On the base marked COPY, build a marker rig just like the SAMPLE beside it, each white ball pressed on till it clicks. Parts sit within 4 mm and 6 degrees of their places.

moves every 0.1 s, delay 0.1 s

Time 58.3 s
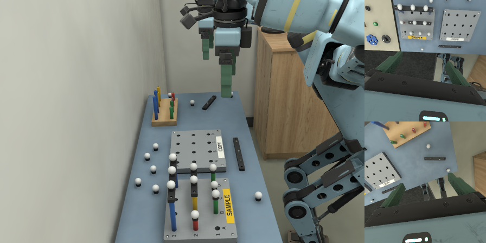C529 R519600549500600500521500598110e549578611 L522577427499600500521500598110e590548400

hold
B500501500
B500504501
B500508503
B500513505
B500517506
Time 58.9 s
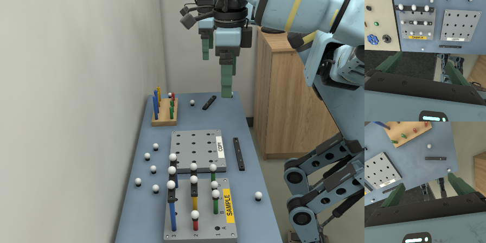C529 R518600547500600500521500598110e549578609 L522576425499600500520500598110e590548398

B500520507
B501523508
B501527509
B500530510
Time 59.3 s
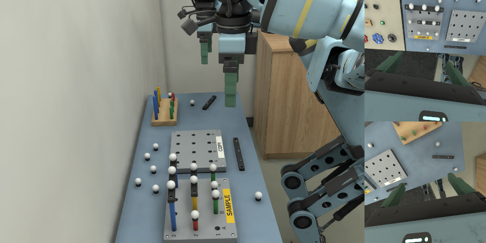C529 R516600535500600500519500598110e544578596 L522576413499600500518500598110e591548386

B500532511
B500534512
B500536513
B500537513
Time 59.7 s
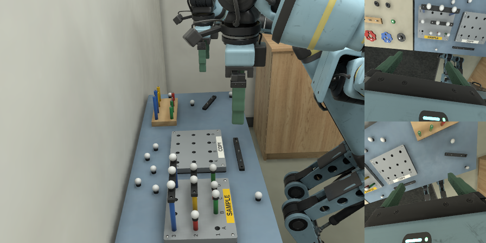C529 R513600519500600500516500599110e540578583 L523577397499600500515500599110e592548374

B500538513
B500539514
B501539514
B501538513
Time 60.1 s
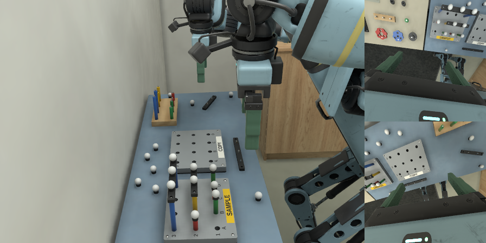C529 R510600498500600500512500599110e535578563 L525577377499600500511500599110e595548357

B500537513
B500536513
B500534512
B500532511
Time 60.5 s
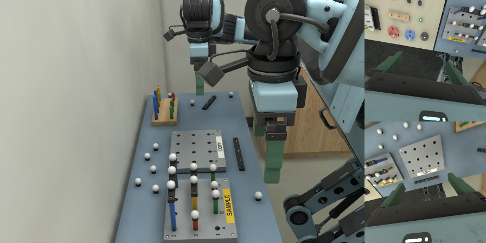C529 R508600475500600500507500600110e529578539 L528577354499600500507500600110e600548335

B500529510
B501526509
B501522508
B500519507
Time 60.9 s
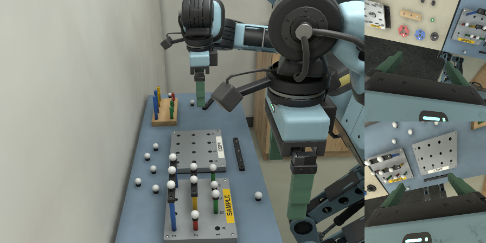C529 R507600460500600500505500600110e527578527 L531577341499600500504500600110e602548326

B500516506
B500512504
B500508502
hold
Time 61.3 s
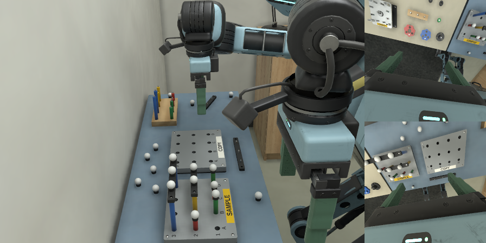C529 R507600451500600500503500600110e525578519 L532577332499600500502500600110e604548318

hold
hold
hold
hold
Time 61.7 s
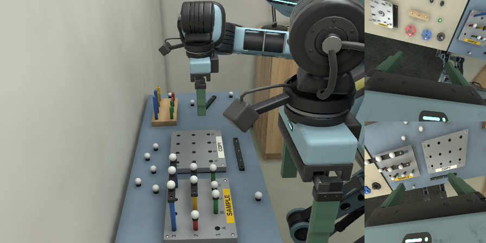C529 R507600451500600500503500600110e525578518 L532576331499600500502500600110e604548318

R499500505500500500460
R497501512500500500460e501495513
R495504523500500500460e504490526 Le501500500
R493507532500500500460e506487535
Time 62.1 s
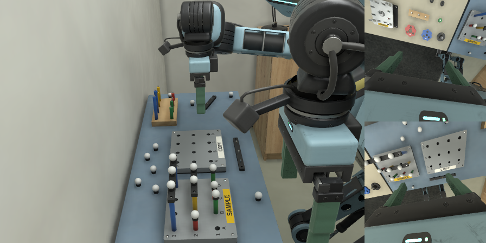C529 R506600453500600500503500600093e525578520 L532577331499600500502500600110e604548318

R491511541500500500460e510487544
R490515547500500500466e514485547
R489517550e518487549
R489516549e516498542
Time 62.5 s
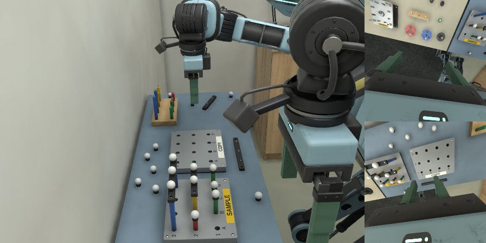C529 R502605470500600500503500600036e530572538 L532577331499600500502500600110e604548318

R489516549e516507540
R489518550500500499500e515511535
R489517550
R489517549
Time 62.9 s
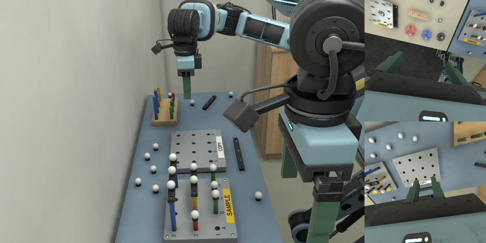C529 R497613494500600500503500600030e538575559 L532577331499600500502500600110e604548318

R489517550
R489517550
R489517550
R489517550e517507521
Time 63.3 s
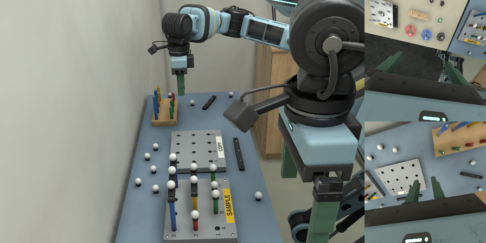C529 R493620513500600499503501600030e544580568 L532577331499600500502500600110e604548318

R489517549
R489516549
R489517549
R489518547
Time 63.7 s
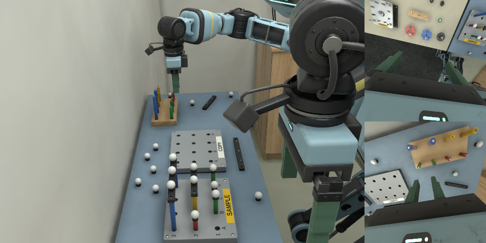C529 R488628537501600500503500600030e553585578 L532577331499600500502500600110e604548318

R491522538
R494524527e506506505
R497521515
R499514506
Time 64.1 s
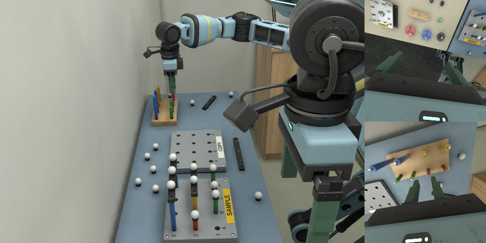C529 R484637552501600500503500600030e555588581 L532576331499600500502500600110e604547317

R500508501
R500502500
hold
hold
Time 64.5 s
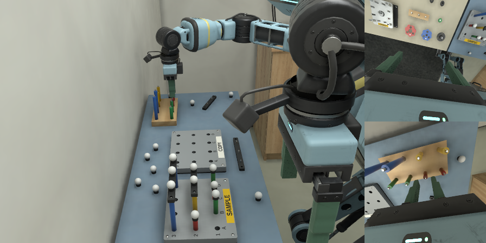C529 R484640552500600500503500600030e556589581 L532577331499600500502500600110e604548317

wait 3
R499502500
R499506500
R499512501
R498516501
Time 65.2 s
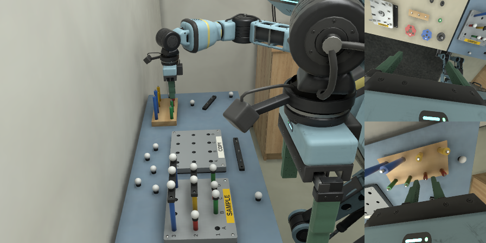C529 R484643553500600500503500600030e555590581 L532577331499600500502500600110e604548317

R499519500
R500518500
R500513500
R500508500
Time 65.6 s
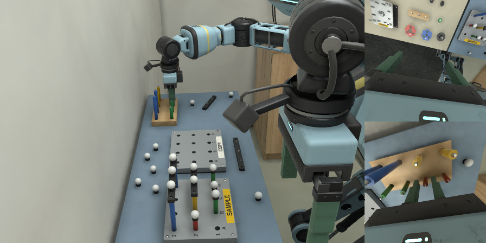C529 R484649553500600500503500600030e555592580 L532577331499600500502500600110e604548317

R500504500
hold
R500500500
R500500500500500500470
hold
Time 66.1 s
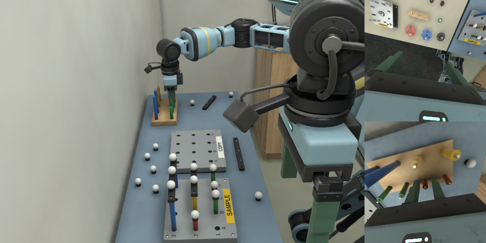C529 R484651553500600500503500600030e555593580 L532577331499600500502500600110e604548317

hold
hold
hold
hold
R500496500
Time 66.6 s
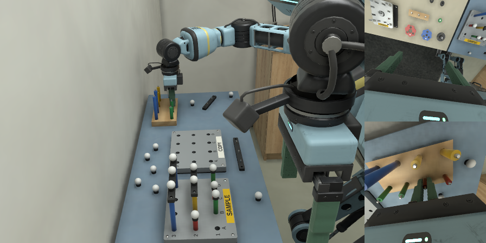C529 R484651553500600500503500600011e555593580 L532577331499600500502500600110e604548317

R500492500
R500487500
R500483499
R502476495
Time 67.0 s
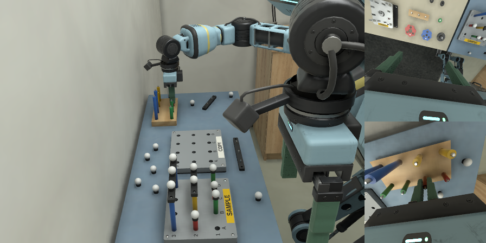C529 R484647553500600500503500600011e555592580 L532577331499600500502500600110e604548317

R505471489e501486501
R509469479
R514471469
R518481459
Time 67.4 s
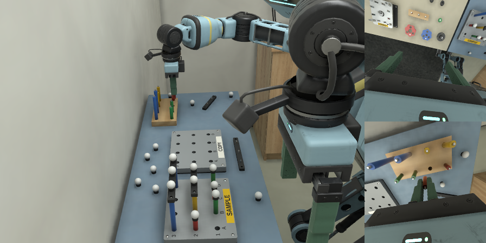C529 R486635546500600500503500600011e555587580 L532577331499600500502500600110e604548318

R520496455
R521504453
R521507452e489499490
R521508452
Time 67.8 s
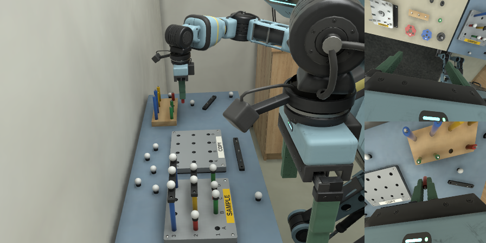C529 R495633527500600500503500600011e553586578 L532577331499600500502500600110e604548318

R521507453
R521508453
R521508452
R521508453e481499477
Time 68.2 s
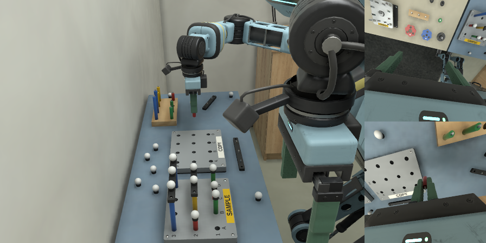C529 R504636506500600500503500600011e546587572 L532577331499600500502500600110e604548318

R520509454
R517512462
R513516471
R508514482
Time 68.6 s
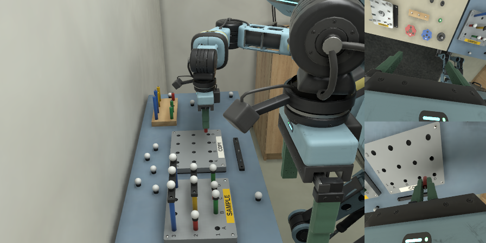C529 R512641488500600500503500600011e538587562 L532577331499600500502500600110e604548317

R504511491
R501506497
hold
R500500500
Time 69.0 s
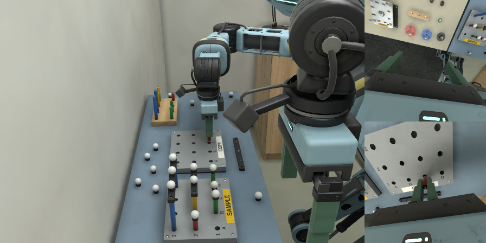C529 R514645484500600500503500600011e536590558 L532577331499600500502500600110e604548317

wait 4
R500501500
R500503499
R500505499
R500506499
R500506500
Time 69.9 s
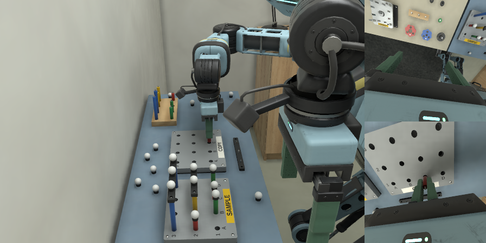C529 R514646484500600500503500600011e536591558 L532577331499600500502500600110e604548317

R500506500
R500506500
R500506499
R500506500
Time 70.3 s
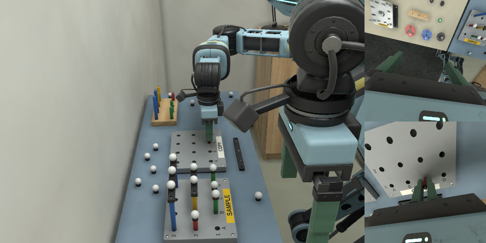C529 R514649484500600500503500600011e536592558 L532577331499600500502500600110e604548317

R500506500
R500505500
hold
hold
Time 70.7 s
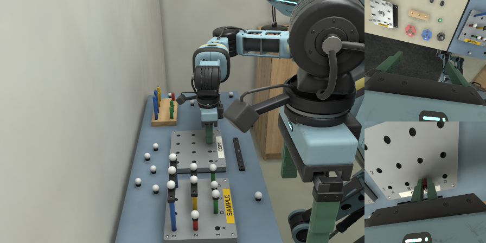C529 R514651484500600500503500600011e536594558 L532577331499600500502500600110e604548317

R500500500500500500513
hold
hold
hold
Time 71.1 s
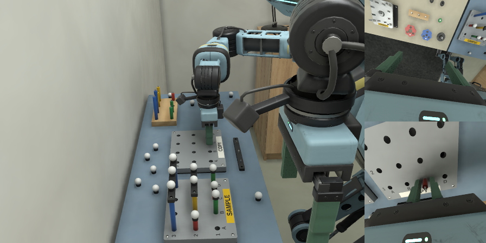C529 R514651484500600500503500600024e536594558 L532577331499600500502500600110e604548317

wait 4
R500495500500500500507
R500488500
R500478501e500486501
R498472506e503482506
R492474521
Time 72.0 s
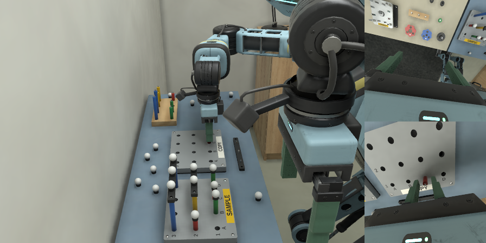C529 R513644485500600500503500600031e536589559 L532577331499600500502500600110e604548318

R486480537
R483489546
R482495548
R482498549
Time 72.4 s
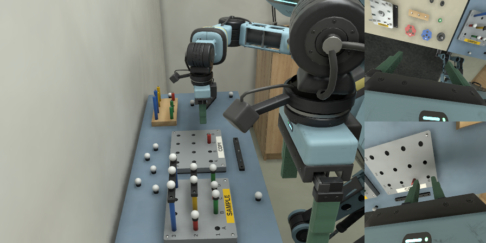C529 R509637498500600500503500600031e542587567 L532577331499600500502500600110e604548318

R482498548e520498521
R481497550e520498520
R482497549500500500500e517500516
R482497549e515500513
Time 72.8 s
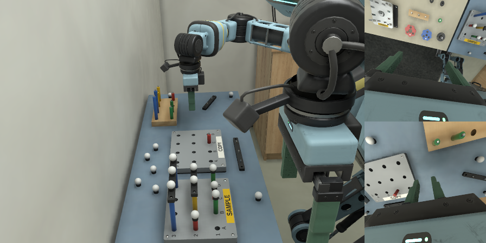C529 R501636519500600500503500600031e551587577 L532577331499600500502500600110e604548318

R481496548e514499511
R482498550e512498509
R482498550
R481497549
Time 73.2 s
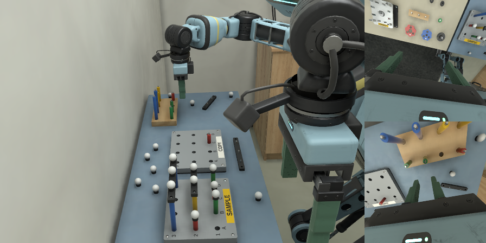C529 R492635543501600499503501600031e558586582 L532576331499600500502500600110e604548317

R482499546
R485506539
R489514529
R494516516
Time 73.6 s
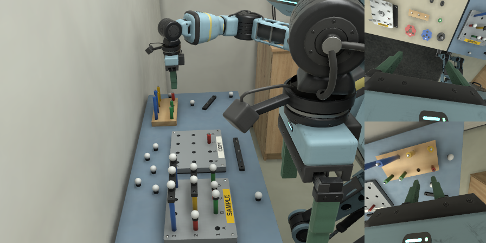C529 R486635560501600499503501600031e558587583 L532577331499600500502500600110e604548317

R498512506
R500507501
R500502500
hold
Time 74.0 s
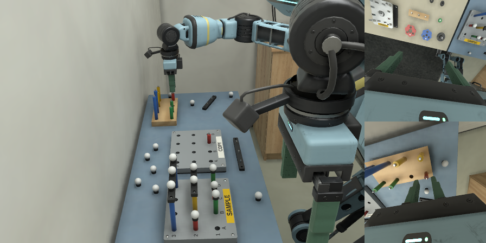C529 R484640564501600500503500600031e558589583 L532577331499600500502500600110e604548317

hold
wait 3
R499503501
R499506501
R500512502
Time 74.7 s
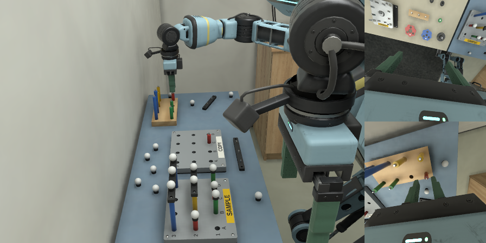C529 R484641565501600500503500600031e558590583 L532577331499600500502500600110e604548317

R500516502
R500519501
R499518500e500503500
R500514500
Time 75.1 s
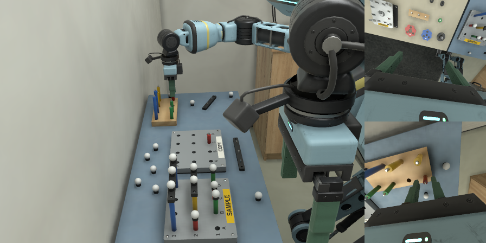C529 R484647565501600500503500600031e558592583 L532577331499600500502500600110e604548317

R500507500
R500503500
hold
hold
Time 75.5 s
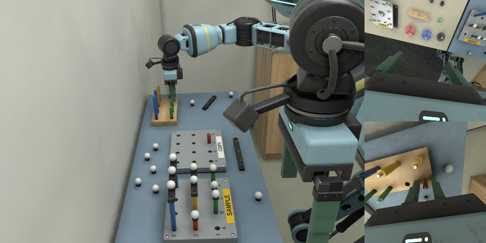C529 R484651565500600500503500600031e558592583 L532576331499600500502500600110e604548318

R500500500500500500470
hold
hold
hold
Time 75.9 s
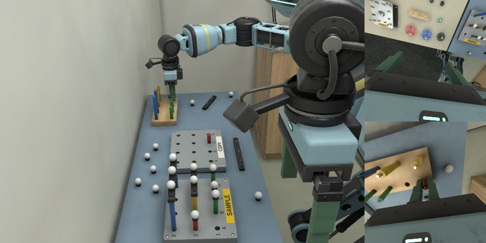C529 R484651565500600500503500600012e558592583 L532577331499600500502500600110e604548318

hold
hold
R500497500
R500492500
R500487500
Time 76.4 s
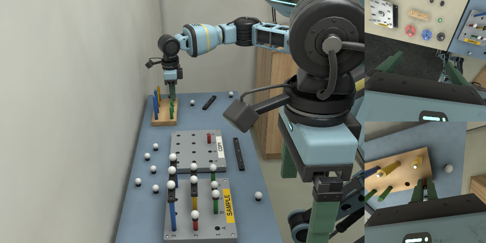C529 R484650565501600500503500600011e558592583 L532577331499600500502500600110e604548318

R500482499
R501477492
R503473483
R505473468
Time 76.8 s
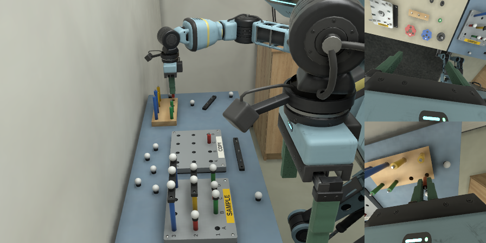C529 R484640562500600500503500600011e558589583 L532577331499600500502500600110e604548318

R507476456e491490493
R508480449e488489490
R508486448e486491488
R508494446
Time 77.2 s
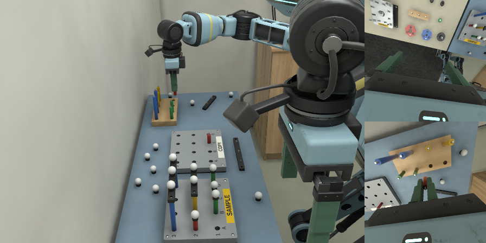C529 R487632544500600500503500600011e555586580 L532576331499600500502500600110e604548318

R509502446
R509505446
R509507446
R508507446e478499475
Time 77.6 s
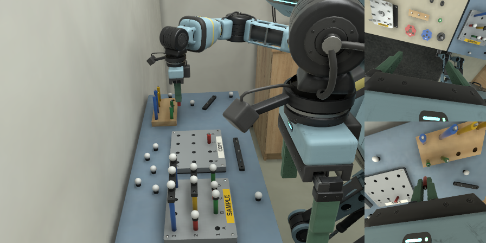C529 R491633518500600500503500600011e546586571 L532577331499600500502500600110e604548318

R508506445e479498474
R509506445e478499470
R509506445
R509506446
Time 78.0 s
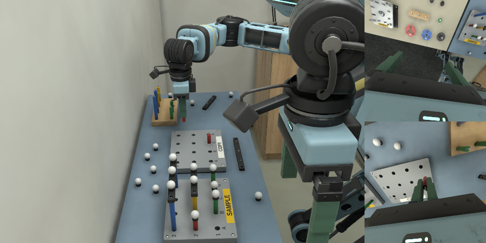C529 R494635497501600500503500600011e539585562 L532577331499600500502500600110e604548318

R509506446
R508507445
R508507447e484502459
R507510453e488501463
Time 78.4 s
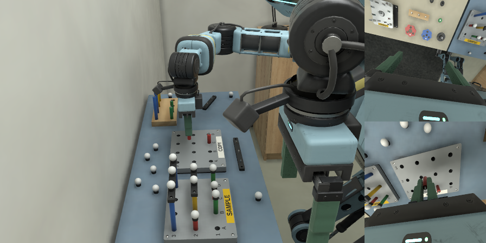C529 R498638473501600500503500600011e530587546 L532577331499600500502500600110e604548318

R506513463
R504514478
R502513490
R500507497
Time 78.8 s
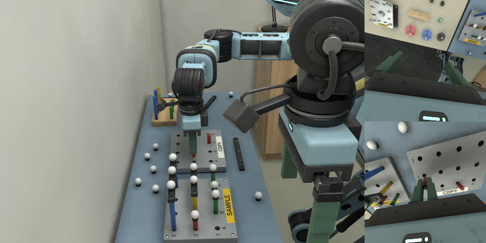C529 R500644460501600500503500600011e526589532 L532577331499600500502500600110e604548318

hold
hold
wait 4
R500501500
R500503500
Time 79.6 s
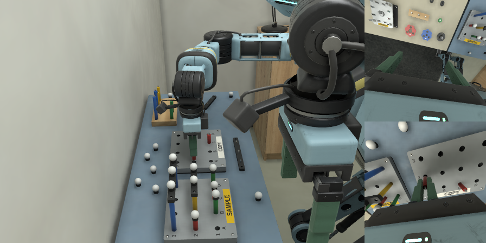C529 R500645459500600500503500600011e526590532 L532577331499600500502500600110e604548318

R499505500
R499505500
R500505500
R501505500
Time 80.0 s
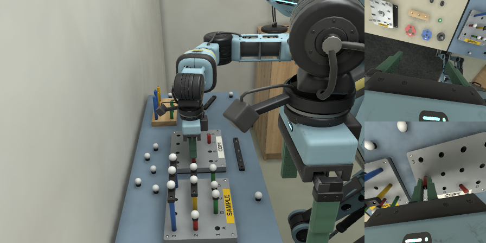C529 R500647460500600500503500600011e526591532 L532577331499600500502500600110e604548318

R501505500
R500505500
R500505500
R500505500
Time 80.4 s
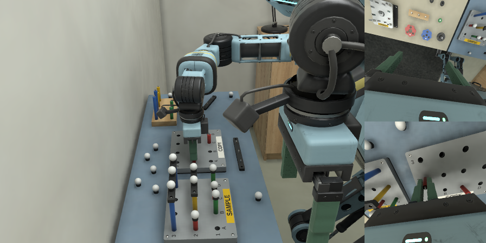C529 R500649460501600500503500600011e526592532 L532577331499600500502500600110e604548318

R500505500
R500505500
R500504500
hold
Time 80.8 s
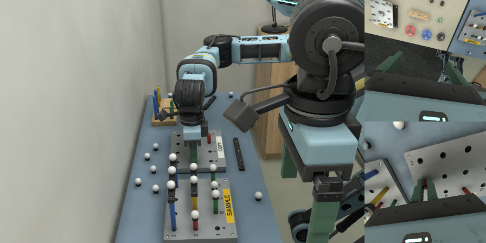C529 R500651460500600500503500600011e526593532 L532577331499600500502500600110e604548318

hold
R500501500500500499513
R500500500
R500500500500500500500
hold
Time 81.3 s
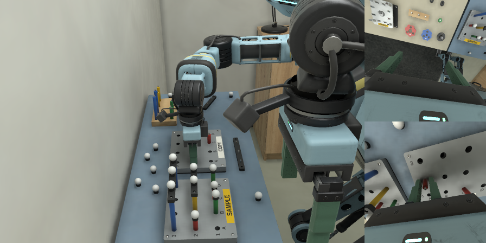C529 R500651460501600500503500600024e526594532 L532577331499600500502500600110e604548318

hold
hold
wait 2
R500495500500500500507
R500489500
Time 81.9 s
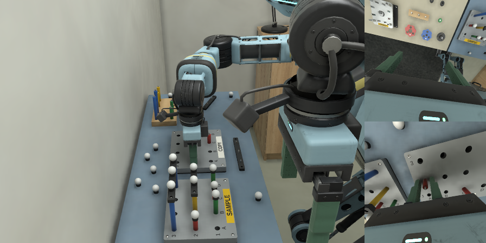C529 R500651460501600500503500600026e526593532 L532577331499600500502500600110e604548318

R500478500
R499470504e501480504
R496468517e503481513
R492473532e507487526
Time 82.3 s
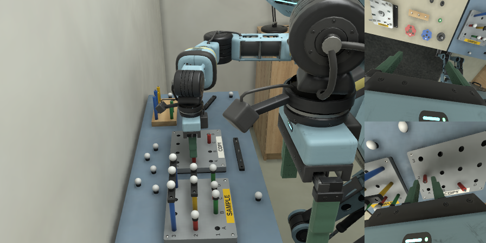C529 R500642460501600500503500600031e526588533 L532577331499600500502500600110e604548318

R489482543e510493533
R488489548e513494536
R487493550
R487494551
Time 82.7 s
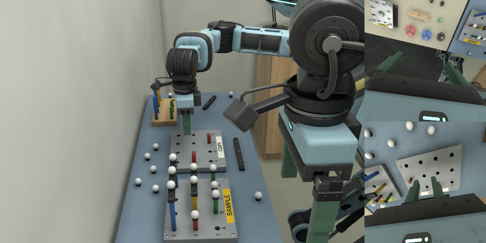C529 R496634477501600499503501600031e530584546 L532576331499600500502500600110e604548318

R487495551
R487494551
R487494550e516496525
R487494550
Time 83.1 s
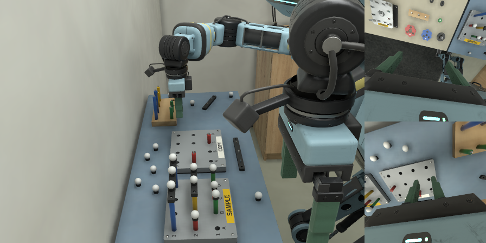C529 R490631499501600499503501600031e537585559 L532577331499600500502500600110e604548317

R487494551
R488498549
R490508538
R493518525
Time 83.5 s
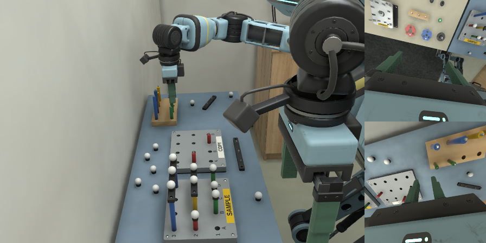C529 R485629520501600499503501600031e544584569 L532577331499600500502500600110e604548317

R497519512
R499513504
R500507500
hold
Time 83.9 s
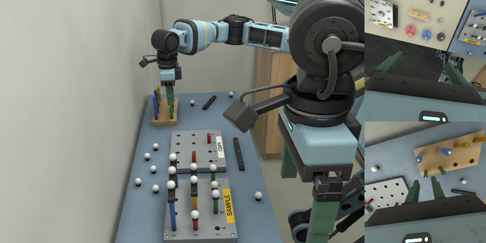C529 R483636527501600500503500600031e546587571 L532577331499600500502500600110e604548317

hold
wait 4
R500503500
R499506501
R499512502
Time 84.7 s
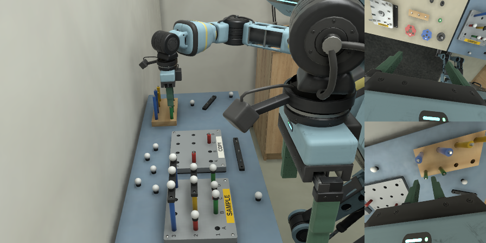C529 R483637527501600500503500600031e546588571 L532577331499600500502500600110e604548317

R499516502e502503502
R499519501
R499517500
R500514499
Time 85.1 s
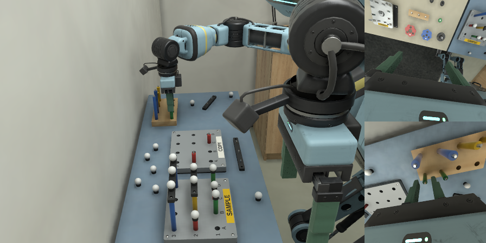C529 R483644528501600500503500600031e546590571 L532577331499600500502500600110e604548318

R500508500
R500503500
R500501500
R500500500500500500470
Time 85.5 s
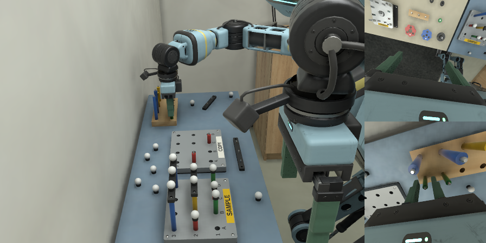C529 R483647528501600500503500600031e546591571 L532577331499600500502500600110e604548318

hold
hold
hold
hold
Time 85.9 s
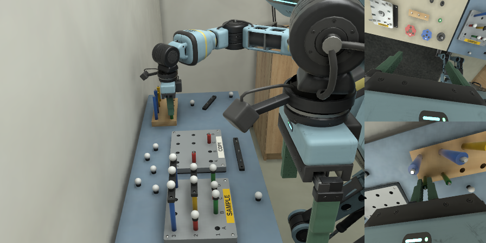C529 R483647528501600500503500600011e546591571 L532577331499600500502500600110e604548318

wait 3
R500497500
R500493500
R500487500
R501483499
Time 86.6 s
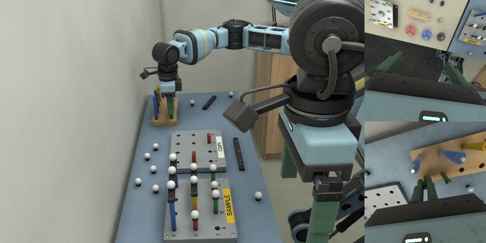C529 R483646528501600500503500600011e546591571 L532577331499600500502500600110e604548318

R507480494
R513480487
R523487477
R531494469e502495502
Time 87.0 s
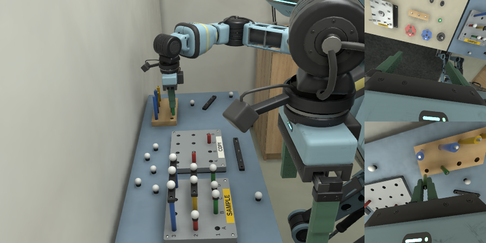C529 R485638525501600500503500600011e546588572 L532577331499600500502500600110e604548318

R535498465500500500500e500496500
R535499465e499498499
R536500464e495498494
R535501465
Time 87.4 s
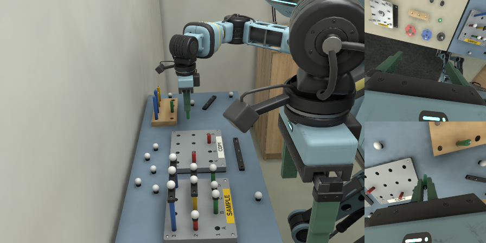C529 R499636511500600500503500600011e546587572 L532577331499600500502500600110e604548318

R529506471
R522511478
R513512487
R507510493
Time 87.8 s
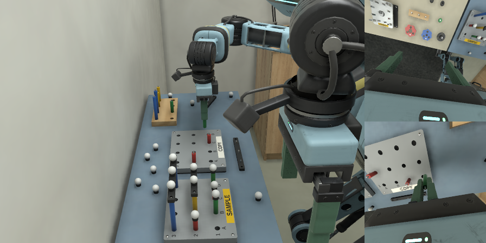C529 R512638499500600500503500600011e543587569 L532577331499600500502500600110e604548318

hold
hold
hold
hold
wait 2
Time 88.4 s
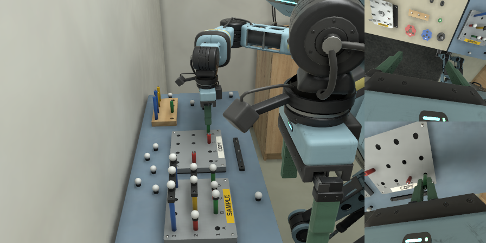C529 R514641497501600500503500600011e543589568 L532577331499600500502500600110e604548318

hold
R500502500
R500504500
R500505500
R500505500
R500505500
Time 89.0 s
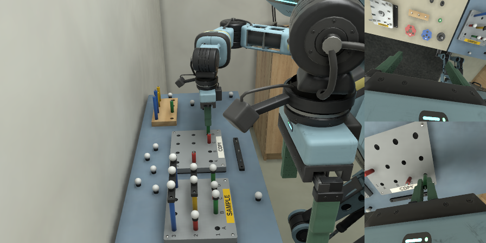C529 R514643497501600500503500600011e543590568 L532577331499600500502500600110e604548318

R500504500
R500504500
R500505500
R500505500
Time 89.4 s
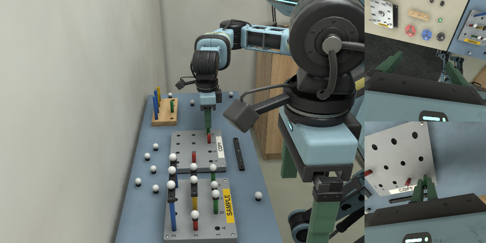C529 R514644497501600500503500600011e543590568 L532577331499600500502500600110e604548318

R500505500
R500505500
R500505500
R500503500
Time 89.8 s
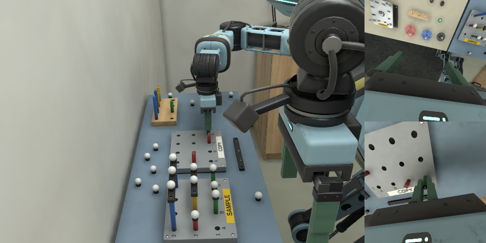C529 R514647497501600500503500600011e543592568 L532577331499600500502500600110e604548318

hold
R500501500
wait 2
R500501500500500500513
hold
R500500500
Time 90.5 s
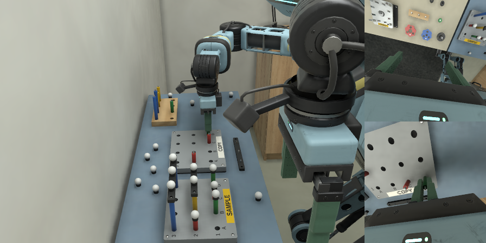C529 R514647497501600500503500600023e543592568 L532577331499600500502500600110e604548318

hold
hold
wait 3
R500495500500500500507
R500488500
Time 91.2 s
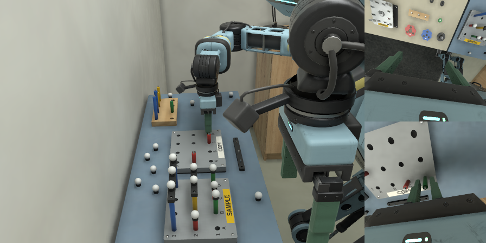C529 R514647497501600500503500600024e543592568 L532577331499600500502500600110e604548318

R498478502
R496471506e502483502
R487473519
R477480532
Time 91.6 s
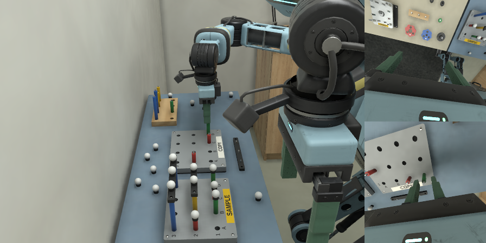C529 R511636500500600500503500600031e544586570 L533577331499600500502500600110e604548318

R471488540
R470493542
R470495543
R469496544e508498508
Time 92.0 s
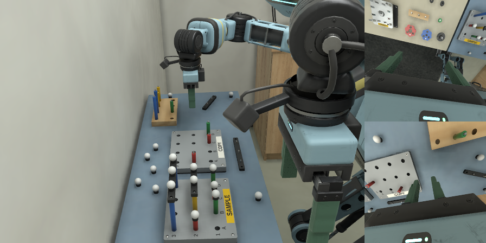C529 R500632516501600499503501600031e548586574 L532577331499600500502500600110e604548318

R469496543e506495505
R470497542
R475503534
R482514526
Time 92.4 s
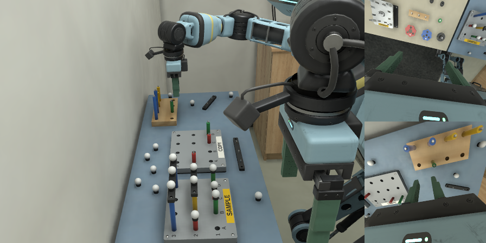C529 R487631534501600499503501600031e551584576 L533576331499600500502500600110e604547318

R489515515
R496512506
R500507501
hold
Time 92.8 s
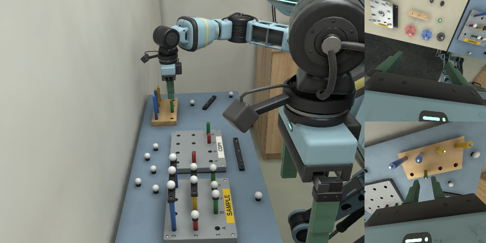C529 R484636540501600500503500600031e551587576 L532577331499600500502500600110e604548317

hold
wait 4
R499503500
R499506501
R499512501
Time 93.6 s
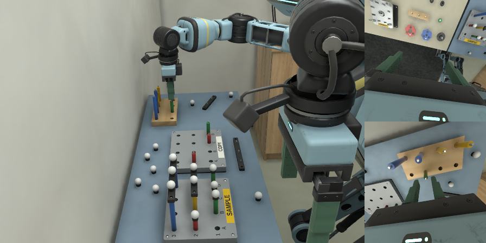C529 R483637540501600500503500600031e551587576 L532577331499600500502500600110e604548317

R499516501
R500519501
R500518500
R500513500
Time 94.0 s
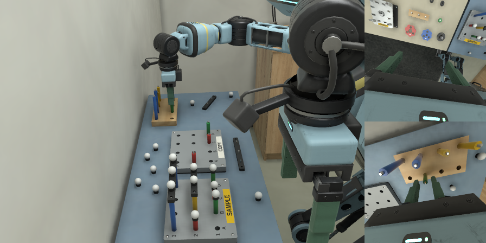C529 R483643540501600500503500600031e551590576 L532577331499600500502500600110e604548317

R500508500
hold
hold
R500500500500500500470
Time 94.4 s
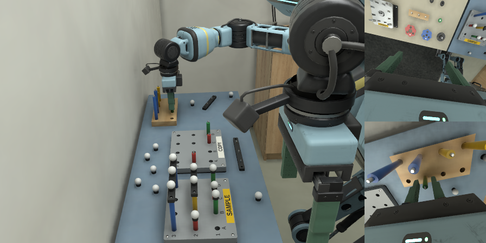C529 R483647540501600500503500600031e551592577 L532577331499600500502500600110e604548317

hold
hold
hold
hold
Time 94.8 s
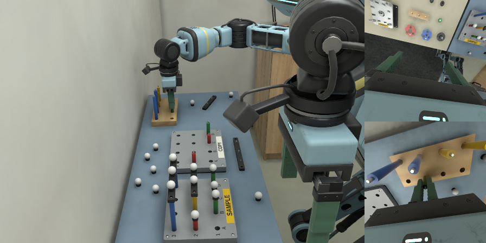C529 R483647540501600500503500600011e551592577 L532577331499600500502500600110e604548317

hold
R500497500
R500492500
R500487500
R501483499
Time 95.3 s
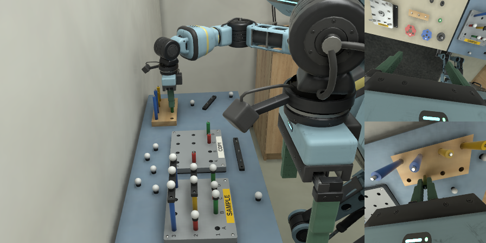C529 R483645540501600500503500600011e551591577 L532577331499600500502500600110e604548317

R503479492e499489499
R507478483e498488498
R513484470e496492496
R518491460e494496494
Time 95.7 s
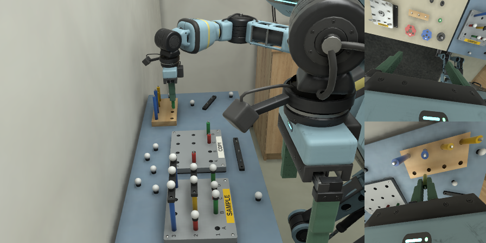C529 R485636535500600500503500600011e550588576 L532577331499600500502500600110e604548318

R520494454e491498491
R520495454e489497488
R521495453e488496487
R521495453
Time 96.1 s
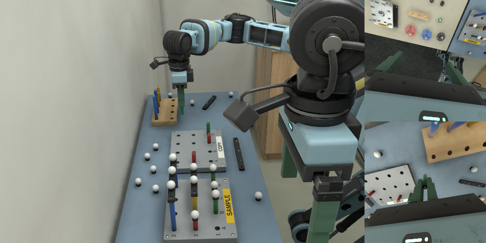C529 R494633516500600500503500600011e547586572 L532576331499600500502500600110e604548318

R521496453
R519493454
R520496454
R521497453e483495473
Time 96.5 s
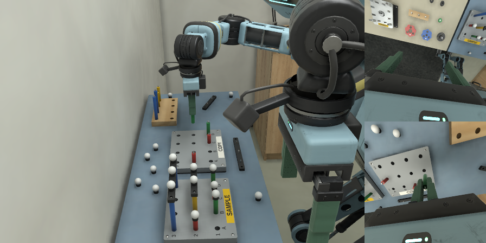C529 R504631493500600500503500600011e538584561 L532576331499600500502500600110e604548318

R520502454e484495472
R519508457
R515517467
R510522477
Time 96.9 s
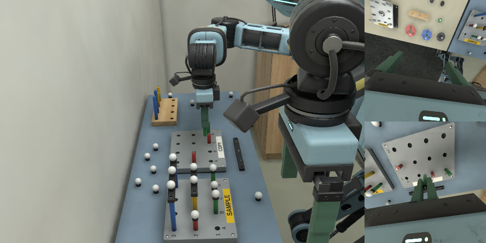C529 R511633476500600500503500600011e533583552 L532577331499600500502500600110e604548318

R505520488
R502513495
R501507499
hold
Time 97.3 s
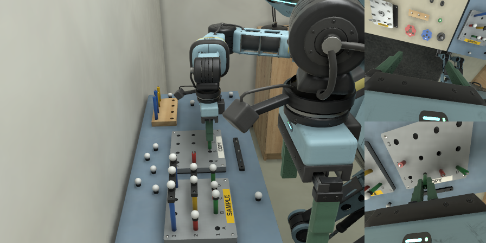C529 R513641472501600500503500600011e530588547 L532577331499600500502500600110e604548318

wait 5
R500501500
R500503499
R500505499
R500505500
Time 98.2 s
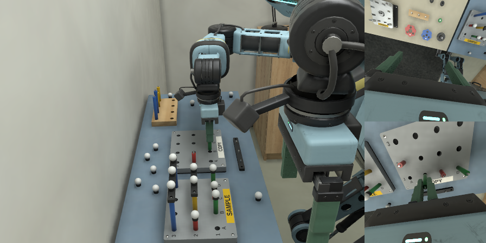C529 R513642472501600500503500600011e530588547 L532577331499600500502500600110e604548318

R500505500
R500505500
R500505500
R500505500
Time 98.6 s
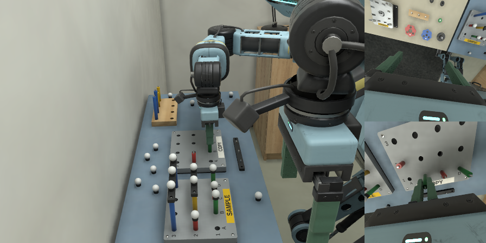C529 R513644472501600500503500600011e530589547 L532577331499600500502500600110e604548318

R500504500
R500504500
R500505500
R500505500
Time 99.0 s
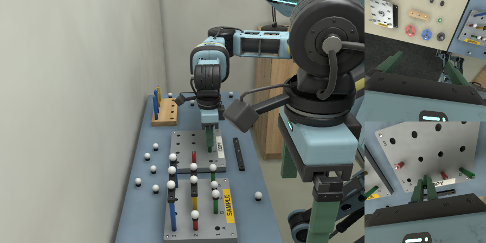C529 R513646472501600500503500600011e530591547 L532577331499600500502500600110e604548318

R500504500
hold
hold
R500501500500500500513
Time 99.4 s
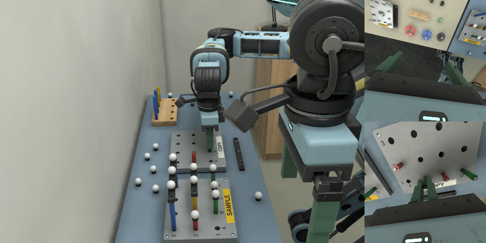C529 R513647472501600500503500600011e530591547 L532577331499600500502500600110e604548318

hold
R500500500
hold
hold
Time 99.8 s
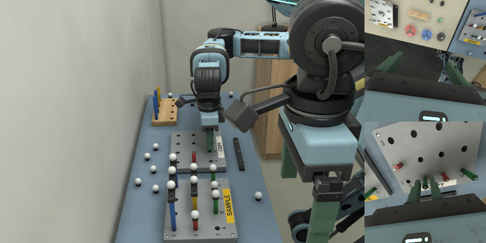C529 R513647472501600500503500600024e530591547 L532577331499600500502500600110e604548318

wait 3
R500494500500500500513
R499487500
R493477500
R484472500e499482496
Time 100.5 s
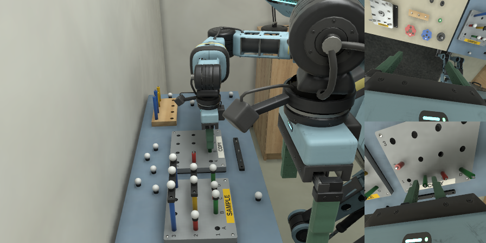C529 R513644472501600500503500600037e530589547 L532577331499600500502500600110e604548318

R467482500500500502500
R452496499500500504500
R445506500500500505500
R443508500500500506500
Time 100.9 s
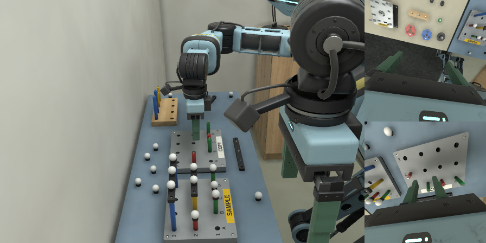C529 R500637472498600500503500600037e529586543 L533577331499600500502500600110e604548317

R442509500500500506500e493501477
R444509500500500504500
R451512500500500503500
R462516500
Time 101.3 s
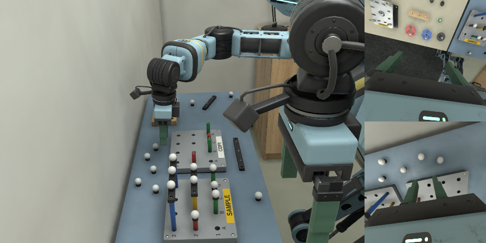C529 R473641472492600500503500600037e526588531 L533577331499600500502500600110e604548318

R476516500
R488513500
R495508500
hold
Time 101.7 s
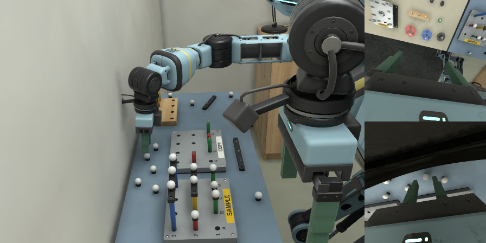C529 R464646472491600500503501600037e525591526 L532577331499600500502500600110e604548318

hold
hold
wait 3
R501503500
R501508501
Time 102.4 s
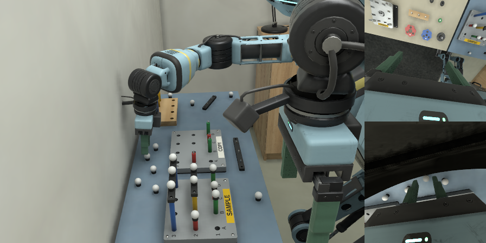C529 R464647472490599500503500600037e525591525 L532577331499600500502500600110e604548317

R500514501
R500518501
R500516500
R500511500
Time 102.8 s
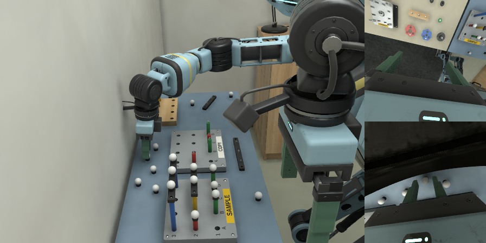C529 R464653472490600500503500600037e525594526 L532577331499600500502500600110e604548317

R500505500
hold
hold
R500500500500500500464
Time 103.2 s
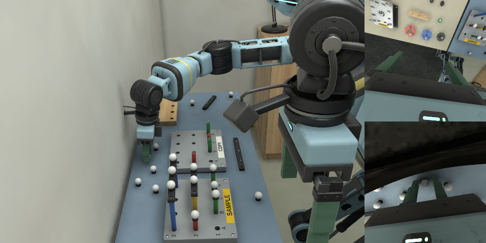C529 R464656472490599500503500600037e525596526 L532577331499600500502500600110e604548317

hold
hold
hold
hold
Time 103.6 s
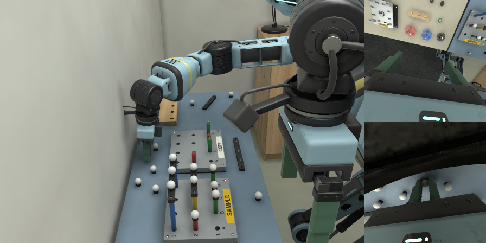C529 R464656472490599500503500600017e525596526 L532577331499600500502500600110e604548317

hold
R502495500
R506489501
R515483504e501487516
R525480507
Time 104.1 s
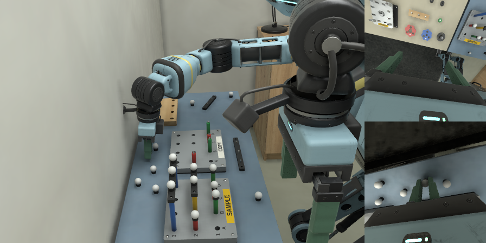C529 R466653472490599500503500600017e525595527 L532577331499600500502500600110e604548317

R538480510
R547481512
R550483513
R551483513e512490532
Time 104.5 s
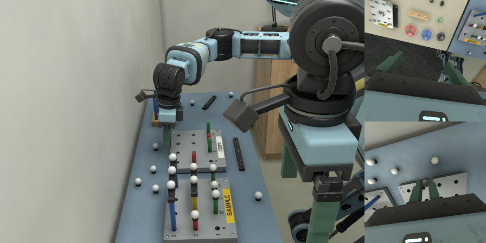C529 R483644477489599500503501600017e528590541 L532577331499600500502500600110e604548318

R551484513e513487529
R550485512
R545490511
R537497509
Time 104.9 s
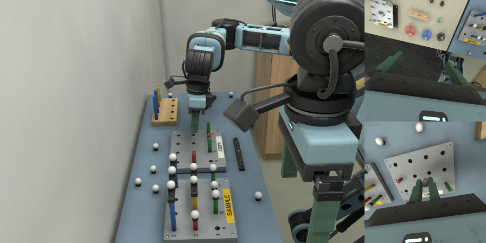C529 R504638482489599500503501600017e534585554 L533576331499600500502500600110e604548318

R523503506
R512508503
R505507501
hold
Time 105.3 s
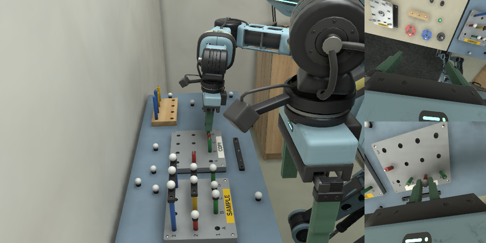C529 R513639484490599500503500600017e537586559 L532577331499600500502500600110e604548317

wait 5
R500501500
R499503500
R499505500
R500505500
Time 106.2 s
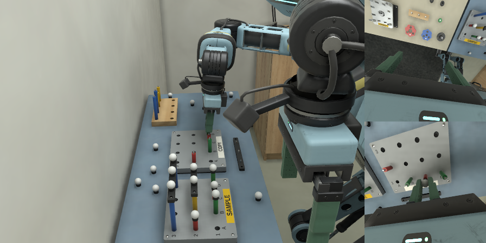C529 R513641484490600500503500600017e537587559 L532577331499600500502500600110e604548318

R500504500
R500504500
R500505500
R500505500
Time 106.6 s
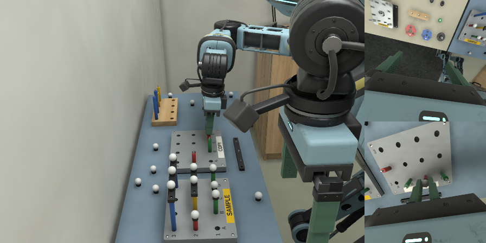C529 R513642484490599500503500600017e537588559 L532577331499600500502500600110e604548318

R500505500
R500506500
R500507500
hold
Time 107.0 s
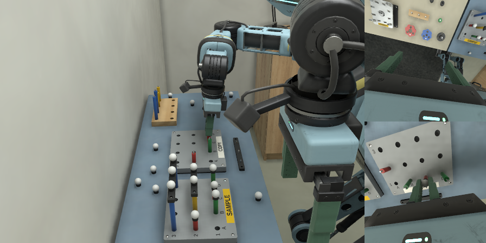C529 R513643484490599500503501600017e537589559 L533577331499600500502500600110e604548318

R500500500
R500500501
hold
hold
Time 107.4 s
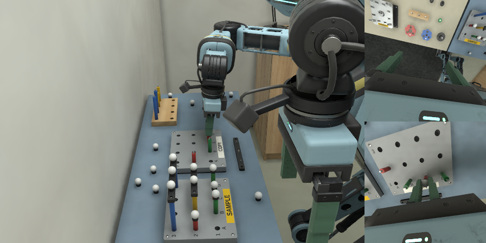C529 R513643484490600500503501600017e537589559 L532577331499600500502500600110e604548317

hold
hold
R500501500501500500514
hold
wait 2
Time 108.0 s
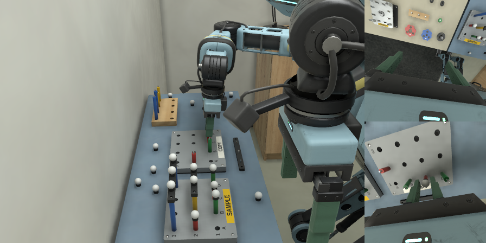C529 R513643484490600500503500600031e537589559 L532577331499600500502500600110e604548318

hold
hold
R500495500500500500506
R498489500
R490483501
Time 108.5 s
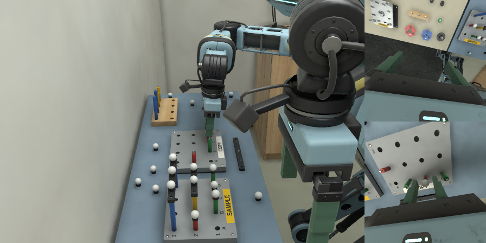C529 R513642484490600501503500600037e537589559 L532577331499600500502500600110e604548318

R481481501
R468489500500500498500
R457500500500500495500
R452507501499500494500
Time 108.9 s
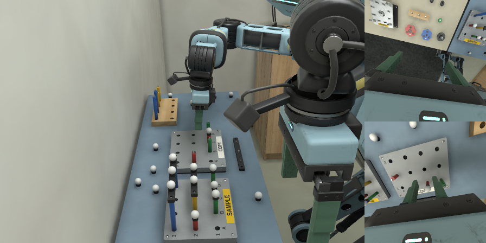C529 R503636484492600501503500600037e535586557 L533576331499600500502500600110e604548318

R450509501499500495500e488503476
R451509501500500496500e489501474
R453509501500500498500
R460514501
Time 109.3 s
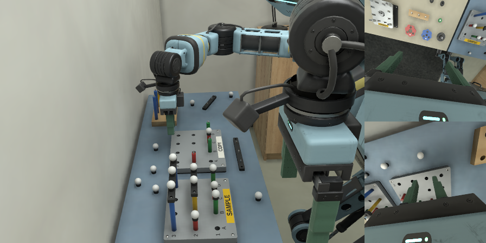C529 R479640485501600500503500600037e529588543 L532576331499600500502500600110e604548317

R470518500
R481516500
R491512500
R497506500
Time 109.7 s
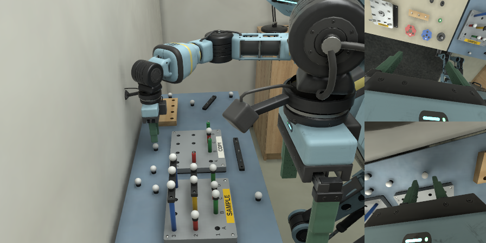C529 R471646485501600500503500600037e527591537 L532577331499600500502500600110e604548317

hold
hold
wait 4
R500504500
R500509500
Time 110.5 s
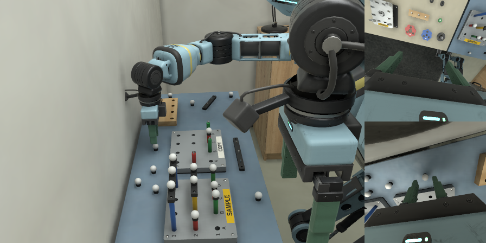C529 R470647485500600500503500600037e527592537 L532577331499600500502500600110e604548317

R500515500
R500518500
R501517500
R500511500
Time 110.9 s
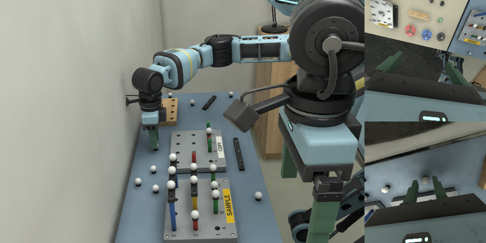C529 R470653485500600500503500600037e527595537 L532577331499600500502500600110e604548317

R500505500
hold
hold
R500500500500500500464
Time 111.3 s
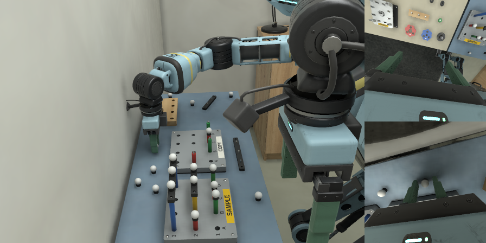C529 R470656485500600500503500600037e527596537 L532577331499600500502500600110e604548317

hold
hold
hold
hold
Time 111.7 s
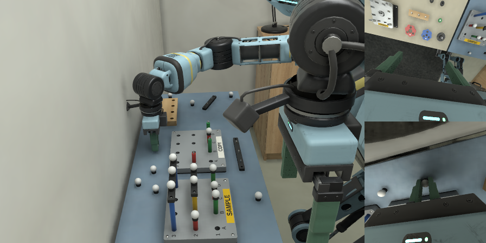C529 R470656485500600500503500600017e527596537 L532577331499600500502500600110e604548317

hold
R502495500
R505490501e501491506
R512483504
R521479506
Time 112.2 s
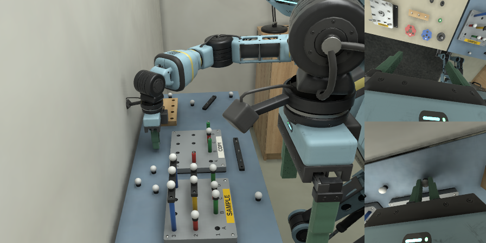C529 R472653486500600500503500600016e528595538 L532577331499600500502500600110e604548317

R532477509
R541478511
R545479512
R546479512e516489531
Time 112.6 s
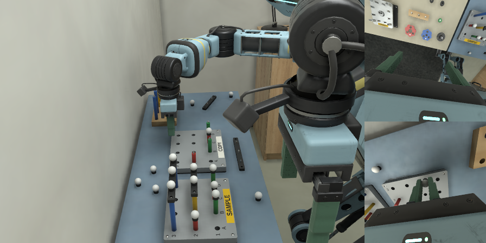C529 R489642490499600500503500600016e533590553 L532577331499600500502500600110e604548317

R547479513e517487529
R545480512e517488526
R540486511
R533494509
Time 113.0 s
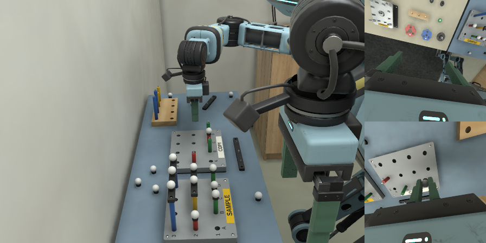C529 R508634495499600500503500600016e541585565 L533576331499600500502500600110e604548317

R522502506
R511506503
R504506501
hold
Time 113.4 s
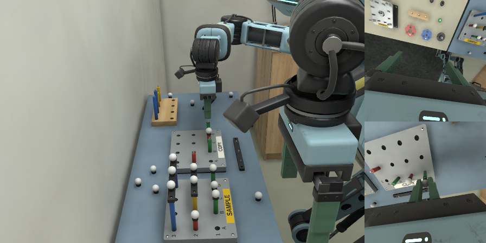C529 R514636497500600500503500600016e543586568 L532577331499600500502500600110e604548317

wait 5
R500501500
R500503499
R500504499
R500505500
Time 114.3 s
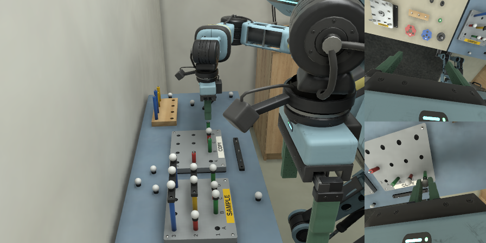C529 R514636497500600500503500600016e543586568 L532577331499600500502500600110e604548317

R500505500
R500505500
R500505500
R500505500
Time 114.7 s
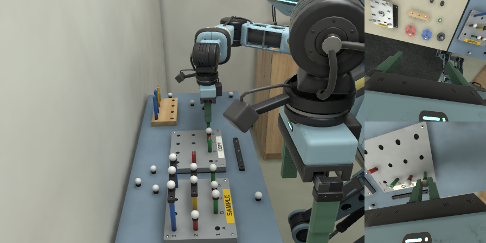C529 R514638497500600500503500600016e543588568 L532577331499600500502500600110e604548317

R500505500
R500506500
R500507501
R499500500
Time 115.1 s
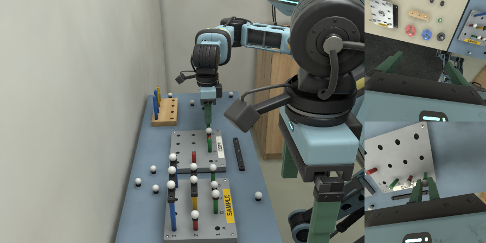C529 R514639497500600500503500600016e543588568 L533577331499600500502500600110e604548317

R500500500
hold
hold
hold
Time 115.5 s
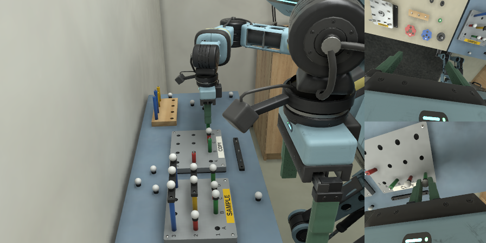C529 R514639497500600500503500600016e543588568 L532577331499600500502500600110e604548317

hold
R500501501500500500514
hold
R500500500
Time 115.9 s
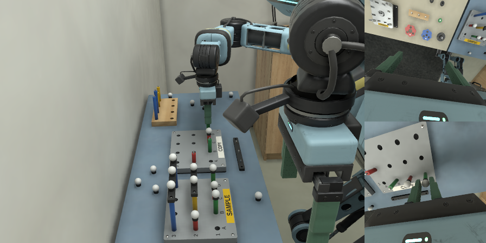C529 R514640497500600500503500600029e543588568 L532577331499600500502500600110e604548317

hold
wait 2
R500495500
R500489501
R498479503
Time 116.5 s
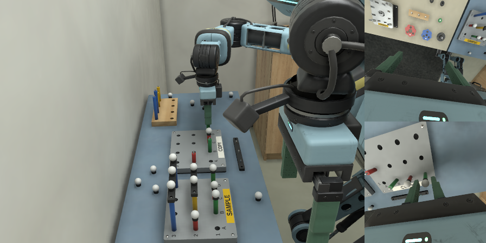C529 R514639497500600500503500600030e543588568 L532577331499600500502500600110e604548317

R494472508
R484475520
R474482532
R469489539
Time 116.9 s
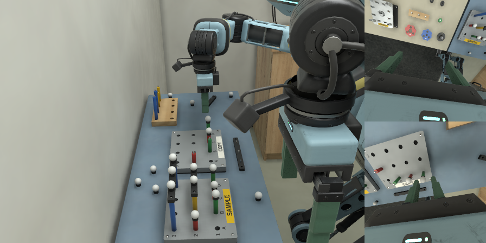C529 R509628503500600500503500600030e546584571 L533577331499600500502500600110e604548317

R468493540e508496508
R467495542e507497507
R468494541e504497504
R467494542e502499502
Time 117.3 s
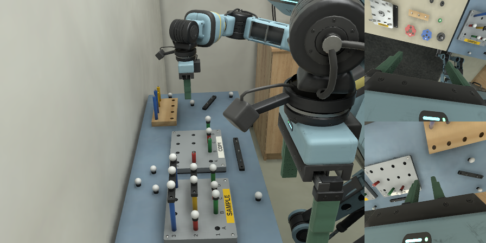C529 R497625518501600499503501600030e548583574 L532577331499600500502500600110e604548317

R467494540e498497498
R467495540
R468495540
R469500540
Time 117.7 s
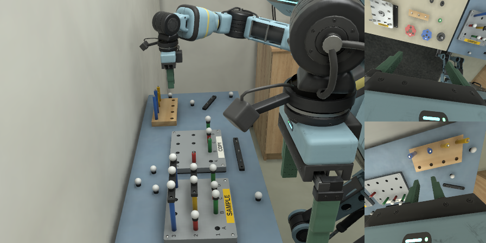C529 R483622536501600499503501600030e548582574 L532576331499600500502500600110e604548317

R470506538
R477518527
R487527514
R495524506
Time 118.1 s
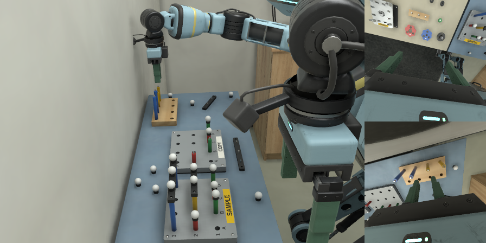C529 R471625551501600499503501600030e545583570 L532577331499600500502500600110e604548317

R499516502
R500507500
hold
hold
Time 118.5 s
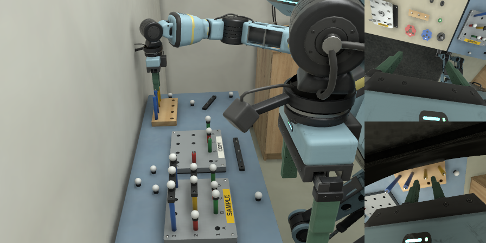C529 R470633553500600500503500600030e544587570 L532577331499600500502500600110e604548317

hold
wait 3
R500503500
R500506500e499499500
R501512501e502501502
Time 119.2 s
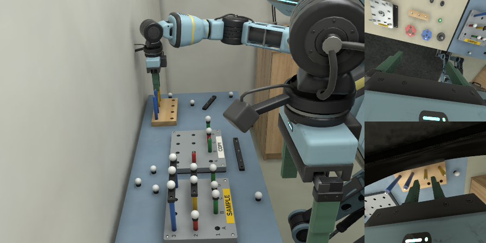C529 R470633553500600500503500600030e544587570 L532577331499600500502500600110e604548317

R501516501
R501519501
R500518500
R500514500
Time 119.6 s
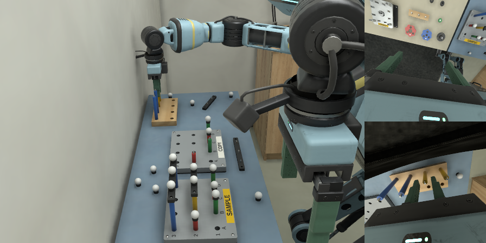C529 R470640553500600500503500600030e545588570 L532577331499600500502500600110e604548317

R500508499
R500504499
hold
R500500500
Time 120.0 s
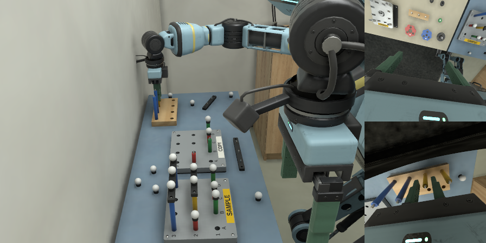C529 R470643553500600500503500600030e545590571 L532577331499600500502500600110e604548317

R500499500500500500470
hold
hold
hold
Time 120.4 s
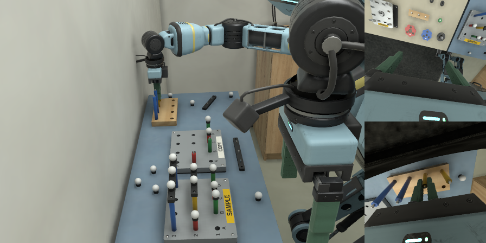C529 R470643553500600500503500600011e545590571 L532577331499600500502500600110e604548317

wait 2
R500497500
R500493500
R500487500
R500482500
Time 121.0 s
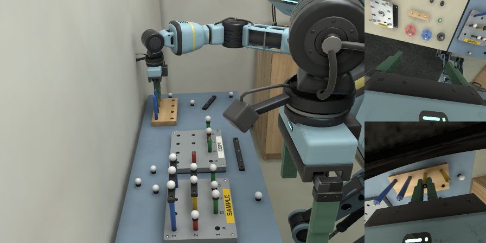C529 R470641553500600500503500600011e545590571 L532577331499600500502500600110e604548317

R501475497
R504469492
R511467481
R517471470e502486502
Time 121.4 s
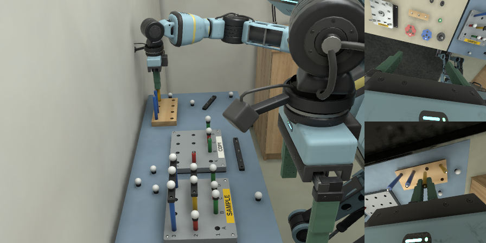C529 R472628549500600500503500600011e545585571 L532577331499600500502500600110e604548317

R523484460500499499500e502491502
R526498455e502499502
R527506454e499503500
R526508454e498503498
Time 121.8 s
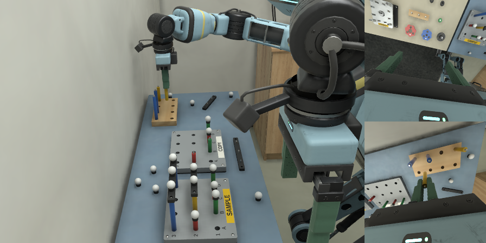C529 R481624533500600500502500600011e546583572 L532577331499600500502500600110e604548317

R527508452e495504495
R527507452e492502491
R527509453e489502487
R525508454e488501485
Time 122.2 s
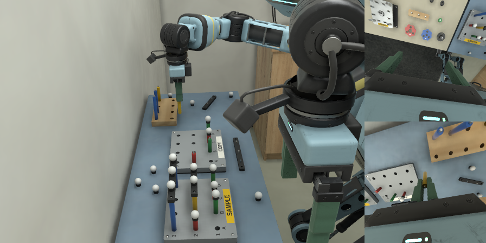C529 R493628513500600500502500600011e544584570 L532576331499600500502500600110e604548318

R522516462
R516520473
R509518485
R503514493
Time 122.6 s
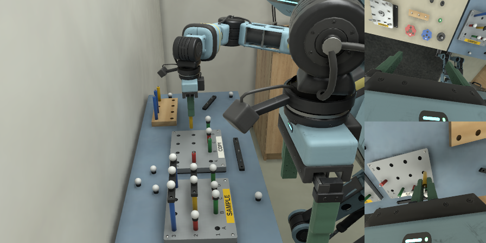C529 R501635498501600500502500600011e540586564 L532577331499600500502500600110e604548317

R500507499
hold
R500500500
hold
R500500500
hold
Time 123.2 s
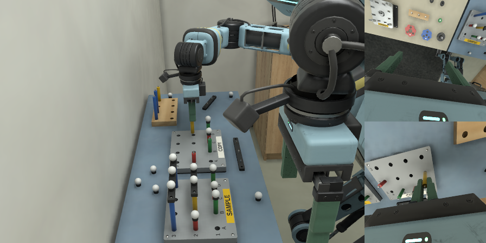C529 R501637497501600500502500600011e540588564 L532577331499600500502500600110e604548317

hold
R500501500
R501503500
R502505499
R501505500
R500505500
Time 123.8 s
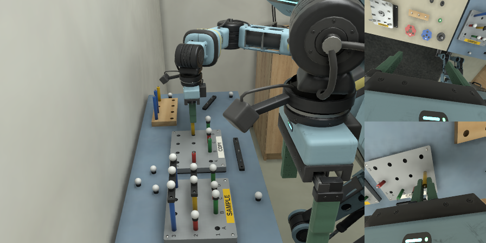C529 R502639497501600500502500600011e540589564 L532577331499600500502500600110e604548317

R500505500
R500505500
R500504500
R500504500
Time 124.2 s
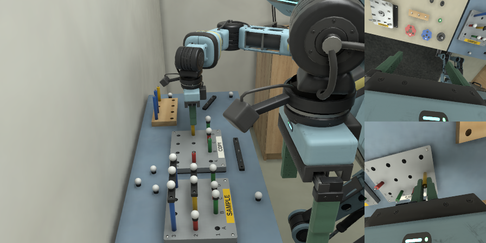C529 R502641497501600500502500600011e540590564 L532577331499600500502500600110e604548317

R500505500
R500506500
R500505500
R500503500
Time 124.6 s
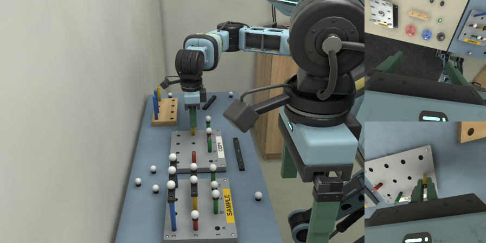C529 R502643497501600500502500600011e540591564 L532577331499600500502500600110e604548317

hold
hold
R500501500500500500513
hold
hold
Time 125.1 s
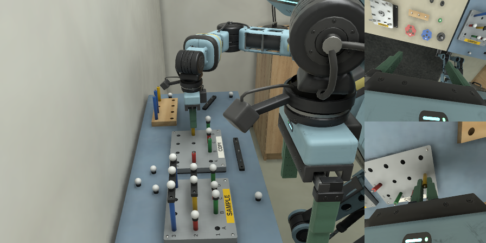C529 R502644497501600500502500600024e540591564 L532577331499600500502500600110e604548317

hold
R500499500
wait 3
R500495500500500500507
R500488500
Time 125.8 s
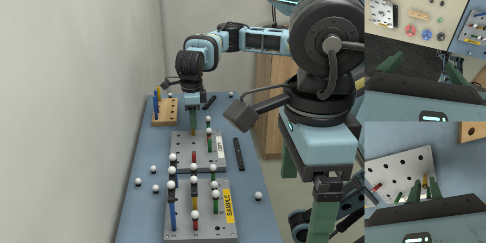C529 R502643497501600500502500600024e540591564 L532577331499600500502500600110e604548317

R499478502e500487500
R497472507e502482502
R490474521e506487507
R483481535e512493515
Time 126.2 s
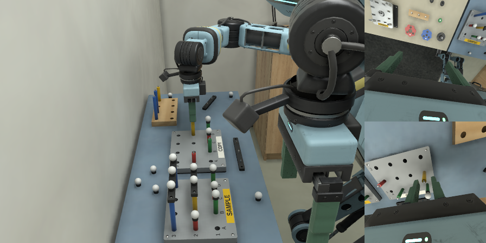C529 R501635498500600500502500600031e540586565 L532577331499600500502500600110e604548317

R479490544
R478494548
R478496548
R478497547
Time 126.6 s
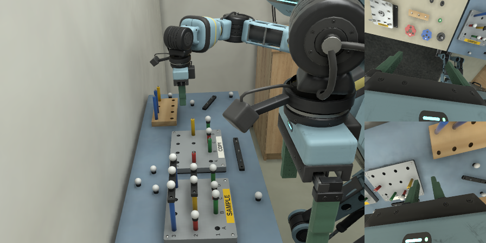C529 R493629516501600499502501600031e546585571 L532577331499600500502500600110e604548317

R477497548
R477497548e505497505
R478497547e502495502
R477496548e501496500
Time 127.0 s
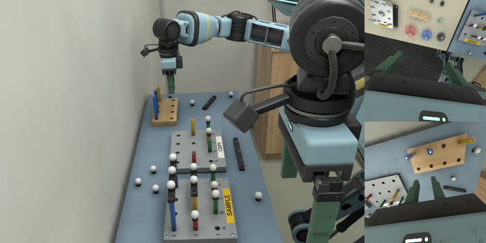C529 R483628536501600499502501600031e549585575 L532577331499600500502500600110e604548317

R478497547e497497497
R478499545e495498494
R481506538
R486512529
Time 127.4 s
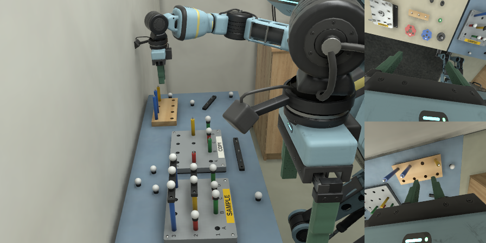C529 R474627557501600499502501600031e548584573 L532577331499600500502500600110e604548317

R492515516
R497513506
R499507501
R500502500
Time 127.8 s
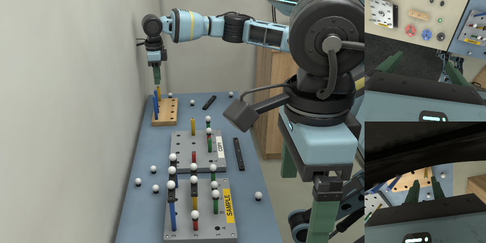C529 R470632565501600499502501600031e546586572 L532577331499600500502500600110e604548317

hold
hold
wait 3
R500503500
R500506501
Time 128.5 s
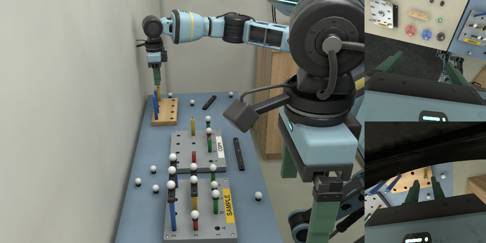C529 R470633565501600500502500600031e546586572 L532577331499600500502500600110e604548317

R500512501
R500516501
R500518500
R501518500
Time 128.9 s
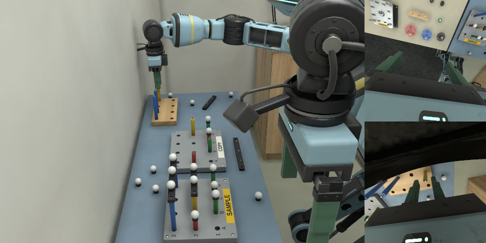C529 R470638566501600500502500600031e546589572 L532577331499600500502500600110e604548317

R500514500
R500508500
hold
R500501500
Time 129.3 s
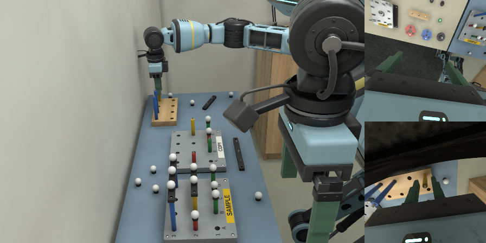C529 R470643565501600500502500600031e547591572 L532577331499600500502500600110e604548317

R500500500500500500470
hold
hold
hold
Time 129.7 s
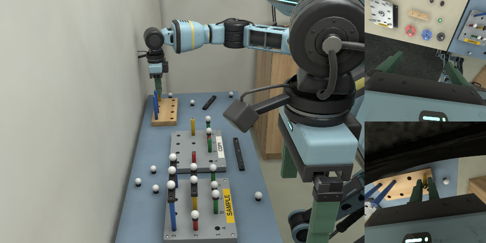C529 R470643566501600500502500600011e547591572 L532577331499600500502500600110e604548317

hold
hold
R500496500
R500492500
R500487500
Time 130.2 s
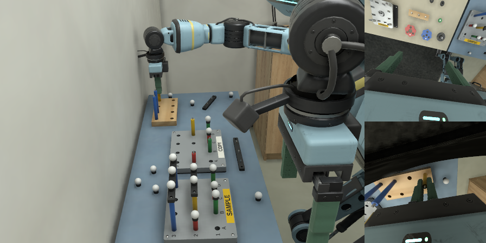C529 R470642565501600500502500600011e547590572 L532577331499600500502500600110e604548317

R500484498
R503480490e502488501
R507478479
R512485465
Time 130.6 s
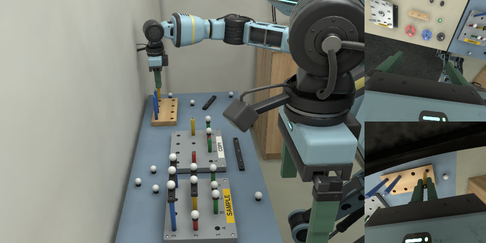C529 R472633561500600500502500600011e547586573 L532576331499600500502500600110e604548317

R515494454
R517498449
R518499447e497499497
R518500447e496498495
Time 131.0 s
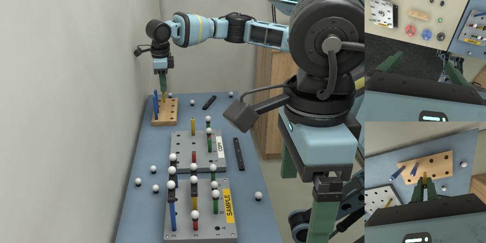C529 R478632543500600500502500600011e548586573 L532577331499600500502500600110e604548317

R517501448e493499492
R517501446
R517501448
R517500447
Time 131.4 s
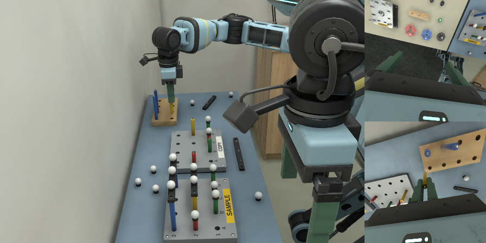C529 R485632520500600500502500600011e544586570 L532577331499600500502500600110e604548317

R518501447e485499480
R518500447e484498477
R517500447e483497473
R517500447e483498470
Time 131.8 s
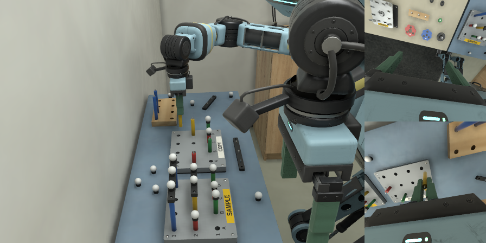C529 R493632497501600500502500600011e538586561 L532577331499600500502500600110e604548318

R517501449e484499469
R515506455e486501470
R512510464
R507511478
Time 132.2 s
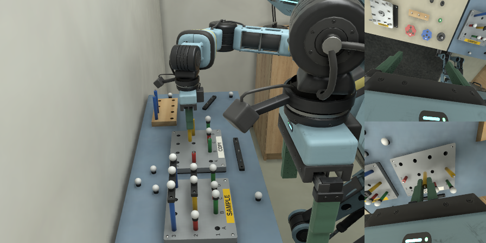C529 R499634477501600500502500600011e531585548 L532577331499600500502500600110e604548317

R503511489
R500507496
hold
hold
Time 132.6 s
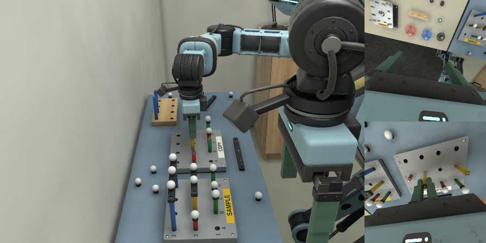C529 R501637472501600500502500600011e529587543 L532577331499600500502500600110e604548317

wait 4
R501501500
R502503501500501500500
R502504501
R501505500
R500505500
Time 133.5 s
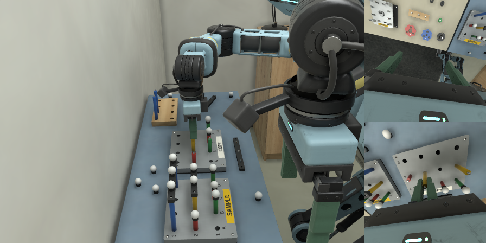C529 R501639472501600500503500600011e529588544 L532577331499600500502500600110e604548317

R500505500
R499504500
R500505500
R500505500
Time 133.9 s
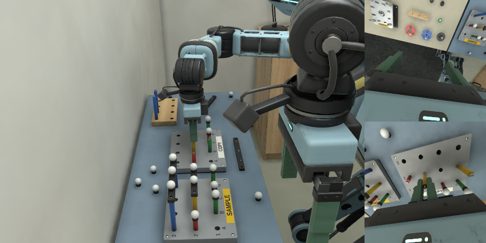C529 R501641472501600500503500600011e529589544 L532577331499600500502500600110e604548317

R500505500
R500505500
R500505500
R500504500
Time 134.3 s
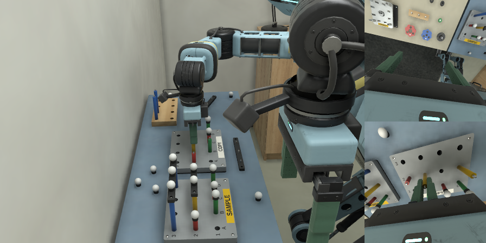C529 R501643472501600500503500600011e529591544 L532577331499600500502500600110e604548317

hold
R500501500
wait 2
R500501500500500500513
hold
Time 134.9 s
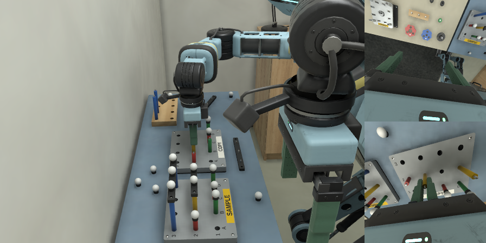C529 R501643472501600500503500600012e529591544 L532577331499600500502500600110e604548317

R500500500
hold
hold
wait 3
R500495500500500500511
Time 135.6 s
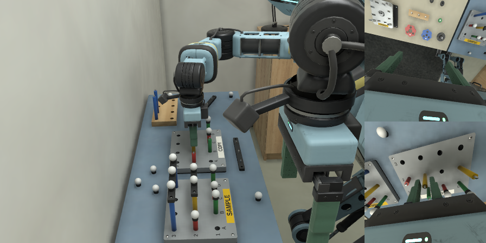C529 R501644472501600500503500600024e529591544 L532577331499600500502500600110e604548317

R500488500
R500476501500499500500
R501468505500498500500
R504469520500493500500e507481516
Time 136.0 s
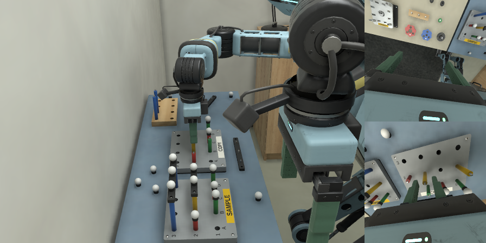C529 R501638472501600500503500600035e529588544 L532577331499600500502500600110e604548317

R508478536500487500500
R510488546500484500500
R510495550500482500500
R510500550501482500500
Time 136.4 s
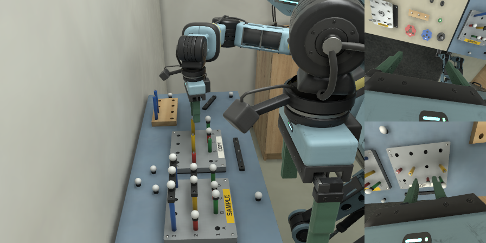C529 R504628486500600500486500599035e535583556 L532577331499600500502500600110e604548317

R510501550501482500500
R511503551500482499500
R511506551500482499500e535504537
R511509551501481500500e537503534
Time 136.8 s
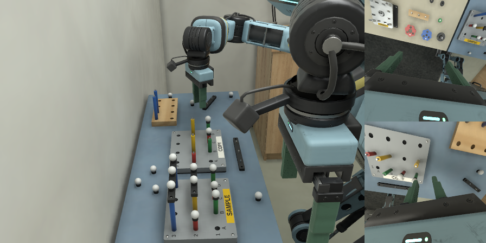C529 R508628507500600500460500592035e547586573 L532577331499600500502500600110e604548317

R510509551501481500500e538505531
R510510550500482500500e539504527
R510511550500482500500
R510510551500481500500
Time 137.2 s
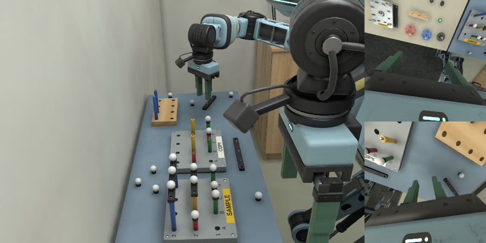C529 R513633529500600500437500577035e564588586 L533577331499600500502500600110e604548317

R511511550501481500500
R511510550501482500500
R510512548500483500500
R508519538500486500500
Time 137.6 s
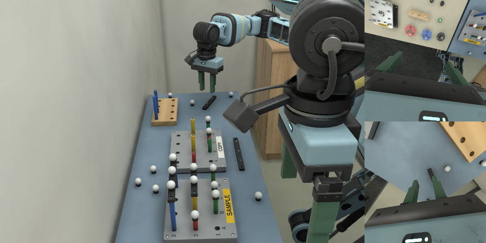C529 R518637551500600500418500557035e581589595 L532577331499600500502500600110e604548317

R505525525501491500500
R502523512501495500500
R501516504
R500508500
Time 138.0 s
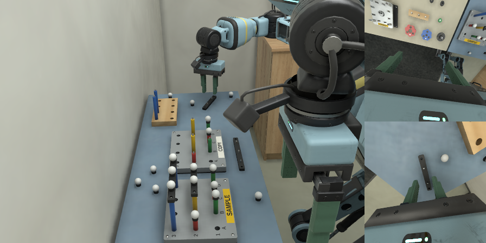C529 R520646563500600500410500544035e589591597 L532577331499600500502500600110e604547317

hold
hold
hold
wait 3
R500504500
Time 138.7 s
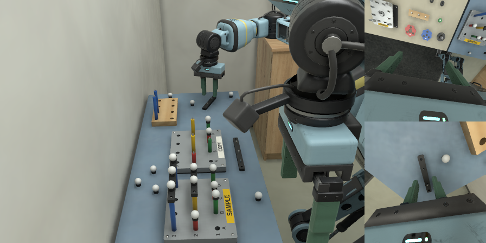C529 R520648563500600501410500544035e589591597 L532577331499600500502500600110e604547317

R500508501
R500515501
R500518501
R500516500
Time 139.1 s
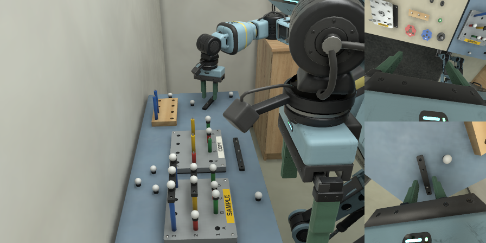C529 R520654563500600501410500544035e589592597 L532577331499600500502500600110e604547317

R500511500
R500506500
hold
hold
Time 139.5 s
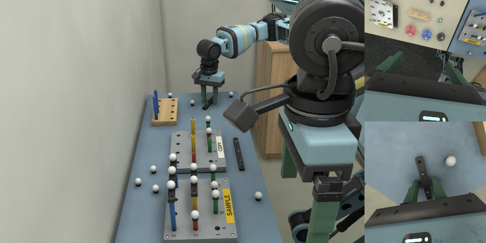C529 R520657563500600501410499544035e589593597 L532577331499600500502500600110e604547317

R500500500500500500466
hold
hold
hold
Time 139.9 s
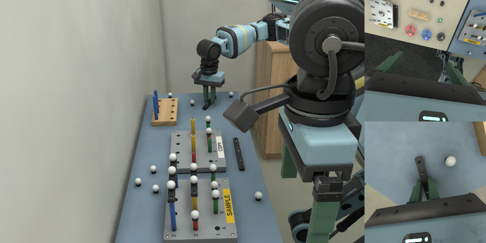C529 R520657564500600501410499544015e589593597 L532577331499600500502500600110e604547317

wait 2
R500495498
R499489495
R496483487500498500500
R494479477500496500500
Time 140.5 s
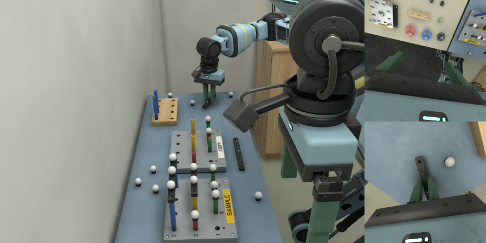C529 R520654562500600501410499544015e589593597 L532577331499600500502500600110e604547317

R491478465500495500500e475496493
R489479456500493500500e468495490
R489480453500492500500e462496485
R489481452500492499500e461496483
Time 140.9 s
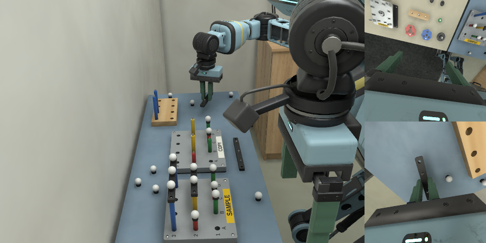C529 R516644546499600501406499535015e579591594 L532577331499600500502500600110e604548317

R488481452500493500500
R488481451499493500500
R488481452499492500500
R488482451500492500500
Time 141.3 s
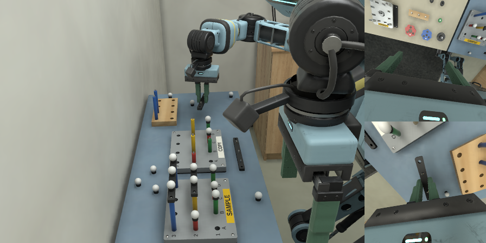C529 R511636525500600500403500525015e562590585 L532576331499600500502500600110e604548318

R488486450500492500500e462491466
R488489450499493500500e465491464
R488491449499492500500e467494462
R488494451500492500500e470496461
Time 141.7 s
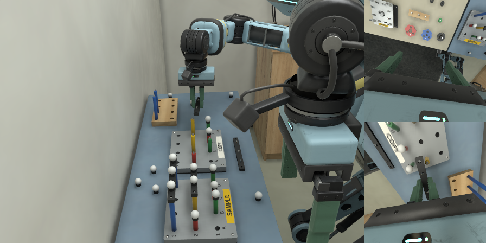C529 R506630504500600500401500513015e546586571 L532577331499600500502500600110e604548317

R489500457500493500500e476498465
R491505465500495501500
R495509478499497501500
R498509490499498500500
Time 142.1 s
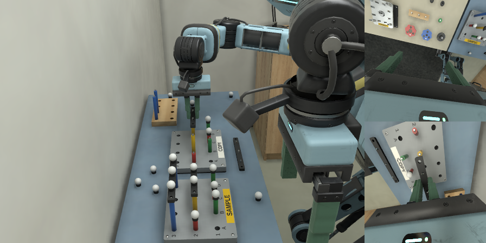C529 R501631486500600501400500504015e535585556 L532577331499600500502500600110e604548317

R499506497
hold
hold
hold
hold
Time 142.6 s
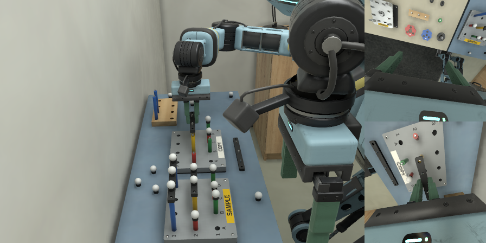C529 R501633485500600500400500503015e534587554 L532577331499600500502500600110e604548317

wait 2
R500501500
R500504500
R500505500
R500505500
R501505500
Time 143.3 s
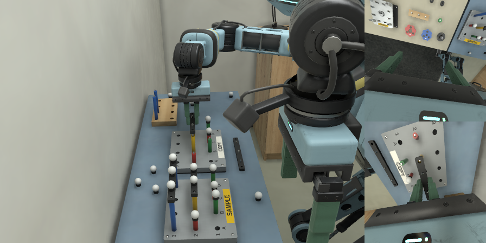C529 R501634485500600500400500503015e534588554 L532577331499600500502500600110e604548317

R501505500
R500505500
R500505500
R500504500
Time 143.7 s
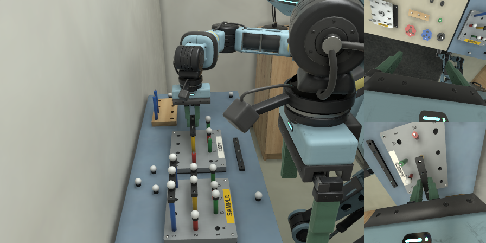C529 R501636485500600500400500503015e534589554 L532577331499600500502500600110e604548317

hold
hold
R500501500500500500513
R500500500
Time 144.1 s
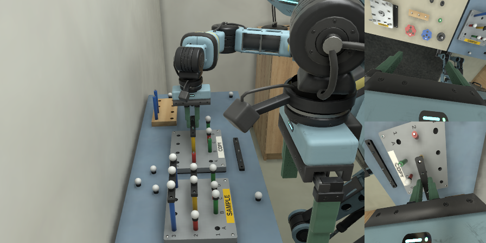C529 R501637485500600500400500503015e534589554 L533577331499600500502500600110e604548317

hold
hold
hold
R499495499500500500508
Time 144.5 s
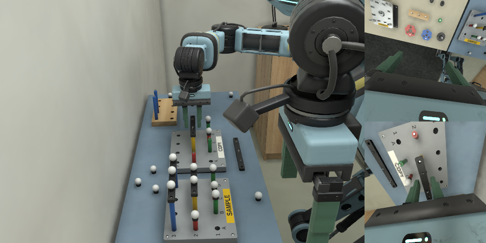C529 R501637485500600500400500503028e534589554 L532577331499600500502500600110e604548317

R497490497500501500500
R490485491500504500500
R483484484500508500500
R475491476500513500500
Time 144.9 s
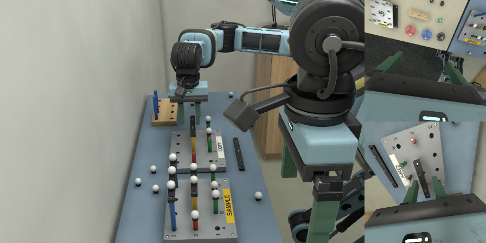C529 R497631481500600500400500509036e532586549 L533576331499600500502500600110e604548317

R469502470500516500500e486496462
R466511467500517500500e486500456
R465516466500517501500e488504453
R466520467500517501500
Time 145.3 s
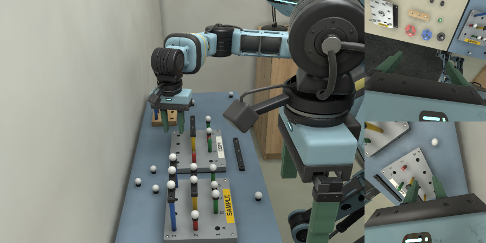C529 R485633469501600500405500530036e527586536 L532577331499600500502500600110e604548318

R467521469500516501500
R473523474500513501500
R481523481500509501500
R488519490500505501500
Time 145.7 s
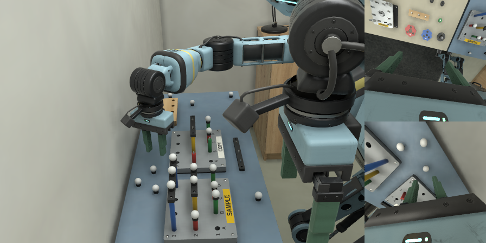C529 R473642457501600501413500549036e525589516 L532577331499600500502500600110e604548318

R494514495500503501500
hold
R500502499
hold
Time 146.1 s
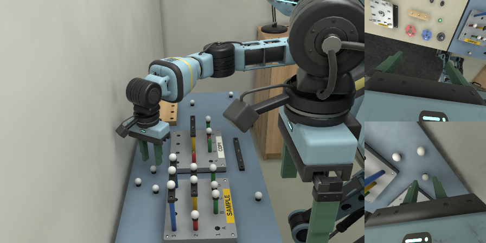C529 R470647455500600501415499553036e525593510 L532577331499600500502500600110e604548317

hold
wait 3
R500504501
R500508501
R500515501
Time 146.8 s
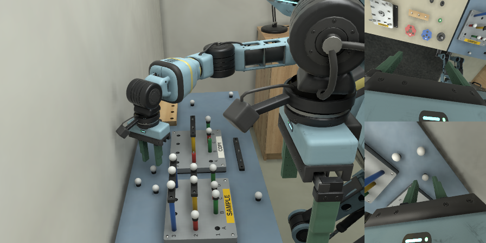C529 R470648456500600501415499552036e525593510 L532577331499600500502500600110e604548317

R499519500
R499516500
R500510500
R500505501
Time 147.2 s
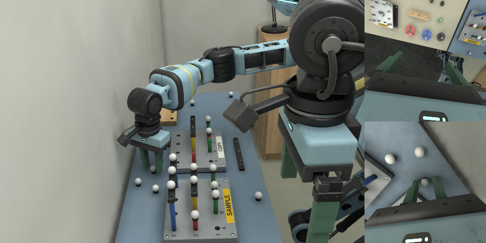C529 R470655456500600501415499552036e525597509 L532577331499600500502500600110e604548317

R500502501
hold
R500500499500500499464
hold
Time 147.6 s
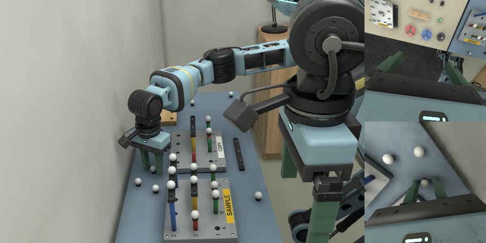C529 R470656456500600501415499552035e525597510 L532577331499600500502500600110e604548317

hold
hold
hold
hold
R501495502
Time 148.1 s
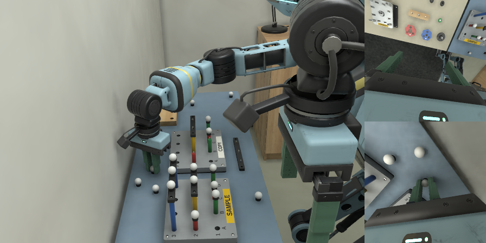C529 R470656456501600501415500552016e525597509 L532577331499600500502500600110e604548317

R504489504500502501500e498491510
R509480510500505500500
R515474518500507500500
R522471526499511500500
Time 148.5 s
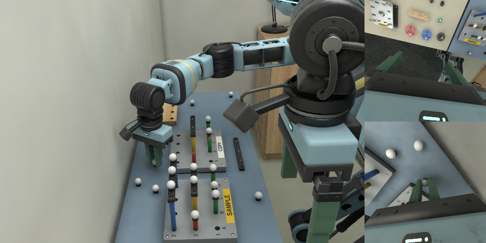C529 R473649459500600501417499556016e525594514 L532577331499600500502500600110e604548317

R528472532500514499500
R531471536500515499500
R532471537500515499500e512485549
R532472536500515499500
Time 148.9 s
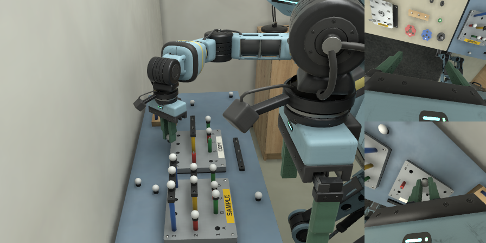C529 R486635474499600500432500574016e528588539 L532577331499600500502500600110e604548317

R532475536500515499500
R529483533500514499500
R525491529500513499500
R517501519501509499500
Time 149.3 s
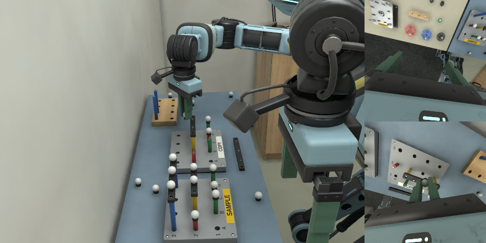C529 R498628487499600500447500585016e533585552 L532577331499600500502500600110e604548317

R509507510501504499500
R503506503500501499500
hold
hold
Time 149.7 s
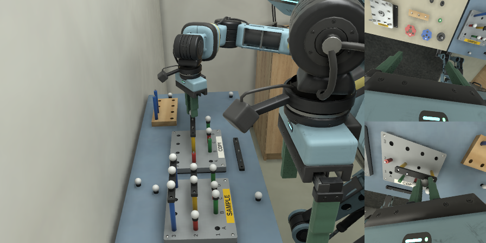C529 R501630491500600500452500588016e536586558 L532577331499600500502500600110e604548317

hold
R500500500
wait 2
R500501500
R500503500
R500505500
R500505500
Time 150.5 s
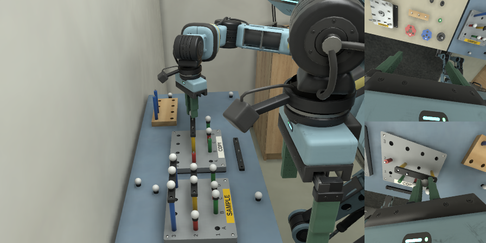C529 R501630491500600500452500588016e536586558 L532577331499600500502500600110e604548317

R500505500
R500505500
R500505500
R500505500
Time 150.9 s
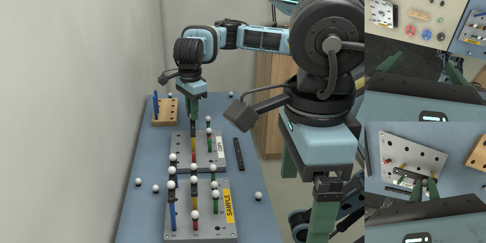C529 R501633491500600500452500588016e536587559 L532577331499600500502500600110e604548317

R500505500
R501506500e501499502
R500507501
R500506501
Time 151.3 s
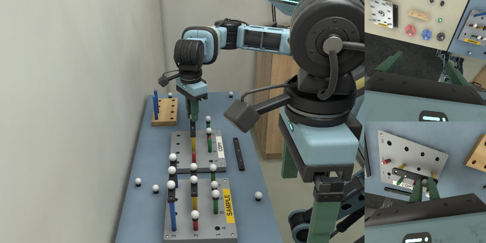C529 R501633491500600500452500588016e537587559 L533577331499600500502500600110e604548317

R500500500
L499501500
hold
hold
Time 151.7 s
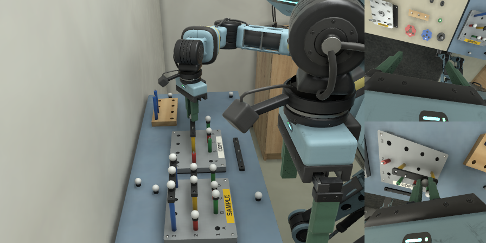C529 R501633491500600500452500588016e536587559 L532577331499600500502500600110e604548317

hold
hold
R500501500500500500514
hold
hold
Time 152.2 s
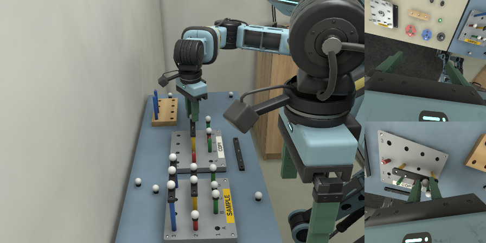C529 R501634491500600500452500588030e537587559 L532577331499600500502500600110e604548317

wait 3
R500495500500500500506
R500488501
R500478504500501500500
R500473511500503500500
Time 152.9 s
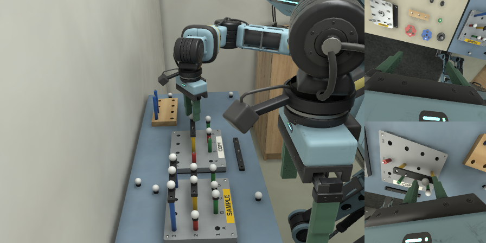C529 R501631491500600500452500588036e537586559 L532577331499600500502500600110e604548317

R500479526500506500500
R501490542500509500500
R501502550500510500500e525500532
R502510551500511499500
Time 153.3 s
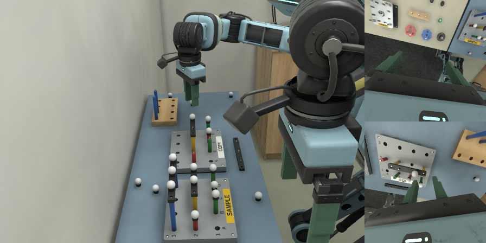C529 R502623504500600500462500592036e545583570 L532577331499600500502500600110e604548317

R502513550501511499500 L500500500
R501515551501511500500
R501514550500510500500
R501514551500511500500
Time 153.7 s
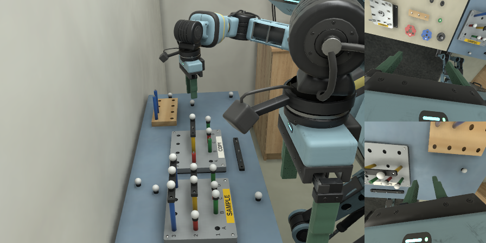C529 R502629526501600500477500597036e557587582 L532577331499600500502500600110e604548317

R501514550500511500500
R501514549500510500500
R501515550501511500500e527502516
R501517547501510500500e524501513
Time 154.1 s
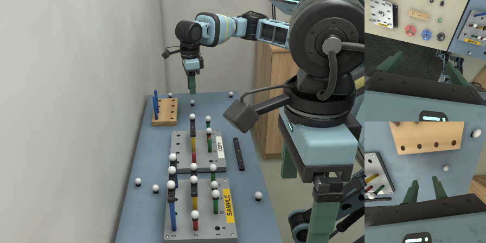C529 R503635548501600499493501600036e569589589 L532577331499600500502500600110e604548317

R501522536500507500500
R501526522500505500500
R501523510
R500515503
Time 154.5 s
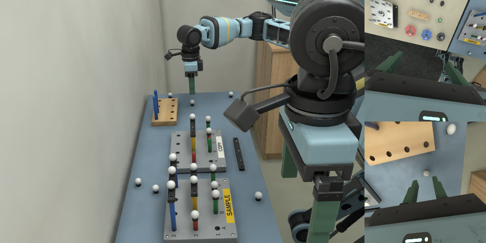C529 R503643561501600499502501600036e573591592 L533577331499600500502500600110e604548317

R500507500
hold
hold
hold
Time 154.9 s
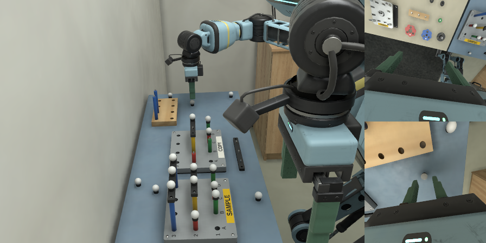C529 R503647562501600500503500600036e574592592 L532577331499600500502500600110e604548317

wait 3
R499504499
R499508499
R499515499
R499518499
R500516499
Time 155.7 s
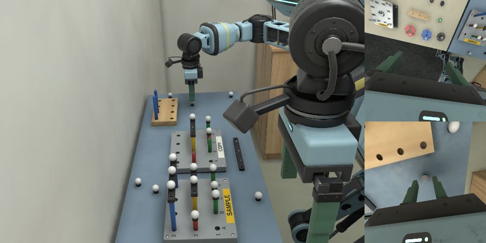C529 R503651561501600500503500600036e573593592 L532577331499600500502500600110e604548317

R500511500
R500505500
R500502500
hold
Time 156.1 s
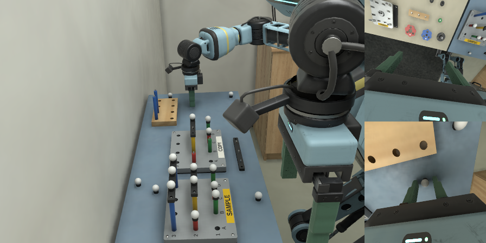C529 R503656561501600500503500600036e573595591 L532577331499600500502500600110e604548317

R500500500500500500464
hold
hold
hold
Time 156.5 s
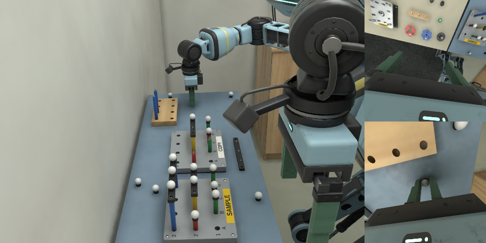C529 R503656561501600500503500600018e573595591 L532577331499600500502500600110e604548317

hold
hold
R500495498
R500489495
R500482485
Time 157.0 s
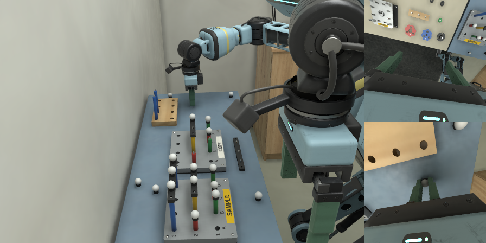C529 R503655561501600500503500600016e573595591 L532577331499600500502500600110e604548317

R499478474
R498476462e482492491
R499478454e478493488
R499479449e474493485
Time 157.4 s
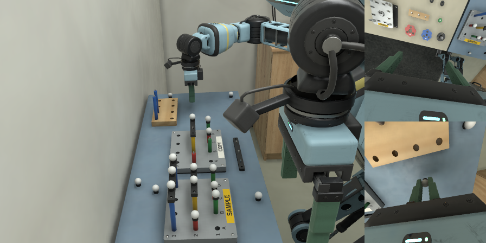C529 R502646550500600500503500600016e569592589 L532577331499600500502500600110e604548317

R499480449e473493483
R499479449e472492480
R499478450
R499480450
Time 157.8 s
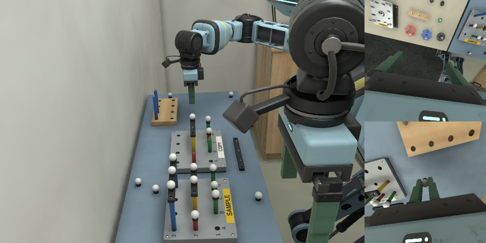C529 R502637528500600500503500600016e557589582 L532577331499600500502500600110e604548317

R499480449
R499480449e472488470
R499481448
R499486448
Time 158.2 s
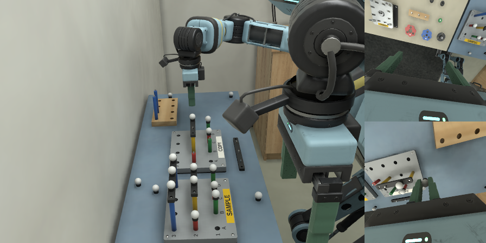C529 R502628506501600500503500600016e544585569 L532577331499600500502500600110e604548317

R499493448
R499504454
R499510462
R499513478e492502483
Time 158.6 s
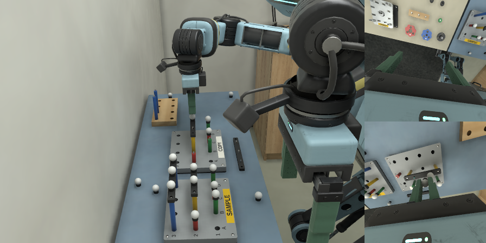C529 R501625485501600500503500600016e534583553 L532577331499600500502500600110e604548318

R500512490
R500507497
hold
hold
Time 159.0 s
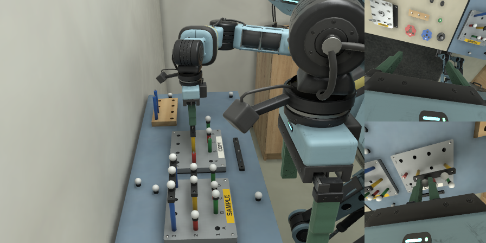C529 R501630478501600500503500600016e531584548 L532577331499600500502500600110e604548317

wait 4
R500501500
R500503500
R500505500
R500505500
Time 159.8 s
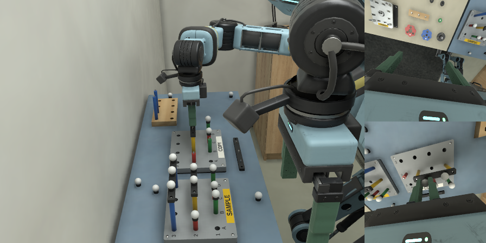C529 R501630478501600500503500600016e531585549 L532577331499600500502500600110e604548317

R500505500
R500505500
R500505500
R500505500
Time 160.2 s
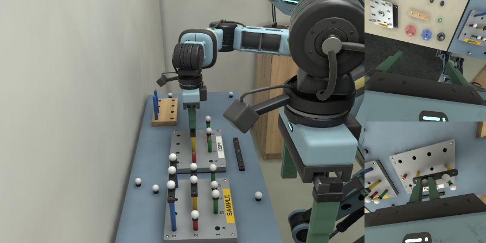C529 R501633478501600500503500600016e531586549 L532577331499600500502500600110e604548317

R500505500
R500506500
R500507500
hold
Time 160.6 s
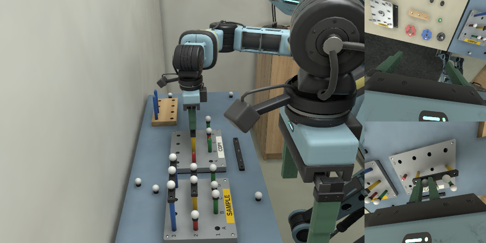C529 R501633478500600500503500600016e531586549 L533577331499600500502500600110e604548317

R499500500
hold
hold
hold
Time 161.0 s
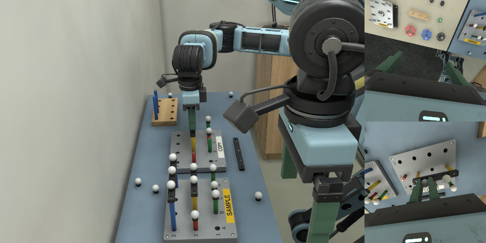C529 R501633478501600500503500600016e531586549 L532577331499600500502500600110e604548317

hold
hold
R501500500500500500514
hold
hold
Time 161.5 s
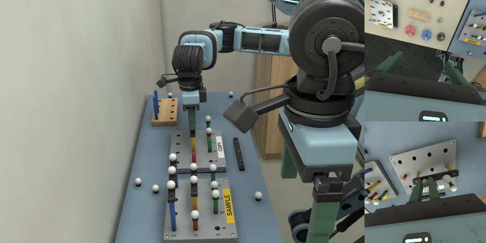C529 R501633478501600500503500600029e531586549 L532577331499600500502500600110e604548317

hold
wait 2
R500496500
R499490501
R498480502
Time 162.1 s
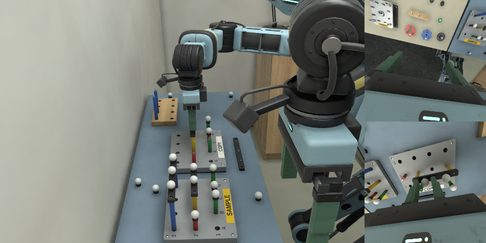C529 R501632478501600500503500600030e531586549 L532577331499600500502500600110e604548317

R496473507
R488475519
R480482532
R474489540
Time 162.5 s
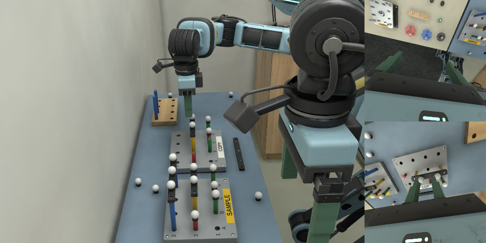C529 R497622484501600500503500600030e532582550 L533577331499600500502500600110e604548317

R473494542e510496518
R472495542
R472494542
R472495542
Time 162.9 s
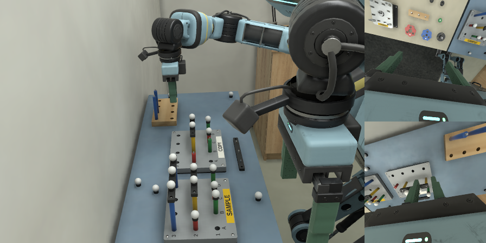C529 R486619502501600499503501600030e536581557 L532577331499600500502500600110e604548317

R473496542
R473497542
R474499540e500496500
R480509530e500500500
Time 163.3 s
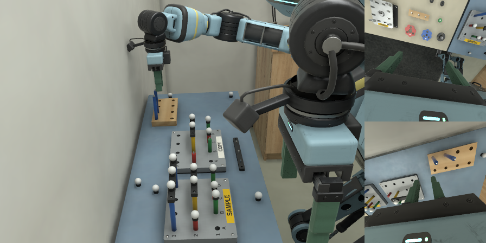C529 R473618522501600499503501600030e537580559 L532577331499600500502500600110e604548317

R487518519
R494520509
R498514503
R500507500
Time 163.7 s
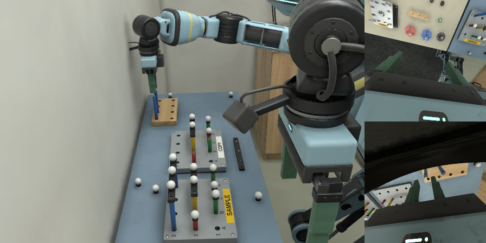C529 R469625528501600500503500600030e537583560 L532577331499600500502500600110e604548317

hold
hold
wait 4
R500502501
R499506501
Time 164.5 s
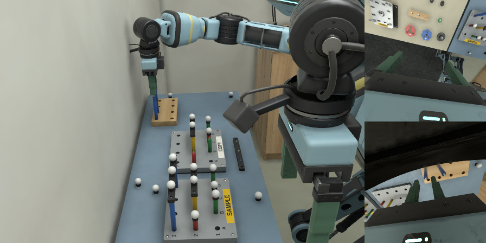C529 R469625528501600500503500600030e538583560 L532577331499600500502500600110e604548317

R498512501
R498516501
R499518501
R500518501
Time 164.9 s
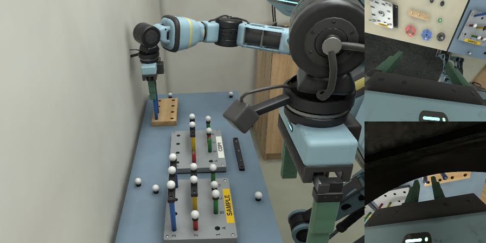C529 R469632528501600500503500600030e538586560 L532577331499600500502500600110e604548317

R500514500
R500508500
hold
R500501500
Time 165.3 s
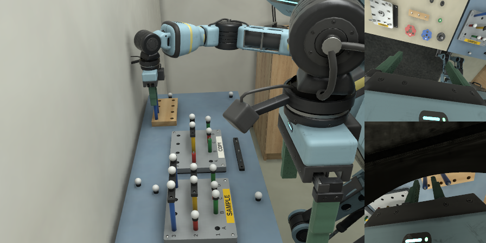C529 R469636528501600500503500600030e538588561 L532577331499600500502500600110e604548317

R500500500500500500470
hold
hold
hold
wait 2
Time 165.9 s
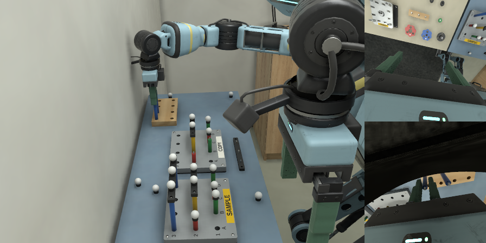C529 R469636528501600500503500600012e538588561 L532577331499600500502500600110e604548317

hold
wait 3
R500497500
R500493500
R500487500
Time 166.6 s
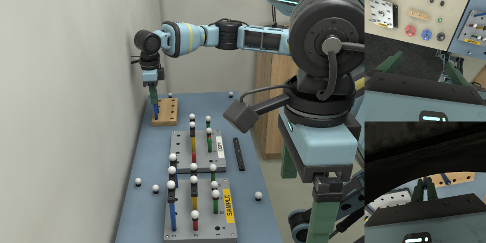C529 R469635528501600500503500600011e538588561 L532577331499600500502500600110e604548317

R501483498
R506479491e500488499
R512479482e501488500
R520486471e501493501
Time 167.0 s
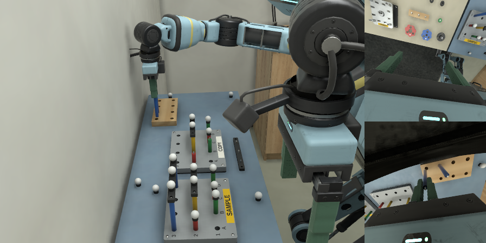C529 R471626524500600500503500600011e538583560 L532577331499600500502500600110e604547317

R526496461e500498500
R529499457500500500500
R529500456
R526505461
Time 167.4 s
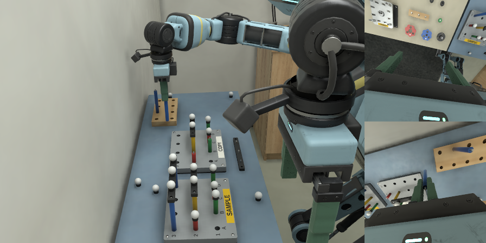C529 R481625509500600500503500600011e538583560 L532577331499600500502500600110e604548317

R520510469
R512511482
R506511491
R502507497
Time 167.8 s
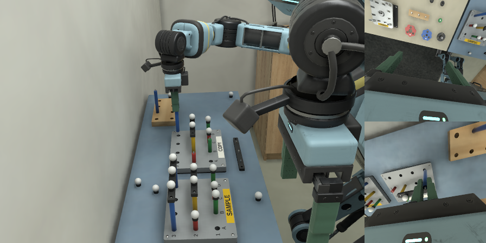C529 R489629498500600500503500600011e536586557 L532577331499600500502500600110e604548317

hold
hold
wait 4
R500501500
R499503500
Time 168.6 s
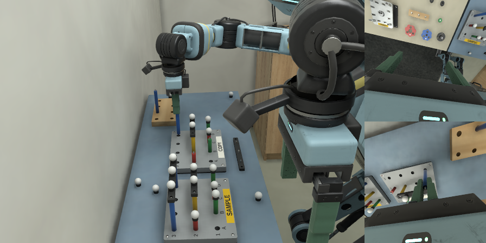C529 R489630497500600500503500600011e536586557 L532577331499600500502500600110e604548317

R499504500
R500505500
R500505500
R500505500
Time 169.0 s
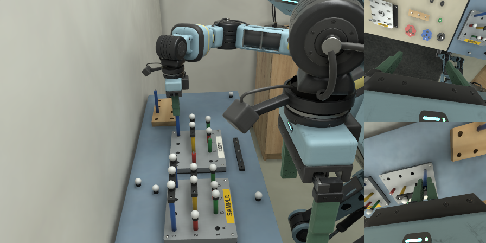C529 R489632498500600500503500600011e536587557 L532577331499600500502500600110e604548317

R500505500
R500505500
R500505500
R500505500
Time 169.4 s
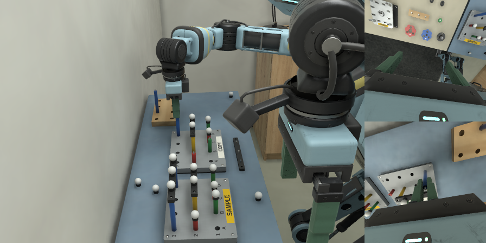C529 R489634498500600500503500600011e536588558 L532577331499600500502500600110e604548317

R500504500
R500504500
R500504500
hold
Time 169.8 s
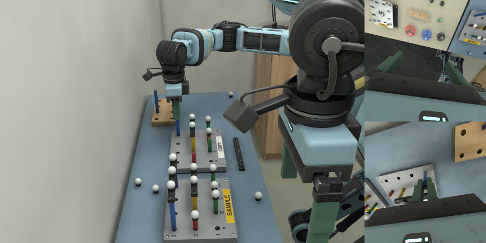C529 R489636498500600500503500600011e536589558 L532577331499600500502500600110e604548317

hold
R500501500500500500513
hold
R500500500
hold
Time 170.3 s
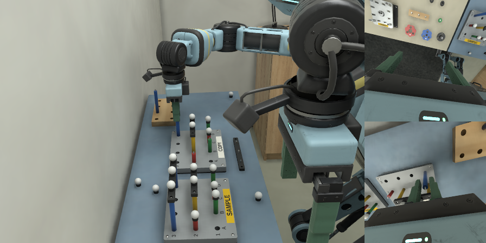C529 R489636498500600500503500600024e536589558 L532577331499600500502500600110e604548317

hold
hold
R500496500500500500507e500494500
R500490500
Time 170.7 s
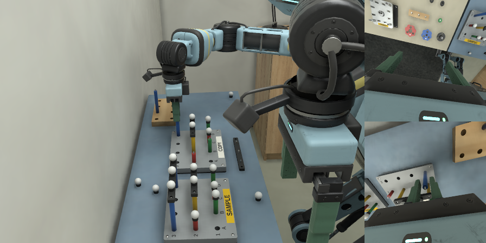C529 R489636498500600500503500600025e536589558 L532577331499600500502500600110e604548317

R499480501
R498473504
R493472517
R487477531
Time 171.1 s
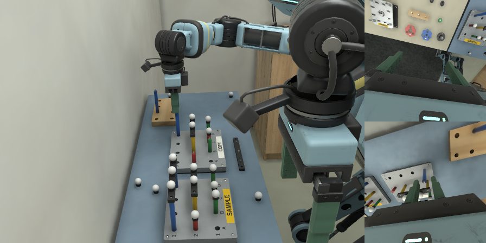C529 R488627499500600500503500600031e536585558 L532577331499600500502500600110e604548317

R482486540
R480492544
R480495545e507494510
R479495545
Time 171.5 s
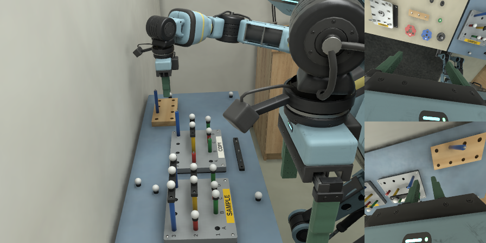C529 R480621516501600500503500600031e539582562 L532577331499600500502500600110e604548317

R479495545
R481498543
R484505535
R489513524
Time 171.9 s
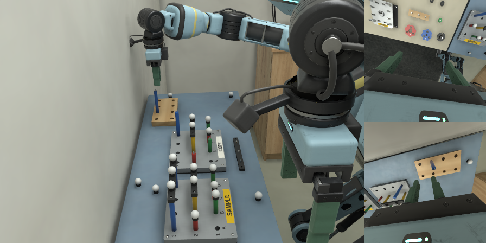C529 R472620535501600499503501600031e541581565 L532577331499600500502500600110e604548317

R494514513
R498511506
R499507501
hold
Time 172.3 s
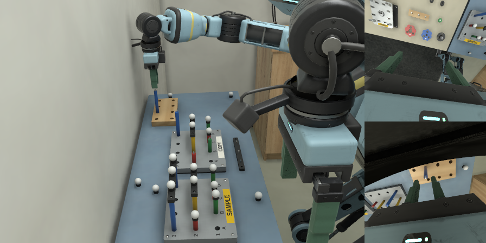C529 R470625540501600500503500600031e541583565 L532577331499600500502500600110e604548317

hold
hold
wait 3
R500502501
R499505502
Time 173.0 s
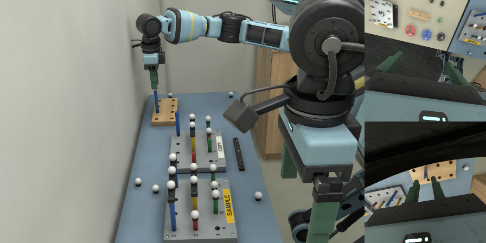C529 R470625540500600500503500600031e541584565 L532577331499600500502500600110e604548317

R498512502
R498517501
R499519501
R500518501e501505502
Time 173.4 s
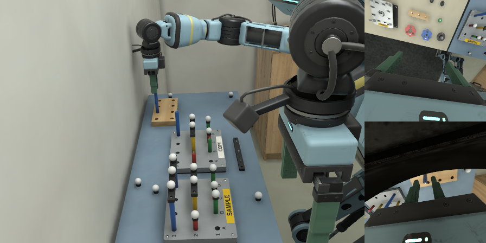C529 R469631541500600500503500600031e541586565 L532577331499600500502500600110e604548317

R500514500
R500508499
R500504500
R500501500
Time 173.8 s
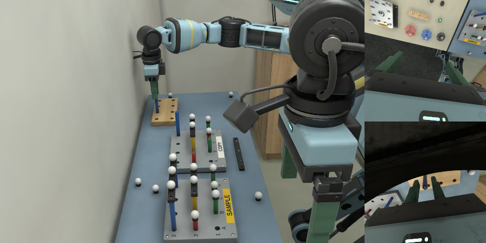C529 R469636541500600500503500600031e541588566 L532577331499600500502500600110e604548317

hold
R500499500500500500470
hold
R500500500
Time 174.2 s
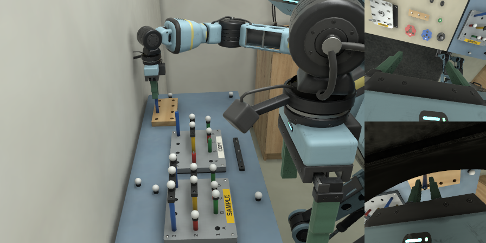C529 R469636541500600500503500600014e541588566 L532577331499600500502500600110e604548317

hold
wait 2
R500497500
R500493500
R500487500
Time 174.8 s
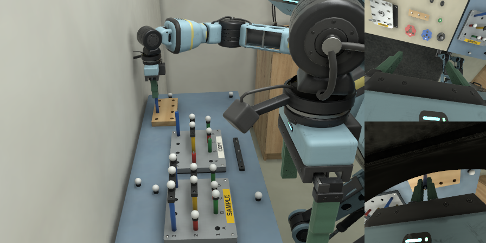C529 R469635541500600500503500600011e541588566 L532577331499600500502500600110e604548317

R500483498
R502480490
R505479479
R509486465
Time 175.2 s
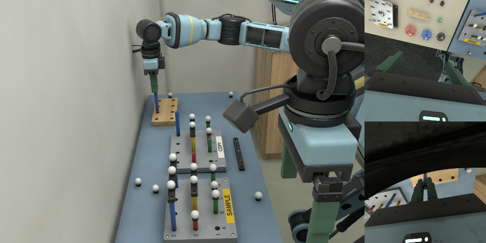C529 R469629539500600500503500600011e541585565 L532577331499600500502500600110e604548317

R511494454e495496491
R512499449e493497488
R512499447e489498483
R512500448e490499482
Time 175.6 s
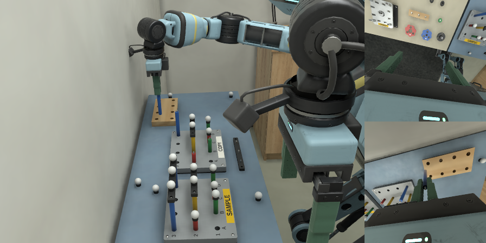C529 R474625521500600500503500600011e538583561 L532577331499600500502500600110e604547317

R513500448
R513500447
R513501447
R512499448
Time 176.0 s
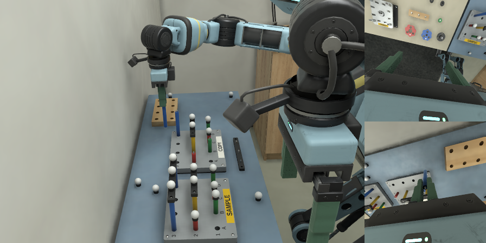C529 R479625498500600500503500600011e533583552 L532577331499600500502500600110e604547317

R513500448e489496470
R512500449
R512500450
R511504456
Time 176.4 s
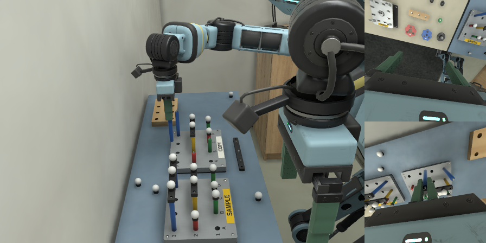C529 R484625476500600500503500600011e528582538 L532577331499600500502500600110e604548317

R508510465
R504511479
R502510490
R501506497
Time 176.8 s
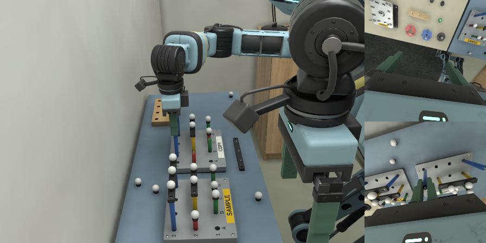C529 R488628461500600500503500600011e526584527 L532577331499600500502500600110e604547317

R501503499
hold
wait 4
R499501500
R498503500
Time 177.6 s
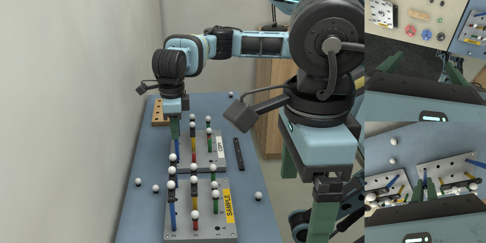C529 R488630460500600500503500600011e525585527 L532577331499600500502500600110e604547317

R499505500
R499505500
R500504500
R500504500
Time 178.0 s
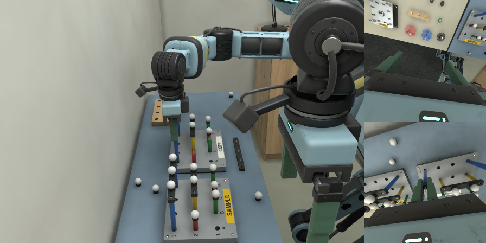C529 R488631460500600500503500600011e525586526 L532577331499600500502500600110e604548317

R500505500
R500506500
R500505500
R500505500
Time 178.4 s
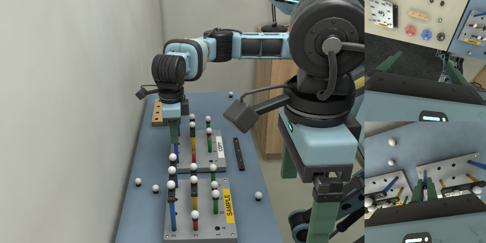C529 R488634460500600500503500600011e525587527 L532577331499600500502500600110e604548317

R500505500
R500505500e500499501
R500503500
hold
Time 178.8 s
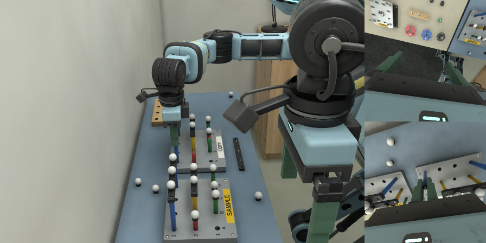C529 R488636460500600500503500600011e525587527 L532577331499600500502500600110e604548317

hold
hold
R500501500500500500513
R500500500
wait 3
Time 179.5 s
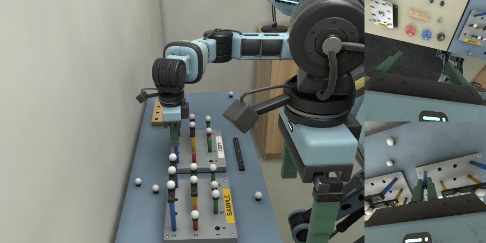C529 R488636460500600500503500600011e525587527 L532577331499600500502500600110e604548317

hold
hold
hold
hold
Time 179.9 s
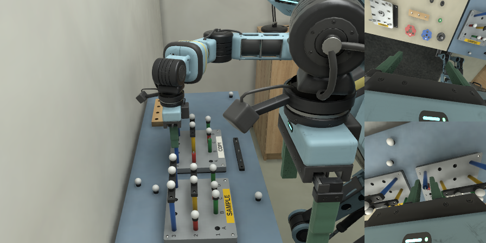C529 R488636460500600500503500600024e525587527 L532577331499600500502500600110e604548317

hold
hold
R500494500500500500511
R500487500
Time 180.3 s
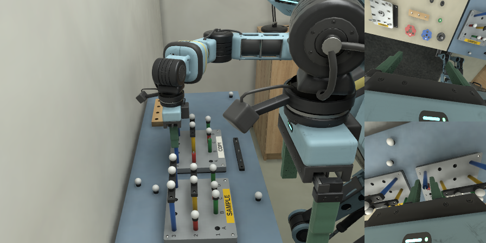C529 R488636460500600500503500600024e525587527 L532577331499600500502500600110e604548317

R503477501500497500500
R507471502500494500500
R512479503500488500500
R517492505500484500500
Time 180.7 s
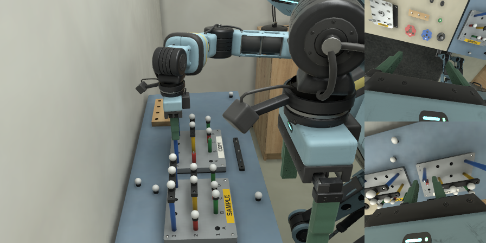C529 R489627460500600500498500600035e526583527 L532577331499600500502500600110e604548317

R520502506500482500500
R520505506500481500500e503502515
R520506505500481500500e503500513
R520506505500481499500e503503513
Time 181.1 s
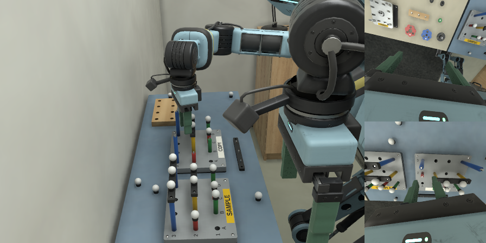C529 R498626463500600500469500595035e527583534 L532577331499600500502500600110e604547317

R520508505500481499500
R520508506500481500500
R519507506500482500500
R519507506500482500500
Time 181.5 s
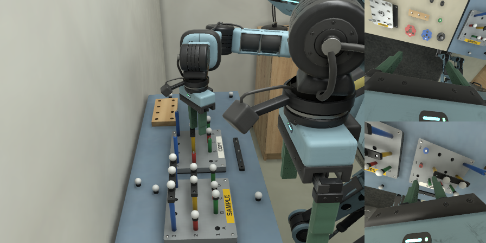C529 R505629465500600500447500585035e528585538 L532577331499600500502500600110e604548317

R520507505500481500500
R520507505500481500500
R520508505500481499500
R520508506500481499500
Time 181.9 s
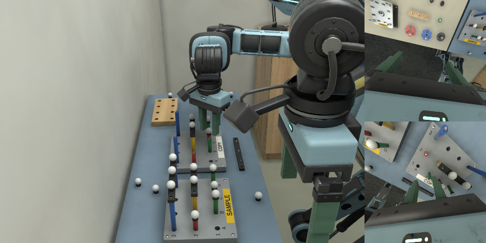C529 R515632468500600500423500564035e529588543 L532577331499600500502500600110e604548317

R520507506500482500500
R520507506501482500500e503501508
R519509506501481500500e503502508
R519511505500481500500e503505508
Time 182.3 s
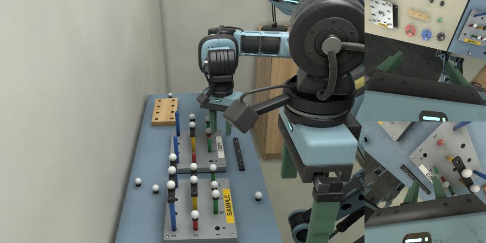C529 R523635470500600500410500543035e530589546 L532577331499600500502500600110e604547317

R520513505500482499500
R519513505500482500500
R517516505500484500500
R515518504500487500500
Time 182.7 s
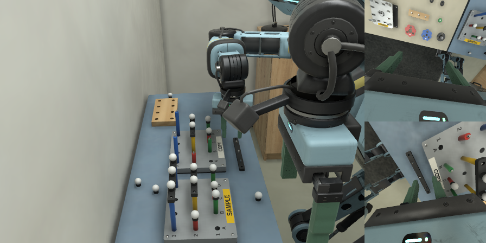C529 R532641472499600500401499514035e532593549 L532577331499600500502500600110e604548317

R509517503500491500500
R505514501
R501508500500499500500
hold
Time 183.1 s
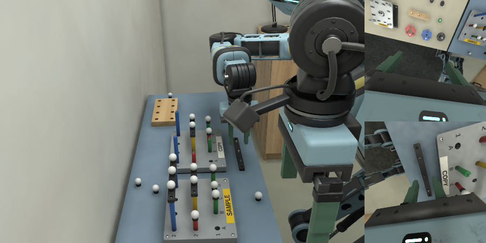C529 R535647473500600500400500503035e532597550 L532577331499600500502500600110e604548317

R500500500
hold
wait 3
R500504500
R500508500
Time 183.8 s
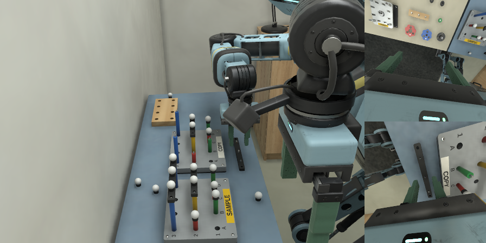C529 R535649473499600500400499503035e533597550 L532577331499600500502500600110e604547317

R500515500
R500518500
R500516500
R500511500
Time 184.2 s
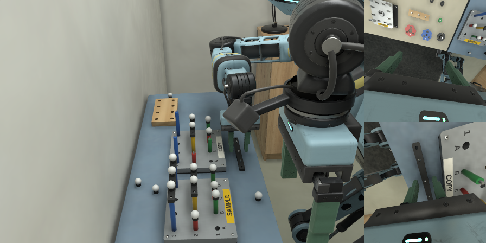C529 R535655473500600500400500503035e533601550 L532577331499600500502500600110e604548317

R500505500
hold
hold
R500500500500500500466
hold
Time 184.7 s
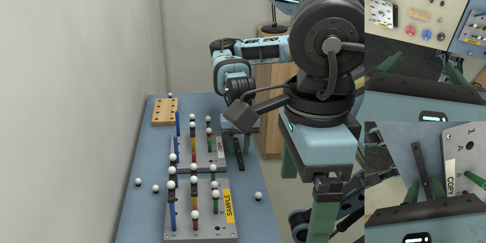C529 R535657473499600500400499503035e533602550 L532577331499600500502500600110e604548317

hold
hold
hold
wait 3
R499495500
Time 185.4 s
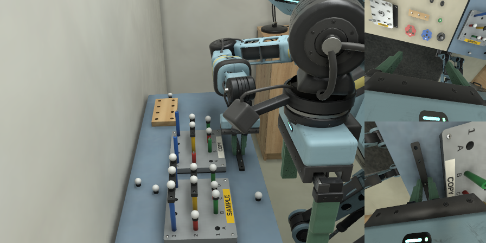C529 R535657473499600500400499503015e533602550 L532577331499600500502500600110e604548317

R497489500
R493480501
R487471502e498480501
R478465503e498475500
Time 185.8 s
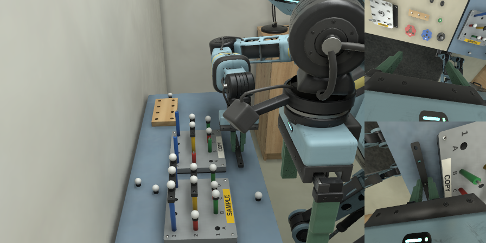C529 R534652473499600500400499503015e533600550 L532577331499600500502500600110e604548317

R471462503
R467461504
R465464504
R460469504501500500500
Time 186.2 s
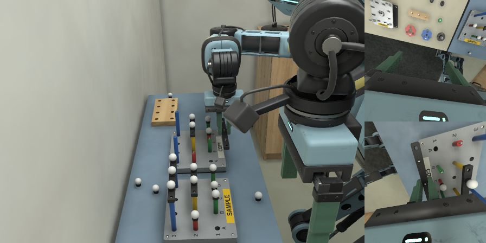C529 R521634475500600500400500503015e532588551 L532577331499600500502500600110e604548317

R456474505
R453480506
R452486505e496489488
R457494505
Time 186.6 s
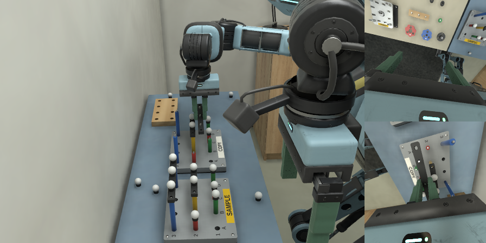C529 R504624477501600501400500503015e531584547 L532577331499600500502500600110e604548317

R465501504
R478507503
R489509501
R496506500
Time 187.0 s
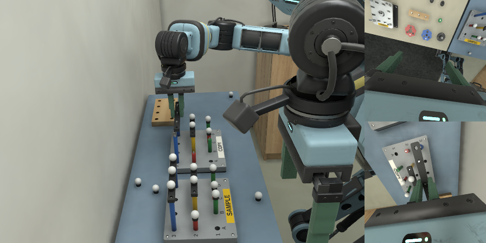C529 R489624479500600501400500503015e529583543 L532577331499600500502500600110e604547317

R499503500
hold
hold
hold
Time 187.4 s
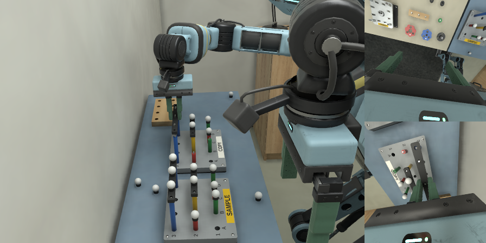C529 R488626479500600501400500503015e529584542 L532577331499600500502500600110e604547317

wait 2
R500501500
R500503500
R500504500
R500505500
R500505500
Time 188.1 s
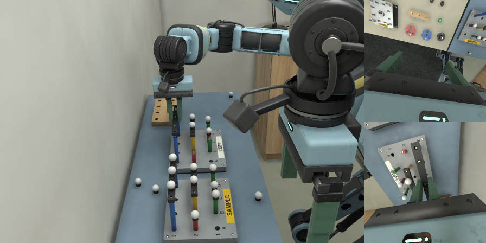C529 R488627479500600501400500503015e529584543 L532577331499600500502500600110e604547317

R500505500
R500505500
R500505500
R500503500
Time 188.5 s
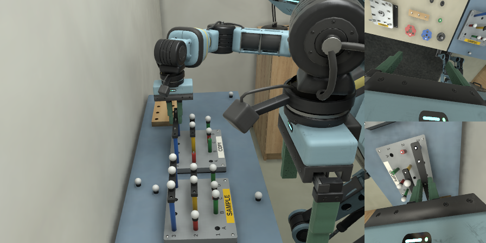C529 R488629479500600500400500503015e529586543 L532577331499600500502500600110e604547317

hold
R500503500
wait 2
R500502501500500500513
R500500501
hold
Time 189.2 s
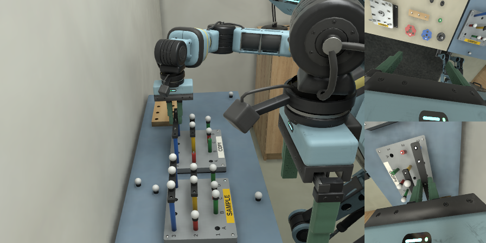C529 R488629479499600500400500503020e529586543 L533577331499600500502500600110e604547317

hold
hold
R500495501501500500508
R500490504501501499500
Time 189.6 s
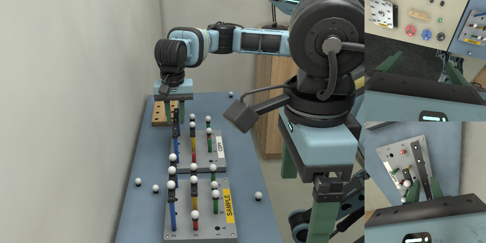C529 R488629479500600500400500503028e529586543 L532577331499600500502500600110e604547317

R499485513500504500500
R498484524500507500500
R497489538500511500500e512494527
R496498548500514500500e515498532
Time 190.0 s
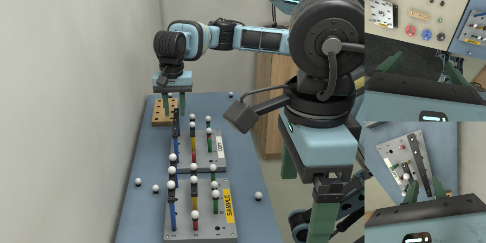C529 R488623484500600501400500508036e531584547 L532577331499600500502500600110e604547317

R496504553500515500500e518503535
R496508551500515500500e519506533
R496511551500515500500e519507530
R495511552500515500500e520505528
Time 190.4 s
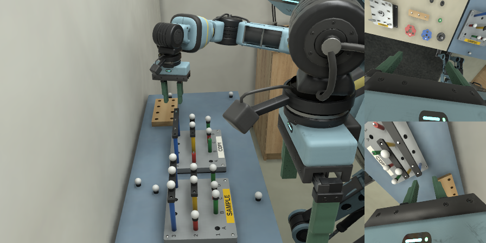C529 R486624506500600500404500529036e538584561 L532577331499600500502500600110e604548317

R495512551500515500500e520505525
R496514551500515499500e520506523
R496512551500515500500
R496512552500515500500
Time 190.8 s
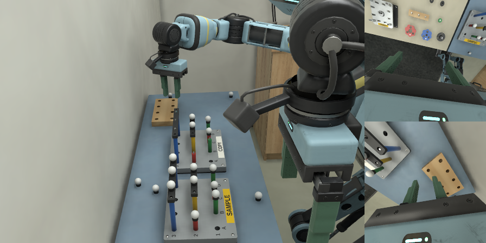C529 R484630531500600500415500552036e548587574 L532577331499600500502500600110e604548317

R495511552500515500500
R495512551501515500500
R496513551501515500500
R496513551500515500500e511502509
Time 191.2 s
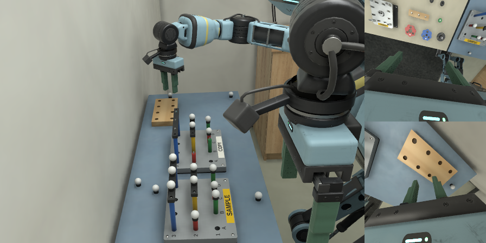C529 R482635550500600500427500568036e553589579 L532577331499600500502500600110e604548317

R496512552500515500500e509501507
R496512549501515500500e505502504
R496516541501513500500e501504501
R497518531500509500500
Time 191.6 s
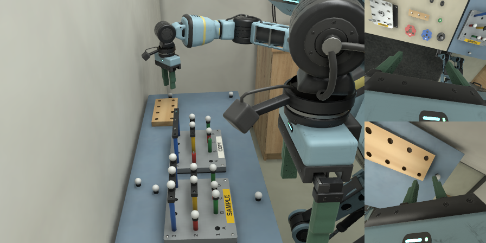C529 R481640572501600500444501583036e557590582 L532577331499600500502500600110e604548317

R498516519500505501500
R500512509501503500500
R500506503501501500500
hold
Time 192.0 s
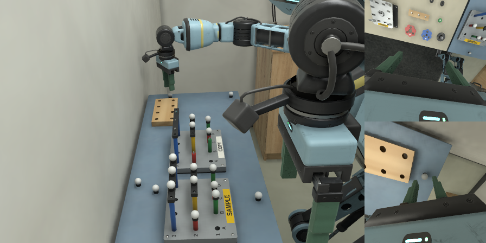C529 R480647581501600500452500588036e557593581 L532577331499600500502500600110e604547317

hold
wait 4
R500504499
R500508498
R500515498
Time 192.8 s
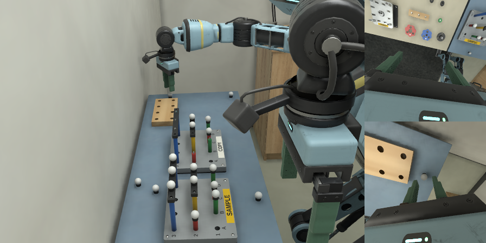C529 R480648581501600500452500588036e557593581 L532577331499600500502500600110e604547317

R500518498
R500516499
R500511500
R500506500
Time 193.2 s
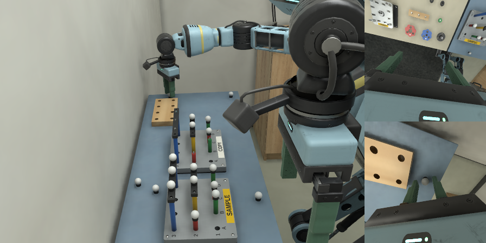C529 R480654581501600500452500588036e557596581 L532577331499600500502500600110e604547317

hold
hold
R500500500500500500464
hold
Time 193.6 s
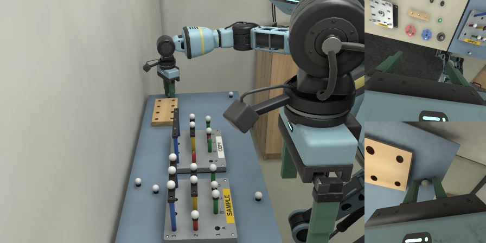C529 R480656581501600500452500588035e557596581 L532577331499600500502500600110e604547317

hold
hold
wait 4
R500495499
R501489495500501500500
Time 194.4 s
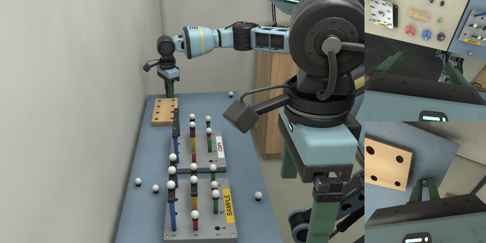C529 R480656581501600500452500588017e557596581 L532577331499600500502500600110e604547317

R501482487500502500500
R502478478500504500500
R503478466500506500500
R504480456499507500500e498491499
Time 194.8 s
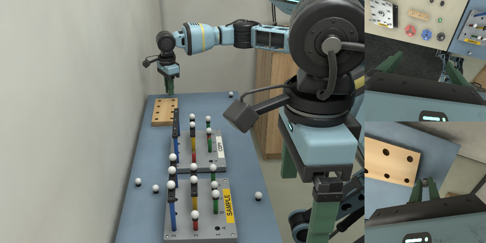C529 R481649575500600501455500589017e557594582 L532577331499600500502500600110e604547317

R505482451499508500500
R505482451500508499500
R505482451500508499500
R505482451499508500500
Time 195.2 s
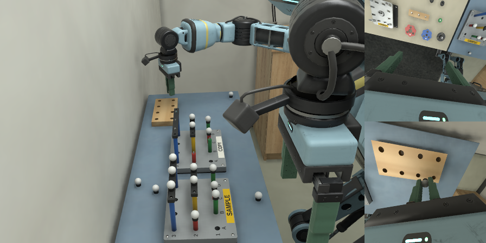C529 R483641555500600500466500594017e555591580 L532577331499600500502500600110e604548317

R505482450499509500500e485492487
R505482451500509500500e484490485
R504482450500508500500e481491481
R504482450499508500500e482493480
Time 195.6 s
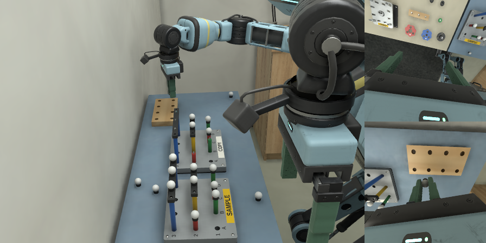C529 R485633534500600500478500598017e549588575 L532577331499600500502500600110e604548317

R505482451499508499500e481492478
R505482452500508500500e482491477
R505483452500508500500e480491472
R504482452500508500500e481489470
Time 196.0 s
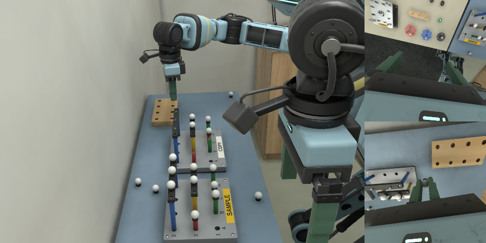C529 R487625513501600500490500599017e541585565 L532577331499600500502500600110e604548317

R504490457500507499500
R504496465500506500500
R502502478499504500500
R501507489499502500500
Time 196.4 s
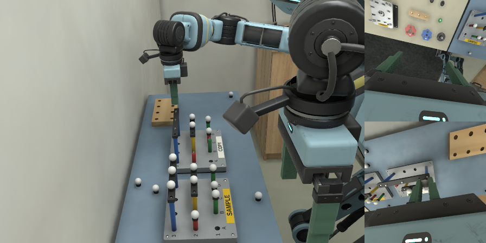C529 R488620495501600500501500600017e534582554 L532577331499600500502500600110e604547317

R500506496
R500502499
hold
hold
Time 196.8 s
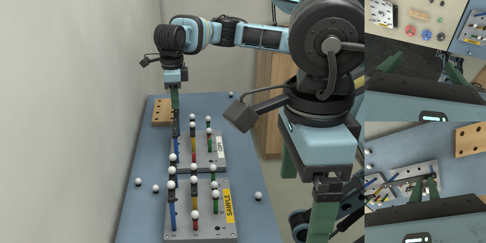C529 R489622492501600499503501600017e533583552 L532577331499600500502500600110e604547317

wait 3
R500502500
R500503500
R499505500
R499505500
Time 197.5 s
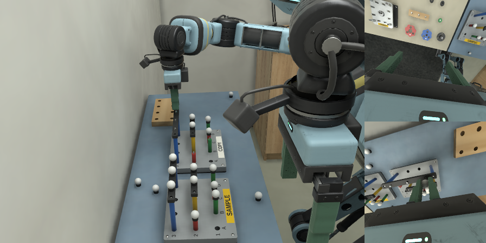C529 R489623492501600500502500600017e533583552 L532577331499600500502500600110e604547317

R500505500
R500505500
R500505500
R500505500
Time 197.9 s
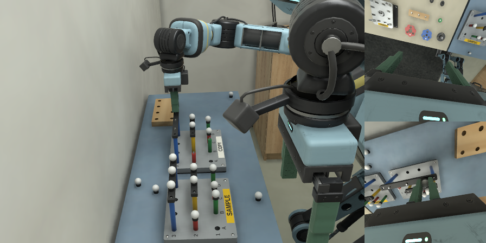C529 R488625492501600499503501600017e533585553 L532577331499600500502500600110e604547317

R500505500
R500506500
R500507500
hold
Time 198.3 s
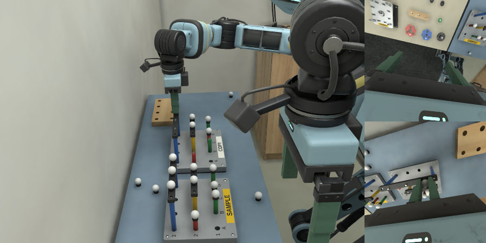C529 R488626492500600499503501600017e533585553 L533577331499600500502500600110e604547317

hold
R500503500500500500514
R500501500
R500500500
hold
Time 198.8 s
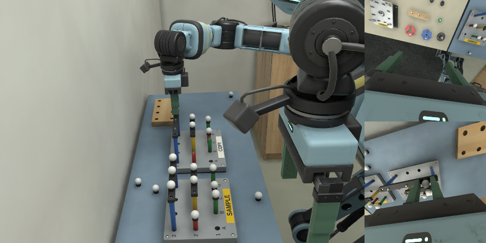C529 R488626492500600500503500600031e533585553 L532577331499600500502500600110e604547317

hold
hold
hold
R500494500500500500506
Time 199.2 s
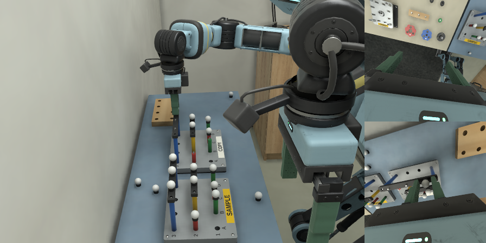C529 R488626492500600499503501600031e533585553 L532577331499600500502500600110e604547317

R501487501
R503477505
R507472512e506479509
R517480525e514484524
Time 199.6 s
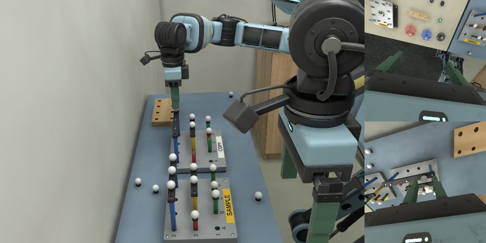C529 R489619493500600499503501600037e534583553 L532577331499600500502500600110e604547317

R526493538e524496537
R529504545
R529511546
R529514545
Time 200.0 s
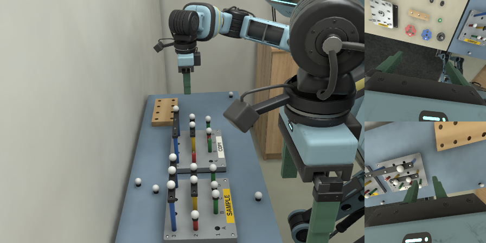C529 R501618512500600499503501600037e547581572 L533577331499600500502500600110e604548318

R530515545
R530515545
R530515544e545505531
R530515544e548504528
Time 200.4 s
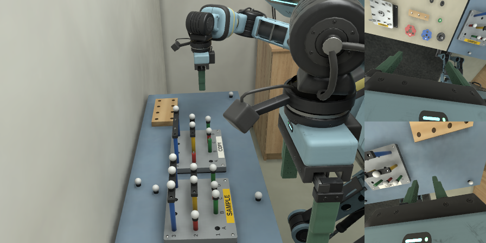C529 R513623529500600499503501600037e560585584 L532577331499600500502500600110e604548318

R529515544e550507525
R529515545
R529513544
R529514544
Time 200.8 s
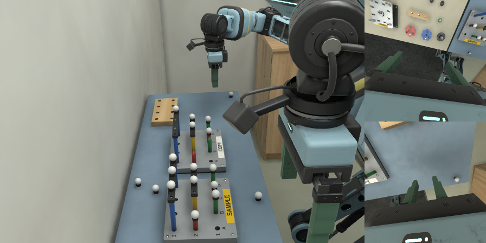C529 R527630550500600499502501600037e587588597 L532577331499600500502500600110e604548318

R529515544
R529515544
R528516542
R522522533
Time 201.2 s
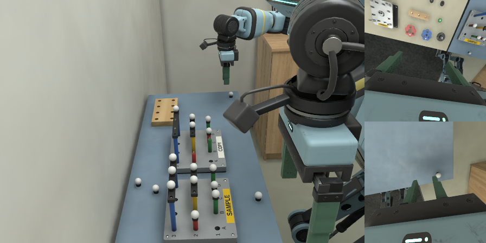C529 R538636567500600499502501600037e605589599 L532577331499600500502500600110e604548318

R514527522
R507524511
R502516503
R500508500
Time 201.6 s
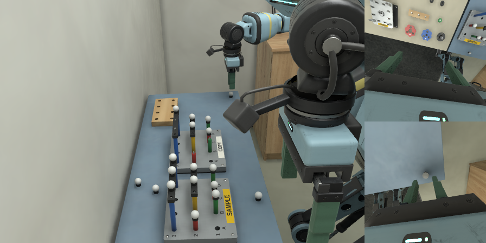C529 R543646575500600499502501600037e616589599 L532577331499600500502500600110e604548318

hold
R500500500
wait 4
R500504500
R499508501
R499514501
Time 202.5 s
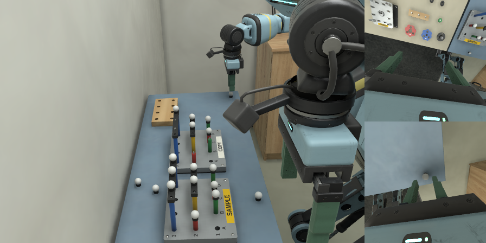C529 R543648575500600499503501600037e616589599 L532577331499600500502500600110e604548318

R499518500
R500516500
R500511500
R500505500
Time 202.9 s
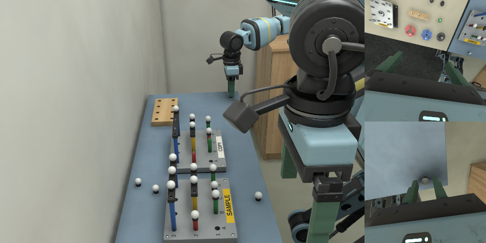C529 R543654575500600499503501600037e615589599 L532577331499600500502500600110e604548318

hold
R500500500
R500500500500500500464
hold
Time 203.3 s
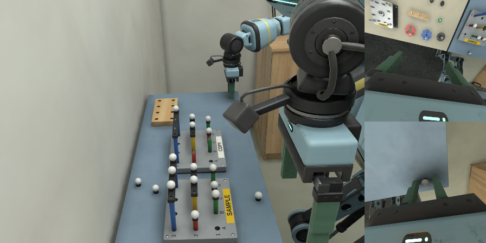C529 R543656575500600500503500600036e615589599 L532577331499600500502500600110e604548318

hold
hold
hold
hold
R499495499
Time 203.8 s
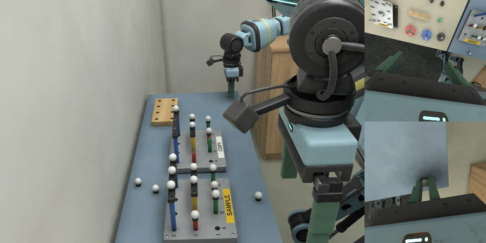C529 R543656575500600500503500600016e615589599 L532577331499600500502500600110e604548318

R497490496
R493484488
R488480479
R483480469
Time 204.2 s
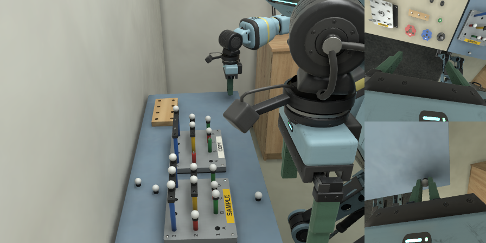C529 R540649570500600500503500600016e611589599 L533577331499600500502500600110e604548318

R478482462
R476483458
R476483457
R476483457e451498491
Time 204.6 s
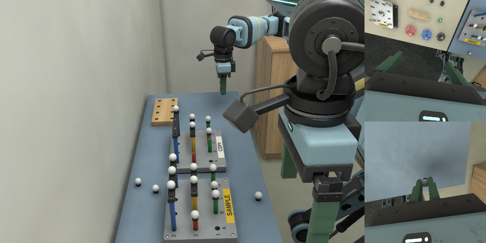C529 R532643555500600500503500600016e598591599 L532577331499600500502500600110e604548318

R476483457
R475482457
R475483457
R475483457500500500500
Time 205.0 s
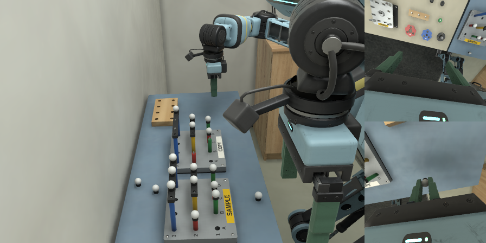C529 R521635536500600500503500600016e576590593 L532577331499600500502500600110e604548318

R476483457e454491472
R476482457e458490471
R476483457e460490467
R476483457e462490464
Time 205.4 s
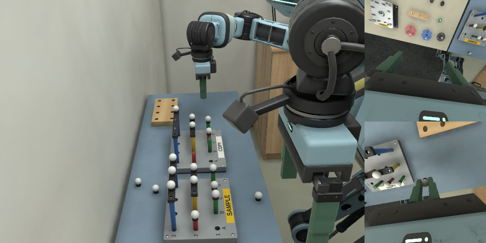C529 R510627518501600500503500600016e556587581 L532577331499600500502500600110e604548318

R476483458e465489462
R475484457e469489462
R475483457
R475486456
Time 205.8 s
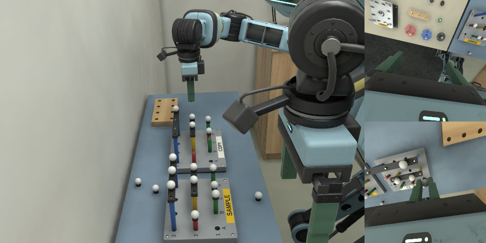C529 R498619497501600500503500600016e538581561 L532577331499600500502500600110e604548318

R476493457
R479502463
R483510472
R490514483
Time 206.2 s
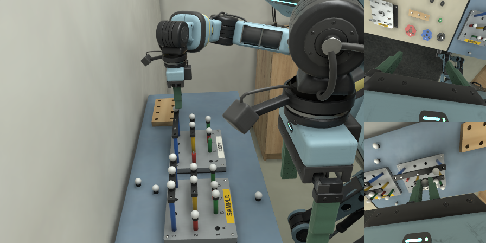C529 R490619481501600500503500600016e530580544 L532577331499600500502500600110e604548318

R495512492
R498507497
hold
hold
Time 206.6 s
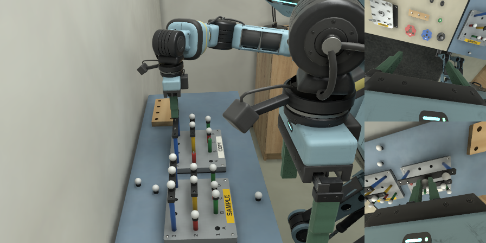C529 R488622478500600500503500600016e529582542 L532577331499600500502500600110e604548318

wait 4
R500501500
R500503500
R501504500
R501505500
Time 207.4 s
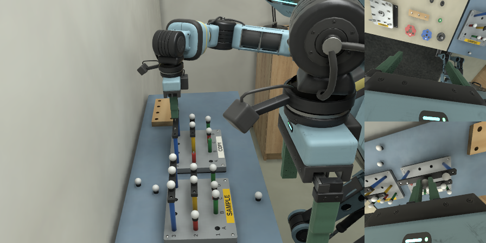C529 R488623479500600500503500600016e529582542 L532577331499600500502500600110e604548318

R500505500
R500505500
R500505500
R500505500
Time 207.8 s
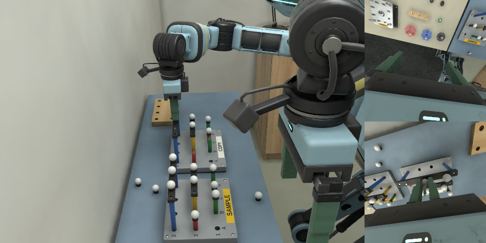C529 R488625479500600500503500600016e529584543 L532577331499600500502500600110e604548318

R500505500e501499502
R500507500
hold
R499500500500500500500
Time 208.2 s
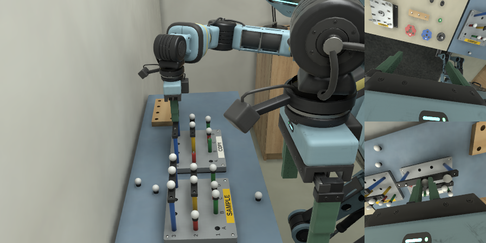C529 R488626479500600499503501600016e529583543 L533577331499600500502500600110e604548318

hold
R500500500
hold
hold
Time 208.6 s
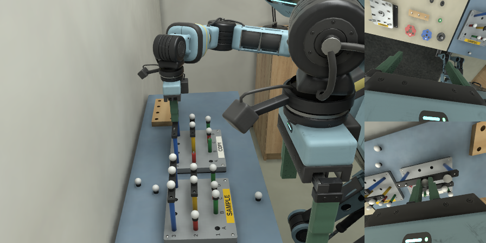C529 R488626479500600499503501600016e529583543 L532577331499600500502500600110e604548318

hold
R500500500500500499514
hold
hold
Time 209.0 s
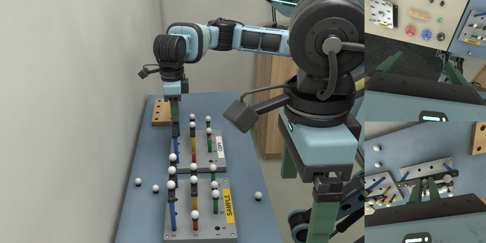C529 R488626479501600499503500600025e529583543 L532577331499600500502500600110e604548318

hold
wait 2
R500494500
R501487501
R503477505
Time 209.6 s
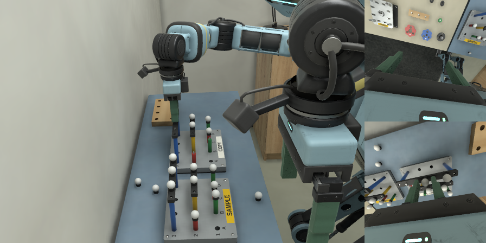C529 R488624479501600500503500600030e529583543 L532577331499600500502500600110e604548318

R506471512
R514476526
R521486540501500500500e520488539
R525493548e527487547
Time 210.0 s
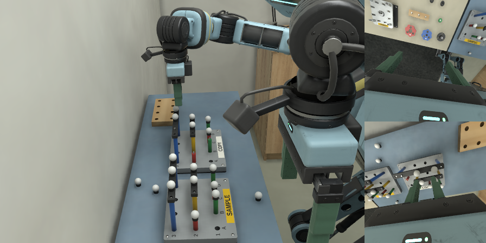C529 R494614489500600500503500600030e534577552 L532577331499600500502500600110e604548318

R527495549e530493547
R528497549e531501544
R526497548e533504541
R526497548e535505538
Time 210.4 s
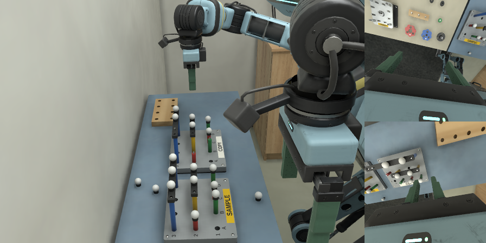C529 R504612507500600500503500600030e544575567 L532577331499600500502500600110e604548317

R526496548e539505537
R526496548
R527496549
R526497548
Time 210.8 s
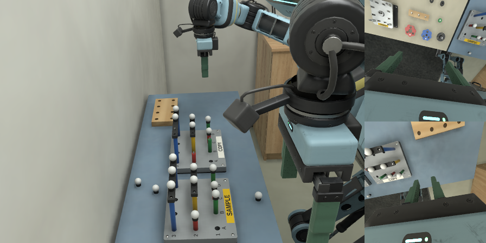C529 R515611528500600500503500600030e560578583 L532577331499600500502500600110e604548317

R526497548
R526497547
R525497547500501500500
R522500542
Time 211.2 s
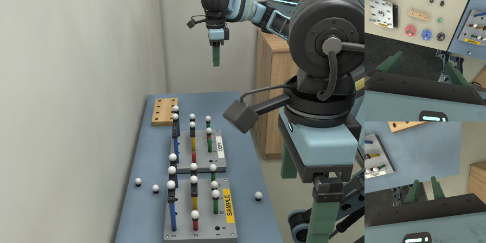C529 R527609549500600500503500600030e580582594 L532577331499600500502500600110e604548317

R519504535
R513507523
R507508512
R502505505
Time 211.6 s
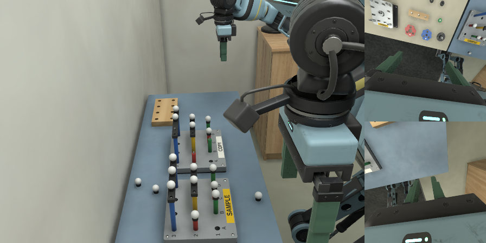C529 R534611562500600499503501600030e595585598 L533577331499600500502500600110e604548317

hold
R500500500
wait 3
L501501499
L501502497501499501500
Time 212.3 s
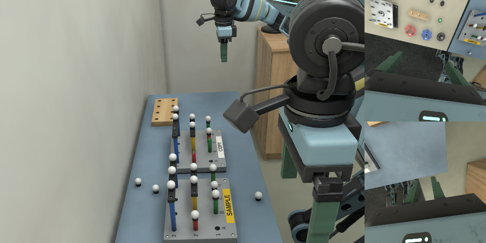C529 R534612563500600500503500600030e596586598 L532577331499600500502500600110e604548318

L502502496502498502500
L502503495503498502500
L502505495503498502500
L502506494504497502500e506511495
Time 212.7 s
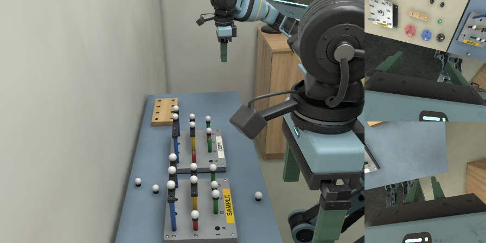C529 R534612563500600500503500600030e596586598 L533578330497600502500498600110e605551316

L502506494504497502500e506512495
L502507494505497503500e506515493
L501509495506497503500
L500511496506497503500
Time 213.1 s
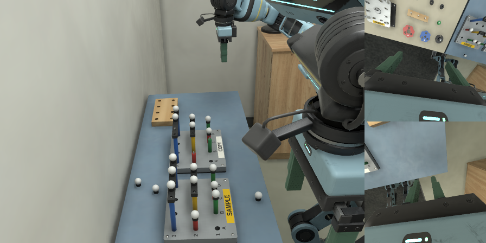C529 R534612563500600500503500600030e596586598 L534581327492599510495490599110e608559312

L499512497506498503500
L497511499506498503500
L495512501507499503500e497525493
L492512504507500504500e494528493
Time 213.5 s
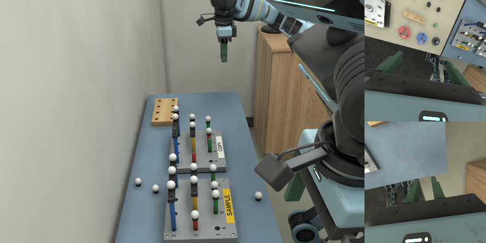C529 R534612563500600500503500600030e596586598 L533586326487597519493480598110e608569309

L489512507507500504500e491528494
L488511510507501504500e488527495
L485510514507502503500e483524497
L483507517506503503500e480522497
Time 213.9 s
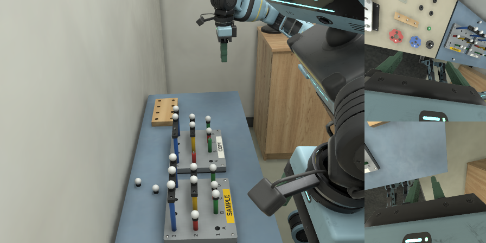C529 R534612563500600500503500600030e596586598 L529590328482594528495470595110e605578307

L481507521506504503500
Re500500500 L478504526506504503500e472520502
L474504531506505502500
L471502537506505501500e459515507
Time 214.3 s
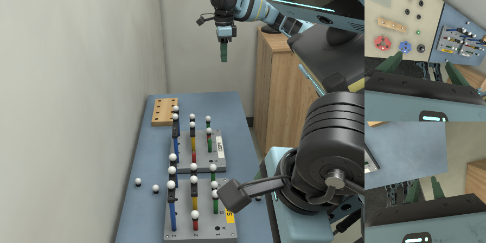C529 R534612563500600500503500600030e596586598 L521593337480590538501462592110e595588307

Re500499499 L468503543506505499500e458506510
L468500549505505497500e453501515
L469500554504506495500e449499520
L472501553502505493500e450495524
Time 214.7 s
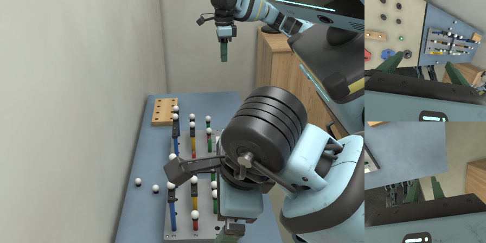C529 R534612563500600500503500600030e596586598 L508594355484587547508454588110e575592312

L475500554500504493500e453492527
L479500554498504493500e457489529
L482499554496503494500e460486531
Re501498500 L485497553494502495500e462482532
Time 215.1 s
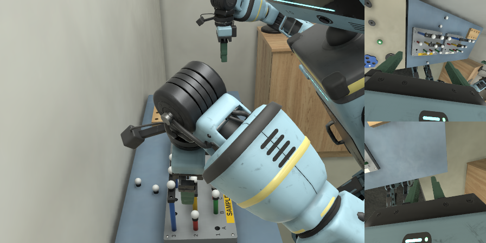C529 R534612563500600500503500600030e596586598 L497594378497588547509453588110e555589323

L489496551493502495500e468480534
L492496548492502496500e472478534
L494497546490501498500e476476536
L496497542490500499500e480478534
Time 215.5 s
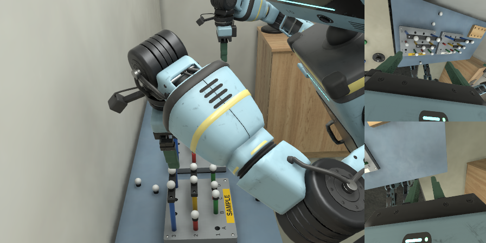C529 R534612563501600500503500600030e596586598 L491592403507593536508463593110e538578342

L497496538490499500500e484478533
L498496534490499501500e488475532
L499498530490499501500e491479530
L500496527490498502500e493480529
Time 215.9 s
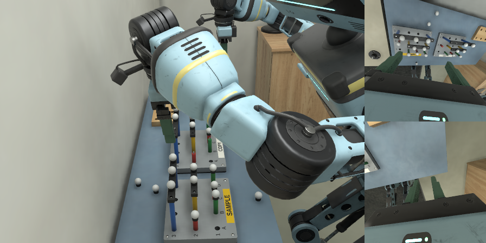C529 R534612563501600500503500600030e596586598 L490591419507597521507478597110e532568356

L500496524491498502500e495482527
L500497520492498502500e497483524
L501498517493498502500e499485520
L501498514494498503500e500488516
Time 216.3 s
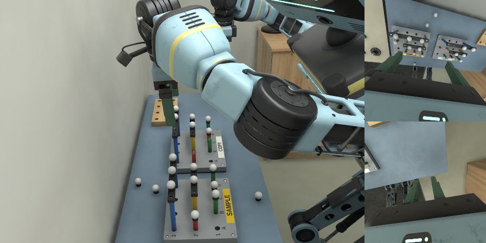C529 R534612563500600500503500600030e596585598 L490590428504599510505490599110e531563365

L500498511495499503500e500490514
L500498509496499502500e500492512
L500499506497499501500e500495509
L500500503e500497505
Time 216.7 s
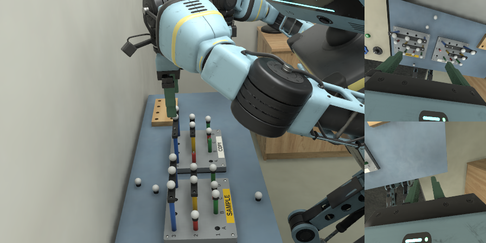C529 R534612563500600500503500600030e596585598 L490589433501600502503498600110e530558371

L500500501
hold
hold
L498505500499499500460
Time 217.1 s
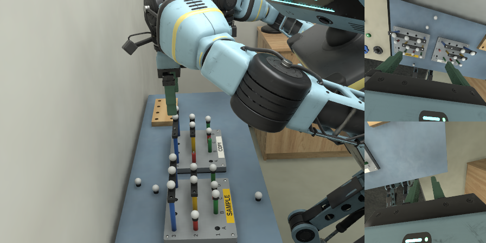C529 R534612563500600500503500600030e596586598 L490589434500600500502500600110e531557372

L496513500499498500460
L491525501500496500460
L486535500500494500460
L483545500500492500460
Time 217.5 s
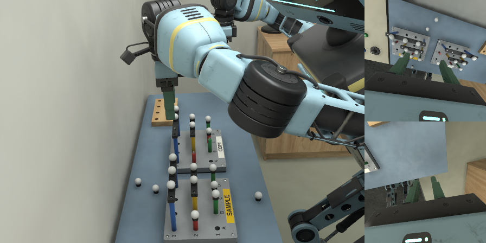C529 R534612563500600500503500600030e596586598 L487599434500600500497500600061e528562372

L481550500500491501500e493522500
L481553500500491501500e493523502
L483554500500491500500e493524504
L485555501500492500500
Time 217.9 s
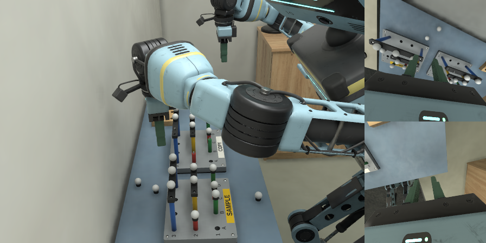C529 R534612563500600500503500600030e596586598 L479621434500600499483501599035e525572373

L487554500500494501500
L492550500500496501500
L495541500
L498529500501499500500
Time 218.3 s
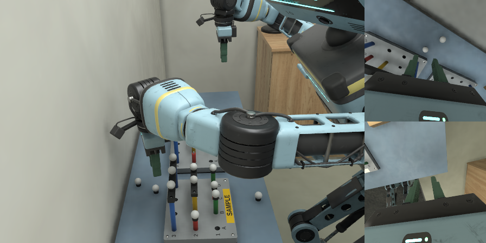C529 R534612563500600500503500600030e596586598 L475640434500600499477501597035e524582375

L499518500
L500508500
hold
hold
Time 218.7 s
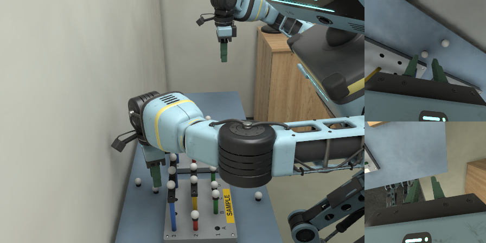C529 R534612563500600500503500600030e596586598 L474647434500600500476500597035e523587375

L500500500
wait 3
L500495499497500500494e500493504
L500490499495500499500e499488510
L498491498494500499500e498491513
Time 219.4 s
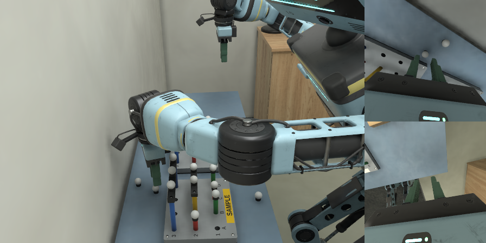C529 R534612563500600500503500600030e596585598 L474645434501600496476504597029e523584377

L496497496494500498500
L496504497495500499500
L498508499
L500507500499500500500
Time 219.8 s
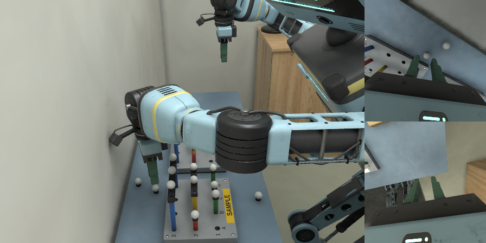C529 R534612563500600500503500600030e596586598 L473645433502599490476510597029e523584380

hold
hold
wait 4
L500504500
L500508500
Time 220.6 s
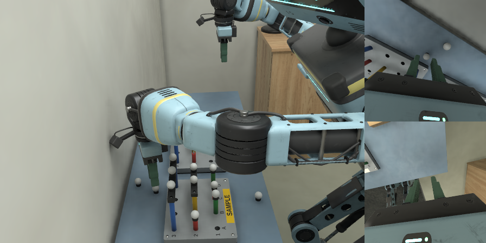C529 R534612563500600500503500600030e596586598 L473647433502599490476511597029e522585381

L500515500
L500518500
L500516500
L500511499
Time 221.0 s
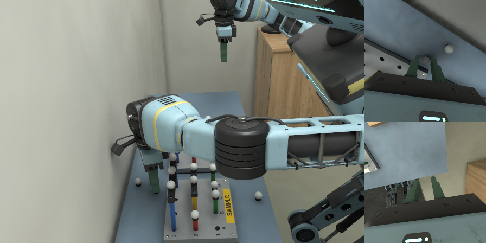C529 R534612563500600500503500600030e596586598 L473654433502599489476511597029e522589381

L500505500
L500502500
L500500500500500500470
hold
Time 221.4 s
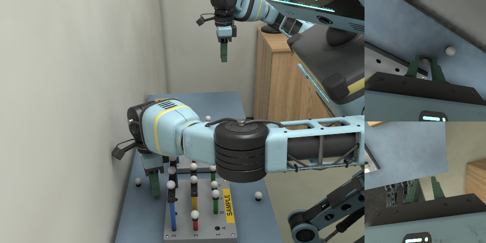C529 R534612563500600500503500600030e596586598 L473655433502599489476511597025e522590381

hold
L500500500
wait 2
L500494500
L500487500
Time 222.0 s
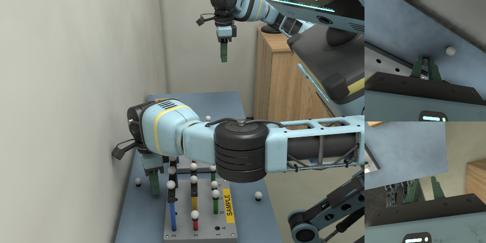C529 R534612563500600500503500600030e596586598 L473655433502599489476511597016e522590381

L501474501
L502464502e501479500
L506455507500502500500e502472502
L512451512500504500500
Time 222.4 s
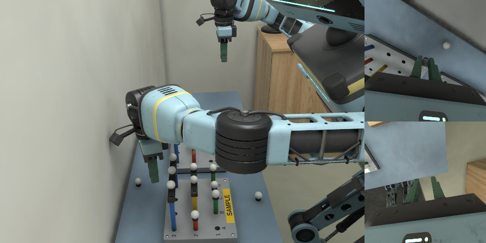C529 R534612563500600500503500600030e596585598 L474643433502599490476511597016e522584381

L519452519500506499500
L525460524500507499500
L532475531500508500500
L537490536500510500500
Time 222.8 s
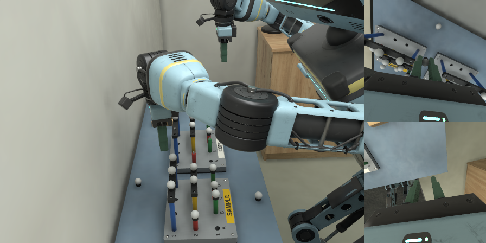C529 R534612563500600500503500600030e596585598 L485623444501599490487510599016e524572384

L538507536500510499500e500498516
L534520533500509499500
L525531523500507500500
L515534514500504500500
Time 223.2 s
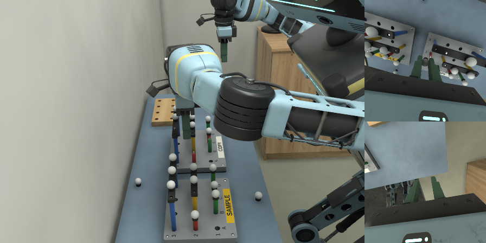C529 R534612563500600500503500600030e596586598 L498628457500599489500511599016e524573389

L507528506
L503518503
L500508501
L500503500500501500500
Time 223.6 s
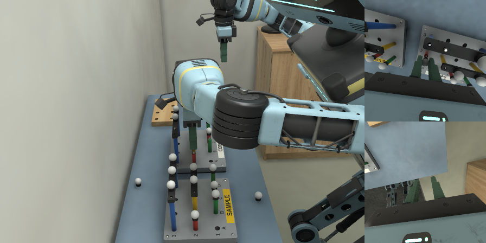C529 R534612563500600500503500600030e596586598 L501639459500599489502511599016e523579392

hold
hold
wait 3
L499501499
L498503499
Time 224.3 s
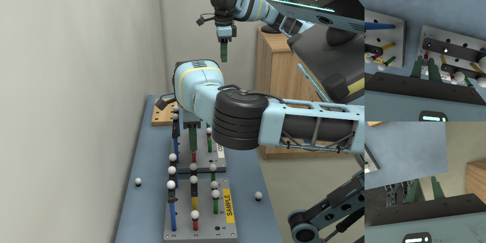C529 R534612563500600500503500600030e596586598 L501639459500599489502511599016e522579392

L498504499
L499505500
L500505500
L500505500
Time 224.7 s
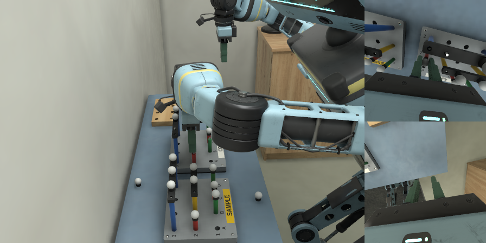C529 R534612563500600500503500600030e596586598 L500641459500599489502511599016e522580392

L500504500
L500504500
L500505500
L500506500
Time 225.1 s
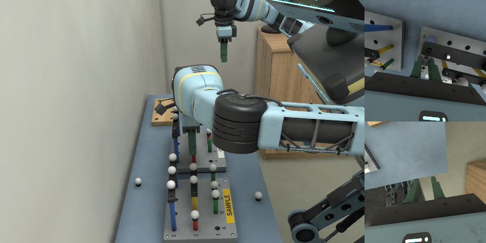C529 R534612563500600500503500600030e596586598 L500642459500599489502511599016e522581392

hold
L500506499
hold
hold
L500503499500500500514e500497501
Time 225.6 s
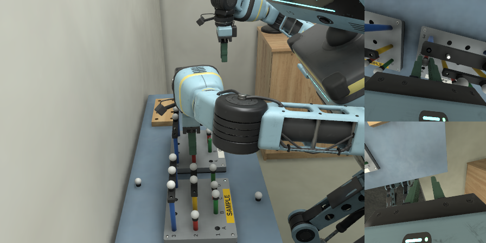C529 R534612563500600500503500600030e596586598 L500643459500599489502511599016e522582392

L500501499
L500498500
hold
hold
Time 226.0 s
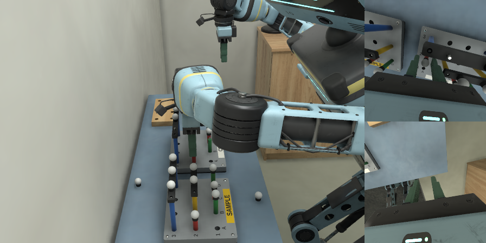C529 R534612563500600500503500600030e596586598 L500643459500599489502511599030e522581391

hold
L500494500500500500505
L500487500
L503478497
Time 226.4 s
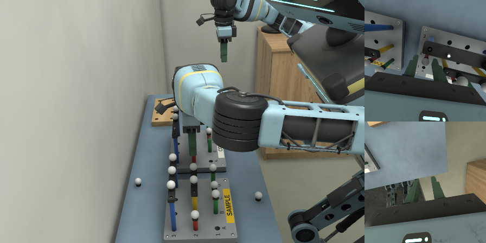C529 R534612563500600500503500600030e596586598 L500641459499599489502511599035e522580391

L509472492
L521477480501500500500
L533488470503499500500
L539497464504499500500e507496450
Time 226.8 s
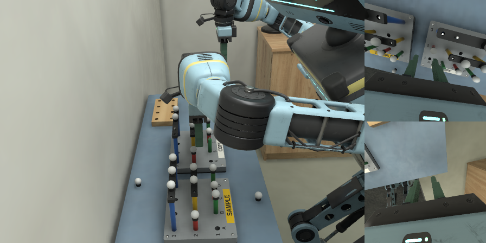C529 R534612563500600500503500600030e596586598 L509631451499600491502509600035e524574380

L540502463505500499500e510497451
L540509464505500499500
L540514465504500499500
L539517465503500499500
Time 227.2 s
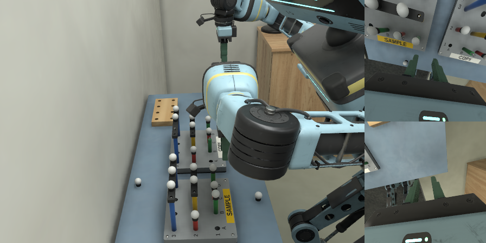C529 R534612563500600500503500600030e596586598 L524633438499600498502502600035e527574364

L538518465
L532520471
L525521478
L515519486
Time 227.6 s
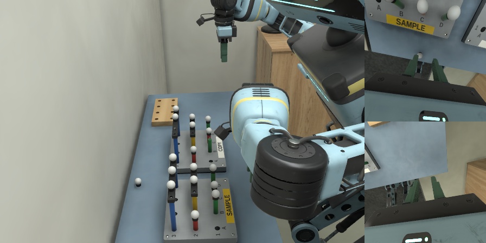C529 R534612563500600500503500600030e596586598 L538642424499600500502500600035e533579349

L507514493
L503508498
Le500497500
Re500500500 L500500500
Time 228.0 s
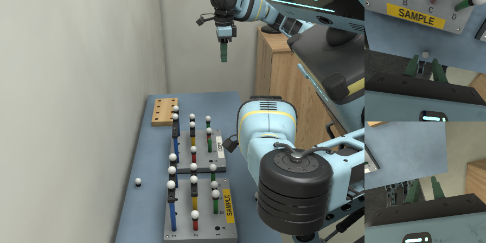C529 R534612563500600500503500600030e596586598 L541647422500600500502500600035e535583346

hold
hold
hold
hold
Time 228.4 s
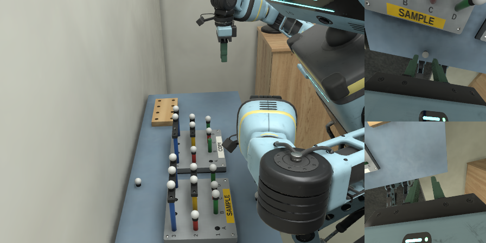C529 R534612563500600500503500600030e596586598 L541646422500600500502500600035e535583346

L499504500
L498508500
L498514500
L498519500
L499517500e499508499
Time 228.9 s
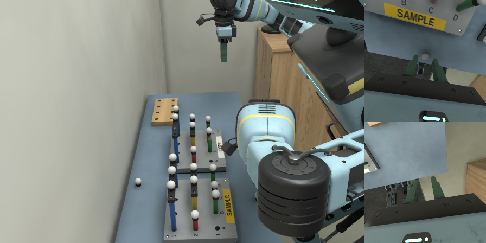C529 R534612563500600500503500600030e596586598 L541650422500600499502501600035e534585346

L500511500e499503501
L500505500
hold
hold
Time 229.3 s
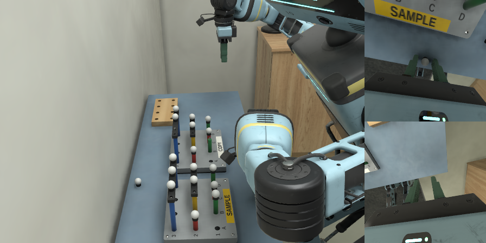C529 R534612563500600500503500600030e596586598 L540655422500600499502501600035e534587346

L500499500500500500464
hold
L500500500
hold
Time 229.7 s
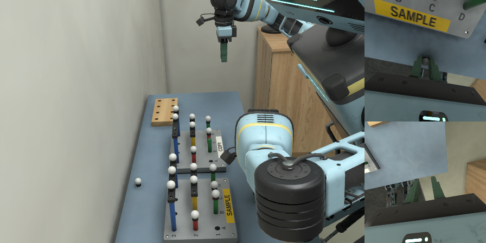C529 R534612563500600500503500600030e596586598 L540655422500600499502501600016e534587346

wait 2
L499496501
L497490504
L493484512
L489480520
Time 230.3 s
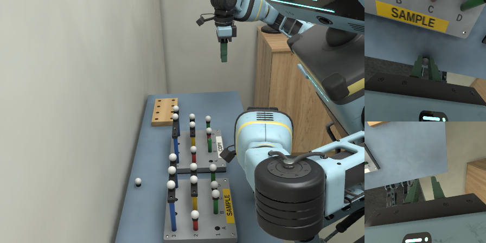C529 R534612563500600500503500600030e596586598 L539652423500600500502500600016e533585348

L484480530
L479482539
L477483543e485489541
L476483544e487487541
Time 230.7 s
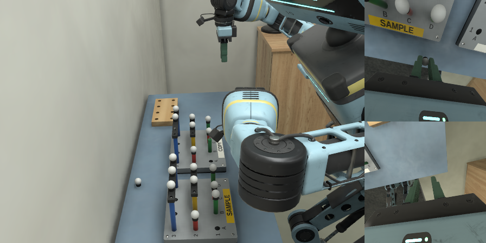C529 R534612563500600500503500600030e596586598 L533645434500600499502501600016e528582358

Re500499500 L476483543
L477483543
L476482544
L477485542
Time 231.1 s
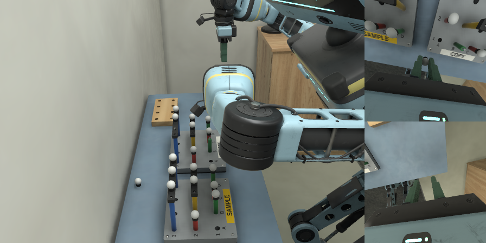C529 R534612563500600500503500600030e596585598 L523637453500600499502501600016e524577377

L480489537
L484497530
L490504519
L495508509
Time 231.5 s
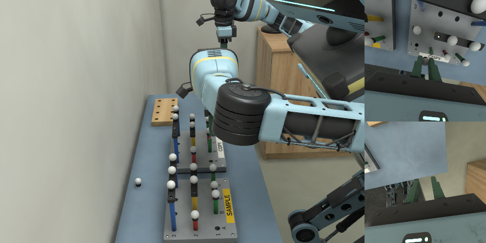C529 R534612563500600500503500600030e596585598 L515633469500600499502501600016e523576393

L498506503
L499502501501500500500
hold
hold
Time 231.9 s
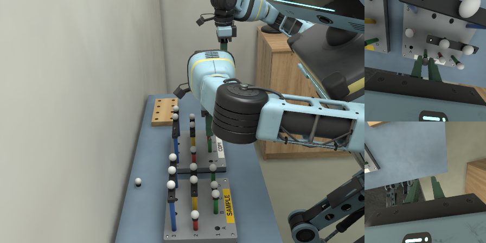C529 R534612563500600500503500600030e596585598 L513635472500600500502500600016e523578395

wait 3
L500501499
L500503500
L500505500
L500506500
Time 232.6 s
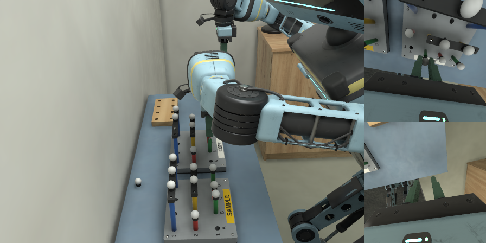C529 R534612563500600500503500600030e596585598 L513636471500600500502500600016e523579395

L500505500
L500505500
L500505500
L500505500
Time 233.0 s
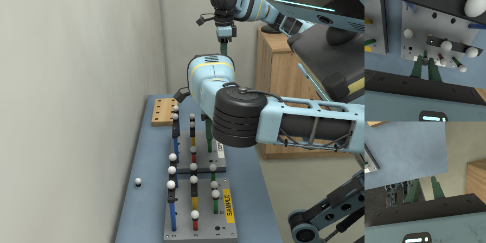C529 R534612563500600500503500600030e596585598 L513638471500600500502500600016e523580395

L500505500
L501507500
hold
L499500500500500500500
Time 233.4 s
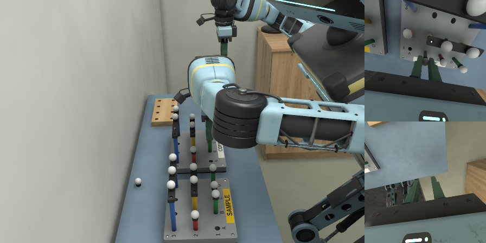C529 R534612563500600500503500600030e596585598 L513639471499600500502500600016e523580395

L500500500
hold
hold
hold
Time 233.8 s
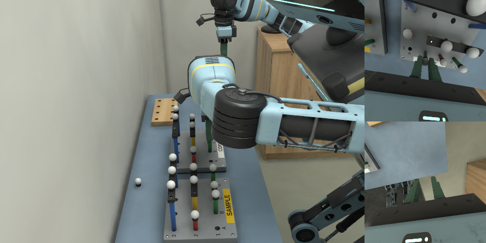C529 R534612563500600500503500600030e596585598 L513638472499600500502500600016e523580395

hold
L500501500500500499514
hold
L500500500
hold
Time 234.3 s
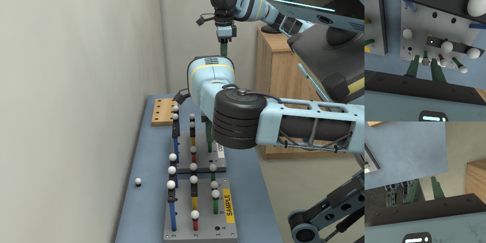C529 R534612563500600500503500600030e596585598 L513639471500600500502500600030e522580395

hold
hold
L500495500500500500506
L499488499
L495477497
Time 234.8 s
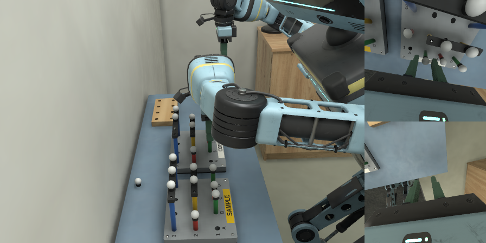C529 R534612563500600500503500600030e596585598 L513637471500600501502499600036e523580395

L489470494
L476470487500499502500
L464476480500499505500
L456484475500500507500e502488484
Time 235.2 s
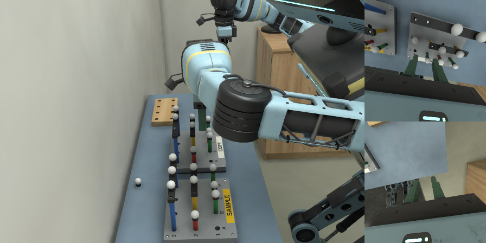C529 R534612563500600500503500600030e596585598 L503624466497600501501499600036e523574391

L452491473500500508500
L451499473500500509500
L453508474500500508500
L455518475500500507500
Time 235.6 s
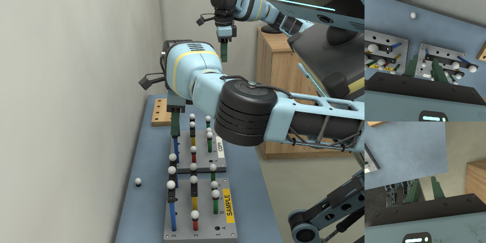C529 R534612563500600500503500600030e596585598 L486622456486599501501499600036e524573386

L458527476500500506500
L461532478500500504500e498515495
L465532479e498515499
L472532483
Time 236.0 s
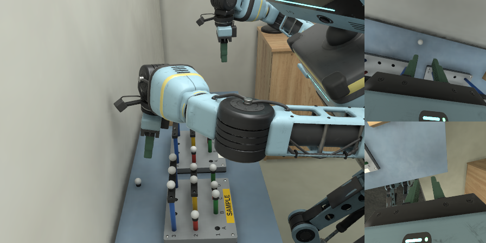C529 R534612563500600500503500600030e596585598 L466636444480598501501500600036e523581382

L480530488
L488523494
L494515497
L498507500
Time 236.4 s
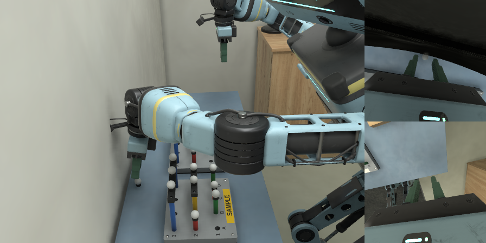C529 R534612563500600500503500600030e596586598 L460645441480598501501500600036e522586383

L500503500
hold
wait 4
L500503500
L500508500
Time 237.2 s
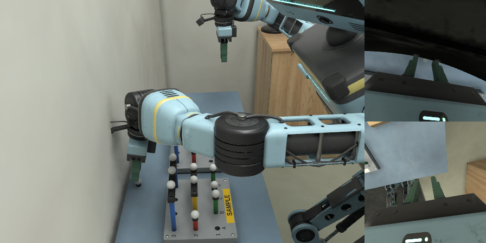C529 R534612563500600500503500600030e596586598 L460646441480598501501500600036e522587383

L500515501
L500518501
L500516501
L500511500
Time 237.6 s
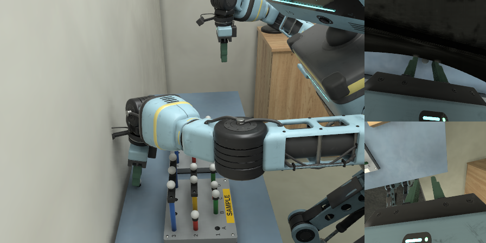C529 R534612563500600500503500600030e596586598 L460652441480598501501500600036e522590383

L500505500
hold
hold
L500500500500500500464
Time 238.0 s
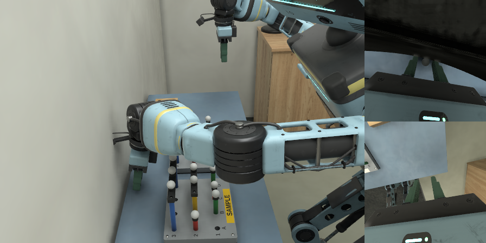C529 R534612563500600500503500600030e596586598 L460655441480598501501500600036e522592384

hold
hold
hold
hold
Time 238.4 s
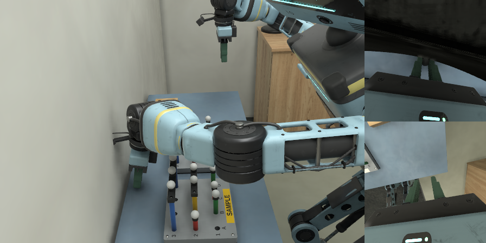C529 R534612563500600500503500600030e596586598 L460655441480598500501500600016e522592384

hold
L501495501
L503489502
L507479505e500486499
L511472510e500482501
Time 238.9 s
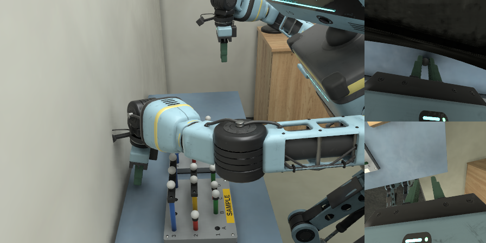C529 R534612563500600500503500600030e596586598 L461652442480598501501500600016e522591383

L518465516e501479501
L524464521e501479504
L527461523e502478505
L528462524e501478509
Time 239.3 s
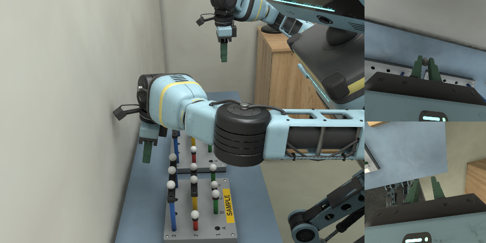C529 R534612563500600500503500600030e596585598 L469637449479598501501500600016e522582384

L528463524e503478511
L529467525e503480514
L528476524e503485513
L524487521e502490513
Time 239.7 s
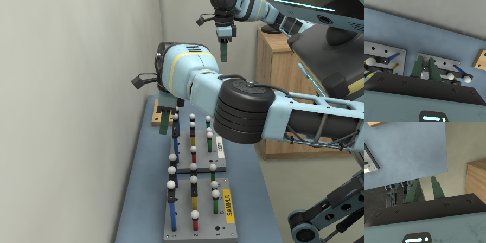C529 R534612563500600500503500600030e596585598 L483621461479598500501500600016e524572390

L516497515
L509506508
hold
hold
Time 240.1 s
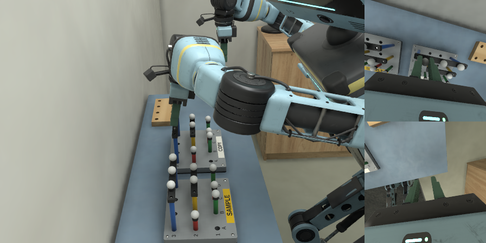C529 R534612563500600500503500600030e596585598 L488621465480598500501500600016e524571392

L500500500
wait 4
L499501500
L499503500
L499505500
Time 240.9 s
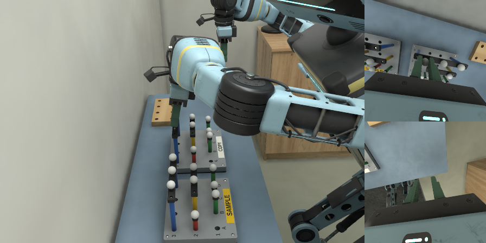C529 R534612563500600500503500600030e596585598 L488622465480598501501500600016e524572392

L500505500
L500505500
L500505499
L500505499
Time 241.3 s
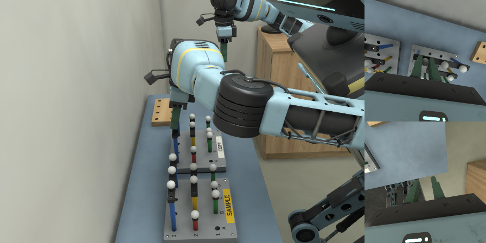C529 R534612563500600500503500600030e596585598 L487624465480598501501500600016e524572392

L500505500
L500505500
L500506500
L500507500
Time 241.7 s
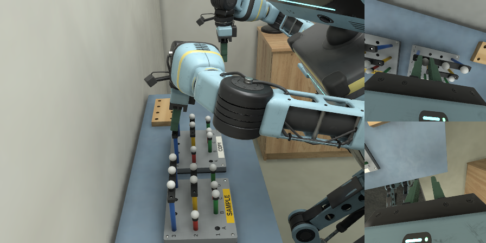C529 R534612563500600500503500600030e596585598 L487625465479598501501499600016e523573392

L500507500
hold
L500500500500500500500
hold
hold
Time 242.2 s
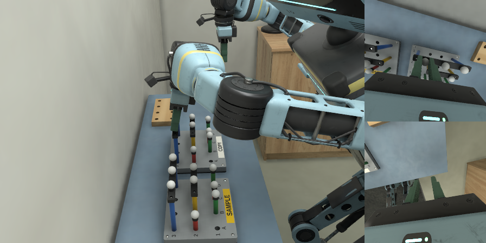C529 R534612563500600500503500600030e596585598 L487625465479598501501500600016e523573392

hold
hold
hold
L500501500500500500514
hold
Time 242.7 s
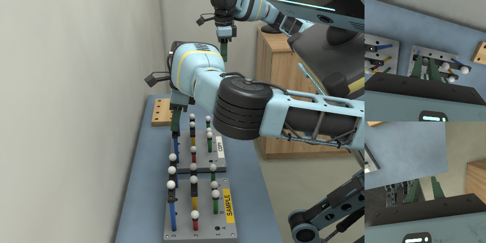C529 R534612563500600500503500600030e596585598 L487625465479598501501500600016e523573392

L500500500
hold
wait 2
L500496500
L501490499
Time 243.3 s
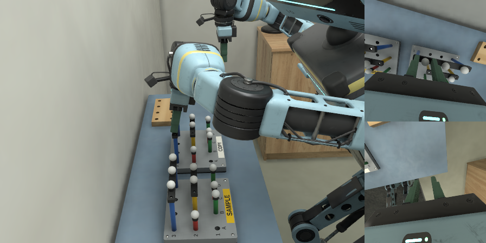C529 R534612563500600500503500600030e596585598 L487625465479598501501500600030e523573392

L503481498
L508475494500500499500
L520474487500500496500
L532477480500500493500
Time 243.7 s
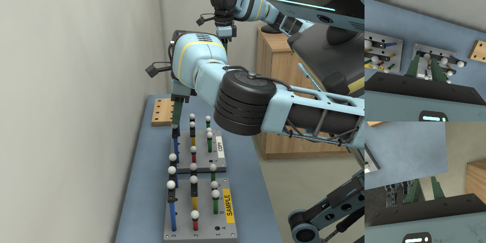C529 R534612563500600500503500600030e596585598 L492615462481598501501499600030e524569388

L539482475499500491500e504490474
L541484473499500489500e505491473
L542484473500500489500e506492472
L540486474500500491500
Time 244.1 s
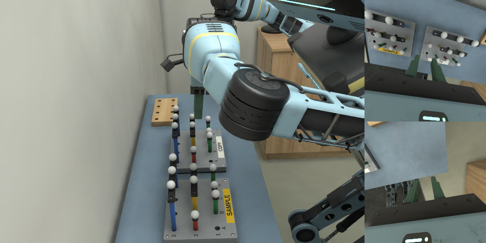C529 R534612563500600500503500600030e596585598 L507608453493600501501499600030e526566380

L536489477499500494500
L529493481
L520497487
L512499492
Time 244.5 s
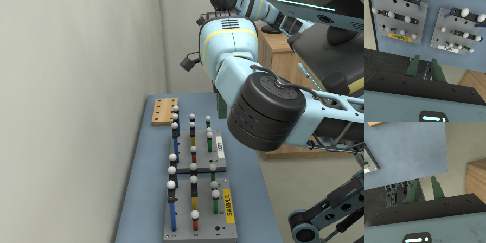C529 R534612563500600500503500600030e596585598 L521604444499600500502500600030e529564369

L505500496
hold
hold
hold
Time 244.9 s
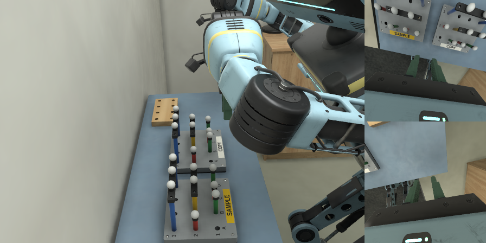C529 R534612563500600500503500600030e596585598 L523604442500600500501500600030e529564367

hold
hold
hold
hold
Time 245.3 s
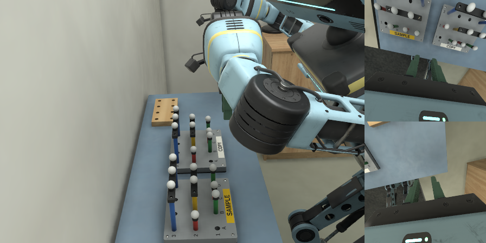C529 R534612563500600500503500600030e596585598 L523604442500600500501500600030e529564367

hold
hold
hold
hold
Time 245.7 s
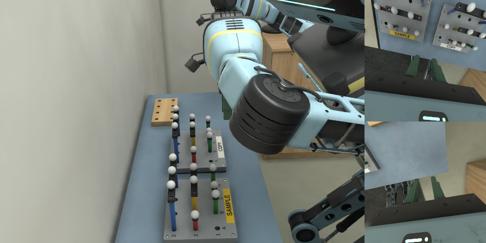C529 R534612563500600500503500600030e596585598 L523604442500600500501500600030e529564367

done
